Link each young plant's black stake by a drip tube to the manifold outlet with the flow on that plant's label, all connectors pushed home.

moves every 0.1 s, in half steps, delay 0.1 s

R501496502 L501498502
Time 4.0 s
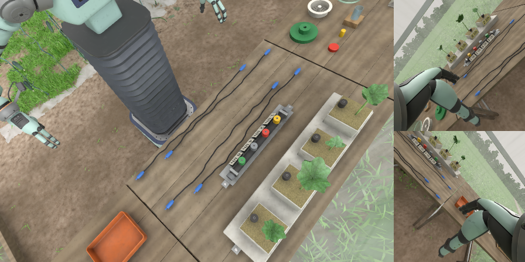C563 R352652327500600500574500432081t513490603i518589604m503590605e279628386 L491648437500600500426500568080t513510603i518411604m503410605e470652508

B504500500
B515501500
B530503501
B542504501
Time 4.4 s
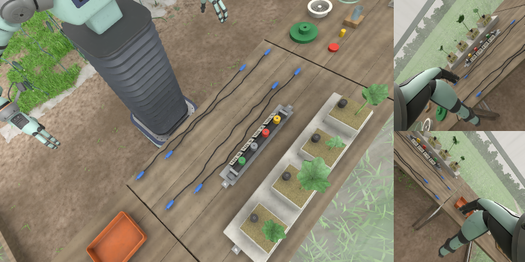C563 R353652326501600500574499432081t513490603i518589604m503590605e281628384 L493647436501600500426501568080t513510603i518411604m503410605e472652507

B551504501
B557505501
B558505502
L496496506 B553505502
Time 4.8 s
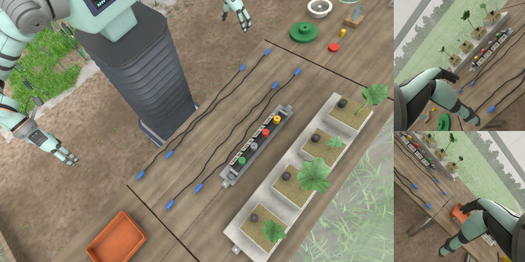C563 R375652310500600500574500433081t513490603i518589604m503590605e299628370 L514648420500600501426499567080t513510603i518411604m503410605e489652494

B544504501
B533503500
B520501500
hold
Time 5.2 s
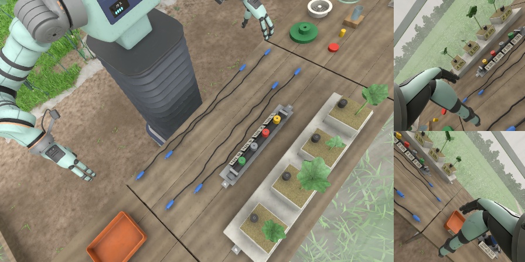C563 R390652299500600500574501433081t513490603i518589604m503590605e315628359 L528648410500600500426499567080t513510603i518411604m503410605e505652482

R492496506
hold
hold
hold
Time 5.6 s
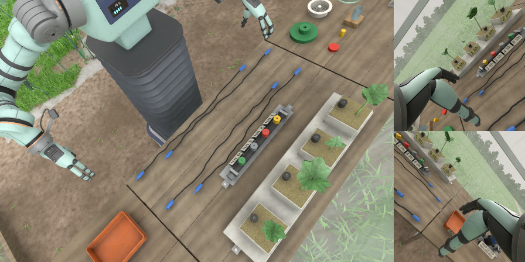C563 R388652300500600500574500433081t513490603i518589604m503590605e316628358 L527647410500600500426500567080t513510603i518411604m503410605e506652481

hold
hold
hold
hold
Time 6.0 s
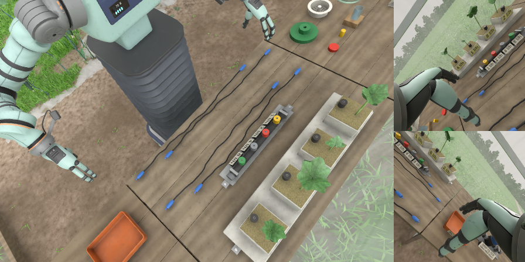C563 R390652299500600500574500433081t513490603i518589604m503590605e316628357 L528648409500600500426499567080t513510603i518411604m503410605e506652481

R514496502501498497500t500501501i500499501m500498500 L509498504500498500500t500499500i500501500m500502500
R535496498499498494500t500507501i500493501m500493500 L521500503t500493501i500507501m500507500
R554498495500496491500t500511501i500488501m500488500 L534502501500496500500t500489501i500512501m500512500
R571498493502496490500t500514501i500490500m500488500 L545502500500494500500t500486501i500514501m500512500
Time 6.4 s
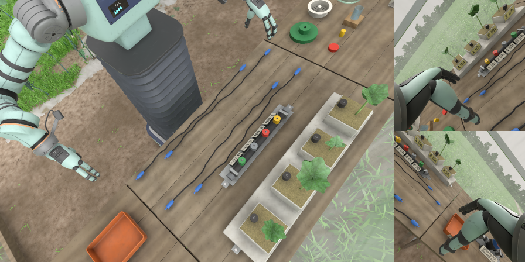C563 R394652299503600500575498434078t513494604i518584606m503586605e318628355 L531648410500600501425499566079t513507604i518415605m503415605e507652481

R587498490502496490500t500513500i500494499m500488500e549520450 L555504501500494500500t500487500i500512500m500512500
R598500490499496489500t500512500i500493499m500488500e562526446 L559506501500494500500t500488500i500511500m500512500
R607500490499496489500t500512500i500490500m500488500e573526445 L562506502501494497500t500488500i500511500m500512500
R610498491500498491500t500513500i500489500m500488500e582524445 L564504503501494497500t500487500i500512500m500512500
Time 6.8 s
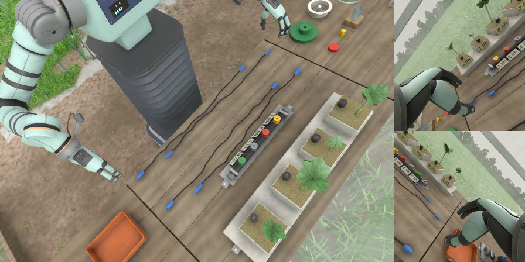C563 R415653296510599501577493436050t513509605i518573606m503570605e328632344 L543650409499600501422499563048t513491605i518431606m504430605e509650480

R613496492t500510500i500489500m500490500e592520447 L564502503t500495500i500503500m500501500
R613496492t500503500i500495500m500495500e600518449 L564504503499496498500t501479495i500513497m500507498
R614496494498500501500t500503500i500494500m500496500e607514455 L565504505t500499500i500504500m500504500
R614496494497502504500t500505499i500495499m500498499e612508461 L564504503t500499500
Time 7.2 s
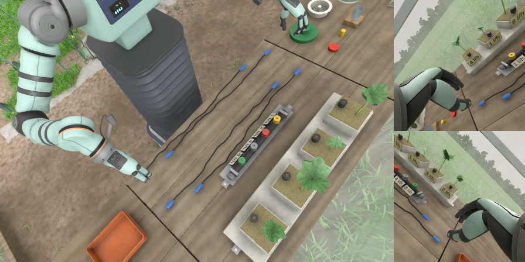C563 R440653293512599502577492437030t513519605i518562606m503560605e348636332 L558651409500600502420499560023t513476603i518442605m504438605e512647479

R606494493497502508500t502521494i500486496m500492498e613500467 L562502502498502496500t500500501i500501500m500500501
R598494495498504510500t500504499i500496499m500498499 L558502504498504496500t502478493i499514496m500506498
R582496499498504510500t500496501i500502501m500501501 L549502504497504499500t500501500i500499500m500501500
R564498499498504510500 L538504503498504501500m500501500
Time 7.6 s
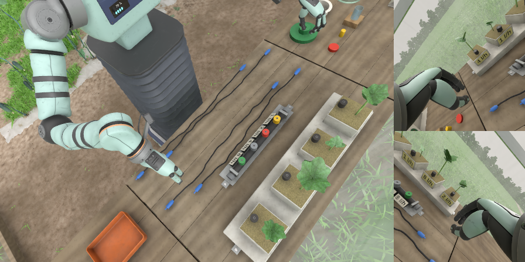C563 R463653291505600501576496435012t513530602i518553604m503555604e372636324 L572652410501600501421500561009t514468602i517450603m504443604e516643478

R543504501 L523508502498504501500t499513503
R523508502497502504500m500501500 L513510503
R509504500 L504504503
R501500502500500500500
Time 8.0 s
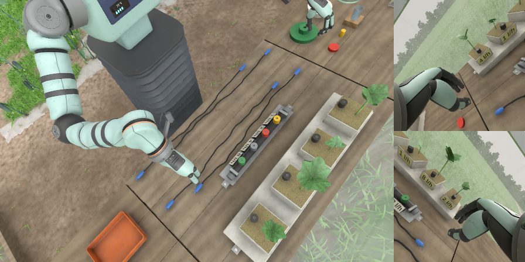C563 R471655291500600500575500434024t513521605i518558605m503558605e385635323 L577655410500600500422500563024t513479604i518442605m504442605e518641477

hold
hold
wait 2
R496494502 L498496501
L496494502
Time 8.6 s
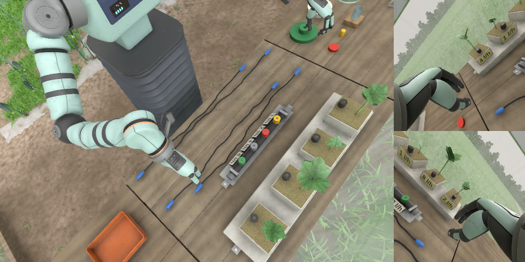C563 R471655291500600500575500434024t513521605i518558605m503558605e385635323 L577655410500600500422500563024t513479604i518442605m504442605e518641477

hold
L498496501
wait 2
R498500501 L498500501
R498508501e503510496 L498508501e504508503
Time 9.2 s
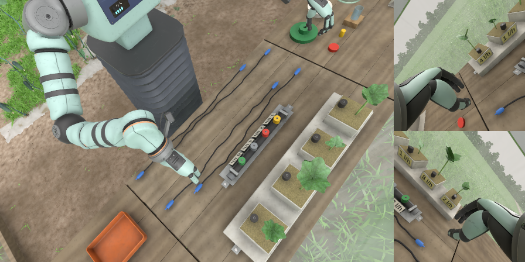C563 R471654291500600500575500434024t513521605i518558605m503558605e385635323 L577655410500600500422500563024t513479604i518442605m504442605e518641477

R498522501e501520493 L498522501e507520505
R498534501e500532491 L498534501e510532506
R500540500500500500500e500538491 L498540501e511536508
R498550501e499544494 L498550501e509540509
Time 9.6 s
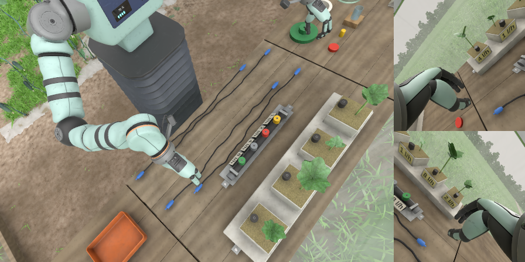C563 R471660291500600500575500434024t513521605i518558605m503558605e385639322 L577660410500600500422500563024t513479604i518442605m504442605e519645479

R498546501e499542494 L498548501e508538507
R498536501500500500500e500538491 L498536501e509536504
R496534502e502536490 L498532501500500500500e511534504
R496536502e502538490 L498536501e511536504
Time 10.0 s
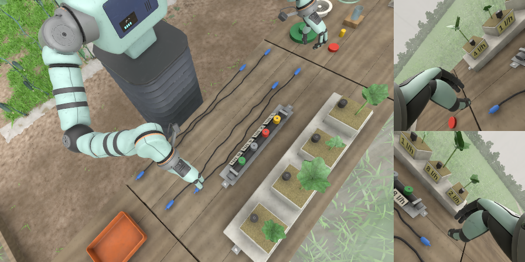C563 R471671291500600500575500434024t513521605i518558605m503558605e384648320 L577671410500600500422500563024t513479604i518442605m504442605e520654481

R498538501e502538490 L498536501e511536504
R500536500e504538489 L498534501e512536505
R498534501e503538487 L498536501e512536505
R498536501e501538488 L499536503e512536505
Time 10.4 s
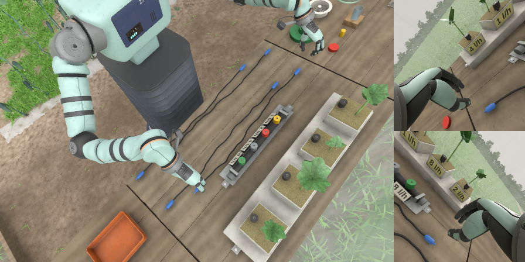C563 R471680291500600500575500434024t513521605i518558605m503558605e383657318 L577680409500600500422500563024t513479604i518442605m504442605e522662482

R498536501e501538488 L498534501e512534505
R498534501e501536488 L496534502e513534504
R496534502e502536486 L496534502e514532506
R497536504e502536486 L498536501e515532508
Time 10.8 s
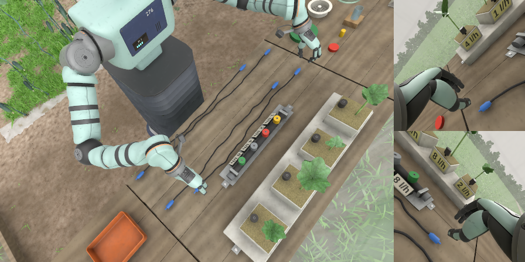C563 R471689290500600500575500434024t513521605i518558605m503558605e383666316 L577689410500600500422500563024t513479604i518442605m504442605e525670485

R498534501e501534484 L498534501e516530510
R498530501e500530482 L499530503e519524511
R498522501e501526479 L499522503e522518511
R498510501e500514482 L496510502e520506512
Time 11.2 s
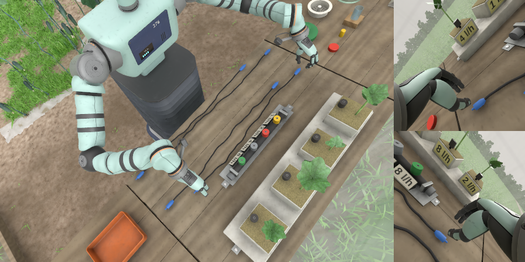C563 R471697291500600500575500434024t513521605i518558605m503558605e382673312 L577697410500600500422500563024t513479604i518442605m504442605e528677487

R498498501e499498489 Le513492509
R496494502 L498494501
hold
hold
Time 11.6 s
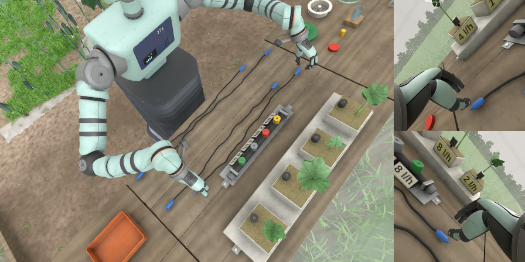C563 R471698291500600500575500434024t513521605i518558605m503558605e381674309 L577698410500600500422500563024t513479604i518442605m504442605e531676490

hold
R495512503t500501500i500499500 L493512504500504500500
R490524507t500507499i500496499m500498500 L488522506499506498500t501491499i500505499m500502500
R488530511t500501500i500498500 L487528509499506498500t500498500i500502500
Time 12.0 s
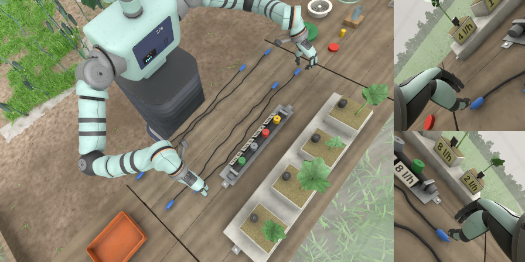C563 R471699291500600500575500434024t513521605i518558605m503558605e381674310 L577700410500600500423500564024t513479604i518442605m504442605e531677490

R487532509t500507498i500496499m500498499 L487532509500506500500t501489497i500507498m500503499
R492532506t500498500i500501500m500499500 L489532505t499503500i500499500m500501500
R496530505 L493528504500502500500
R496524502 L498524501m500499501
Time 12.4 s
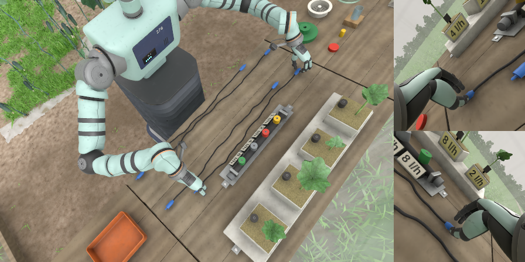C563 R468706293500600500575500434016t513526604i518554605m503556605e378678312 L574707411500600500426500567013t513472603i518447604m504445604e527680493

R498518501 L498518501
R498508501 L498508501t500501501i500499501
hold
L498504501
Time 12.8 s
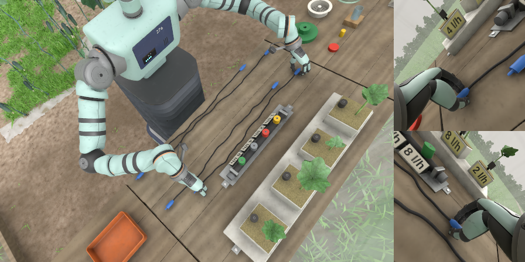C563 R468710293500600500575500434020t513523604i518556605m503556605e377680313 L574710411501600500426501567020t513477604i518444605m504444605e526682493

Ri500500501
Rt500501501i500499501m500498501 Lt500498500i500503500m500503500
Rt500503500i500496500m500495500 Lt500496500i500506500m500505500
R500506500t500504500i500495500 Lm500505500
Rt500505500i500494500m500494500 Lt500495500i500507500m500505500
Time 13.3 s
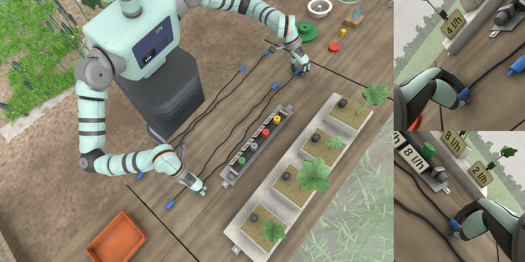C563 R468710293500600500575499434018t513524605i518556606m504553605e377680313 L574710411501600499426501567016t513475604i518445606m504447605e526682493

R498506501i500494500m500495500 Lt500496500i500508499m500505500
Rt500504500i500493499m500495500 Lt500501500i500509499m500501500
Rt500499500i500491499m500500499 Li500510499
Ri500491499 Lt500496499i500506498m500503499
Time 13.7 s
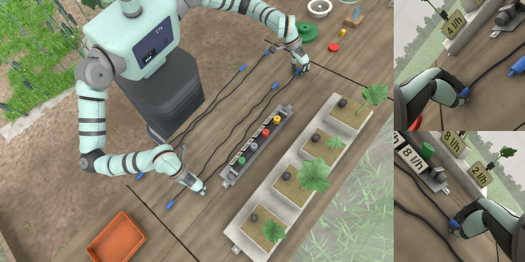C563 R468710292501600499575499434011t513527605i518552606m503549606e377680313 L575710411501600499426502567012t513473605i518448607m504449606e526682493

Rt500504499i500497499m500497499 Lt501488497i499509496m500505498
Rt501513496i499493497m500494498 Lt502481494i499512494m500507497
Rt502520494i499490495m500493498 Lt502480493i499514494m500507497
Rt502520493i499487495m500493497 Lt502482493i499513495
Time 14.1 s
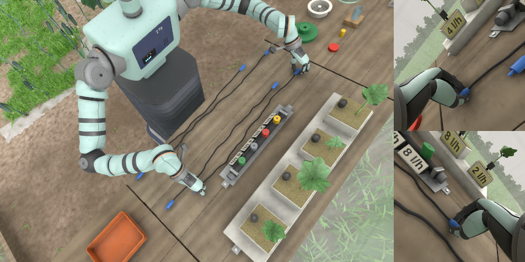C563 R468710293501600500575499434010t513527604i518550606m503549605e377680313 L574710411501600499426501567008t513472604i518450606m503451605e526682493

hold
Rt501518493
Rm501492497
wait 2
R501490502502502499500 L499488503496500506500
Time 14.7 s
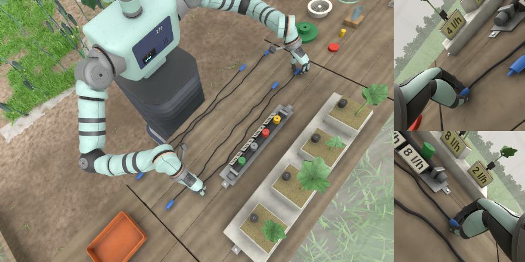C563 R468710293501600500575499434008t513528604i518550606m503549605e377680313 L574710411501600499426501567008t513472604i518450606m503451605e526682493

R505472502501504497500 L499472503488498513500
R512456501502504495500 L497458504480496517500
R514452502504506494500 L494454505472496525500
R517452503504506491500 L494454505465496533500
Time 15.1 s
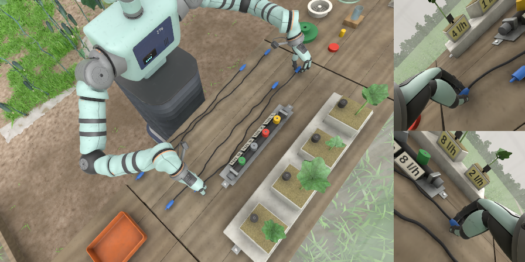C563 R470705293503600501573498432008t513528604i518549606m503549606e379678312 L574705411492599491425500566008t513472604i517450606m503451605e527680495

R521452503504506491500 L496456506463494537500e495504507
R523454502504508491500 L496460505464494539500e492510502
R523458502506508490500 L495462503464494539500
R523460502505508488500 L496462505463494541500
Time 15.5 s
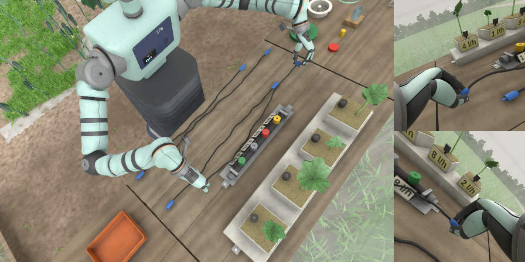C563 R475695293509599504569496428008t513528604i518549606m503548606e383675310 L572696411467588464423497563008t513472604i517450606m503451605e525680497

R522460504505508488500 L493466504463494541500
R523460506505508488500 L492466502464494540500
R525462505505508488500 L492468502465494542500
R525464505506508490500t500517494i499488495m501492496 L492468502466494544500
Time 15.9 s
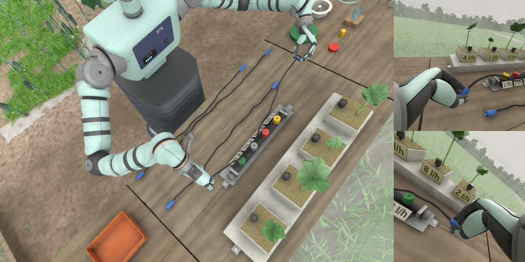C563 R481687294518598507564494424008t513528604i518549606m503548606e389673309 L571687411446560441422490562008t513472604i517450606m503451605e524682498

R525464505506508490500 L489468501466496544500e489524488
R525462505505508488500 L488468499468496543500e486528485
R526462507505508488500 L487468497468494543500
R527464509507508487500 L487468496469496545500
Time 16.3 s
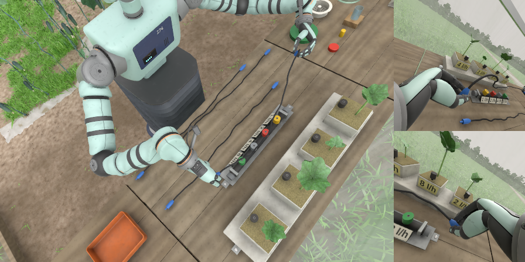C563 R488679295526596510559492419008t513527605i517549605m504548605e395672308 L569679411434523428425479562008t513472604i517450606m503451605e521686497

R527466509507508487500i500490496 L485468497469496545500
R529464508507508487500 L485468497469496545500
R531464509508508485500 L484470495470496547500
R532464511508508485500 L482468491473496548500
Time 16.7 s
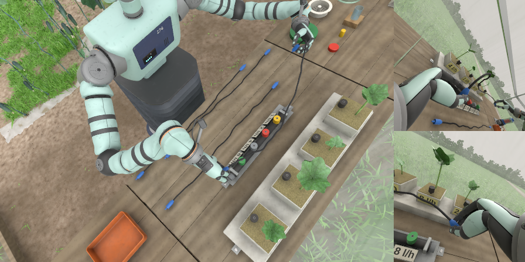C563 R495671297536592513553492416008t513527605i517549605m504548605e401670308 L566671410436482425432469566008t513472604i517450606m503451605e516692495

R534464514509508487500 L479466490473496548500
R537462515510510484500 L477466489473496548500
R539464516511510481500 L475464486475496548500t501482494m501507497
R546462519512510480500 L472464481477496548500
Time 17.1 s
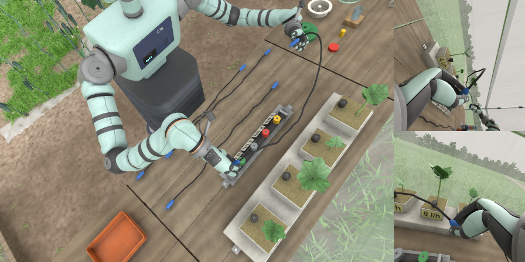C563 R503663299547587517546492412008t513527605i517549605m504548605e409668309 L563663408452446431443460571008t513472604i517450606m503451605e510698494

R555462524513510478500 L471464474480494548500
R570462532516510469500 L468464463488490547500
R580464538519512463500 L462466452497486542500
R577476537519510463500 L464480447508482525500
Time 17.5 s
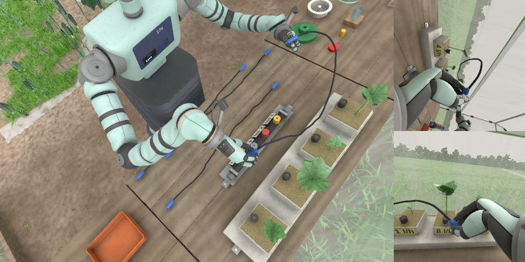C563 R517655304563574522538495408008t513527605i517549605m504548605e420668313 L557655402480424438456451575008t513472605i517450606m504451605e505700495

R572488535517508467500 L464492442519482506500
R567496531515506468500 L468502442528482493500e635304532
R563504526513506469500 L480516447536478482500e613320483
R556510523511506470500 L488524450542474476500e579374453
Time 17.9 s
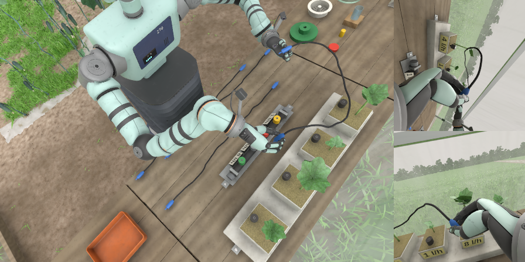C563 R535651312581553526531499405008t513527605i517549605m504548605e431672321 L550653388496430429451439563008t513472605i517450606m504451605e525672505

R548512518509504473500 L489528452544474471500
R542514517508504476500 L487532453542474468500
R539516516506504477500 L487532453539476467500
R536518513507504478500 L487534453539476467500
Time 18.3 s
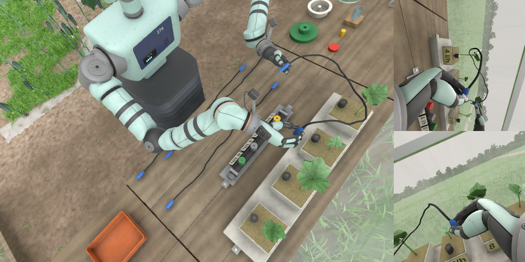C563 R547654317590534526528500404008t513527605i517549605m504548605e436676328 L548661377500455411428438531008t513472605i517450606m504451605e538655493

R533518512505504479500 L488534454538474465500
R532520511505504479500e516500519 L486536455536474464500
R531520509504504482500e516496514 L486540455533474463500
R528522506504504482500e521502528 L489542456530474462500
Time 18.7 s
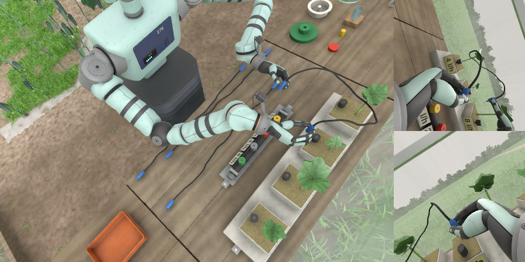C563 R556658319595518525525500403008t513527605i517549605m504548605e440679334 L546670367510480402411455500008t513472605i517450606m504451605e542660476

R528526506505504484500 L490544458528474463500
R525526505503504485500 L490546462527476464500i500512496
R521528505503502487500 L491546469522480469500
R513528504502502490500 L493540477515484477500
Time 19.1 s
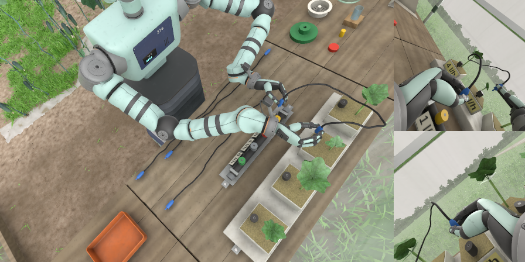C563 R564664320597505522522500403008t513527605i517549605m504548605e445680342 L545681357525497403404485476008t513472605i518450606m504451605e540669458

R506524504 L495532487508490485500
R501518502501502497500 L495522494504494491500
R498506501 L496508497
Le502494495
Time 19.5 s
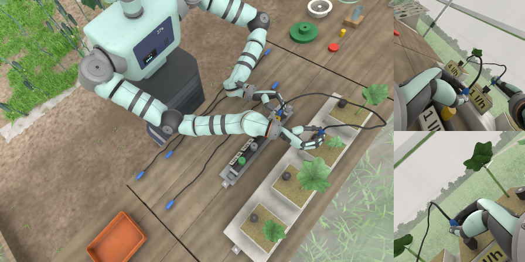C563 R566670321598500522522500402008t513527605i517549605m504548605e447681348 L544690353533500406406500467008t513472605i519451606m504451605e535675451

L498496501
hold
Ri500491497m500492496
hold
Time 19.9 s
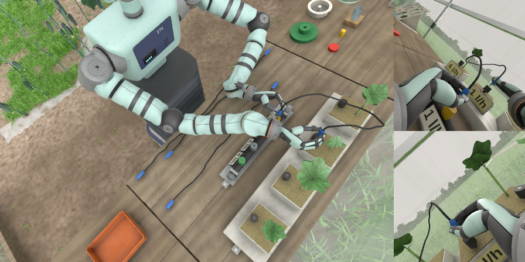C563 R566670321598500521521500402008t513527605i517549605m504548605e447681349 L544690353534500406406500466008t513472605i519451606m504451605e536675450

R493492499
Rt501519493
hold
hold
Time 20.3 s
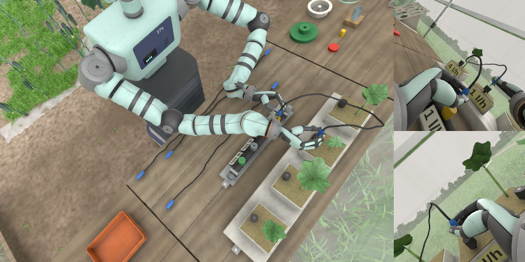C563 R566670321598500521521500402008t513528605i518549605m504548605e447681348 L544690353534500406406500466008t513472605i519451606m504451605e536675450

R496500502494500496500 L496500500501500497500
R495504503488500495500 L493504499503500496500
R495504503489500496500 L492504497503500496500
R495502503493500499500e502500499 L495502498503500496500
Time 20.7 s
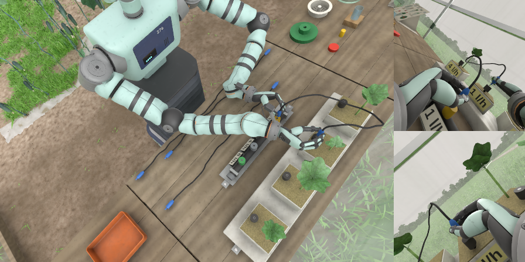C563 R566671321598499521521496402008t513528605i518549606m504548605e447682350 L544691353534501406406501466008t513472605i519451606m504451605e535675450

R495504503497500499500e499498494 L496504500
R496506500e501496497 L497506499
R496506500e503496501 L498508501
R496504502e503498501 L496508502
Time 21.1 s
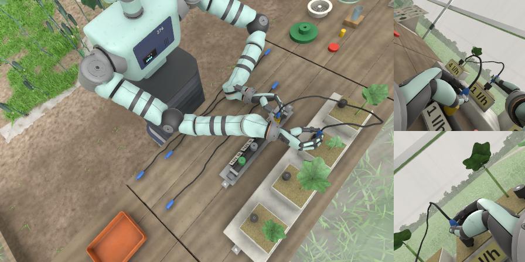C563 R566673321598499521521492403008t513528605i518549606m504548605e447682350 L543693353534501406406503466008t513472605i519451606m504451605e535676449

R496504502
hold
hold
hold
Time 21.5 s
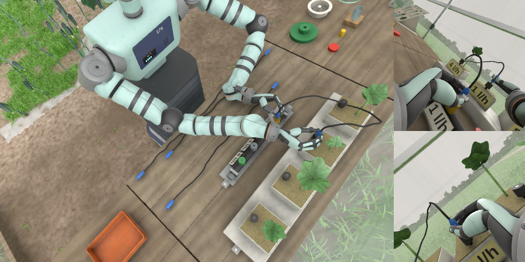C563 R566673321598499521521492403008t514528605i518549606m504548605e447682350 L543693353534501406406503466008t513471605i519450606m504450606e534677449

hold
L500502500
R497504499t501526489i499485494m500488494 L501504497t502474488i498517493m500511495
R498508501t502530485i498482491m500486492e500496496 L501508497t503470484i498521490m500513493
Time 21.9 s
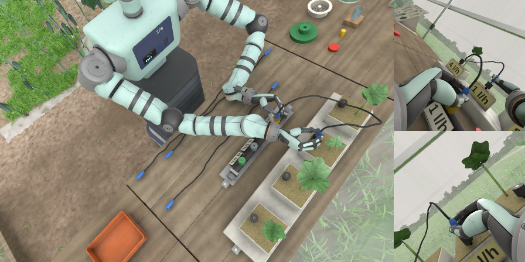C563 R566673321598499521521492403008t514528605i518550606m504548605e447682350 L543694353534501406406503466008t514471605i519450606m504450606e534677449

R498512501t501531484i498481491e501494493 L499510498t502469484i497522490
R499512498i496482492e502498499 L499514498m501513493
R498512496i493485493e502500504 L496514497i499524489m501514493
R499512498i496482492m502486493
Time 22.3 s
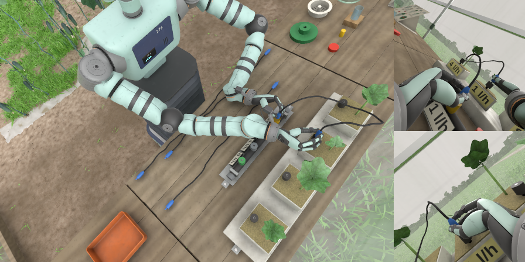C563 R566675322598499521521492403007t516529604i520549605m502548605e447681349 L544695353534500406406504466007t516470604i518449606m503451605e534677449

Rt499528486i500478490 L497510499
Lt501471485i497525488m501512494
Rt496529486i495480491m500485492
hold
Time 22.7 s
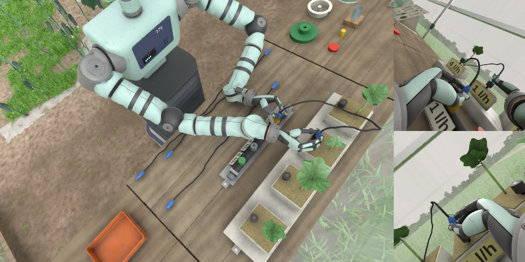C563 R566675321598499521521492403007t518530604i519550606m505549605e447681349 L544695353534500406406504466006t517469604i519449607m502451605e534677449

Ri499478490
hold
Rt495528486
hold
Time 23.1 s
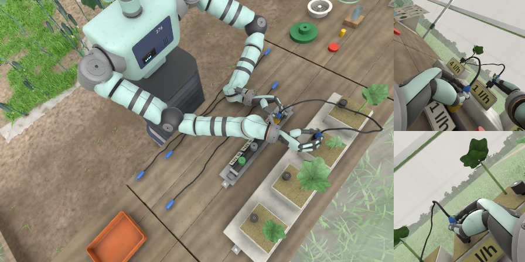C563 R566675321598499521521492403006t518530604i517551606m501548605e447681349 L544695353534500406406504466006t518469604i520449607m502451605e534677449

hold
Rt494528486
Rt496521491i500483493m502489494 Lt499478490i497519492m501509496
R496506502t498508497i500494498m501496498 L497504499t499492498i499507498m501503499
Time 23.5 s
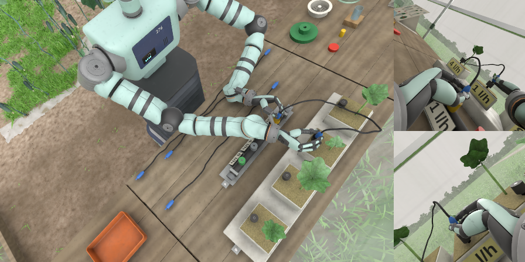C563 R566675321598499521521492403006t517530604i517551606m501548605e447681349 L544695353534500406406504466006t518469604i520449607m502451605e534677449

R496504502t500499500i500501500m500501500 L498500501t500501500i500499500m500499500
R496500502t500499500i499501500m500501500 L498496501t500501500i499499500m500499500
R496494502t499498500i499501500m500502500 L497492499t499501500i499498500m499498500
R496484500504500500500t499498500i499502500m500502500 L496484502498500501500t499501500i500498500m500498500
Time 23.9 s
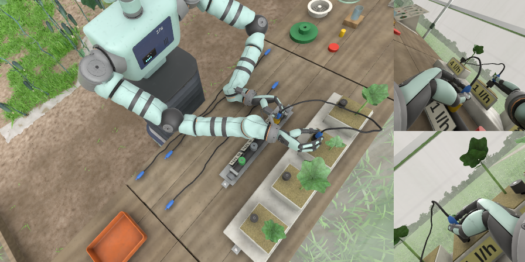C563 R566676321598499521521492403010t518528604i517552606m501550605e447682349 L544695353534501406406503466010t519471604i520447607m503449606e534677449

R493476499508500503500t498495500i500505500m500506500 L496478502496500502500t499505499i500493499m500494499
R493472499508500503500t497495500i501504500m501505500 L496476502497500504500t497506500i499496499m501496500
R494474501508500503500t496496500i501502499m502504500 L496478502497500504500t496505500i498498499m501497500
R496484500t497499500 L496486502t496502500i498501499
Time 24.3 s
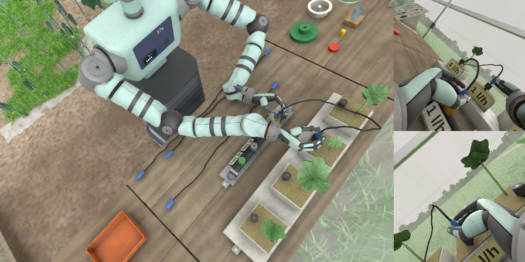C563 R566672321598499521521497402019t516524605i517556606m501554605e446681347 L544692353534501406406501466019t517475604i520443606m503445605e535676450

R496494500503500501500t498500500 Lt497500500
Li500501500
Li500501500
Ri500499500
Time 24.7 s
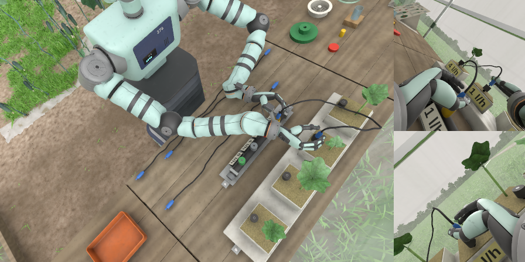C563 R566671321598500521521500402021t513523605i518556605m503556605e446681346 L544690353534500406406500466020t513477604i518444605m503444606e535676450

hold
R498496501t500505500i500496500m500495500 L499498498t500496500i500505500m500506500
R501496502i500496500 L501498497
R501496502i500496500m500495500 L502498499i500505500m500506499
Rt499505500i500495500m500495500 L500498500t500497500i500506500m500506499
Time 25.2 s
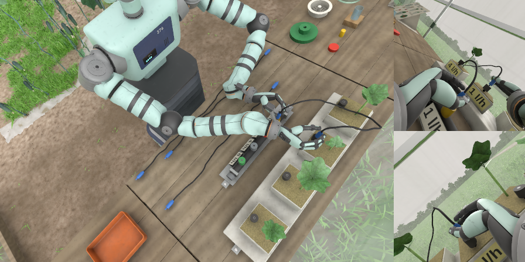C563 R566670321598500521521500402013t513526605i518553605m503552605e446680346 L544690353534500406406500466013t513474604i518448605m503449606e535676450

Rt499504500i500495500m500495500 Lt499497501i500505500m500501500
Rt500505500i500495500m500499500 Lt499497500i500506500
Rt500499500i500495500 Lt500501500i500506500
Ri500495500 Li500506499
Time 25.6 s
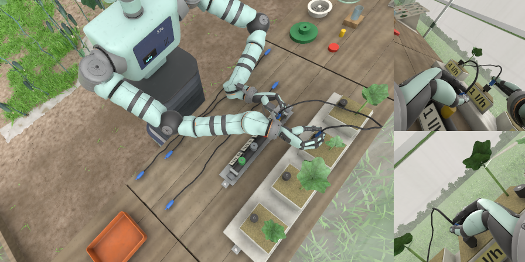C563 R566670321598500521521500402007t513529605i518547605m503550606e447680346 L544690353534500406406500466008t513472605i518453606m503450606e535676450

Rt500503499i500498500m501497499 Lt500499500m500501500
Rt502520493i499490495m501492497 Lt501484495i499509495m500505497
Rt504535482i498481488m501487494 Lt502475491i498514493m500508496
Rt506543472i498474483m501484491
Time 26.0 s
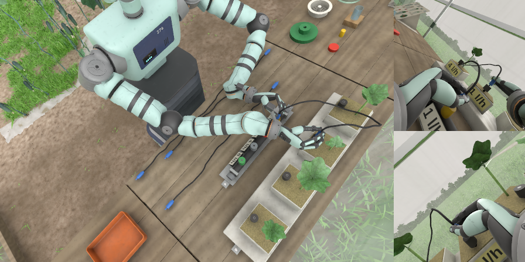C563 R566670321598500521521500402004t513530605i517545605m504549606e447680346 L544690352534500406406500466005t513472605i518456605m503452605e535676450

Lt502474489i498516492m501508497
Rt505539473 Lt503471486i497519490m501509496
Lt504467482i497522488m501511495
Rt506539474m505484492 Lt505463478i498526485m501513493
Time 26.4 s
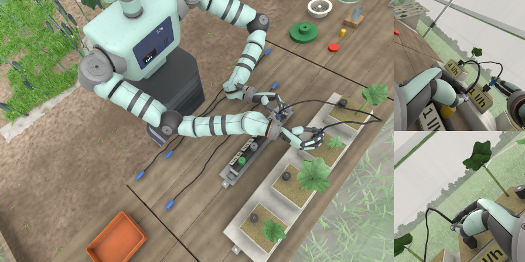C563 R566670321598500521521500402002t514533604i518545605m500549605e447680346 L544690352534500406406500466004t513470604i518456605m503452605e535675450

R497504504 L498504501t506460474i497528483m501515493
R497510504 L496510502t506459473i497529482m500515492
R497516504 L496516502
R499522503 L498522501i496529482
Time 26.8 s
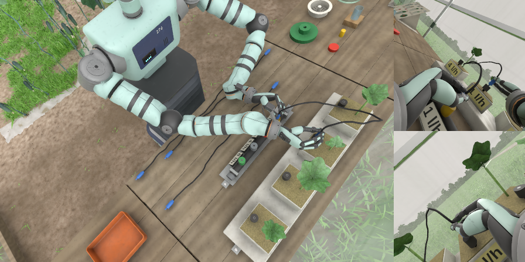C563 R566670321598499521521499402002t514533604i518546605m499549606e447680347 L543691352533499406406500467003t513470604i518457606m506452605e535676449

R502526499 L500526500t506458473
R504530495 L503528501e497506495
R505532497 L504530498
R504526500 L503530496
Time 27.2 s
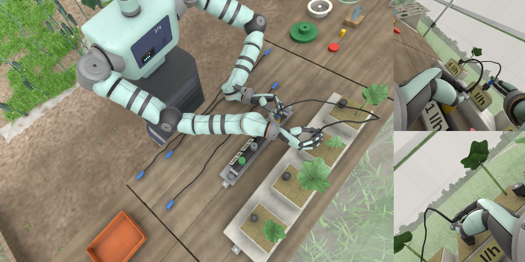C563 R566672322598498522522499402002t514533604i518546605m500550606e448680348 L543692352533498406406501467004t516470604i519456606m509451606e534677448

R505526497 L502528499
R506526495 L505528502
R505526493
hold
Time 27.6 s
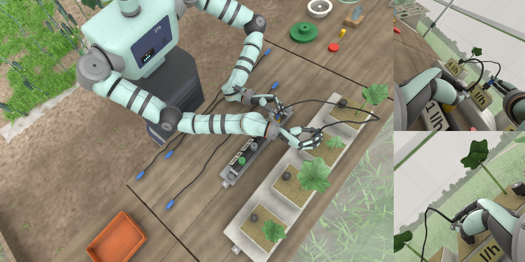C563 R566672322598498522522498402002t515533604i519546605m500550606e448680349 L543692352533498406406501467004t518469604i520454607m509450606e534677448

hold
hold
Lt502460473i494533480m495518491
hold
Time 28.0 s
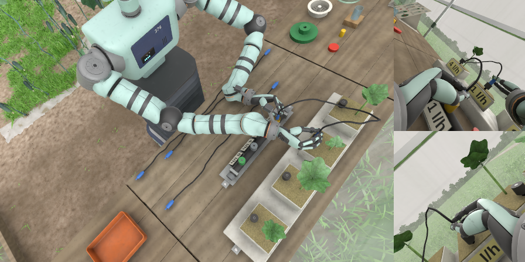C563 R566672322598498522522498402002t515533604i519546605m500550606e448680349 L543693353534498406406501466003t518468604i520454607m509450606e534677448

R504518495t504535478i497475486m504484492 L501514497t501464477i495529483m496517491
R499506498t501518491i498490494m504493495 L499506498t497482491i497514493m498508495
R496500502t499494499i500508499m503505498 L497502499t495506499i498495498m499494498
R496498502t498485501i500514500m503510499 L496500502t495515501i500486499m500490499
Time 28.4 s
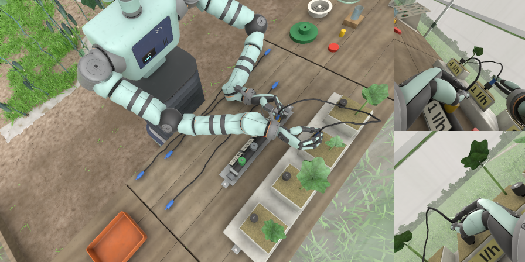C563 R566672322598499521521499402004t514533604i518547605m501551606e447681348 L543693353534499406406500466004t518468604i519452607m503449606e534677449

R488494499t498482501i500515500m501510499 L491496509t494516500i500485498m500489499
R476488501t498485501i499511501m501507500 L484488517t495515500i499488499m500493500
R465488506t499494500i499504500 L478488523t498505500i499496500m500498500
R465488511t500499500i499500500m501500500 L473492523i499500500
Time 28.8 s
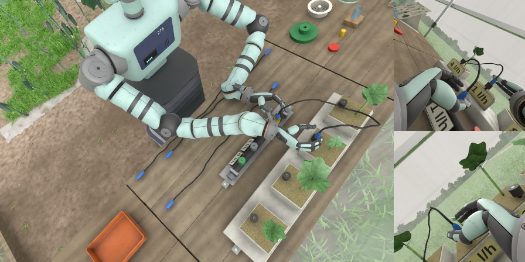C563 R563672322598500521521500402033t512516604i518562605m503561605e444683346 L542693355534500406406500466033t512484604i518438605m504439605e534677450

R475494508t500502500m500499500 L478494514t501498500
R488500504i500499500 Lt501498500
Li500501500
L498500501
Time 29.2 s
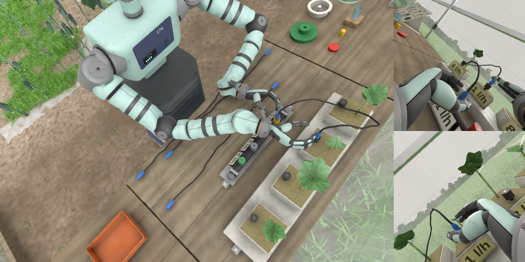C563 R559671324598500521521500402031t513517604i517561605m503561605e440687345 L538692357534500406406500466031t512483604i518439605m503439605e534678452

R496498502
hold
hold
hold
R499500498 L497502499
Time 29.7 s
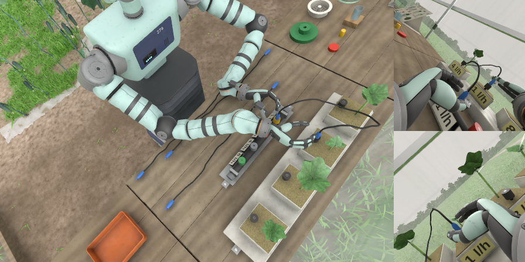C563 R559671324598500521521500402030t513518604i517561605m503560605e440687345 L538692357534500406406500466030t513482604i518439605m503439605e534678452

R499500498
hold
R496498502
hold
R496496500498500501500t500502500i500498500m500498500 L497496504t500498500i500502500m500502500
R480492497497500504500t500506499i500497500m500499500 L497490515503502496500t500495500e509488509
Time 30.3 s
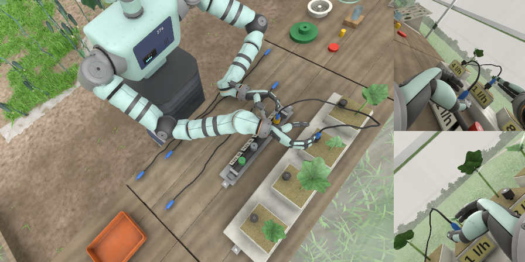C563 R559671324598500521521500402030t513518604i517561605m503560605e440687345 L538692357534500406406500466030t513482604i518439605m503439605e534678452

R461490490492500506500t502522494i500487497m500493498 L497484526506508490500t502478494i499513497m501507498
R446494482487498514500t500501500i501500500m500500501 L506480533513516482500t500499500i500500501m501500500
R436498476481496521500t502515495i500490497m500494498 L513482538517524476500t502484495i500511497m500507498
R430506473479494524500t499490503i500505502m500502501e435488425 L519486537519532470500t499510502i501495501m500498501
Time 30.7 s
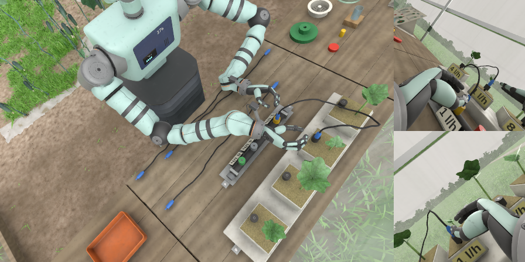C563 R552670321597507521522495402011t514531602i518553604m503556604e434689339 L539690362528503404404509473011t514469602i517447604m504444604e537674458

R428510469478494527500e432478423 L522490534519536468500t499508502i500496501
R427512467477492530500t499489503 L522494529521538467500
R428512469477492530500 L521498523521540467500
R428512469479492529500i500501500 L519500520519542468500
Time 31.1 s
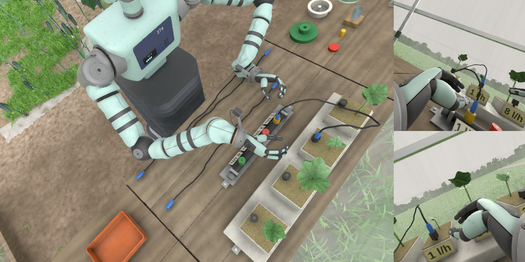C563 R537673315593530522528484405022t513523604i518557605m503558605e419685323 L543688369504514401406534501022t512477604i518443605m504442605e543659473

R430514468479492529500e435450443 L516500519519542468500
R427514467480492531500 L514502515522540469500
R426514466480492531500 L514504513522540469500
R424514465480490531500 L511504512523542470500e503460501
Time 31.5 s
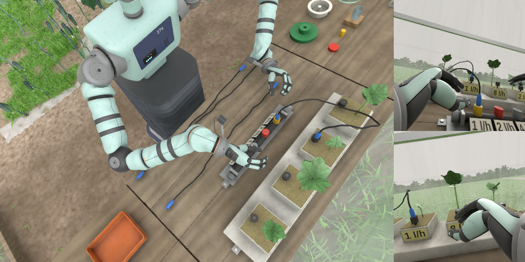C563 R521678308582553520537476410025t513521605i518558605m503558605e404676311 L546690373479531407423553536024t512479604i518442606m504442605e544648481

R419516465481490532500 L510506511526540471500e505458488
R413516461482490536500 L509506509528538470500
R408518459481488539500 L507508510530536471500
R402518458480488539500 L505508513536530473500
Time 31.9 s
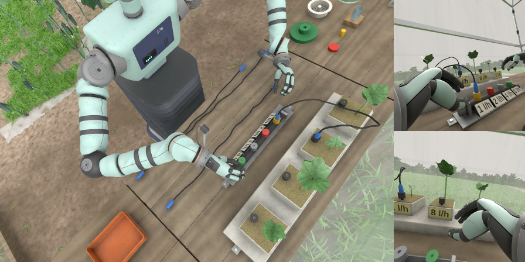C563 R503683300565574516550474417025t513521605i518558605m503558605e388662304 L549692376463554425452558566024t512479605i518442606m504442605e544638481

R397520456482488540500 L501508515541522475500
R394520455484488539500e442422500 L500506518543508478500
R395520457484490539500 L499506521544496480500
R401518460487490536500 L498504523545482482500
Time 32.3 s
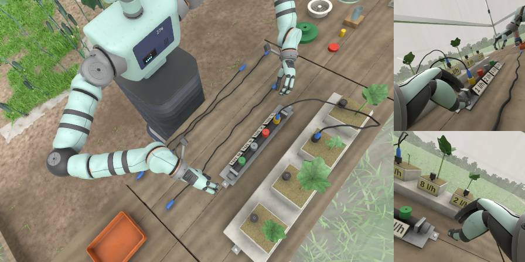C563 R480689290539592509564481426025t513521605i518558605m503558605e373645303 L550696380465580451473542587024t512479605i518442606m504442605e544626477

R409518463489492532500 L499502525543472483500
R423516467491494527500 L498502528540464486500
R435514473494496523500 L497500526537460488500
R444514477497496520500 L499500525532458488500
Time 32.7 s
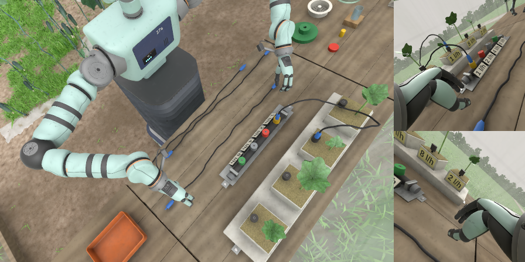C563 R459693282515599503572491431025t513521605i518558605m503558605e363635306 L551697386483595474459517590024t512479605i517442606m504442605e542619479

R452512482497496515500 L501500524530458489500
R463510485496498511500 L502500521526462489500
R472510489497500508500 L503500519520468490500
R479510495499500507500 L500504513514478493500
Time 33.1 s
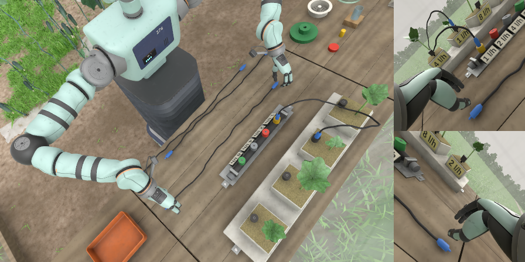C563 R448697278503600500574498433025t513521605i518558605m503558605e359632308 L552698392496600493434503575024t512479605i517442606m504442605e542618478

R487508497 L500504509509486495500
R496504500 L501502506504492498500
hold
hold
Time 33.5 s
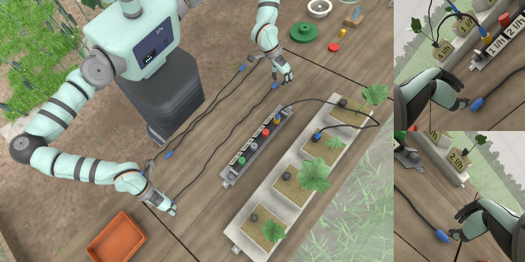C563 R445699276500600500575500433025t513521605i518558605m503558605e358631308 L552699394500600500425501566024t512479605i517442606m504442605e543617474

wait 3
R499496503
R500494504
hold
hold
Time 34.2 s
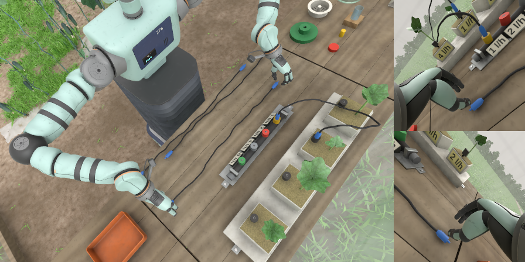C563 R445699277500600500574500433025t513521605i518558605m503558605e358631308 L552699394500600500425500566024t512479605i518442606m504442605e543617474

hold
R492512506t500503499i500498499 L493512508t501497499i500502499
R484528513t501511497i500493498m500497499 L485526514501502502500t501490498i500506498m500502499e504510494
R484536513t500504499i500497499m500499500 L484534513501504502500t501497500i500502500m499500500
R487536509498502501500t501512497i500493498m500496499 L487536509t501490498i500506499m500503499
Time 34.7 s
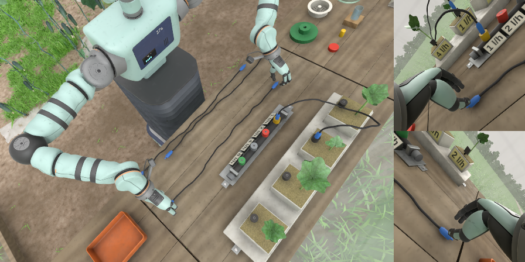C563 R444702278500600500574500433020t513524604i518556605m503558605e358632308 L551702395500600500425500567020t513476604i517444605m504442605e543618474

R492532506t502518493i500489496m500494498 L494534505t502483494i500511497m500506498
R496524502500500500500t502521492i499487496m500493498 L497526504t499504501i500498501m500501501
R498512501t499488503i500507502m500502501 L499512503t499510502
Rt499484504i500508503 L499508503t499514504i500494502
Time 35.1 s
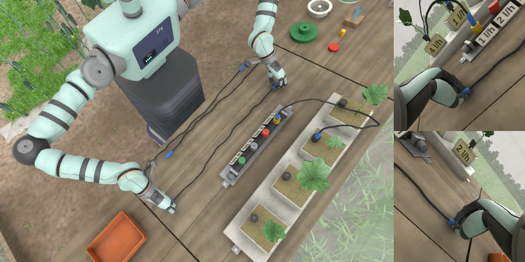C563 R442709279500600499574499433003t514535601i518549603m503552603e357635308 L549709396500600500426500567005t514466601i518449604m504446604e544623473

Rt499481505i501509503m500505502
R500504500t499489502 Lt500503500i500497500
Rt499495501i500504501m500501500
Rt499499501i500501501m500499500 Lt500498500i501500500m500501500
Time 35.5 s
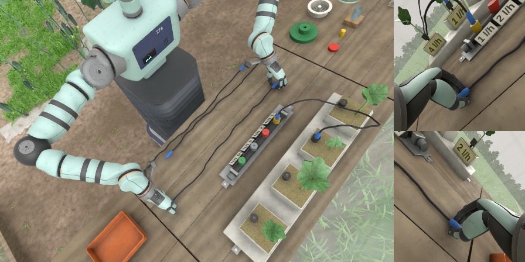C563 R442710279500600500574500433021t513522604i518556605m503557605e358636308 L549710397500600500426500567020t512477605i518445605m503444605e544623473

Rt500505500i500495500m500495500 Lt500495500i500504500m500505500
Rt500506500i500494500
Rt500507499i500492499m500495500 Lt500495500i500505500m500505500
Rt500506500i500492499m500495500 Lt500494500i500505500m500505500
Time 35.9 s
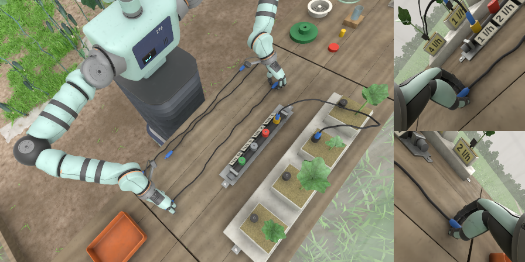C563 R442710279500600499574499433017t513524605i518555606m503554605e358636308 L549710397500600500426500567016t512476605i518447605m503447605e544623473

Rt500505500i500491499m500495500 Li500505500m500505500
Rt500501499i500495499m500499499 Li500505500m500506500
Rt501507497i499494497m500497498 Lt501493498i500503499m500502499
Rt501514495i499490496m500495498 Lt501486495i499506497m500503498
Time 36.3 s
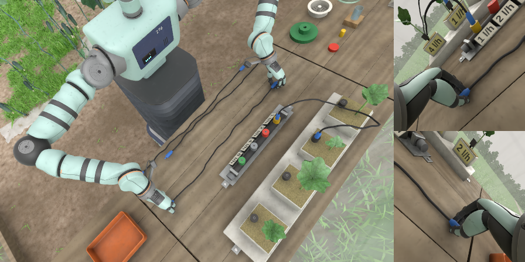C563 R442710279501600499574499433011t513527605i518551607m503551606e358636308 L549710397500600500426500567011t512474605i518451606m503452606e544623472

Rt502519493i499487495m500494497 Lt502479493i499509496m500504497
Lt502480493i499510496m500505497
Lt502480493i500511496m501506497
Lt502481493
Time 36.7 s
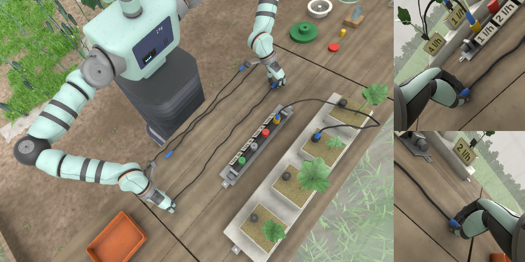C563 R442710279500600499574499433009t513529604i518550605m503550605e358636308 L549710397499600500426499567009t512473605i517451605m503451605e544623473

hold
hold
R504484503504502498500 L498484496499496498500
R509464504508504494500 L497464490499490498500
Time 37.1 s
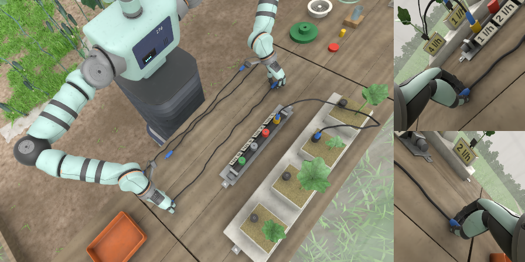C563 R442710279500600499574499433009t513529604i518550605m503550605e358636308 L549710397499600500426499567008t512473605i519452605m504451605e544623473

R517442507515508486500 L493442481500478500500
R526428511523512479500 L486430473498468501500e496462462
R536424513533516472500e502488499 L481426463496464502500e493456447
R542424512539518467500e504500498 L479426455496464502500e489456438
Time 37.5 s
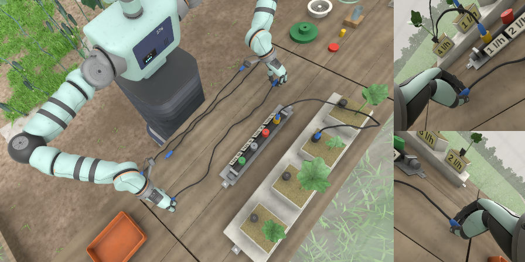C563 R446699280511599511570500428009t513529604i518550606m503550605e357631309 L548699392500600499416500555008t512472605i519451605m504451605e544617469

R544432511542518468500 L479430450497466504500
R547436512543518469500 L481434449496472506500
R548436511545516468500 L481436449495478507500
R547442514545514468500 L479440450493482508500
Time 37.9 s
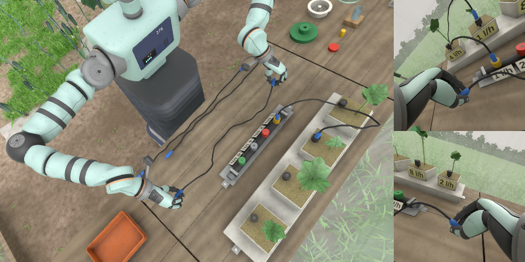C563 R457684283537586536560508420009t513529604i518550606m503550605e357630309 L543684381497600496405498532008t512472605i519451605m504451605e541608456

R547444514545514470500e523502488 L478442448490486507500
R547448514545514470500e523510488 L479444446488492508500
R552450514545512470500e525526487 L482446442486498512500e486486469
R553454516548512471500 L484448438484502513500e493494477
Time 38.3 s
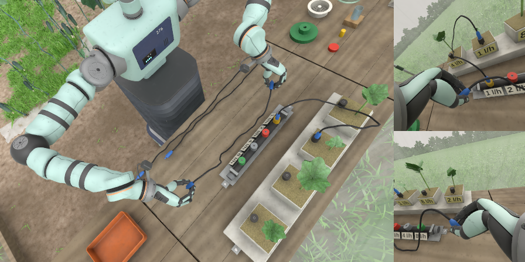C563 R469671286559558556555523419009t513529604i518550606m503550605e361631307 L538671369492599489403494522008t512472605i519451605m504451605e537602448

R553454516547512469500 L483448437480508513500e495500478
R554462518545512470500 L483454435475516513500
R558464518544512471500 L486452424469522514500
R560470521542514472500 L488458419463526516500
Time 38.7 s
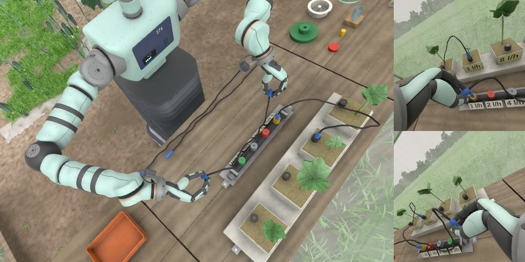C563 R481660289573520565555539426009t513529604i518550606m503550605e367639304 L534660353480595476405488529008t512472605i519451605m504451605e535601443

R558480522536516473500 L491466417457530517500
R553490525525518478500 L497472419452530516500
R546500528514520484500 L500482421448528513500t503481493m500507497
R540508531506524486500 L505492426448522513500
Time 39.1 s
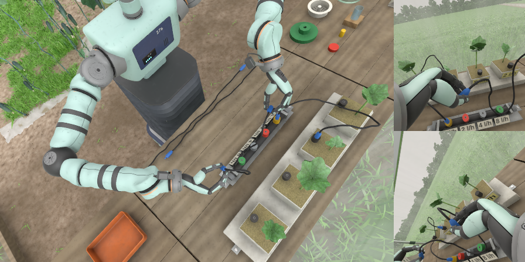C563 R495656293581489557555547431009t513529604i518550606m503550605e374646302 L531653333462581456415488552008t512472605i519451605m504451605e538611440

R533518535495528491500 L510502427446514514500
R526526534487534497500 L515510427446506512500
R521540532479540504500e565472496 L515518432446494514500
R515550535472546507500e571506498 L513524437448484517500
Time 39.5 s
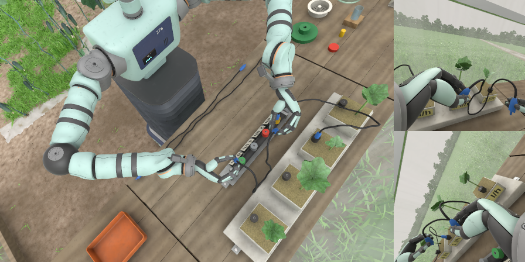C563 R503659299590483540543542420009t513529604i518550606m503550605e385634301 L532652315449555435423503563008t513472605i519451605m504451605e540627433

R510556538469548509500e581526501 L514530444454476516500
R508558538470546511500e589540507 L518534452460466518500
R506558538470546511500e595550515 L520536461465460520500
R503558537470544511500 L519540468471458522500
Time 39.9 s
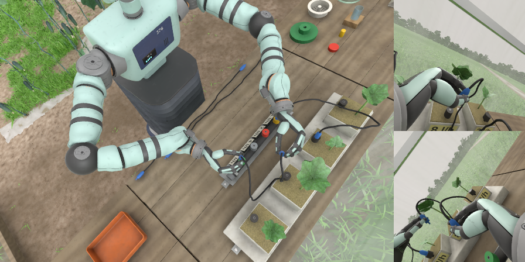C563 R506672306599494509510523403009t513529604i518550606m503550605e401638301 L536657301456524413413511547008t513472605i519451605m504451605e531659423

R503556532475538508500t501517494m501495499 L514542475476460519500
R500552527480532505500 L510542484483464515500
R498544519487522505500 L504538491490474512500e417528461
R501532511492512502500 L499530498495486507500e453510479
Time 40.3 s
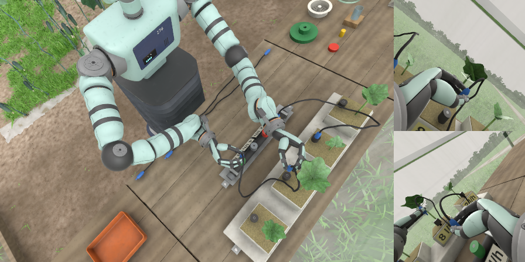C563 R507685311598500481481504402009t512528604i518549605m503550605e419650306 L540665294480503402402503520008t513472605i519451605m504451605e507679412

R501516506 L498514501496492502500e478502489
R500504504500502500500 Le492498493
R499498503
hold
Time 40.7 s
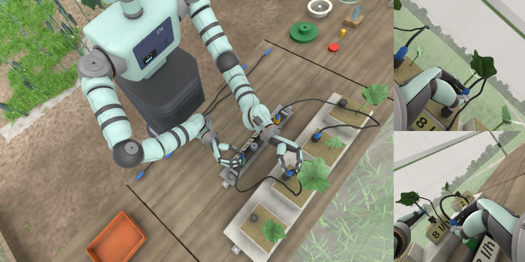C563 R507690312597500476476500403009t512528604i518549605m504550606e423654309 L541670293487500401401501513008t513472605i519451605m504451605e501681409

hold
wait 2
L499494507
hold
hold
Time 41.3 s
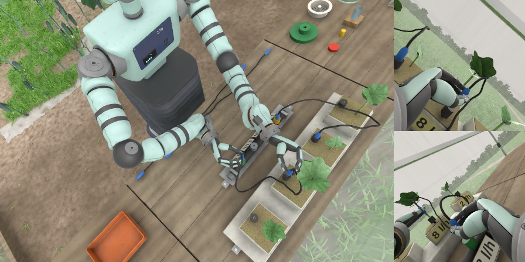C563 R507690312597500475475500403009t512528604i518549605m504550606e423654309 L541669294487500401401501513008t513472605i519451605m504451605e501681409

hold
R500500504498500501500 L500502504
R500504504496500502500 L500506504498500501500
R500504504 L498506505
R500502504 L498504505e507496501
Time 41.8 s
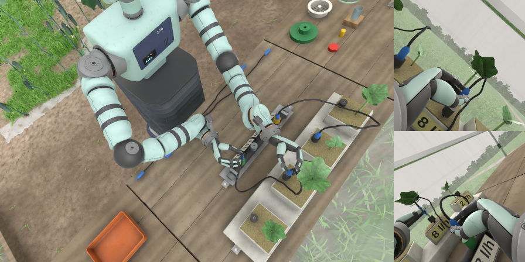C563 R507691313597501475475499403009t512528604i518549605m504550606e423654309 L541670294487500401401500513008t513472605i519451605m504451605e501682409

R500504504 L497504504e510494502
R500506504 L500506504e504494500
R499508503 L500508504e502496499
R496506502 L499506503e501496497
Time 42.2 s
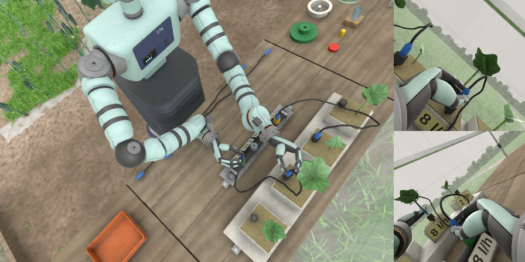C563 R507692313597501475475499403009t512528604i518549605m504550606e423656310 L541673294487499401401500513008t513472605i519451605m504451605e502682410

R497504504
L499500503i498512495
hold
L499500503
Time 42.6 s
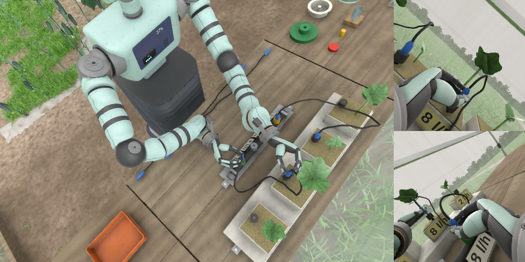C563 R507693313597500475475499403009t513529604i518549605m504550606e424656310 L541674294487499401401501513008t514472605i519451605m504451605e502682410

hold
Rt502521492i499486495m500493497 Lt502478491i499514494m500508496
R500502500t503529486i499481491m500490495 Lt504470486i499520491m500511495
R500504500t503530485i499480491 L498502501t504469485i498520490
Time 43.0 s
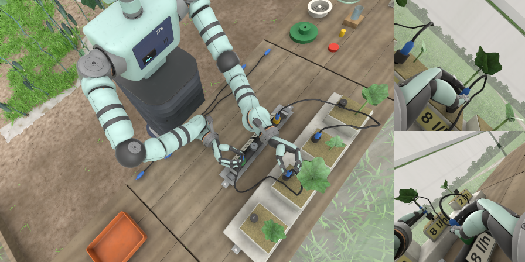C563 R507693313597501475475499403009t513529604i518550606m504550606e424657310 L541674294487499401401501513008t514472605i518451605m504451605e502682410

R501506502t503530484i499478489m500489494 L498508501i499521490e504494498
R501510502 L498510501t503470485m501512494
R502512504e509504504 L498510501
R502512504 L498512501
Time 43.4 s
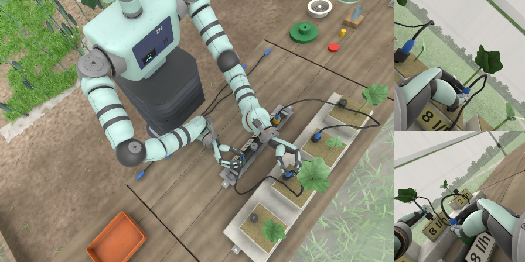C563 R507694313597500475475499403007t515530604i518550606m503550605e424657310 L541674294487499401401501513007t514471604i517451605m504451605e502681410

R501510502t500529485 L498512501
hold
hold
R498504501t498522490i497482493m501491496 L499504503t500477490i500517492m499510495
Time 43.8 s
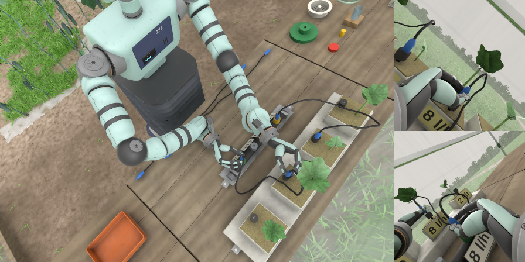C563 R508695313597500475475498403007t516531604i519551606m503550605e425657311 L540675294487499401401501513007t516471604i517451605m506451605e502681410

R499502503t499508497i499494498m500497499 L500500504t500492498i500506498m499503499
R499500503t500499500i501500500m500501500 L499498503t500501500i499499500m500499500
R499496503t500498500i503501500m500501500 L499492503i496498500
R497486504t499498500i501501500m500502500 L500486504t499501500i498498500m501498500
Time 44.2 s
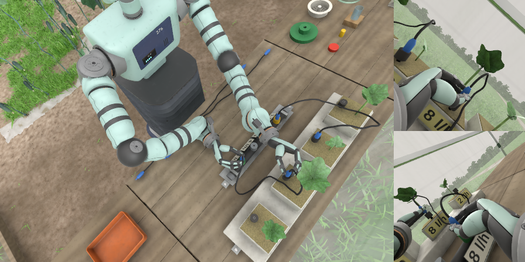C563 R507695313597501475475499403009t517530604i518552606m503551606e424657310 L540675294487499401401500513010t516472605i519450606m505450606e503682410

R498478505t499498500i500502500m500502500 L500478504t499501500i499498500m501498500
R498476505501500497500t499496500i500505500m500505500 L500472504500500500500t499504500i500495500m500495500
R498478505t498496500i499504499 L500474504t498504500i500496500
R497484504i499502499
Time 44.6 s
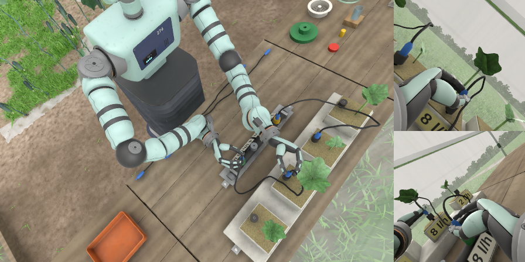C563 R507692313597500475475499403015t516527604i519554606m503554606e424655310 L541672294487500401401500513015t515475605i517447606m506447606e504681411

Rt498498500m501500499 Lt498501500m499499500
Ri499499500m501499500 Li501500500m498500500
Rt499499500
R499498503t499502500i500497500m500498500 Lt500495500i501504500m499504500
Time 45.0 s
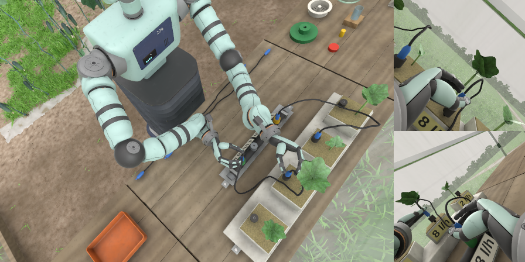C563 R507690313597500475475500403020t514523604i518556605m503556605e423654309 L541671294487500401401500513020t513477605i517444606m505444606e505681411

R500500500t499504501i500495500m500495500 L499496503501500502500t500493500i500506500m499506500
R501500497i500495500m500495500 Li500506500m500506500
Rt500504500i500495500m500495500 Lt500494499i500507499m500506499
Rt500506500i500494500m500495500 Lt500499499i500507499m500506499
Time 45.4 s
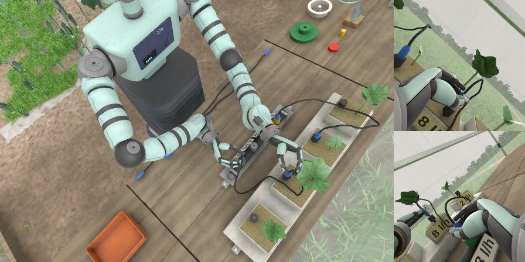C563 R507691313597500475475500403014t513526605i518552606m504552605e423655309 L541671294487500401401499513010t513472605i518449606m503449606e505680411

Rt500506500i500494500 Lm500501499
Rt499500500i500494500m500500499 Li500505500
Rt500503499m500498499 L497496504i500505500
Rt502520492i499487494m500491496 Lt500499500i500503500
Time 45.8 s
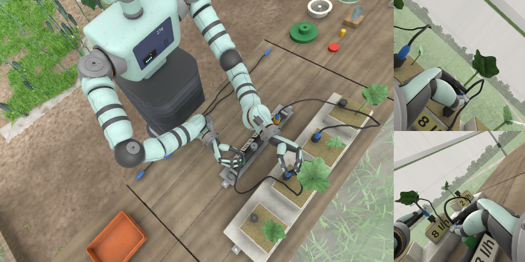C563 R507691313597500475475500403008t513528605i518547606m504550606e423655309 L541671294487500401401499513007t513473605i518455605m503451606e505680411

Rt504536482i498478488m500486494 Lt501483494i498510495m500506498
Rt505539477i497476485m501485493 Lt504467484i497520488m500512495
Rt504534481i498480488m501487494 Lt506457473i497527481m501516492
Rt505536478i498477486m501486493
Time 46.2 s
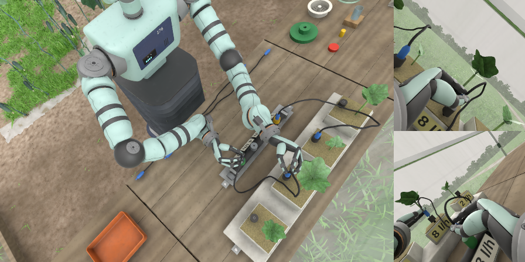C563 R507691313597500475475500403003t513531604i518544605m503548605e423655309 L541670294487500401401499513004t513472604i517458605m503453605e505680410

Rt503531484i498481490m499488494 Li497528482
Rt505535480i498477487m501485493 Lt506461475
R499504503t505538476i498475485m502484492 L498502501m503516492
R500510504t506540473i498473483m502483491 L500510500i497530481
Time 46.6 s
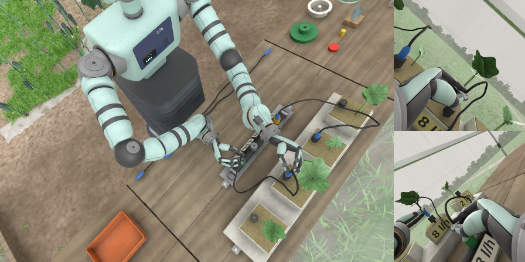C563 R507691313597500475475500403002t513532604i518544605m502549606e423655309 L541670294487500401401500513002t514469604i518456606m501452605e505680410

R501516506t506540473i497472483 L500514500
R501522506 L504520498t505461474m501518490
R504526503m502482490 L506524495
R502528499 L506528495503500501500
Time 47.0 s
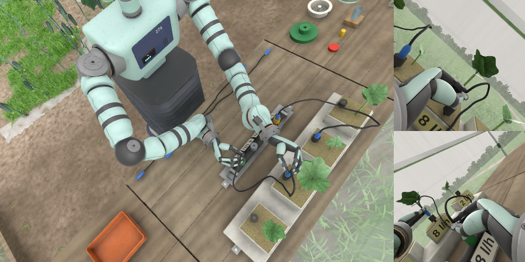C563 R508691314597498475475499403001t514533604i519545605m502550606e424656310 L541671294487499401401500513002t514468604i518456606m504452606e504680410

R501524502e507508505 L504524495
R502524504 L503526496
R501522502504500503500 L504526495
R499522498 L508526494
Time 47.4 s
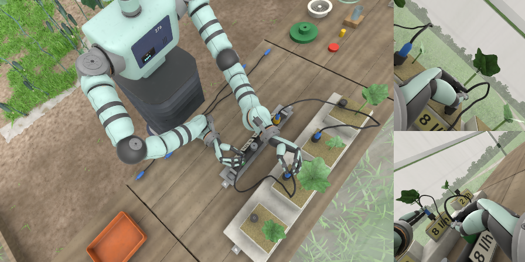C563 R508693314597498475475499403001t517535603i520547606m506551607e425657311 L541672294487499401401501513002t514469604i518455606m503452606e503679409

hold
L508526494
hold
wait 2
R498512501t502536475 L504512498t505461476i496530482m502517491
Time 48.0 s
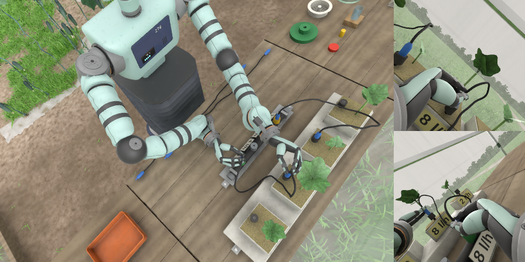C563 R508693314597498475475499403001t517536603i520548607m506551607e425657311 L541672294487498401401501513002t514469604i519456606m503452606e503679409

R499504503t500526484i496478488m498486492 L501502502t503471485i497521489m501511494
R499502503t497503497i498496496m498499497 L499498503t500494497i499500498m501498498
R496498505t496485501i500511499m498508498 L499498507t499511500i501486499m501489499
R485496510t496482501i500514499m499510499 L499494516t499514501i501483499m501487500e514504518
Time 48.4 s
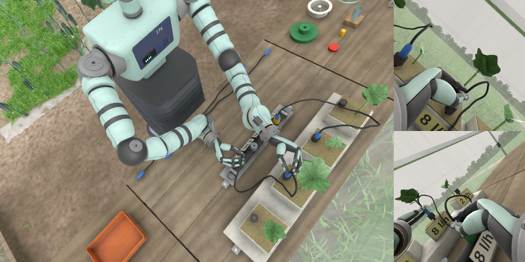C563 R509693314597499475475500403002t517535603i519547606m504551606e425657310 L541672294487500401401500513003t514469604i518455606m502451606e504681410

R475494517t496480501i499515499m499510499 L496490527t497516501i499483499m501489500
R474490524t498490501i498508500m500505500 L488488533t499509500i499492500m500495500
R477492525t499497500i499502500m500501500 L485490532t499502500i499499500m500499500
R488494515t500502501i500498501 L489494519t500499500m500501500
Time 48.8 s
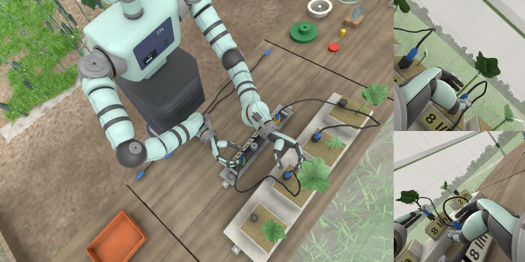C563 R505692316597500475475500403033t513516604i518562605m503562605e424656310 L540671298487500401401500513032t513483604i518438605m504439605e507684415

Rt500502500 L496498506
hold
hold
hold
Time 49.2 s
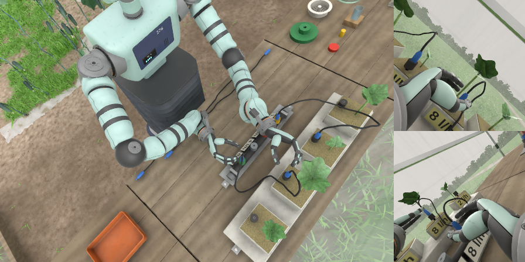C563 R503692318597500475475500403031t512518605i518561606m503561605e423656310 L539671300487500401401500513030t513482604i518439605m503439605e507686417

hold
R497500504
L501500502
hold
hold
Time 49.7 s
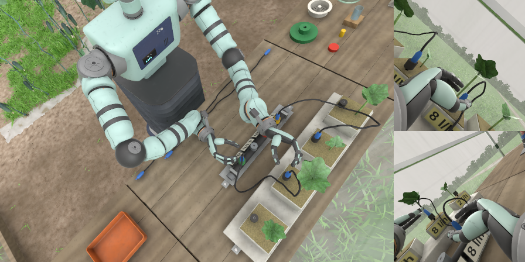C563 R503692318597500475475500403030t512518604i518560606m503561605e423656310 L539671300487500401401500513030t513482604i518439605m503439605e507686417

hold
R488490506501494502500i500499500e492486493 L499490516504500498500t500499500
R479482506501484506500t501512497i499491498m500497499 L502484530507498496500t501486497i500508499m500504499
R475478504502474508500t500502500i500498500m500498500 L505482540511496495500t500498500i500501500m500502500
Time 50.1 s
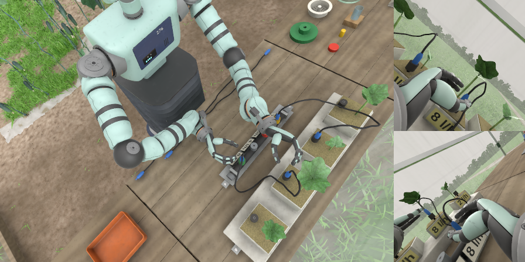C563 R502691319598501479479500402030t512518604i518560606m503561605e423655309 L539670302487502401401500513030t513482604i518439605m503439605e508686418

R473480500501464511500t501509498i500494498m500497499 L507486546516496492500t501489498i500506499m500504499
R473480496500456513500t502521493i500486495m500492498 L510488551520496490500t502476491i499516495m500509498
R473480496499450516500t500501500i500499500m500500501e420432475 L515488555524496490500t500504501i500499501m500500501e541494540
R476484497498448514500t499492502i500506502m500501501e425432484 L515492560526496489500e542490544
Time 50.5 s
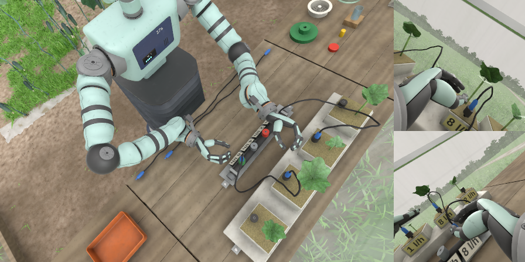C563 R496687319599510508508500400006t514534601i518548602m503555603e408645302 L541668312491516402401505510002t514464600i517451603m503446604e514687426

R479486497496446513500 L517494563525498487500e539492545
R480488497492446515500 L518496567527500486500e537490546
R482488496489448514500 L518500567529500486500i500499500e536488549
R483490497486448512500 L521502572529502486500t500501500e537484555
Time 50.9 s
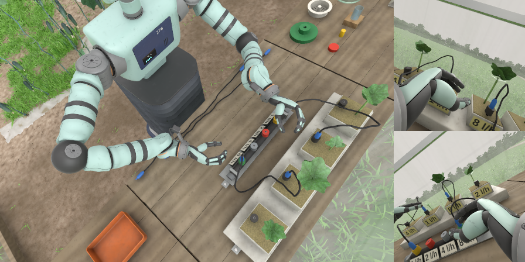C563 R491685319587522545546499411023t512522604i518557605m503558605e393632300 L545668327495536407401513510024t513479604i518442606m503442605e523686436

R486494498481448512500 L522504579530504485500e538480561
R487498500477450512500 L523506585532504484500e537476569
R489500501475452513500 L524510591535506485500e536470576
R489504501471456513500 L526514599537510484500e535462587
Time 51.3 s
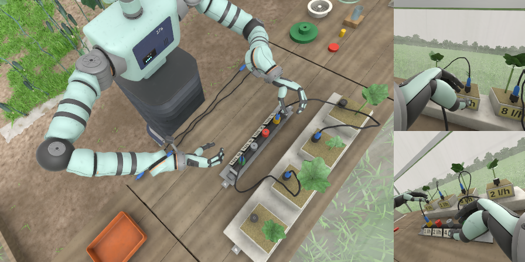C563 R487685320562537569576493436024t512521604i518558605m503558605e385628301 L550670344499558418404522517024t513479604i518442605m503442606e531682450

R488506506467460510500 L528518604537512484500e531456596
R487506509465466511500 L528520607536512486500e524450600
R485508510462474510500 L528524609537514488500e516442602
R485510510462482510500 L527524610535516489500
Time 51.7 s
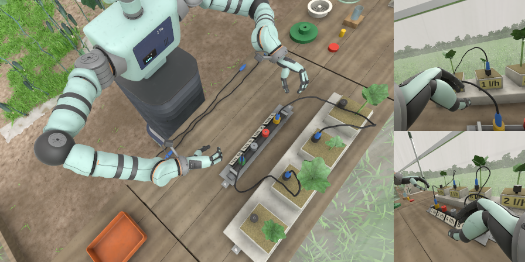C563 R484688320538560571592488462024t512521604i518558605m503558605e390620302 L557676368501578437409527532024t513479604i518442605m504442606e538673472

R482510509462488510500 L526526608535516489500
R479512508462496513500 L525528606534514492500
R477512507462504513500 L525528606533514494500
R475512508463512515500 L526530608533514494500
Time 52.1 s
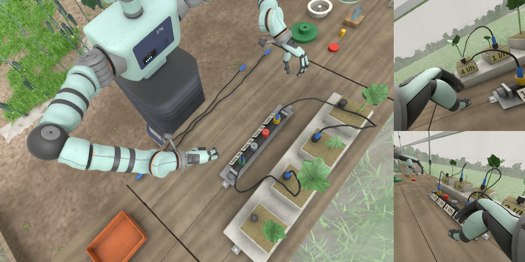C563 R480691321527581552595487471024t512521604i518558605m503558605e389614304 L562683392501591459416523549024t513479604i518442605m504442606e537659494

R471514506463520519500 L525530606531514495500
R465514502464526523500 L522530601530512498500
R464512500465532524500 L522528596529510499500
R467510497468536525500 L519526587525508501500
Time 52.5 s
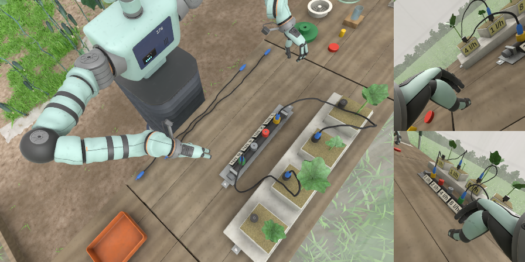C563 R473695321520595524591492459024t512521604i518558605m503558605e381618303 L568691416501598481422513562024t513479604i518442605m504442606e531641509

R469508496474538524500 L518524576523506502500
R470508495480534523500 L513522561519504502500
R475508495486528521500 L510518546513502500500
R482508496492520515500 L505514531509500500500
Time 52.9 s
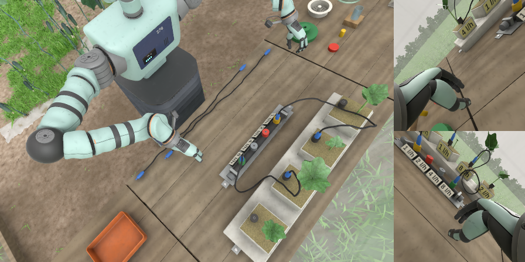C563 R466698320506600504578497437024t512521604i518558605m503558605e386618303 L572697432500600497425502566024t513479604i518442605m504442606e527628513

R487506497494512510500 L500510518504500500500
R492504497 L498504510
R496500500499502503500 L499500503502500499500
hold
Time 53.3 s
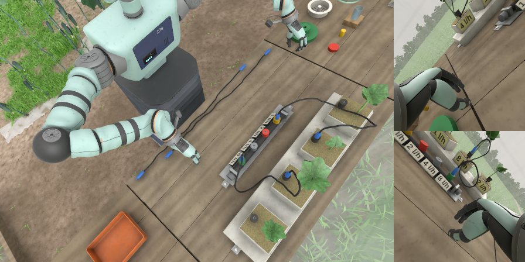C563 R464699319500600500573500431024t512521604i518558605m503558605e390617303 L573699435500600500425500567024t513479604i518442605m504442606e526626513

hold
L496496502
hold
R497498499
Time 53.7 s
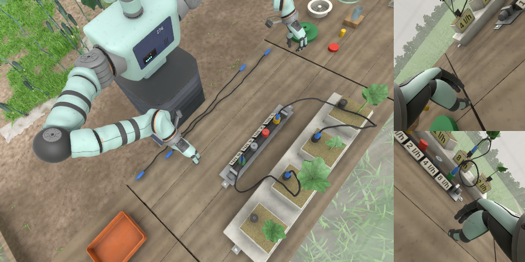C563 R464699319499600500572500431024t512521604i518558605m503558605e391617303 L573699435500600500425500567024t513479604i518442605m504442606e526627513

hold
R497498499
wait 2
B499500500
B491496500
B478489500
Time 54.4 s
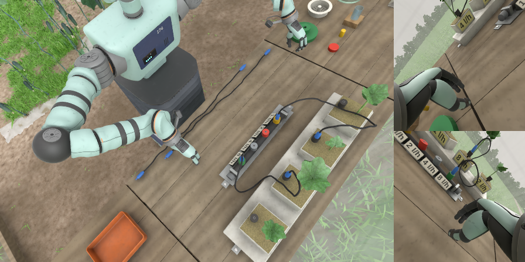C563 R464699319499600500572500431024t512521604i518558605m503558605e391617303 L573699435500600500425500567024t513479604i518442605m504442606e526626513

B466483500
B460480500
B462481500
B472486500
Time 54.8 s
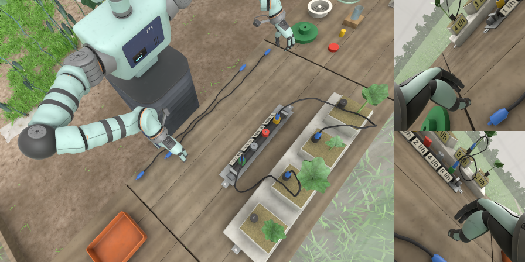C563 R449699323500600500572500431024t512521604i518558605m503558605e376617307 L558699439500600500425500567024t513479604i518442605m504442606e512625517

B487494500
R516504496501500502500
hold
hold
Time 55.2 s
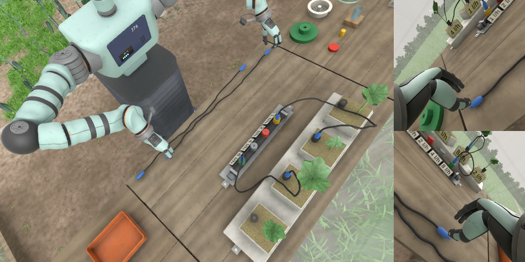C563 R441699325500600500572500431024t512521604i518558605m503558605e369617309 L550699442501600500425500567024t513479604i518442605m504442606e504627520

hold
hold
hold
hold
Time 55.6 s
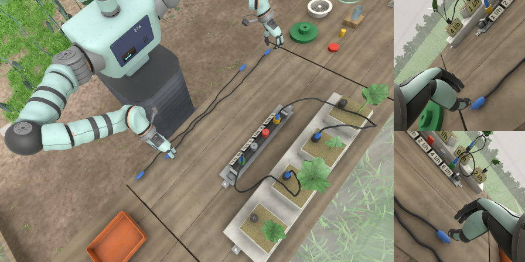C563 R441699325500600500572500431024t512521604i518558605m503558605e368617309 L551699442500600500425500567024t513479604i518442605m504442606e504626519

hold
hold
R489512505t500502500i500499500m500499500 L487510505500502500500t500498500i500502500m500502500
R480526510499498498500t501505499i500497499 L478524509500504500500t500493499i500505499m500503499
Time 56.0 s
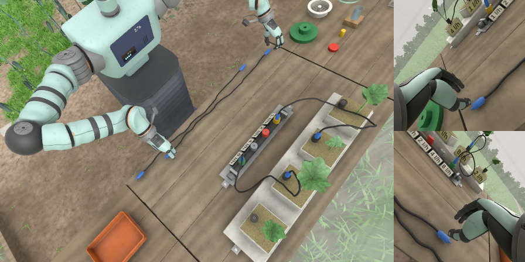C563 R442699325500600500572500431024t512521604i518558605m503558605e369617309 L551699442500600500425500567024t513479604i518442605m504442606e504627519

R483534511t501514497i499491498m500496499 L479532508499504498500t500498500i500501500m500502500
R488536508t500503500i500498500m500499500 L485534505
R493532504t501510497i500494498m500497499 L490532503500502500500
R496524502t500493502i500504501m500501501 L496524502
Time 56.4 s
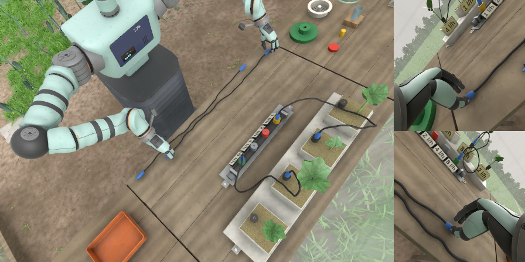C563 R439707327500600500573500432012t513530603i517552604m503555604e369623308 L547706443501600500427501568019t513476604i518444605m504444605e504630521

R498512501i500504501 L498512501
Rt500491502i500505502
Rt500492501 Lm500499500
Ri500503501 Lt500501500
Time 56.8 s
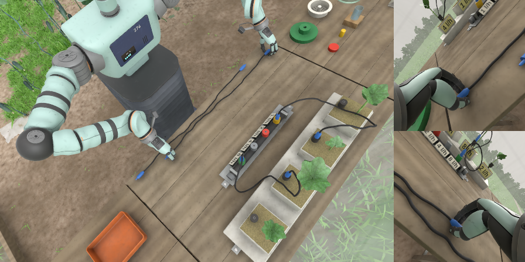C563 R439710327500600499573499432016t513526604i518555605m503556605e370625308 L547710443501600500427500569020t513477604i518444605m504444605e504634521

Rt499500501i500499500m500497500 Lt500499500i500503500m500503500
Rt500504500i500495500m500495500 Lt500496500i500505500m500505500
Rm500495500 Lm500505500
Rt500506500i500495500m500495500 Lt500496500i500506500m500506500
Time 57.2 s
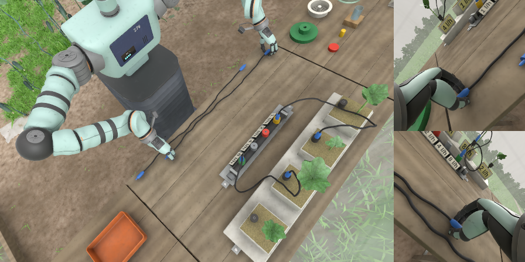C563 R439710327500600500573500432018t513523605i518554605m503554605e370625308 L547710443501600500427501569018t513476604i518445606m504446606e504634521

Ri500494500m500495500 Lt500496500i500507500m500505500
Rt500506500m500495500 Lt500501500i500507499m500501499
Rt500503499i500497500m500495500 Li500508499m500500499
Rt500507498i500497499m500499499 Lt500495499i500505499m500503499
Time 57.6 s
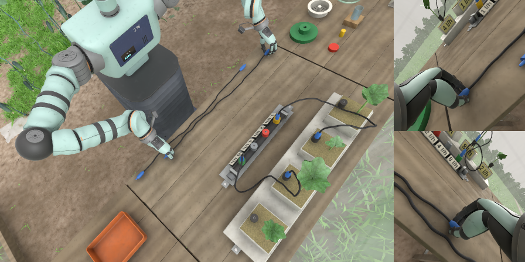C563 R439710327500600500573500432011t513524605i518548606m503549606e370625308 L547710443501600500427501569011t513474605i518449606m503450606e504634521

Rt501514496i500493497m500498498 Lt501487496i499507497m500505498
Rt502521493i499489495m500496497 Lt502480493i499510495m500507497
Rt502522492i499489495 Lt502480493i499511495
Rt502521493m501495498
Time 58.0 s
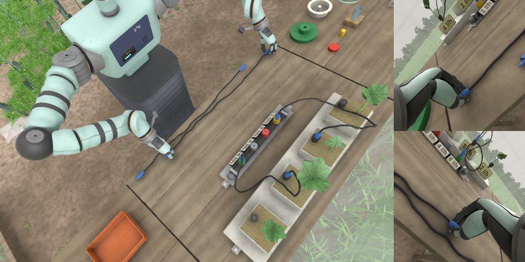C563 R439710327500600500573500432009t513525605i518547605m503548605e370625308 L547710443501600500427501569009t513473604i518451606m503451605e504634521

Lt502482494
hold
hold
R501486497 L499482498497498504500
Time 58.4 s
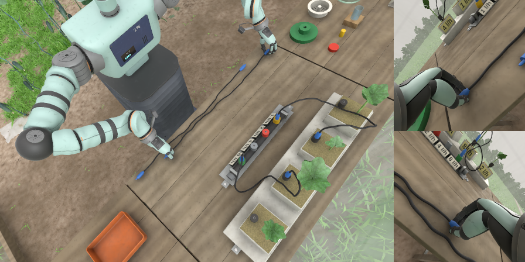C563 R439710327500600500573500432009t513526605i517547605m504548605e370625308 L547710443501600500427500569008t513473604i518452605m503451605e504634521

R504468495499504498500 L498464492493496508500
R510448493496512497500 L499446480486494516500
R514436488493516495500e513462509 L497436472480492526500
R523432484494518492500 L496432466474490533500
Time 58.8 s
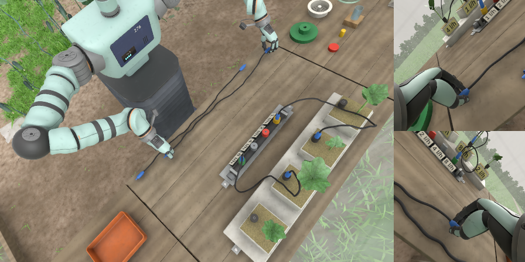C563 R440704326501600499570499429009t513527605i518547605m504548605e370622308 L547704440493600494425499567008t513473604i518452605m503451605e504628520

R529434481495518494500 L494434458471488540500
R531438477495518494500 L493436454468488543500
R533440477494516492500 L490438454468488543500
R535442476494512492500 L487442453468488543500
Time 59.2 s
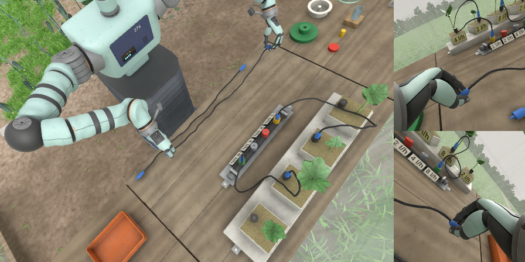C563 R447690322505600494559492420009t513527605i518547605m504548605e372614310 L546689431467590472422490561008t513473604i518452605m503451605e505627519

R537444475495510491500 L485446454468488543500
R537444472496508488500 L483448453468488543500
R538446469496508488500 L480450452470488542500
R542448468496506488500 L477450451470486542500
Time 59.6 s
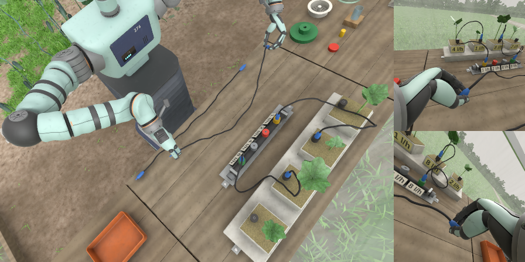C563 R455677316512599490552485416009t513527605i518547605m504548605e374609312 L542677419444566450421478558008t513473604i518452605m503452605e508635517

R543450465497502486500 L475452450470486542500
R546450463498498483500e508496503 L474454448470486542500
R549452459500496482500e510496502 L470456446470486542500e510552484
R553452455503494479500 L467458443470484542500e510554479
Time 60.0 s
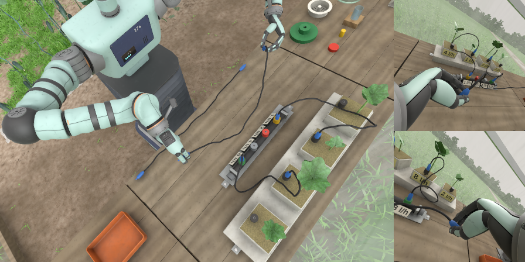C563 R466667308521597488548479415009t513527605i518547605m504548605e376607313 L537666407434532432425465556008t513473604i518452605m503452605e510641514

R559452448503492476500 L464458438469482540500e510540479
R566456440505488470500 L459462429470478538500e515522472
R570458435509486464500 L457468423472476534500e522498464
R564468436511486461500 L458480427477476525500e530458453
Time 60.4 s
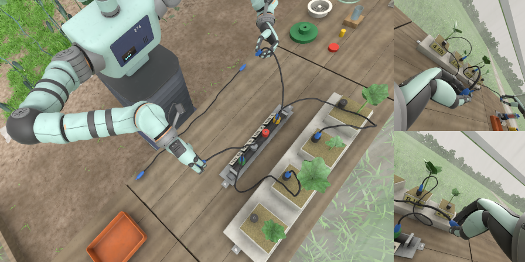C563 R481656296538592493549473417009t513527605i518547605m504548605e378609312 L530656393440495420430455555008t513473604i518451605m503452605e512649510

R557478440511486461500 L462488434483474515500e534428443
R554486443512488458500 L471496438488470508500e534428429
R553494442517492453500 L478508435493466499500
R552504442520496452500 L488522432502460490500
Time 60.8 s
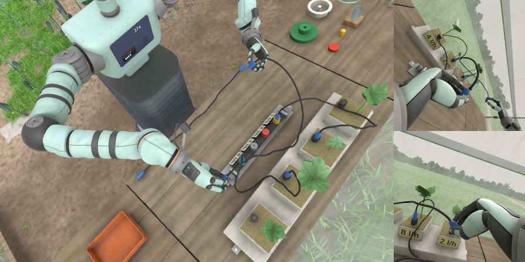C563 R495651283563577506548467419009t513527605i518548605m504548605e383617310 L522653377459475412427452548008t513473604i518451605m503452605e519637497

R546512450524502450500 L495534433509458482500
R536518457527508451500 L500542435513458478500
R528524463528516454500 L507548438516458474500
R520530469528522459500 L511550443517458471500
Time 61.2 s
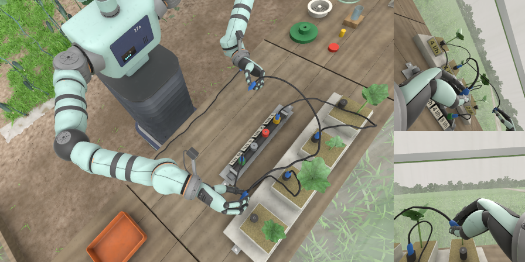C563 R507652272586548517536466413009t513527605i518548605m504548605e391636310 L522660361485482403411460522008t513473604i518451605m503452605e524638475

R513534473529526460500 L516554447517460471500e488534387
R508536480530528462500 L522558451517460471500
R503540485532530466500 L526562453517462471500
R501542488528530472500 L524560459514466475500
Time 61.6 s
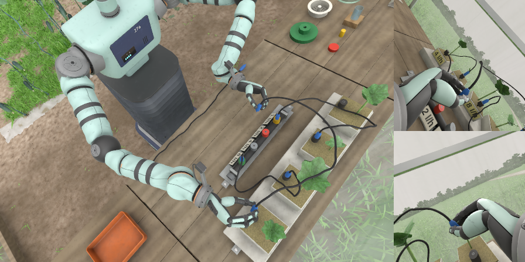C563 R511658265598518508511480403009t513527605i518548605m504548605e401664318 L526673349512494401402481490008t513473604i518451605m503452605e522645451

R499542494525528478500 L519556468512472480500t501482493i499510496m501507497e464542424
R497538499517522485500 L516548478511478486500
R496530502509514491500 L511536490505488493500
R497518504504506495500i499488495m500494497 L504522498503494496500
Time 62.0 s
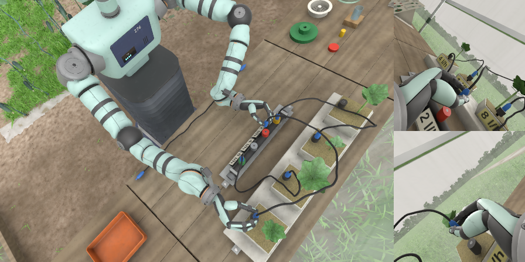C563 R512667262600502491491498400009t513527605i518548605m504548605e412677333 L532686341531500405405498469008t513472604i517451605m504452605e514653435

R496506505
L498500501
hold
hold
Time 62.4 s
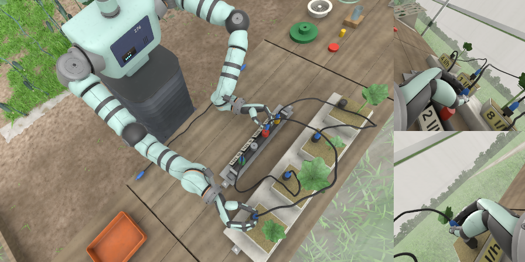C563 R512670262599500488488500401008t513527605i517548605m504548605e414679336 L532689340534500406406500466008t513472604i517451605m504452605e513656434

hold
hold
R496492505
hold
R495494503
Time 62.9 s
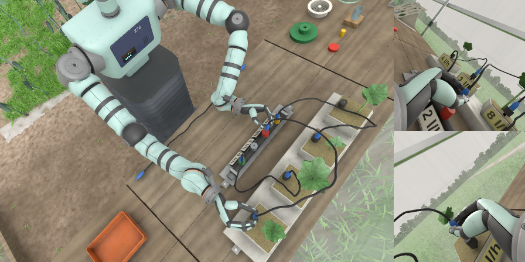C563 R512669263599500488488500401008t513527605i517548605m504548605e414679336 L532689340534500406406500466008t513472604i517451605m504452605e513656434

hold
hold
R496498502 L496506502498500505500
R496504502 L495516503498500510500
R496504502499500498500 L496514502497500508500
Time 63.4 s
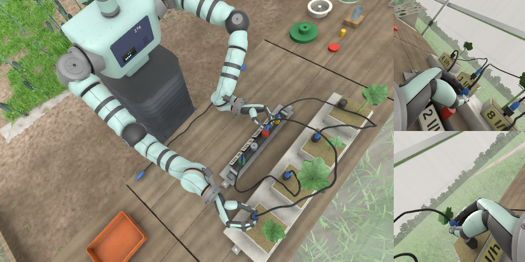C563 R512670263599500488488500401008t513527605i517548605m504548605e414679336 L532690340534500406406498466008t513472604i517451605m504452605e513657434

R496500502 L498508501498500505500
R496502502 L497508504
R496506502 L497508504
R497508504 L498510501
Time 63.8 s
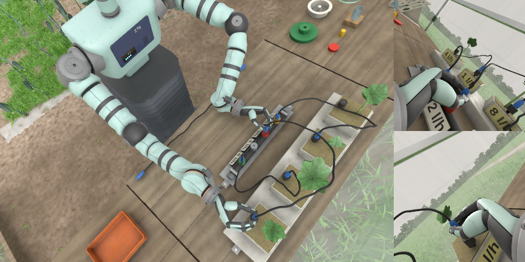C563 R512671262599499488488499401008t513527605i517548605m504548605e414679337 L532693340534501406406494466008t513472604i517451605m504451605e512659434

R499508503 L498514501
Lt497483494
hold
hold
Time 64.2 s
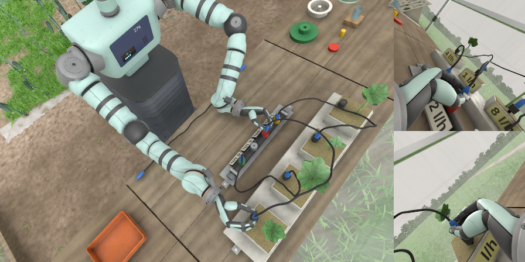C563 R512673263599499488488499401009t513527605i517548605m504548605e415679338 L532694340534500406406494466007t518471604i518450606m504452605e512660434

Lt493484494i500513496m500508497
hold
L496504500
L496496502t492484493e500494496
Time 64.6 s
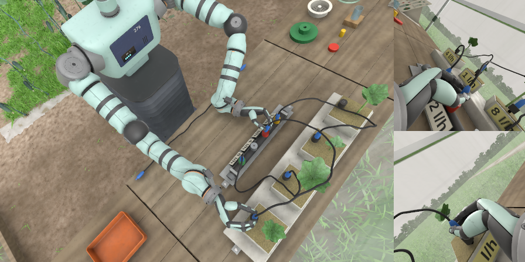C563 R512673263599499488488499401009t513527605i517548605m504548605e415679338 L532694340534500406406494466008t517471604i519450606m504452605e512660434

L496490502
L498488501
L498486501i498509496m500508496
hold
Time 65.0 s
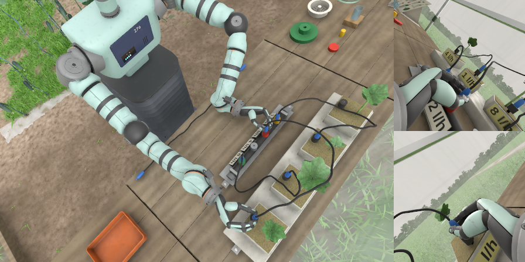C563 R512673262599499488488499401008t514527605i517548605m504548605e415679338 L532693340534501406406493466008t512473604i519453606m504451606e512658434

Lt500482494i499506497
Rt500518494i500487495
hold
hold
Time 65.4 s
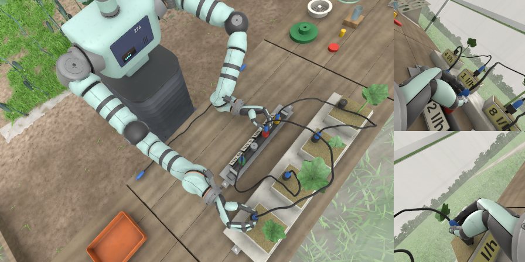C563 R512673262599499488488499401008t514527605i517548605m504548605e415679338 L532692340534501406406494466009t510473604i518452605m503450606e512658434

L501496502497500504500t501482494m501510495
L501494502497500508500
L501494502497500508500
hold
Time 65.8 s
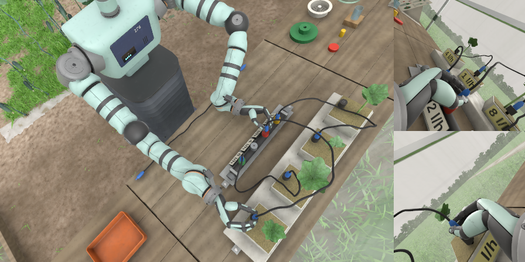C563 R512673262599499488488499401009t513527605i518548606m504548605e415679338 L532692340534501406406490466009t511473604i518452605m503450606e513658434

L498500501499500503500
L498506501
L498510501t502482494m501510495
L499508503
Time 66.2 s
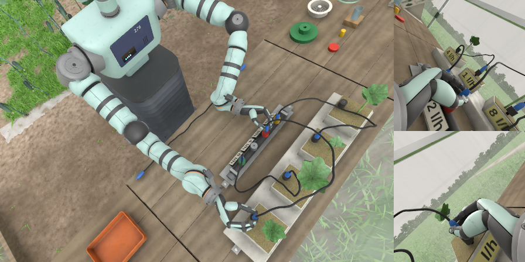C563 R512673263599499488488499401009t513527605i518547606m504548605e415679338 L532692340534501406407487466009t511473604i518452605m503450606e513658435

L499504503
hold
hold
hold
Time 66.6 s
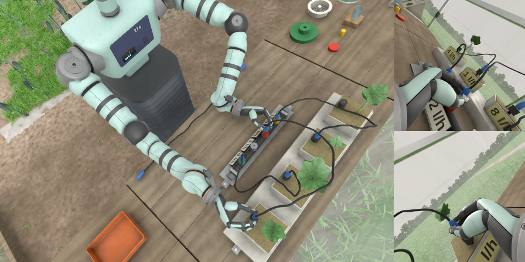C563 R512673263599499488488499401009t513527605i518547605m504548605e415679338 L532694340534501406407488466008t513472604i518451605m504451605e512659435

hold
hold
hold
R496500500t501522492i499486494m500493497 L496500500t500479491i499511496m500511494
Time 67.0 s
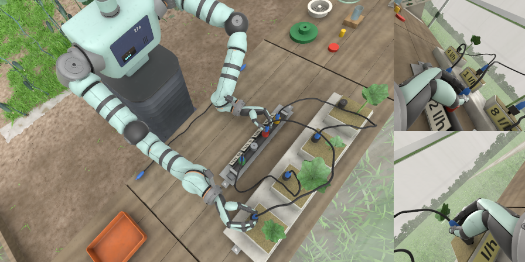C563 R512673263599499488488499401009t513527605i518547605m504548605e415679338 L532694340534501406407488466008t513472604i518451605m504451605e512659435

R496502500t502531486i499480490m500490495 L496502500t502471485i498517493m500514492
R496506500t503532485m500489495 L496506500t502470485m500515492
R496510502i499478489 L496510500i498518492
R498514501 L495514498i500519491
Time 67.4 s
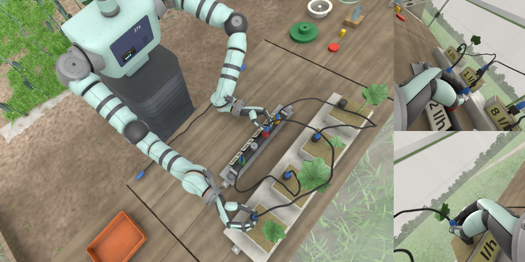C563 R512673263599499488488499401008t514528605i517548605m503548605e415679338 L532694340534501406407488466007t513471604i517451606m504450605e512660434

R498514501 L496514497
R498512501
hold
hold
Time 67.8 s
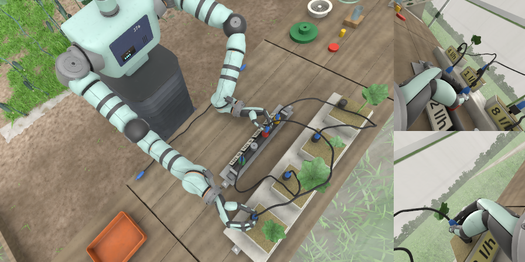C563 R512674263599498488488499401008t514528605i518548606m503548605e416678339 L532695340534500406407488466007t515471604i514451605m504450605e511661434

L495510498t502471486i502522490m500512495
R497508499t500517494i499489495m500494497 L496508500t500485495i502512496m500506498
R496502502t499500500i500499500m500499500 L498502501t499500500i499500500m500501500
R497496504t500499500i500501500m500501500 L499496503t498501500i498499500m500499500
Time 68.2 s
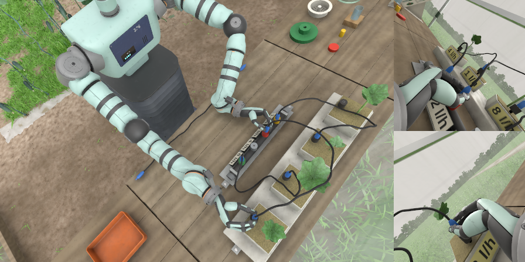C563 R512674263599499488488499401008t515528605i518548606m503549605e416679339 L532695340534501406407488466008t517471604i517450606m504450606e511661434

R497494504t499498500i500501500m500501500 L499494503t498501500i499498500e501492497
R496488505t499499499i500502499m500502499 L499488503500500496500t499501499i499498499m500498499
R494482505t499498500i500502500m500503500 L499482503502500490500t499501499i499497499m500497499
R496478506500502500500t499495500i500507500m500506500 L500478504503500485500t499503500i500496500m500495500
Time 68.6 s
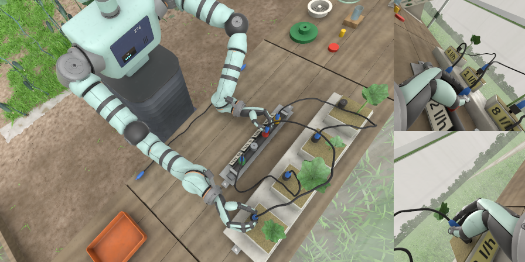C563 R512674263599499488488500401013t514525605i518551606m503551605e415680338 L532694340534501406406490466013t515474604i514448605m504448605e512659434

R496478506t499497500i499505500e497492490 L503476505503500485500t498504500i502496500m500496500
R496482506501500502500t499499500m500503500e495492489 L502482504504500489500t498503500m500498500
Re500494496 L498492501502500495500t499501500i502499500
Li502500500
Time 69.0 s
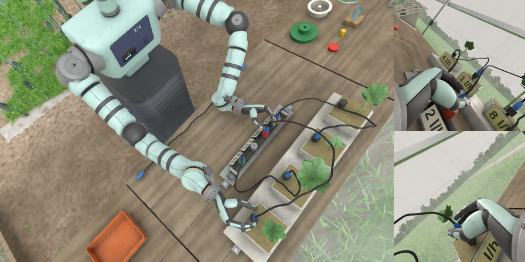C563 R512670264599500487487500401021t513522605i518556606m503556606e413680337 L533691341534500406406500466020t513478604i516444605m504444605e513657434

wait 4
R496496502
hold
hold
R498498501t499507500i500494500m500494500 L496496500t500496500i500504500m500505500
R500498500499500498500 L495496498
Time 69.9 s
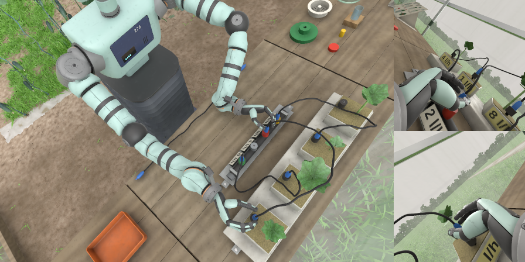C563 R512670263599500487487500401021t513522605i517556606m503556606e413680337 L533691340534500406406500466020t513477604i518444605m504444605e512657434

Rt500507500i500494500m500494500 L495496498t500496500i500504500m500505500
R499496503t500506500i500493500m500494500 Lt500496500i500505500m500505500
Rt500501499i500494499m500499499 Lm500505500
Rt500501499i500493499 Lt500497500i500505500m500500499
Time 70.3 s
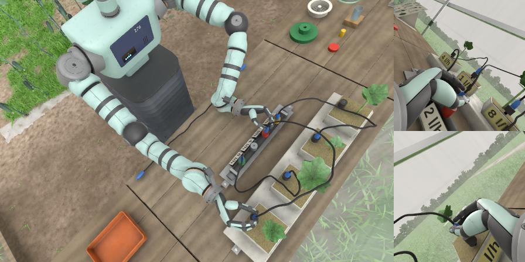C563 R512671263599499487487500401009t513529605i517549606m503551606e414679337 L532691340534500406406500466011t513473604i518449605m504449606e512657433

Rt501512496i500493497m501494497 Lt500501500i500505500m500499499
Rt503528488i499484492m501488495 Li500505500
Rt506540478i498476486m501484493 Lt499500500
Rt504533483i499480489m501487494 Lt501486496i499508497m500505499
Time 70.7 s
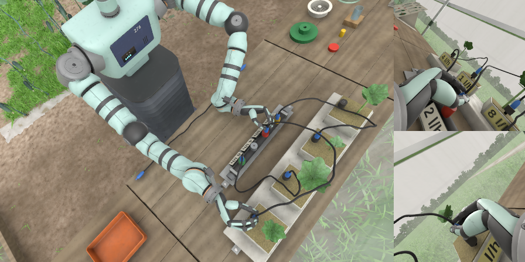C563 R512671263599499487487500401005t513530605i517545605m504549605e415679337 L532691340534500406406500466009t513473605i518454606m504449605e512657433

Rt505535480i500478488m501486493 Lt502477491i499512493m500508497
Li499512493
Rt504531483i499480490m499487494 Lt502475489i499515492m500508496
Rt505536478i499476486m498485492 Lt503471485i498519490m501510495
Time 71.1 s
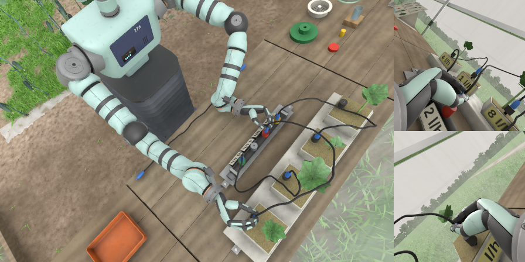C563 R512671263599499487487500401003t513531604i517545605m506549606e415679337 L532691340534500406406500466004t514470604i518455605m503451605e512657433

R496502500t506539474i498474484m498483491 L498502501t504469484i498521489m501511495
R496508500t506540474 L497510499t505466480i499524487m501513494
R495514498t506539474 L496516500t505463476i498526484m500514492
R498520496t506540473i497473483m500482491 L497520499t505462475i497528483m500516492
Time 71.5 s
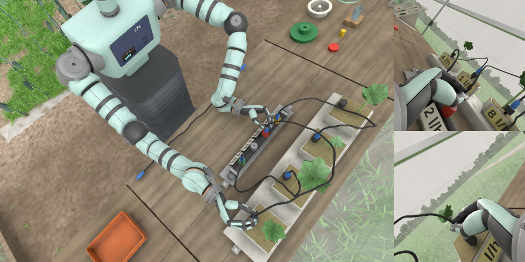C563 R512671263599499487487500401003t514532604i518545605m504550606e415679338 L532691340534499406406500466003t514468604i518454605m504451605e512658433

R499526494 L498524496
R501528493 L500528496503500501500
R504528494 L499524494
R504524498 L495522496
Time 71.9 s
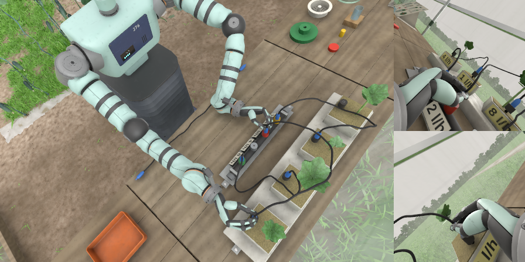C563 R512672263599498488488499401003t514532604i519546605m504549606e417677338 L532693340534498406406501466003t515468604i519454605m506450605e510660432

R503524496 L498522496
R504524494 L500522496
hold
L501520497
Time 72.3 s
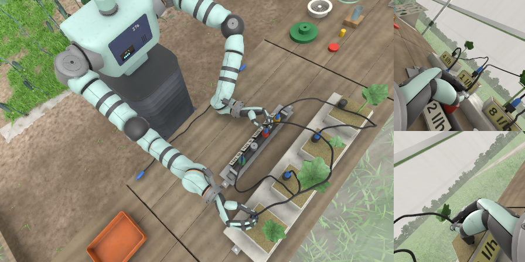C563 R512672263599498488488499401003t514532604i519546605m504550607e418677339 L531693340534498406406501466003t517467604i519453606m506450606e510661432

hold
hold
R498512496t505539475i497474484m500483490 L499512498t502464477i496528484e502494499
R496502500t502524488i498486493m500492495 L498504501t499479489i498515492m498509495
R496500502t499499498i500505499m499504498 L496500502t497502499i499497499m498497499
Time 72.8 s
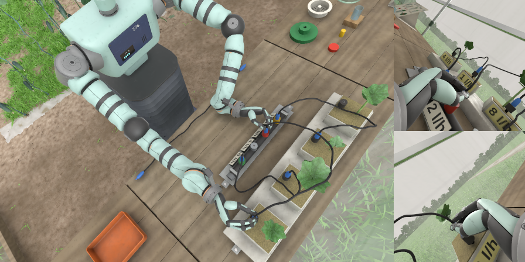C563 R512672263599498487487499401003t514532604i519546605m505550607e417678338 L531693340534498406406501466003t517467604i519453606m506450606e510660432

R493496504t498486500i500514500m499510499 L496498505t495514501i498487500m499490500
R483492506t498485500i499515500m499511499 L489492514t494516501i495484500m499489500
R474486511t497485500i498512500m499509500 L482488522t495516501i497486500m499491500
R469486518t499494500i499505500m499503500 L476488523t498507500i498494500m499497500
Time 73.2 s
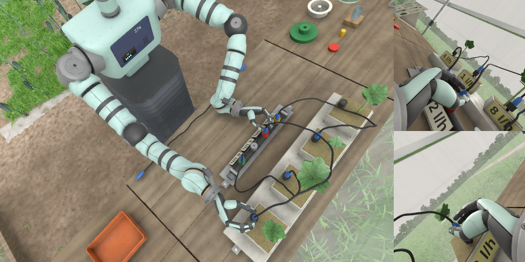C563 R511673263599500487487500401022t513523604i519557605m504558605e413681337 L531693341534500406406500466021t514477604i519444606m505442606e512659433

R471490522t500499500i499501500 L475492522t500501500i499499500
R483494515i500499500 L484496513t501498500i500502500
hold
hold
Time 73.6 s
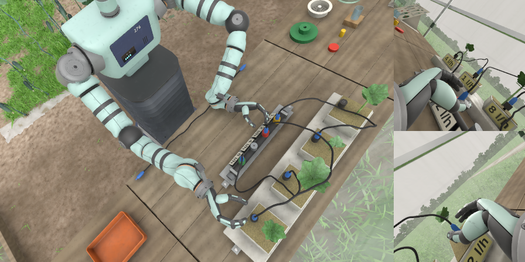C563 R506671267599499487487500401031t512517604i518561605m503561605e407687337 L526691345534500406406500466032t512483604i517438605m504439605e513657435

hold
hold
R499498503
R499500503
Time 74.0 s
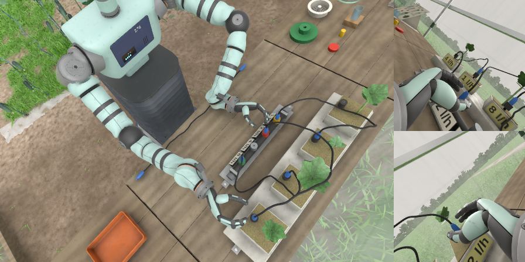C563 R506671267599499487487500401031t513518604i518561605m503561605e407686337 L527692345534500406406500466030t513482604i518439605m504439605e513658435

hold
hold
hold
R485492505499500503500 L494492510504506503500t500499500i500501500m500501500
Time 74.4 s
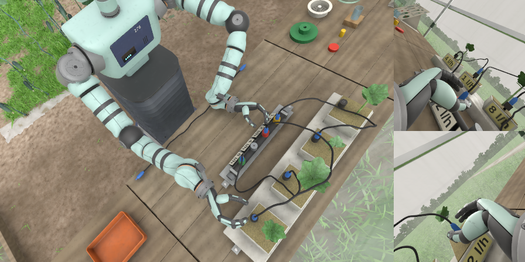C563 R506671267599499487487500401031t513518604i518561605m503561605e407686338 L527692345534500406406500466030t513482604i518439605m504439605e513658435

R470488511496498506500t501513498i500492499m500496499 L489486519505514506500t501488497i500508498m500505498e519478529
R463490515493496513500t500501500i500499500m500498500 L490484525506524508500t500498500i500502500m500503500e527470545
R460494518490494516500t501511498i500494499m500496499e443506468 L493486526510534511500t501489498i500507499m500504499
R455502521490494521500t503525490i499483494m500490497e435504466 L496488527512542514500t502479493i499514496m500508498
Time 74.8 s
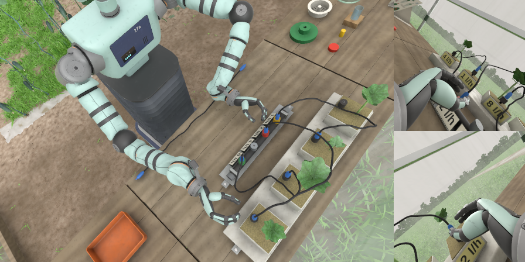C563 R500670269599506489489495401022t513523604i518557605m503558605e400689335 L525690348520506402402497479021t513477603i518444605m504442605e517653441

R450506521488492524500t500504500i500497500m500499500 L497490529513546516500t500503501i500498501m500499501
R448508522487490527500t499491503i500506502m500502502 L496492531514548515500t499509502m500497501
R446510523488490529500t498483505m500505502 L498492535514550515500
R445512524489490530500m500503501 L498494539514552515500i500496500
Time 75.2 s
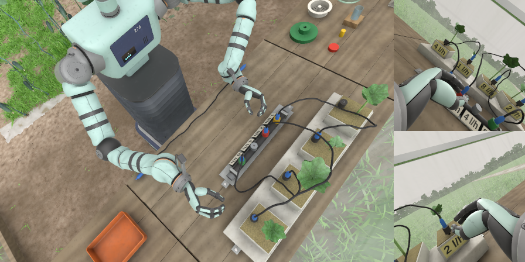C563 R489673274597524493497485401015t513528603i517554605m503556605e384689328 L523688354485516402402486513019t513475604i518444605m504443605e523644458

R441512525489488530500 L498494541514552513500
R438514527488486533500e423462467 L499494546515550512500
R434516529487486536500e420452467 L497496551516552510500
R426518531487484540500 L499498559520552503500
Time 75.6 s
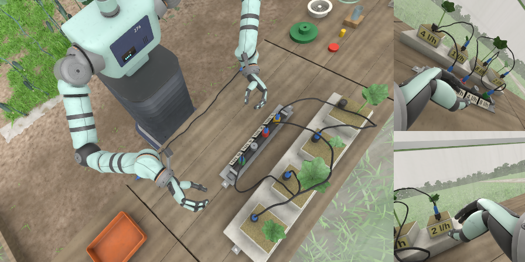C563 R476677280588547498510476403025t512521604i517558606m503558605e367684322 L521688364448522418416473546024t513479604i517442605m504442605e524639474

R419522535486482543500 L502500571522548500500
R413522537487482545500 L501498580523544493500
R407524538488480547500 L498498584524542486500
R407524538489478548500 L497498587526536476500
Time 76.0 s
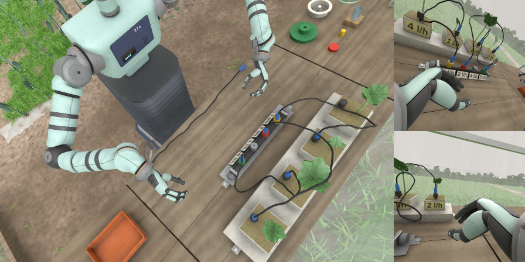C563 R457683288569573502530473409025t512521605i517558606m503558605e348671317 L520689381424536446435465567025t513479604i517442605m504442605e521646489

R411522536490478547500 L497500587528528466500
R416520534492480542500e451406500 L497502582526520458500
R423518530492482538500 L498504575526514453500
R433516527493482535500 L498506566525508452500
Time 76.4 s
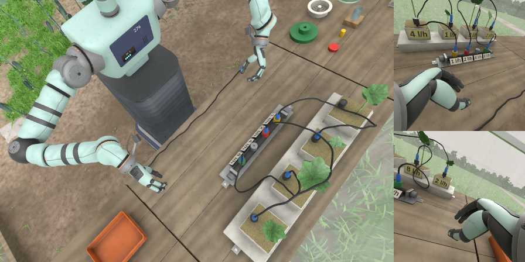C563 R437690296540591504552481417025t512521605i517558606m503558605e334652316 L520690400430565469438468572025t513479604i517442605m504442605e519635498

R440514524496484531500 L497508560523506452500
R446512521496486527500 L496508554523504452500
R450512521495486525500 L495510547520502452500
R455512518497486524500 L497512542518500452500
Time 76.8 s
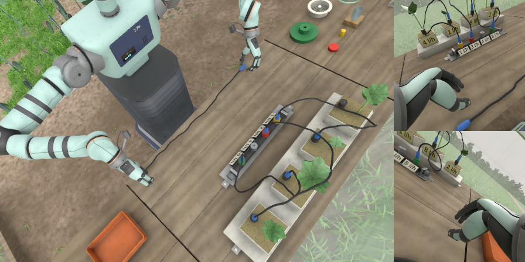C563 R424694301518598503565490424025t512521605i517558606m503558605e328637319 L520693413459590485431480570025t513479604i517442605m504442605e514626506

R461512515497488521500 L498512537519498454500
R468512512497490515500 L498512528516498461500
R474510511497492513500 L497512521512500467500
R484508508498494510500 L498512514511500477500
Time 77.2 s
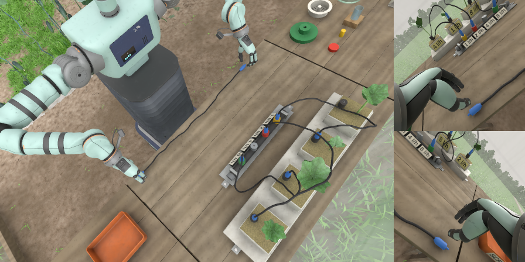C563 R416697304504600501572498431025t512521605i517558606m503558605e326629320 L521697421490599496426495567025t513479604i517442605m504442605e512625508

R489508505498496505500 L498512510506498486500
R495504503 L498506505503500492500
L499500503501500497500
hold
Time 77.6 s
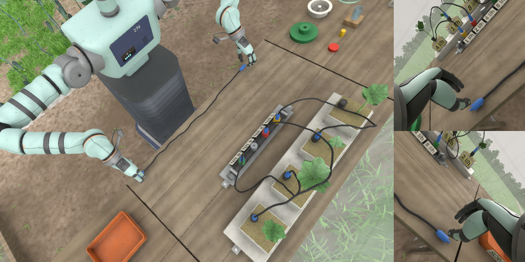C563 R414699305500600501574500432025t512521605i517558606m503558605e326629321 L521699422500600500426500567025t513479604i517442605m504442605e513627507

hold
R490512507t500501500i500499500 L490510507t500498500i500502500m500502500
R482528514498500501500t501507499i500495499m500498499 L483526511t500495500
R482534514t500502500i500498500m500498500 L483534511t501484496i500509498m500505498
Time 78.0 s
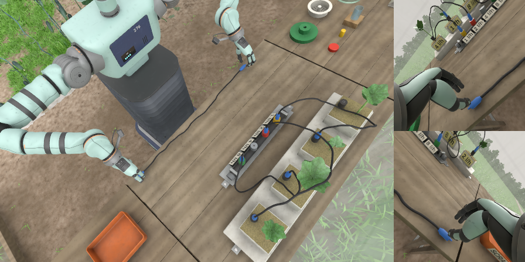C563 R412701306500600500574500432024t512521604i517558606m503558605e326629321 L520701423500600500426500567023t513478604i517443605m504443605e513627507

R487536509t501508499i500495499m500497500 L487536509500502500500t500497500i500501500m500501500
R493532504t500498500i500501500m500499500 L492532506t500504500
R496526502 L497526504
R497514504 L498514501t500505501
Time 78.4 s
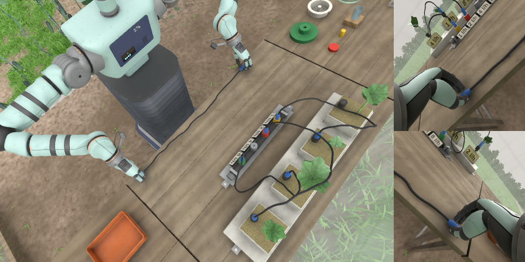C563 R410709307500600500574500432017t513526604i517554605m503556605e325634321 L518709425500600500426500567017t513474604i517445605m504444605e514632507

R499502503
Rt500498501 Lt500501501
hold
Rt500500501i501499501m500498501 Lt500498500i500501500m500502500
Rt500503500i500497500m500496500 Lt500496500i500504500m500505500
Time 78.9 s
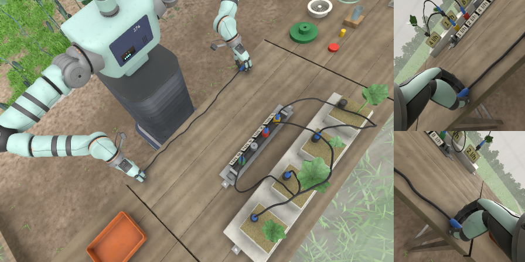C563 R410710307500600500574500432019t513524604i517556605m503556605e325636321 L518710425500600500426500567019t513476604i517444605m504444605e515633506

Rt500504500i500496500m500495500
Rt500505500i500495500m500495500 Lt500496500i500504500m500505500
Ri500495500m500495500 Lt500495500i500504500m500505500
Rt500505500i500495500m500495500 Lt500495500i500504500m500505500
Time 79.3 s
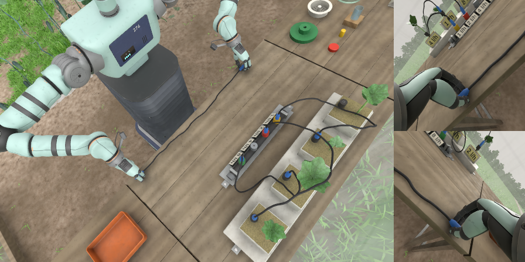C563 R410710308500600500574500432013t512526605i518552605m503551605e325636321 L517710425500600500426500568013t512474605i517449605m504449605e515633506

Rt500501500i500494500m500500499 Lt500499500i500504500m500500499
Rt501506498i500497499m500499499 Lt501494498i500501499m500501499
Rt501513496i500494497m500497498 Lt501487496i500505498m500503498
Rt502520493i499491496m500494498 Lt502481493i500508496m500506498
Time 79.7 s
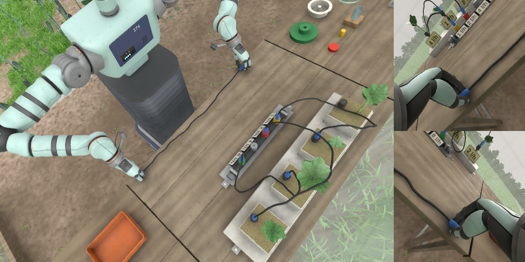C563 R410710307500600500574500432011t512526605i518549606m503550605e325636321 L517710425499600500426499568011t512475605i517451605m504451605e515633506

Rt502520493i499490496 Lt502480493i500510497m500506498
hold
Rm501494497
Li499509496
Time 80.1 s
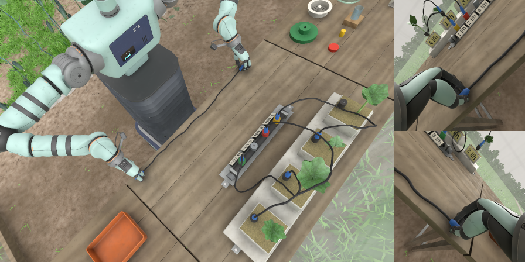C563 R410710308500600500574500432009t512528604i517549605m503549605e325636321 L517710425500600500426499568008t513472604i518451605m503451605e515633506

hold
R500498500 L500498500
R502484499504500498500 L504484498497498499500
R506466499510502493500 L509466495496496500500
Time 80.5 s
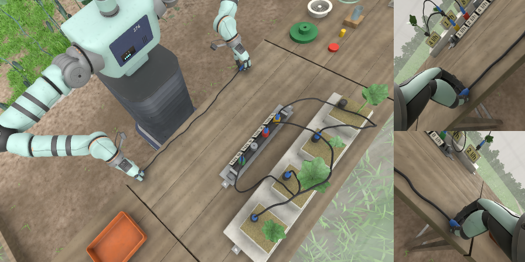C563 R410710308500600501574501432009t512528604i517549605m504549605e325636321 L518710425500600500426500567008t513472604i518451605m503451605e515633506

R512450501520504487500 L513450491492492502500
R518440504530504485500 L518442486489490505500
R527436504539506480500 L524440481488488506500
R534436505546508476500 L531440477483486506500
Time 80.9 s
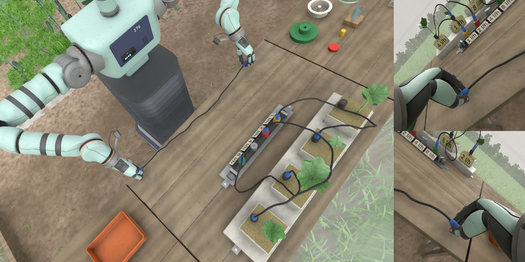C563 R414699308510598519572506431009t512528604i517549605m504549605e325625322 L521699422497600494422502562008t513472604i518451605m503451605e513628508

R537440506547508474500 L534444474483484506500
R538444508547508474500 L534446474484484508500
R539446510547510474500 L534446474484486508500
R539448514547510474500 L535448476484486508500
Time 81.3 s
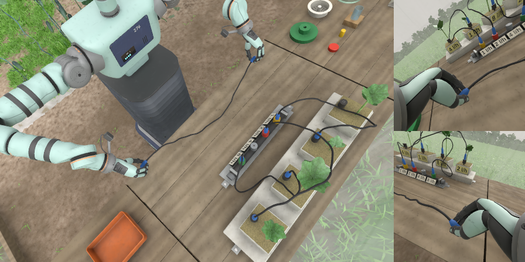C563 R424686310530581550570517430009t513528604i517549605m504549605e326622322 L529687415493598481415504552008t513472604i518451605m503451605e512624508

R540450518548510476500 L536450473483486506500e504490491
R543452519548510476500 L537450472483486506500t502483494i499510496m501507497e506488486
R546456519547510474500 L538450469481488507500e508496485
R549458522547512474500 L538450469481488507500
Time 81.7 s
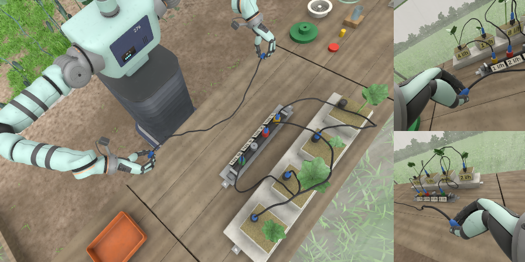C563 R434674314547552571569529433009t513528604i517549605m504549605e327630320 L537676408489594468410504543008t513472604i518451605m504451605e513622506

R551458526548512476500 L540452468482488509500
R556458530546514476500e527568486 L544452467479488508500
R561460532545516475500 L547450465478486509500
R565462534543518474500 L549450464478486509500
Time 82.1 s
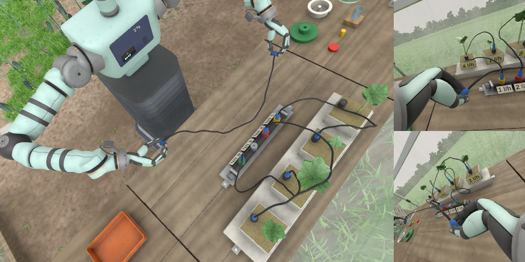C563 R447664320561514578569539439009t513528604i517549605m504549605e331644317 L547666400486587453406503533008t513472604i517451605m504451605e515622502

R574466539542522476500 L553450458475488508500
R581468544540526477500 L557452453472488507500
R583474545534528478500e587458465 L559458452470486506500
R583480541527530482500e604454467 L558464450470486506500
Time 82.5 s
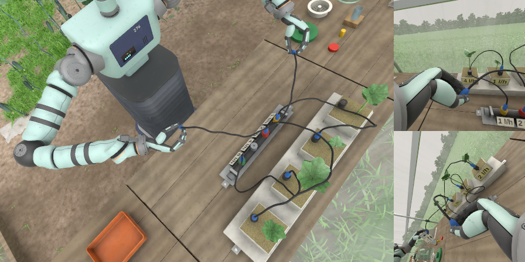C563 R465656328573478565567545441009t513528604i517549605m504549605e342650312 L559655389486576436403501524008t513472604i517451605m504451605e518624495

R588490536517538489500e622474476 L560470447466486504500
R598506533505546497500 L567476441459484503500
R599522526491550505500 L565490442458484501500
R591532516483552511500 L560504445460484500500
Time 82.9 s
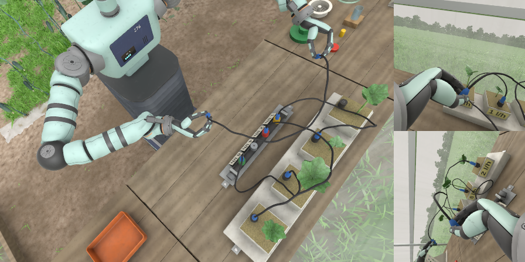C563 R486655334586467539551547428009t513528604i517549605m504549605e368645307 L573649376490555417401502513008t513472604i517451605m504451605e522629484

R578538508476550514500 L550510448462482499500
R567544500471546519500 L542518454465482498500
R560548490470544520500 L534524460467482497500
R554552484467542519500 L530530462467480497500
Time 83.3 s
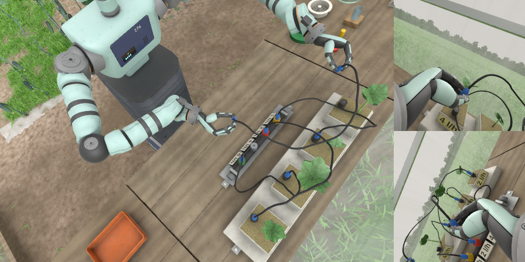C563 R504665334598481511517536408009t513528604i517549605m504549605e397649313 L585651364501530405400503500008t513472604i517451605m504451605e524643471

R547556478466538522500 L528538463468480498500
R543560474466538522500 L526544467470480499500
R534560474469532518500 L520548474475480499500
R524556477474524515500 L514550479479484499500
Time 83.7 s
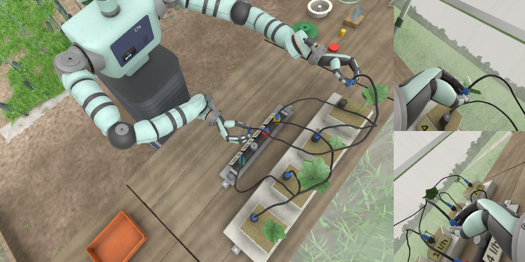C563 R516679329599495486486512402009t513528604i517549605m504549605e415655324 L593659356515508401401502485008t513472604i517451605m504451605e519663456

R512546483483518511500 L504542487486488498500
R503534487491510505500 L499532494
R499518494495504503500 L496516497497496499500
L494502501
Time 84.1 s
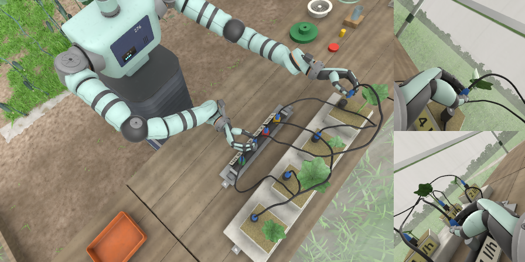C563 R519689325597499476476500403009t513528604i517549605m504549605e422661333 L595668354522500402402501478008t513472604i517451605m504451605e510673443

hold
hold
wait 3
R496498497 L494492501t500483494
hold
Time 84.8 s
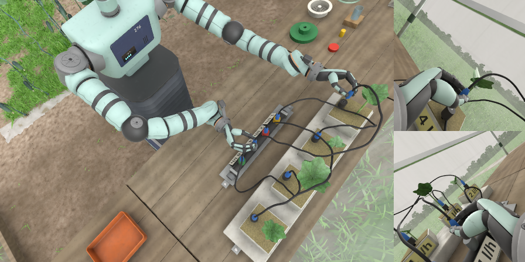C563 R519689325597500475475500403009t513528604i517549605m504549605e422662333 L595669353522500403403500478008t513472604i517451605m504451605e509674441

Rt501517494
hold
hold
R497500504e506498504 L496500502500500496500
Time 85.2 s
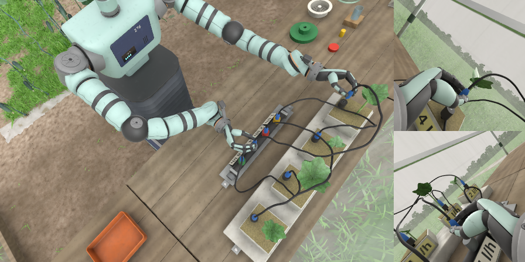C563 R519689325597500475475500403009t513528604i517549605m504549605e422662333 L594668353522500403403500478008t512472604i517451605m504451605e509674442

R496504506498500501500 L494506501502500490500
R497504504 L493508499502500490500
R498500501 L494504501
R496504502501500502500 L495504503
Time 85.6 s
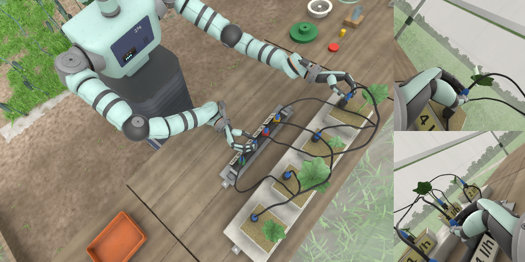C563 R519691326597500475475499403009t513528604i517549605m504549605e423662334 L594671353522499402403506478008t512472604i517451605m504451605e507676439

R496506502 L495506503
R496508502 L495506503
R496508502 L496506502
hold
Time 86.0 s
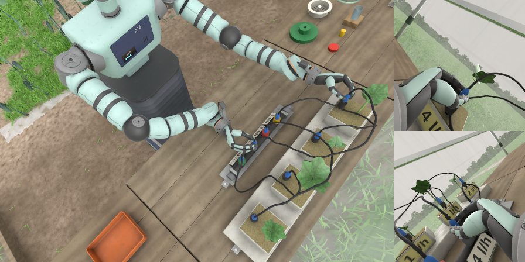C563 R519693326597501475475499403009t513528604i517549605m504549605e423663334 L594673353522499402403506478008t513472604i517451605m504451605e506677438

L496500502
hold
hold
hold
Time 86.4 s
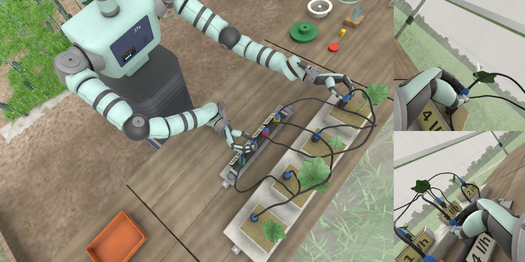C563 R519693326597501475475499403009t513528604i517549605m504549605e423663335 L594673353522499403403506478008t513472604i517451605m504451605e505677437

R498500501
Rt501522491i500486494m500491496 Lt502478491i500513495m500509495
R500502500t503530486i499481491m500488494 L496500502t503470486i499518492m500512494
R500504500t503530485 L498502501
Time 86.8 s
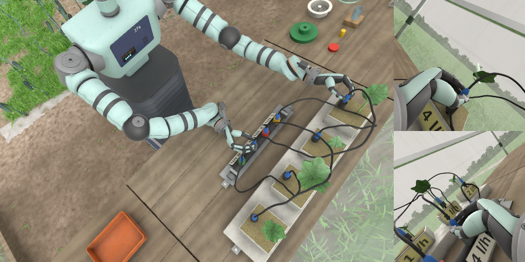C563 R519693326597501475475499403008t513528604i519549605m504549605e423663335 L594673353522499403403506478008t513472604i518451605m504451605e505677437

R501508502t502531485 L498506501t502470485
R501510502 L498510501t502469484
R501512502 L501512502502500499500
R501514502 L501510502
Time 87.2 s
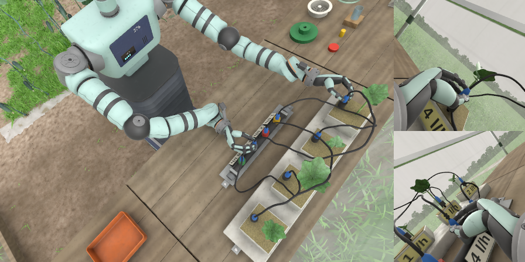C563 R519694326597501475475499403008t514529604i519549605m503549605e423664336 L593674353522499402403506478007t514472604i524453604m505451605e505676436

hold
hold
Lt503470485i492517491m499513493
hold
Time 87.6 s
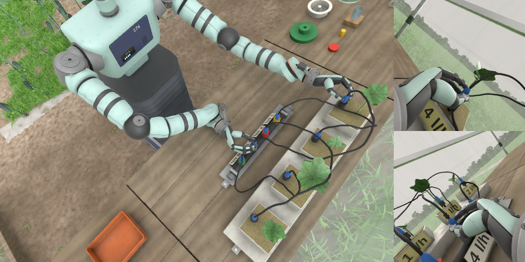C563 R519695326597500475475499403007t515529604i520549605m503549605e423665336 L593675353522499402403507478007t514471604i524452605m505451605e504676435

R501508502
Rt499529485 L500506500
hold
hold
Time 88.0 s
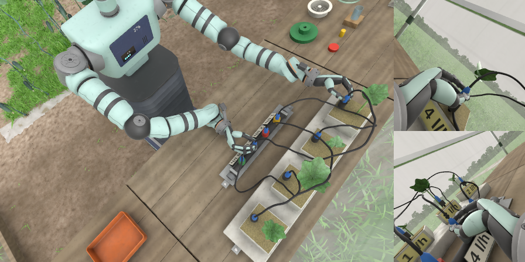C563 R519695326597500475475499403007t515529604i520550605m503549605e423665336 L594675353522499402403507478007t516471604i519451605m502452605e504676435

Lt500471486i498520491
Rt498525489i497482492m501489495 Lt499475488i498517492m502511494
R498504501t499511496i498492497m501495498 L498502501t499489496i499507497m501505498
R496500502500500500500t500499500i500501500m500501500 L494498501t500501500i501500500m500499500
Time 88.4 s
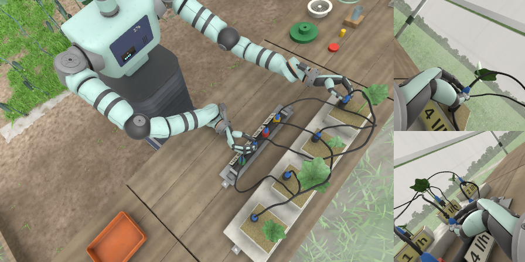C563 R519695326597501475475499403008t515529604i520550605m502549605e423665336 L594675353522499402403507478007t516470604i517450605m502451605e504676435

R496498502t500499500 L492494502t500502500i501499500
R496494502t500499500i500502500m500502500 L495492503t500502500i501499500m500499500
R496486502t499498500i500502500m500502500 L496484505499500503500t500502500i501498500m500499500
R495478503502500499500t499496500i500504500m500504500 L495478503498500505500t499504500i501496500m500495500
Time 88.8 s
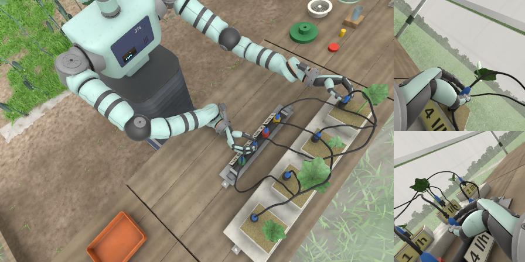C563 R519695326597501475475499403012t516527605i520552606m503551605e423665335 L594675353522500403403506478012t517473604i518448605m502449606e505678437

R496476505t498495500i499504500m500504500 L495476503497500508500t498504500i500496500m501495499
R496478502501500497500t498497500i498502500e504488500 L495476503499500507500t497503500e519480515
R498486501501500497500m501501500 L495486503501500506500i499499500m501498500e514482511
Lt498500500e504490500
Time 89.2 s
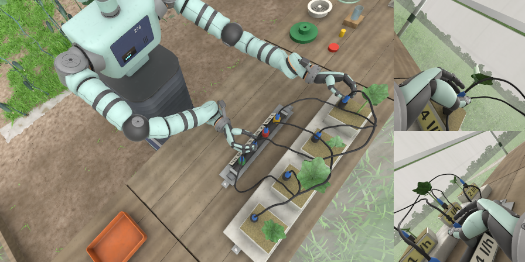C563 R519690326597500475475500403020t514523605i519556606m503555605e423662334 L593671353522500403403501478020t515477604i518444605m502444605e508676441

Rt499500500 Lm501500500
hold
Rt499502500i500497500m500498500 Lt499499500i500501500m501502500
R498498496t500505500i500493500m500495500 L496494500t499495500i500505500m500504500
R499500494t500505500 L496496497499500498500m500504500
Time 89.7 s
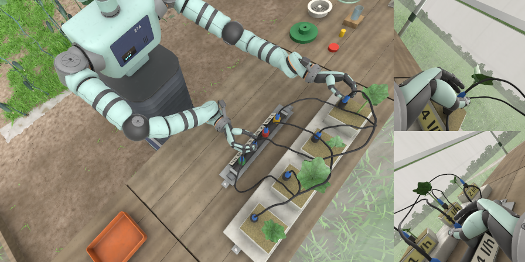C563 R519690326597500475475500403020t513523605i518555606m504555605e423662334 L593671353522500403403500478020t513477604i518444605m503444605e509675442

R500502496t500505500i500493500m500495500 Lt500496500i500505500m500505500
Rt500505500i500493499m500495500 Lt500496500i500505500m500505500
Rt500503500i500493499m500495500 L496494502t500496500i500505500m500500501
Rt500506498i499495498m500498499 Lt500496500i500505500m500499500
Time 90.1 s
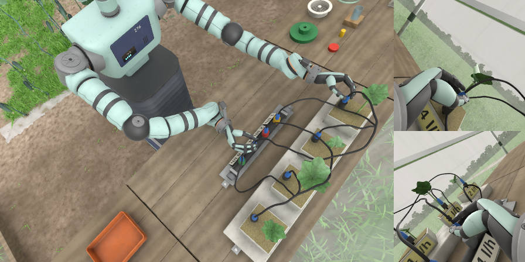C563 R520691325597500475475500403008t513528605i518547606m504550606e423662334 L593671352522500403403500478010t513472604i518450605m503449605e508675441

Rt502524490i498484493m500491496 Lt500501500i500505500
Rt505538479i497475486m501486493 Lt501495499i500504499m500504499
Rt506542473i497471482m501484491 Lt503478491i499514493m500510496
R496498500i495474483 Lt505463479i498523486m501515493
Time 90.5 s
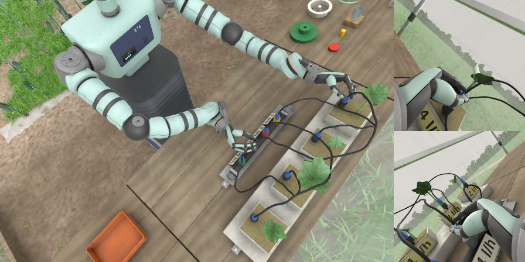C563 R520691325597500475475500403003t514530604i520543605m504548605e423662334 L594671352522500403403500478008t512472605i518454606m503448605e508675441

Ri496474483 Lt506459473i497527483m501516492
Ri497474483 Li497526484
hold
Rm502484491
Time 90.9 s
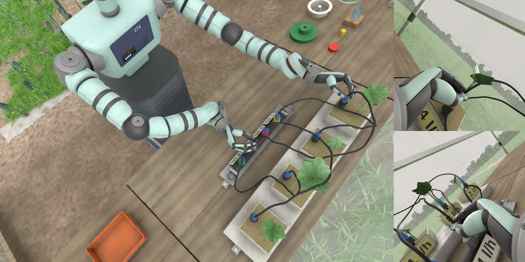C563 R520690325597499475475500403000t514532604i518542605m503548605e423662334 L593671352522500403403501478003t513468604i518455605m505450605e508675440

Rt505537476i497475485m502485492 Lm500517492
Rt502524488i498487493m501492496
Rt500503498i500504499m503501498 Lt507461474i498527483
Rt499492501i500512501m503506500
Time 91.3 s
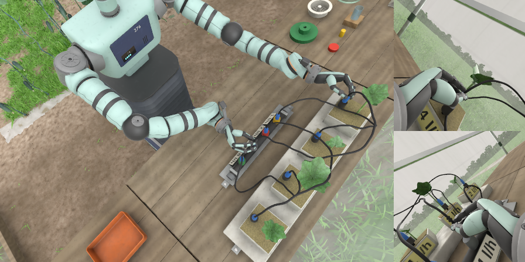C563 R520690325597499475475500403000t514532604i518542605m500548605e423662334 L593670352522499403403501478003t512468604i518455605m500450606e508674440

Rt498491501i498513501m501507500
Rt498491501i499511500m501506500
Rt499495500i499504500m501503500
Rt500499500m501500500
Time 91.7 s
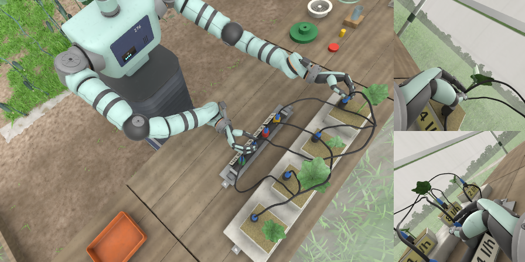C563 R520691325597500475475500403018t513524605i518555605m503555605e423662334 L594670352522499403403501478002t512468604i518455605m500450606e508675440

Rt500501500i500498500
hold
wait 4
R494494501t500504500i500496500m500496500
R490492503t500505500m500495500
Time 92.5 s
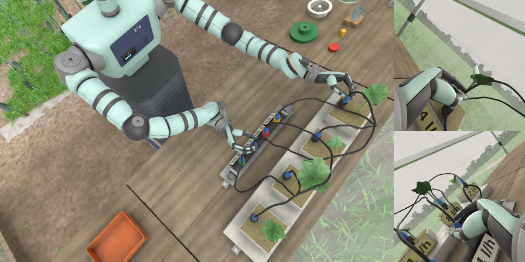C563 R519691325597500475475500403018t513524604i518554605m504555605e423662334 L594670352522499403403501478003t512468604i518455605m500450606e508675440

Ri500496500m500495500
Rt500505500i500495500m500495500
Rt500505500m500499500
Rt500499500i500495500
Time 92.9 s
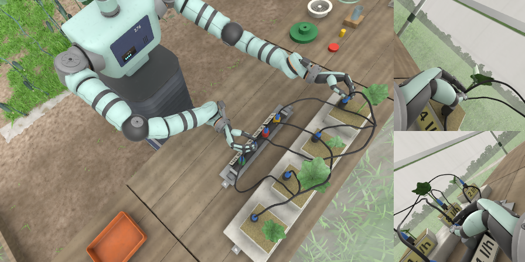C563 R519690325597500475475500403009t513529605i518549605m504550606e422662334 L594670352522499403403501478003t512468604i518455605m500450606e508675440

Ri500495500
Rt500499499i500494500
Ri500494499
Ri500493499
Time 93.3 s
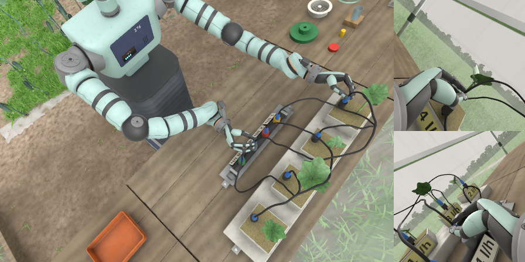C563 R519690325597500475475500403008t513527605i518545606m504550606e422662334 L594670352522499403403501478003t512468604i518455605m500450606e508675440

Rt500508498i499494498m500497499
Rt502519493i498488494m500493497
R498498501t502523491i498486493m500492496
R498504501t503524490i499485492 L496504502
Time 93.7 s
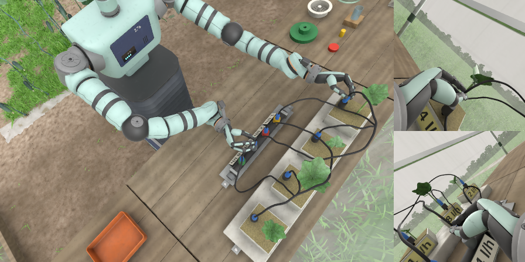C563 R519690326597500475475500403004t512528604i516541605m503547604e422662334 L594670352522499403403501478003t512468604i518455605m500450606e508675440

R500512500t502519494i501488495m500496499 L496512502
R501516502 L496518502
R501522502501502502500t501519493i498485494m501495498 L500522500
R504522500t500514494i501488495 L504526498
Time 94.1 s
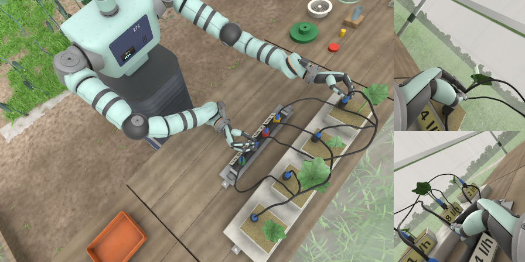C563 R518692326597499475475500403000t515533604i515541605m503547605e423663335 L593671353522498403403502478003t513468604i518455605m500450606e507675439

R509516500t499511496i501490496m500496498 L504530500
R508510503t499508497i499492497m500497499 L503530501
R507508505t499504499i501496499m500498500 L500524500
R506508504i500496498 L502526499
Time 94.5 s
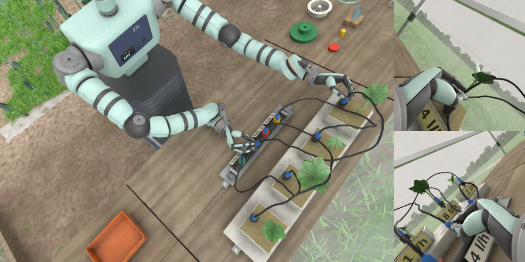C563 R519694326597499474474500403000t514533604i517540605m504548605e423665337 L593672352522498402402502478003t513468604i518454605m500450606e506674437

R506506499 L504526500
hold
R506504499
hold
hold
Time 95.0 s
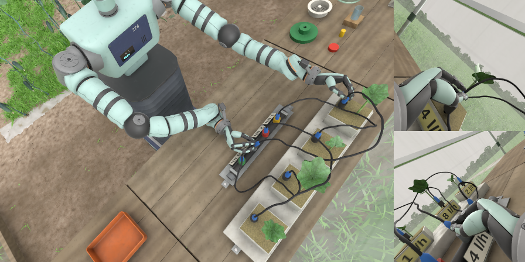C563 R519695326597499474474500403000t514532604i518539604m504548605e423666337 L594672353522498402402502478003t513468604i518454605m500450606e506674436

R503502501t499505499 L500512500t506461475
R498500501t500502500i500499500m500499500 L496500502t504471484i498519490m504512493
R497496499t500497500i500505501m500504500 L496498502t501494496i499500498m503501497
R496490502t500492500i500515502m500510501 L494496501t500512500i500487500m501491499
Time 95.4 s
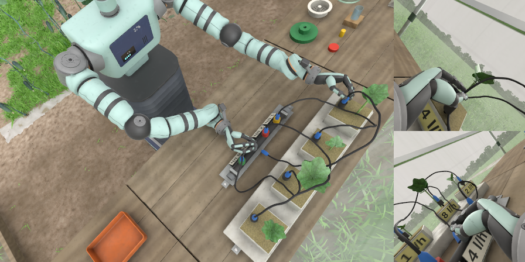C563 R519696326597500474474500403000t514531605i518539605m504546605e423666336 L594672353522499403403501478003t513468604i518454605m502450606e507675439

Rt499486500i500516501m500515500 L495496503t499515500i500484500m501489499
R492494502i500521501 L495494507t499517501i500485500m501489500
R483492506t499493500i500512499m499506500 L489490514t499509501i500493500m501495500
R475492513e495490489 L483488524t500502501i500499501
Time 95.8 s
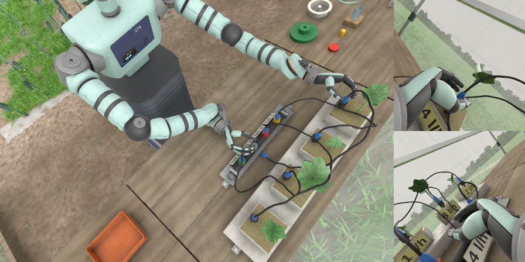C563 R518695326597500474474500403028t513519605i518558606m504560605e422665335 L593672353522500403403500478031t513482604i518439605m503439605e508676441

R476492519 L478488527
R480492522 L477492521i500502500m500501500
R487494514 L483496511t500499500
hold
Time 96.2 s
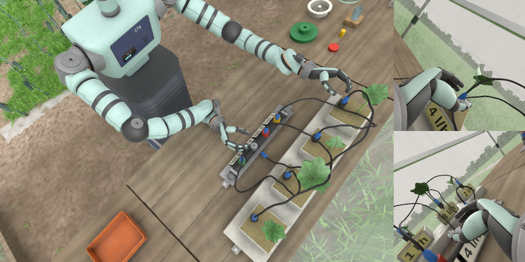C563 R513694330597500474474500403031t513517605i518561605m503561606e421663333 L589671358523500403403500477031t513483605i518439605m503439605e508680449

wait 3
R496498502
hold
R497498504
hold
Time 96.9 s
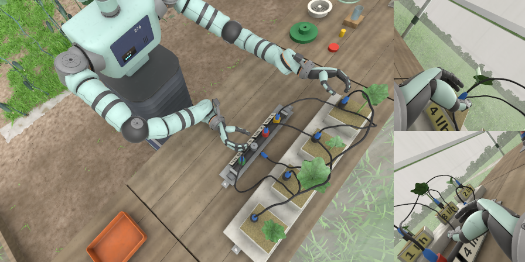C563 R513694330597500474474500403031t513517605i518561605m503561606e421663333 L589671358522500403403500478030t513482605i518440605m503439605e508681450

hold
hold
R489488505496494497500t500503500m500499500 L488492511499502498500
R483474511492488493500t501514497i499492498m500495498 L478488523498504496500
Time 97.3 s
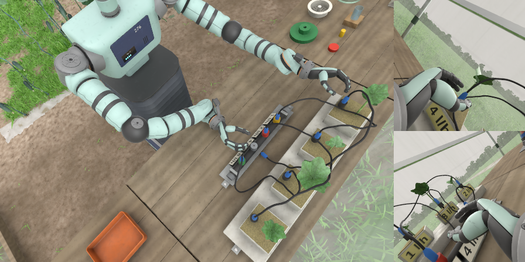C563 R513693331597500475475500403031t513517605i518561605m503561606e421663333 L589671358522499402402501478030t513482605i518440605m503439605e508681450

R476462519486482489500t500504500i500498500m500497500 L465488529495508496500e500516545
R471454526478480487500t501510498i500494499m500496499 L454492532494512492500e495522552
R470448533469492484500t502521492i500487496m501492498 L435502540494520488500
R473450539466508486500t500496501i500500501m500500501e521488514 L418508546494528488500
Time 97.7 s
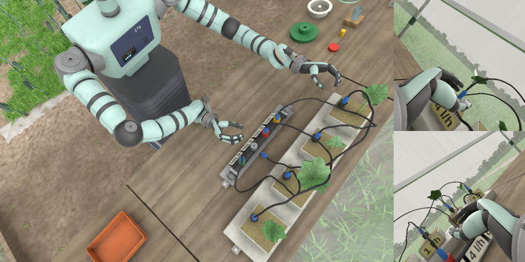C563 R508685335599489488486488402017t513527603i518556604m503556605e418659328 L580669365515495401401505485030t513482605i518440605m503439605e508685460

R486468534476526497500m500502501e536500536 L416510547495530491500
R501486524490542507500e545512553 L422510544497528495500
R507502514505548513500e544516561 L431508537499524498500
R510510506514546520500e540512556 L438506529503522501500
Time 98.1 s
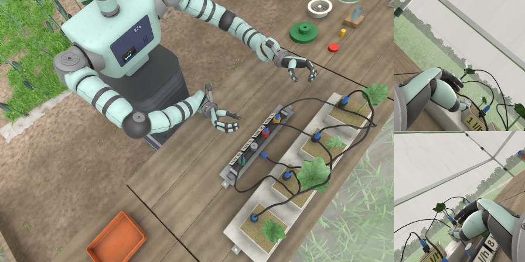C563 R506680341594487467465474410021t513523605i518556606m503557605e424658334 L563672375495493400401510505030t513482605i518440605m503439605e504689479

R511514499523540524500i500501500e532506549 L446504525504518503500
R513514495529534526500e525504541 L451504523504514503500
R512512492534528528500 L455502521504512503500
R510514488537522528500 L457502522504510503500
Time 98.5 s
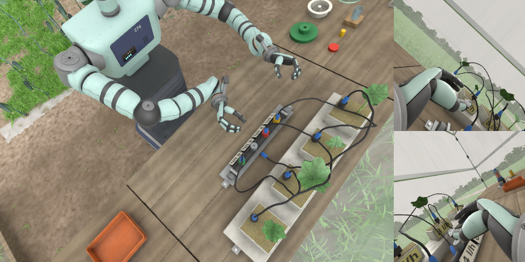C563 R510684340580512442444481419023t513521605i518557606m503557605e432659345 L551674380483495402402508517030t513482605i518440605m503439605e504687491

R511512486541516528500 L461500520505508504500
R508512485543512527500 L464500518505508504500
R506510481544506525500 L467500515504506503500
R505508479546500524500 L471500513504504503500
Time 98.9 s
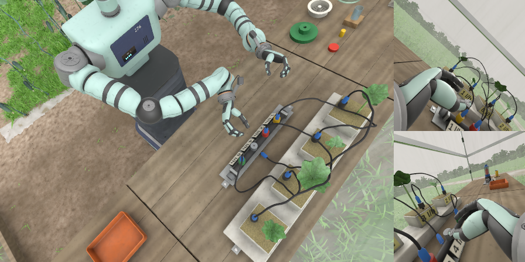C563 R512689337567547442437494422023t513521605i518557606m503557605e433661348 L543675385478498403403504522030t513482605i518440605m503439605e503684499

R503506480545496522500 L473500514504504503500
R502504481543494519500 L474498511504504503500
R499502485537492515500 L479498508e493502508
R498500487530492510500 L486498507501502502500e491506505
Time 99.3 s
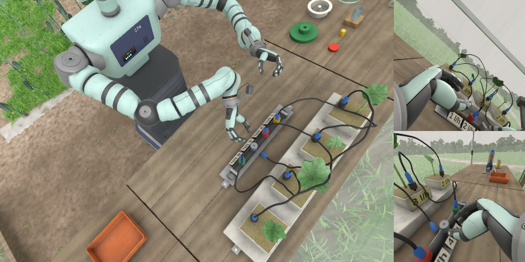C563 R513692333558574465439511421023t513521605i518557606m503557605e432661346 L538675387475500403403501525030t513482605i518440605m503439605e502682504

R498498492522494507500e499508503 L489498505e496502502
R497496495513496504500e499512507 L490498503
R498498496505498502500
L497496499500500500500
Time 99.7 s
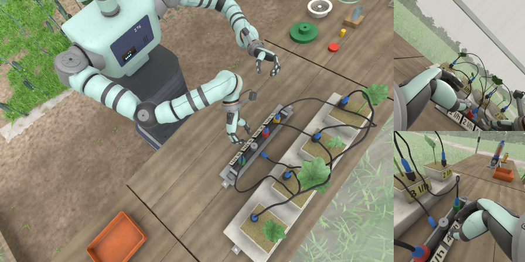C563 R513692332555581479442520421023t513521605i518557606m503557605e431662346 L536676388475500403403500525030t513482605i518440605m503439605e500683505

R496496500 L498496501
hold
B501500500
B509500500
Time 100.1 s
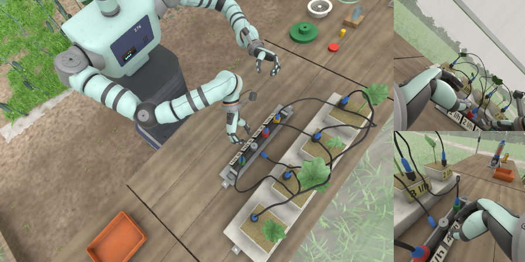C563 R513692332555581479442519421023t513521605i518557606m503557605e431662346 L536676389475500403403500525030t513482605i518440605m503439605e500683505

B522500500
B535500499
B541500499
B538500500
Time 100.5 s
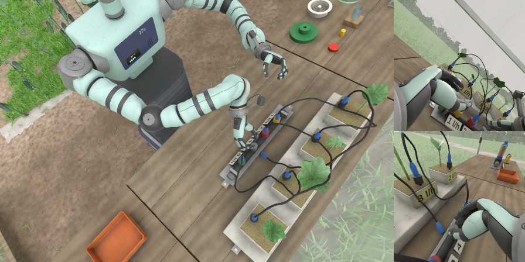C563 R521692324555580479442519421023t513521605i518557606m503557605e438662340 L544675381475500403403500525030t513482605i518440605m503439605e507683499

B527500500
hold
hold
hold
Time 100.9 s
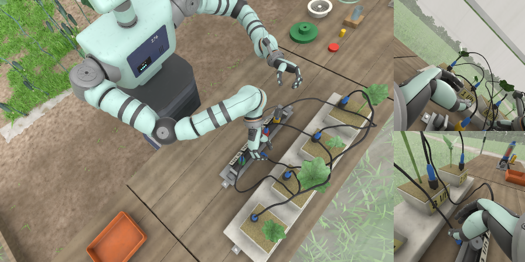C563 R529693317555581479441520421023t513521605i518557606m503557605e446662331 L552676374474500403403500526030t513482605i518440605m503439605e515683492

L497498499
R505506493503500501500
hold
hold
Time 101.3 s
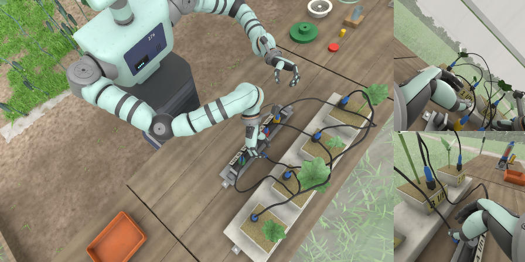C563 R528693318555581479441520421023t513521605i518557606m503557605e446662332 L551676374475500403403500525030t513482605i518440605m503439605e515683491

hold
hold
hold
R497514499t500499500i500501500m500502500
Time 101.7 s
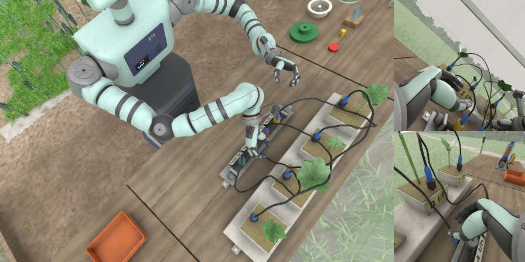C563 R528692318556581479442520421023t513521605i518557606m503557605e446662332 L551676375475500403403500525030t513482605i518440605m503439605e515683492

R498532501500502500500
R496540502
R496540502497504499500
R497534504
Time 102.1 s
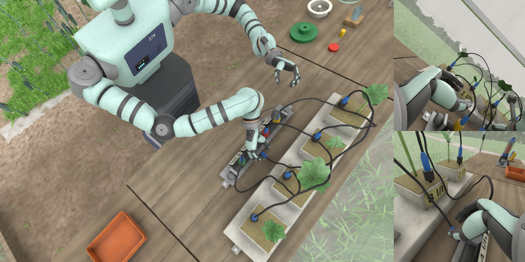C563 R528700318555581478441520422025t513521605i518558606m503559605e446666334 L551676374475500403403500525030t513482605i518440605m503439605e515683491

R497528504
R499522503
R499518503
R499508503
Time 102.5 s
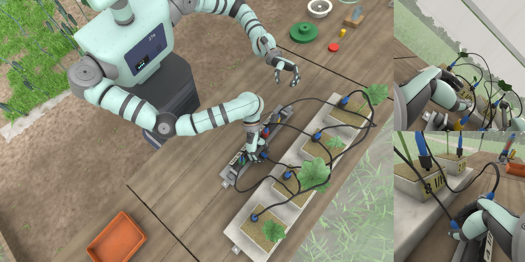C563 R529706319555580477440519423026t513520605i518558606m503559605e446670338 L551676374475500403403500525030t513482605i518440605m503439605e515683491

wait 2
R496496500
hold
Rt500506500i500494500m500495500
hold
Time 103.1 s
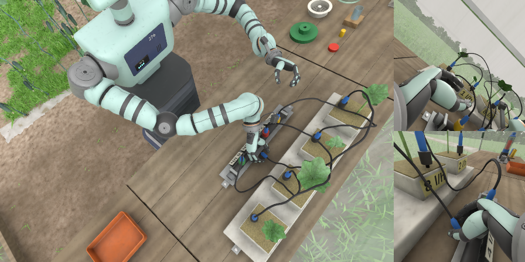C563 R529707319555580477440519423025t513521605i518558606m503559605e446670339 L551676374475500403403500525030t513482605i518440605m503439605e515683491

Rt500506500i500494500m500495500
Rt500505500i500493500m500495500
Rt500505500i500493500m500495500
Rt500500499i500498500m500495500
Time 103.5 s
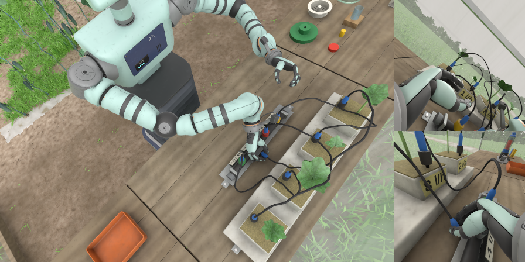C563 R529707319555580477440519423013t513526605i518551606m503552605e446670339 L551676374475500403403500525030t513482605i518440605m503439605e515683491

Rt500500499i500499499m500495500
Rm500495500
Rt500505499i500494498m500499499
Rt501512497i499490497m500499498
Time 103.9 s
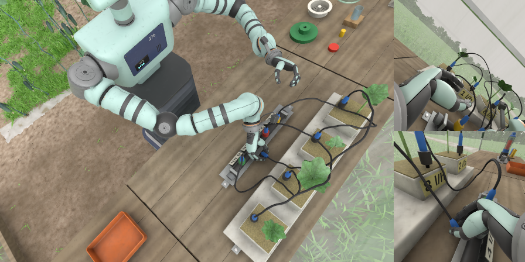C563 R529707319555580477440519423012t513525605i518550606m503548606e446670339 L551676374475500403403500525030t513482605i518440605m503439605e515683491

Rt501519494i499487496m500497497
Rt502520493i499487495m500495497
hold
Rm501495498
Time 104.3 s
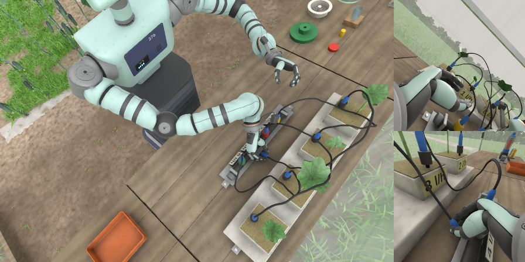C563 R529707319555580477440519423009t513527604i518549606m503548604e446670339 L551676374475500403403500525030t513482605i518440605m503439605e515683491

hold
hold
hold
hold
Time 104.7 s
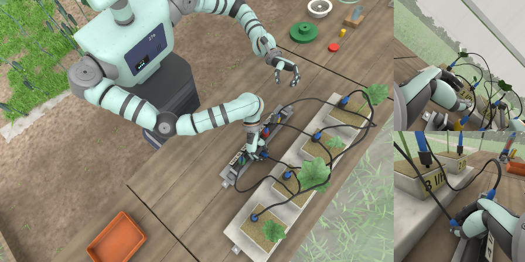C563 R529707319555580477440519423009t513527604i518548606m504548605e446670339 L551676374475500403403500525030t513482605i518440605m503439605e515683491

R496494497
hold
hold
hold
hold
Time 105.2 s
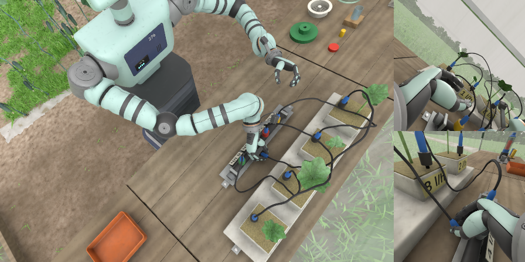C563 R529707319555580477440519423009t513527604i519548606m504548605e446670339 L551676374475500403403500525030t513482605i518440605m503439605e515683491

R495480498
R492460497499500498500
R490440498495496494500
R489430501490494489500e491480464
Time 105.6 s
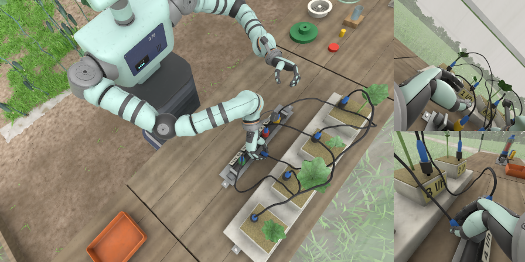C563 R528702318556579477440519422009t513527604i519548606m504548605e445669337 L551676374475500403403500525030t513482605i518440605m503439605e515683491

R488438506485492483500e484490463
R483452511481488476500e474506466
R480466514479486472500
R479478515477488473500
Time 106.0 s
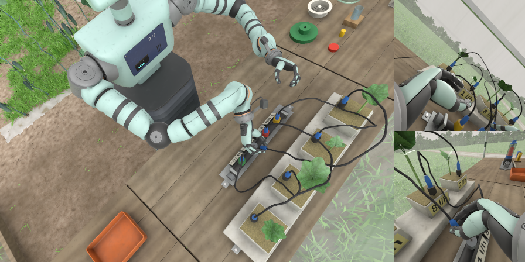C563 R526689320569567472450517415009t513527604i519548606m504548605e441667328 L551676374474500403403500526030t513482605i518440605m503439605e515683491

R477486516477488473500
R479488515477486473500
R479490515477486473500
R480492513477488473500
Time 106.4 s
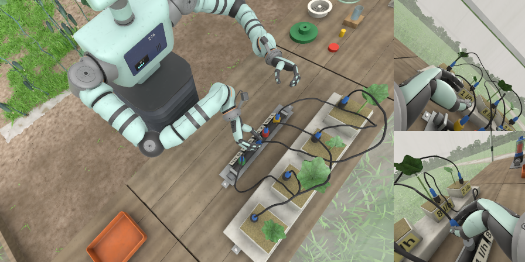C563 R522686323584546470462511408009t513527604i519548606m504548605e433674323 L551676374474500403403500526030t513482605i518440605m503439605e515683491

R480498510477488473500e470524489
R484504508478488475500t504519493
R488510504482490478500
R491514500485492483500
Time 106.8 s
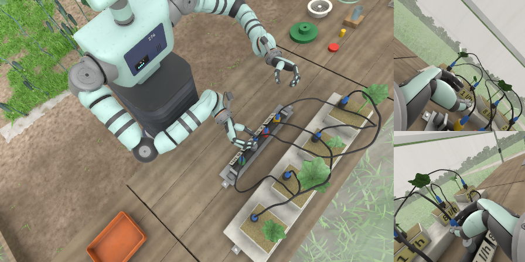C563 R519686326593524473471501404009t513527604i519548606m504548605e426679321 L551676374475500403403500525030t513482605i518440605m503439605e515683491

R493512499489494488500
R494508501493496490500
hold
hold
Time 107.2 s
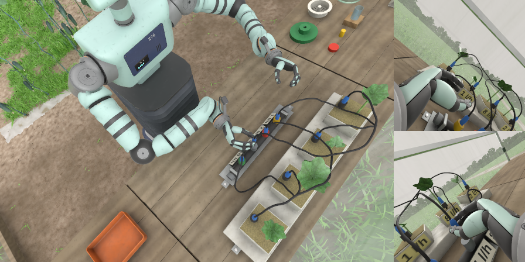C563 R518688326596514475475496403009t513527604i519548606m504548605e422683320 L551676374475500403403500525030t513482605i518440605m503439605e515683491

hold
R499504498496500502500
R499512498494500501500
R499510498496500500500
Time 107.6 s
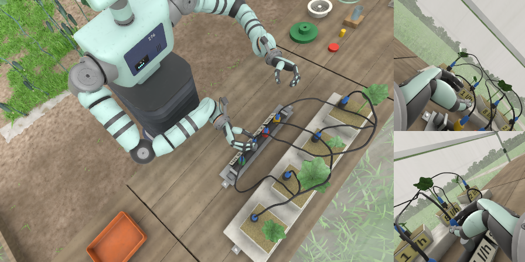C563 R519689326596514475475494403009t513527604i519548606m504548605e422683321 L551676374475500403403500525030t513482605i518440605m503439605e515683491

R499506498496500500500
R497506499
R496508502
R498508501
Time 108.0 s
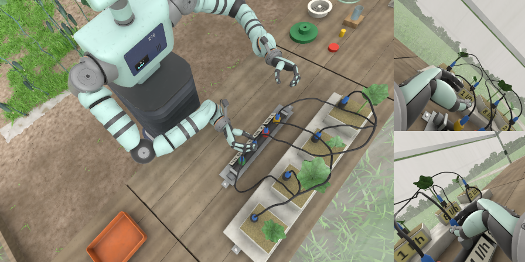C563 R519692325596513474475492403009t513527604i519548606m504548605e422684321 L551676374475500403403500525030t513482605i518440605m503439605e515683491

R497506499
R496504500
hold
hold
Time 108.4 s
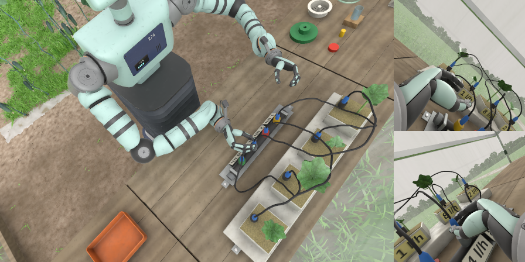C563 R519693326596513475475492403008t514528604i519549606m504548605e421685322 L551676375475500403403500525030t513482605i518440605m503439605e515683491

hold
R498502501t502522492i498484494m500494498
R499504503t503530486i498479490m500491496
R499506503t503531485i497478489m500490495
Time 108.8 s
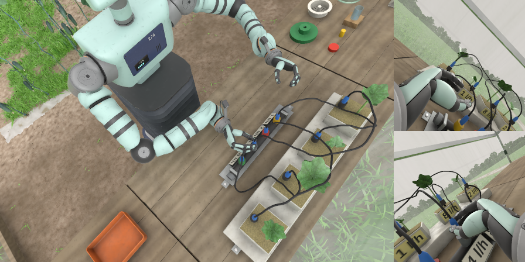C563 R519693326596513474475492403008t515528604i519549606m504548605e421685322 L551676374475500403403500525030t513482605i518440605m503439605e515683491

R500508500i498476488m500489494
R500510500t502529485i498475488
R499510503
R499508503
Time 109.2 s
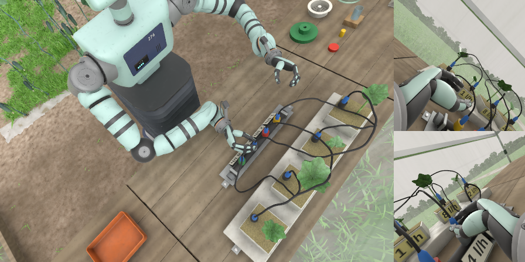C563 R519694325596513474475492403007t516529604i519550606m504548605e422685322 L551676375475500403403500525030t513482605i518440605m503439605e515683491

hold
hold
R497504499t500522490i497480491m500491496
R497502499t500508498i499493498m500497499
R497500499t500499500i499501500m500501500
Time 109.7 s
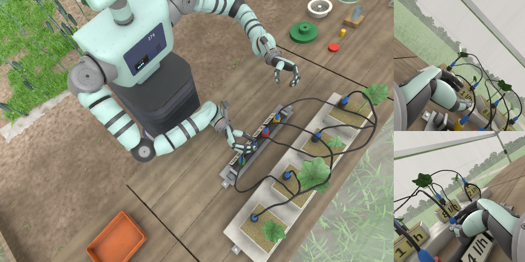C563 R519695325596513474475492403008t516529604i520550606m503549605e422685323 L551676375475500403403500525030t513482605i518440605m503439605e515683491

R497496499502500499500i499502500m500502500e504492495
R498488501503500492500t499499500i499502500m500502500
R498482501505500484500t499499500i500502500m500502500
R498480501506500481500t499495500i500506499m500506500
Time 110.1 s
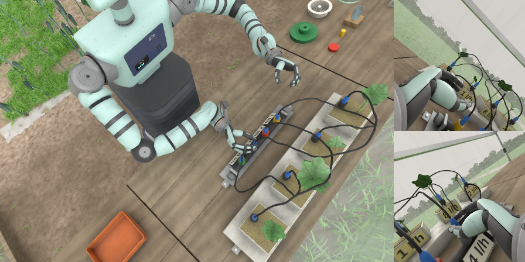C563 R520693326596510475475494403012t516527605i519553607m503551605e422684322 L551676374475500403403500525030t513482605i518440605m503439605e515683491

R496480502504500482500t498495500i499505499
R496488500503500487500t498497500i499503499m500503500
R497494499t498499500i499500500
Ri499499500
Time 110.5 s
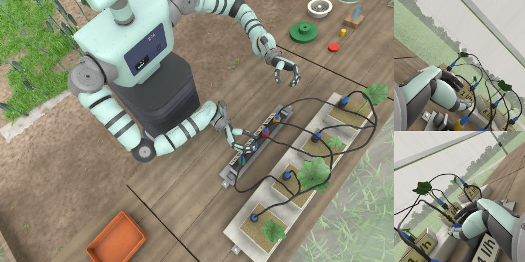C563 R519690326597500475475500403021t514523605i518557606m503556605e422685323 L551676375475500403403500525030t513482605i518440605m503439605e515683491

Rt499500500
Rt499503500i500496500m500497500
R497498499t499505500i500494500m500495500
R499498498i500494500
Rt500505500i500493500m500495500
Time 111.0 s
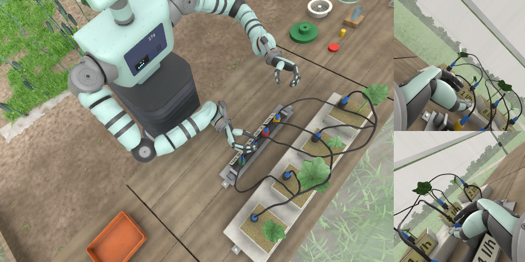C563 R520690325597500475475500403014t513526605i518552606m503552605e422685323 L551676374475500403403500525030t513482605i518440605m503439605e515683491

R497498499t500505500i500493500m500495500
Rt500505500i500493500m500495500
Rt500507498i499493498m500497499
Rt503526489i498482491m501490495
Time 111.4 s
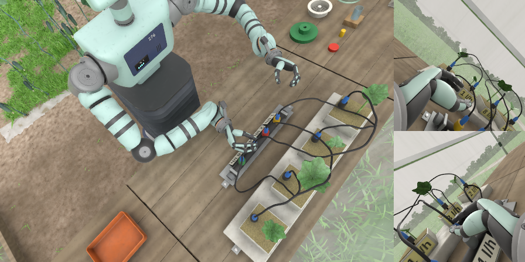C563 R520691325597500475475500403007t513528605i518546607m503549606e422685323 L551676374475500403403500525030t513482605i518440605m503439605e515683491

Rt505540477i497473484m501484492
Rt506543472i497471482m501483491
hold
Rt506540473
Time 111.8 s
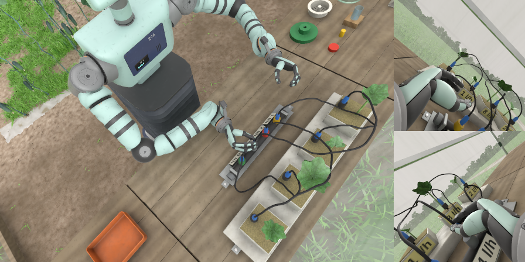C563 R520690325597500475475500403001t514531604i518543605m506548606e422685323 L551676375475500403403500525030t513482605i518440605m503439605e515683491

hold
Rt506540473
hold
hold
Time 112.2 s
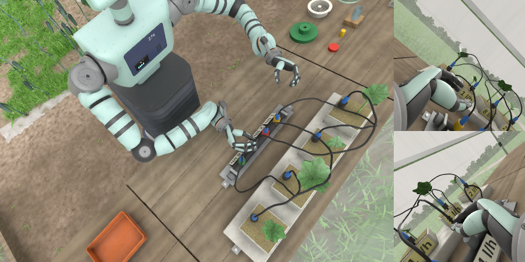C563 R520690325597500475475500403000t514533604i518541604m504548606e422685323 L551676375475500403403500525030t513482605i518440605m503439605e515683491

hold
Rt505538475i497475484
Rt503526486i498486492m500490494
Rt500505497i500503499m499500498
Rt499492501i501513501m499506500
Rt499491501i500514501m499506500
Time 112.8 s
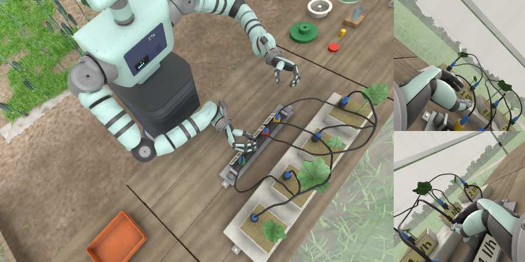C563 R520690325597500475475500403002t514532604i518543604m504550605e422685323 L551676375475500403403500525030t513482605i518440605m503439605e515683491

Rt499490501i500513501m500505500
Rt499494500i499506500m500502500
Rt500499500i499501500
Ri500498500
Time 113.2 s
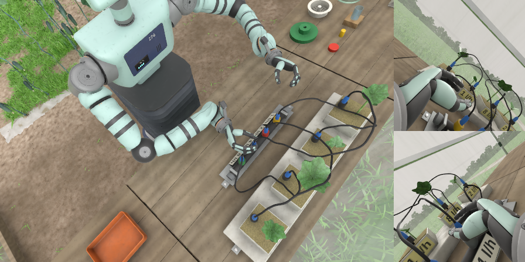C563 R520691325597500475475500403021t513523604i518557605m504555605e422685323 L551676374475500403403500525030t513482605i518440605m503439605e515683491

Ri500498500
R496496500
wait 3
R496496500t500504500i500496500m500496500
R494496501t500505500i500495500m500494500
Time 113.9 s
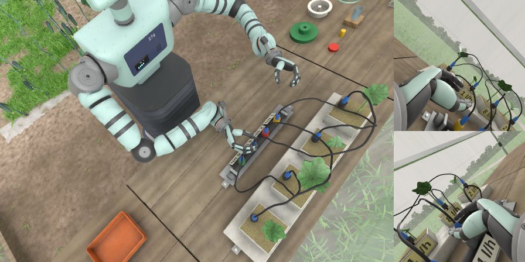C563 R519691325597500475475500403019t513524605i518555605m503555606e422685322 L551676374475500403403500525030t513482605i518440605m503439605e515683491

R494496501t500505500i500495500
Rt500505500i500495500m500494500
Rt500505500i500495500m500499500
Rt500500499i500495500m500499499
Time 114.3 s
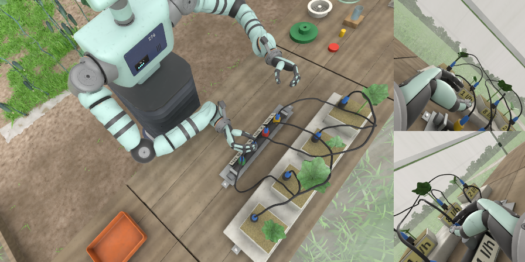C563 R519690325597500475475500403009t513528605i518549605m503550606e421685322 L551676374475500403403500525030t513482605i518440605m503439605e515683491

Ri500494500
Rt500500499i500493499
Rt501518494i499489495m500493497
Rt504534484i498481488m501488494
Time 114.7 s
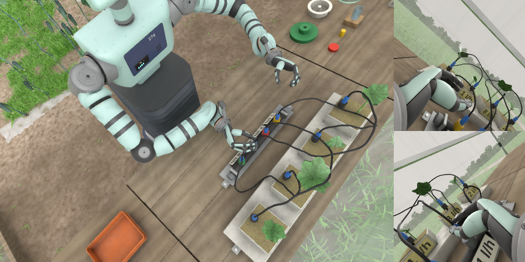C563 R519690325597500475475500403008t513527605i518545606m503550605e421685322 L551676374475500403403500525030t513482605i518440605m503439605e515683491

Rt506544473i497474482m501485492
hold
hold
Rt506539474
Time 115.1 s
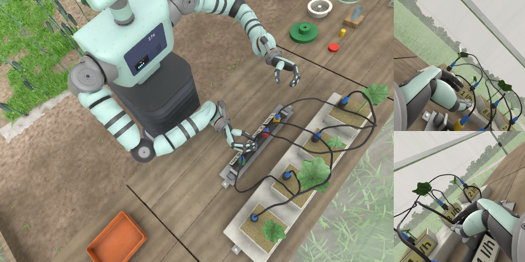C563 R519690325597500475475500403003t513532604i518545605m502549605e421685322 L551676375475500403403500525030t513482605i518440605m503439605e515683491

Rm503484492
hold
R498500501
R498504501
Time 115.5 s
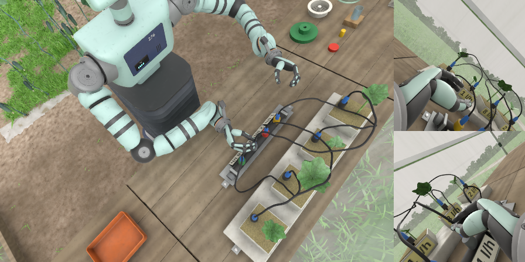C563 R519690325597500475475500403003t514532604i518546606m505550606e421685322 L551676375475500403403500525030t513482605i518440605m503439605e515683491

R498508501
R498514501
R498516501
R499514498501502502500
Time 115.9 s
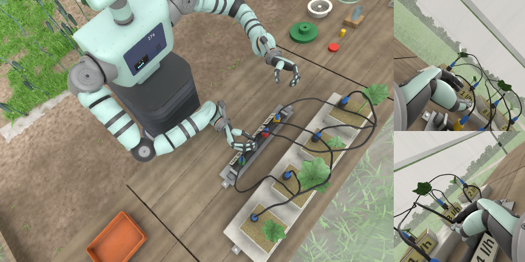C563 R519691326597499475475500403003t514533604i518546606m508550606e422686323 L551675375475500403403500525030t513482605i518440605m503439605e515683491

hold
hold
hold
R496514497
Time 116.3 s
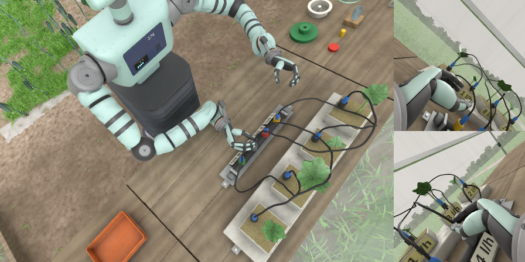C563 R519691326597499474474500403003t514533604i519546606m508550606e422686324 L551676375475500403403500525030t513482605i518440605m503439605e515683491

R496518497
R498522496
R498522496
R499518498
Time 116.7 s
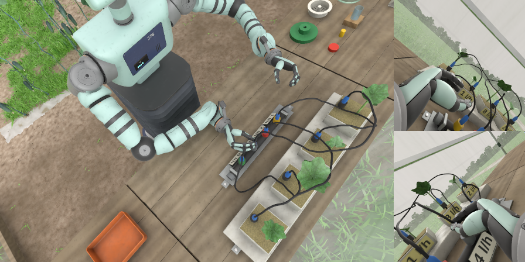C563 R519692326597499474474500403003t514533604i519546606m508550606e422686324 L551676375475500403403500525030t513482605i518440605m503439605e515683491

R500518500
R499518498
R500518496
hold
hold
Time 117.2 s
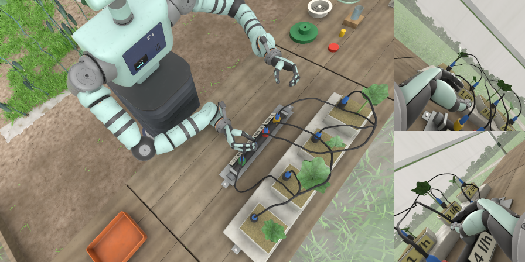C563 R519692326597498474474500403003t515533604i519547606m508551606e422686324 L550675375475500403403500525030t513482605i518440605m503439605e516683491

R499510498t504535478i496474485m496484491
R497504499t501517491i498489494m496492495
R496500500t499494500i499507499m498504498
R494500501t498485501i499514500m500510499
R485496505t498483501i499515499m500511499e495498494
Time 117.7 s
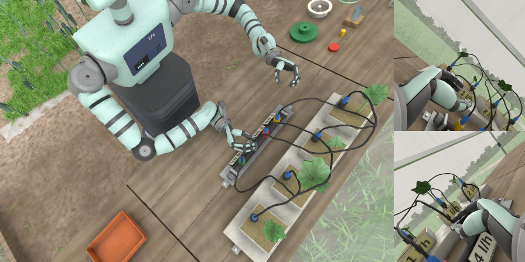C563 R519692326597500474474500403005t515532603i519548605m503552606e422687324 L551676374475500403403500525030t513482605i518440605m503439605e516683491

R475488513t498486501i499511500m500508500e492498493
R473488518t499495500i499504500m500503500
R477492521i500500501m500500501
R487496514t500502500
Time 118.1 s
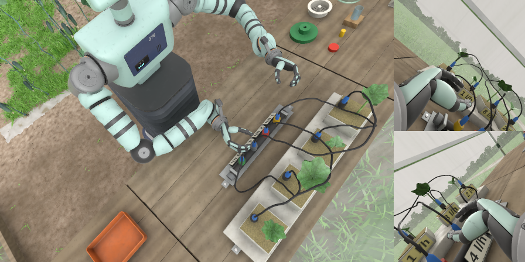C563 R515691329597500474474500403033t513516604i518562605m503562605e420687323 L551676374475500403403500525030t513482605i518440605m503439605e515683491

Rm500499500
hold
hold
R489484505506498504500t500497500i500502499m500502500
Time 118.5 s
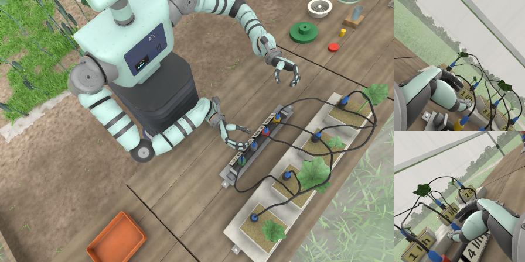C563 R514691330597500474474500403031t513518604i518561606m503561605e419688323 L551676374475500403403500525030t513482605i518440605m503439605e515683491

R482470514511496508500t500492500i500508499m500508500
R479456520514496513500t500488500i500512500m500512500
R475444526515498517500e509486491
R464440536505504511500
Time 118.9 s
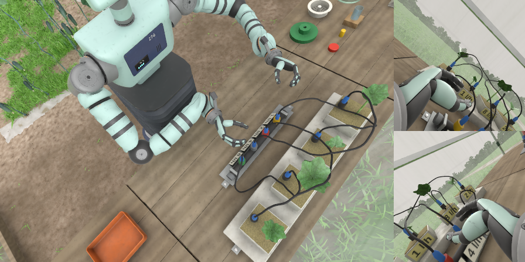C563 R511686333597508477476505403043t513512605i518568605m503567605e418687322 L551676374475500403403500525030t513482605i518440605m503439605e515683491

R456444542494510501500
R455456539487508493500
R457468531486502485500
R468478521489498483500
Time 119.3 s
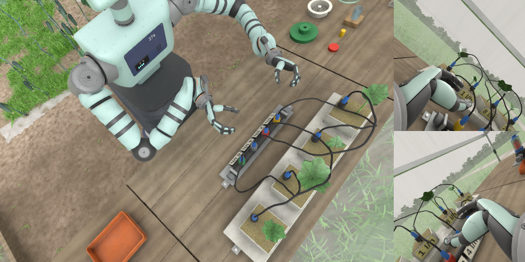C563 R503674341596510473472503404054t513506604i518573606m503573605e420689325 L551676375475500403403500525030t513482605i518440605m503439605e515683491

R478486514493496486500e492498493
hold
hold
hold
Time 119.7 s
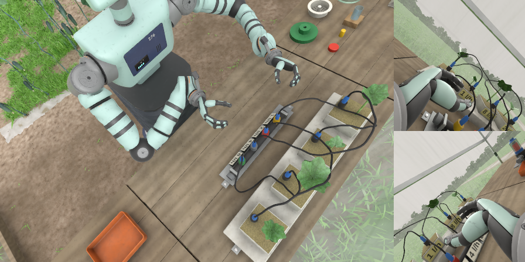C563 R498671345597500474474500403054t513506604i518573606m503573605e417691325 L551676374475500403403500525030t513482605i518440605m503439605e515683491

hold
R496496500
hold
hold
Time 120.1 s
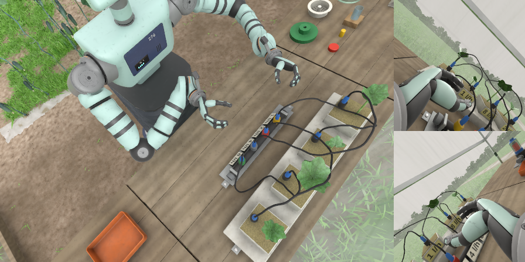C563 R498671345597500474474500403054t513506604i518573606m503573605e417691325 L551676374475500403403500525030t513482605i518440605m503439605e515683491

hold
hold
hold
hold
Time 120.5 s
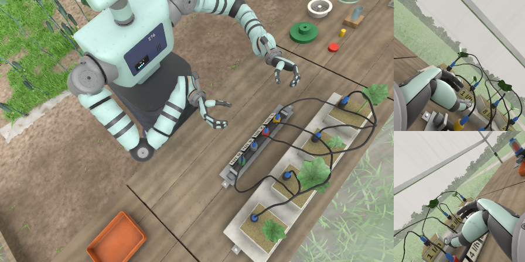C563 R498671345597500474474500403054t513506604i518573606m503573605e417691325 L551676374475500403403500525030t513482605i518440605m503439605e515683491

done
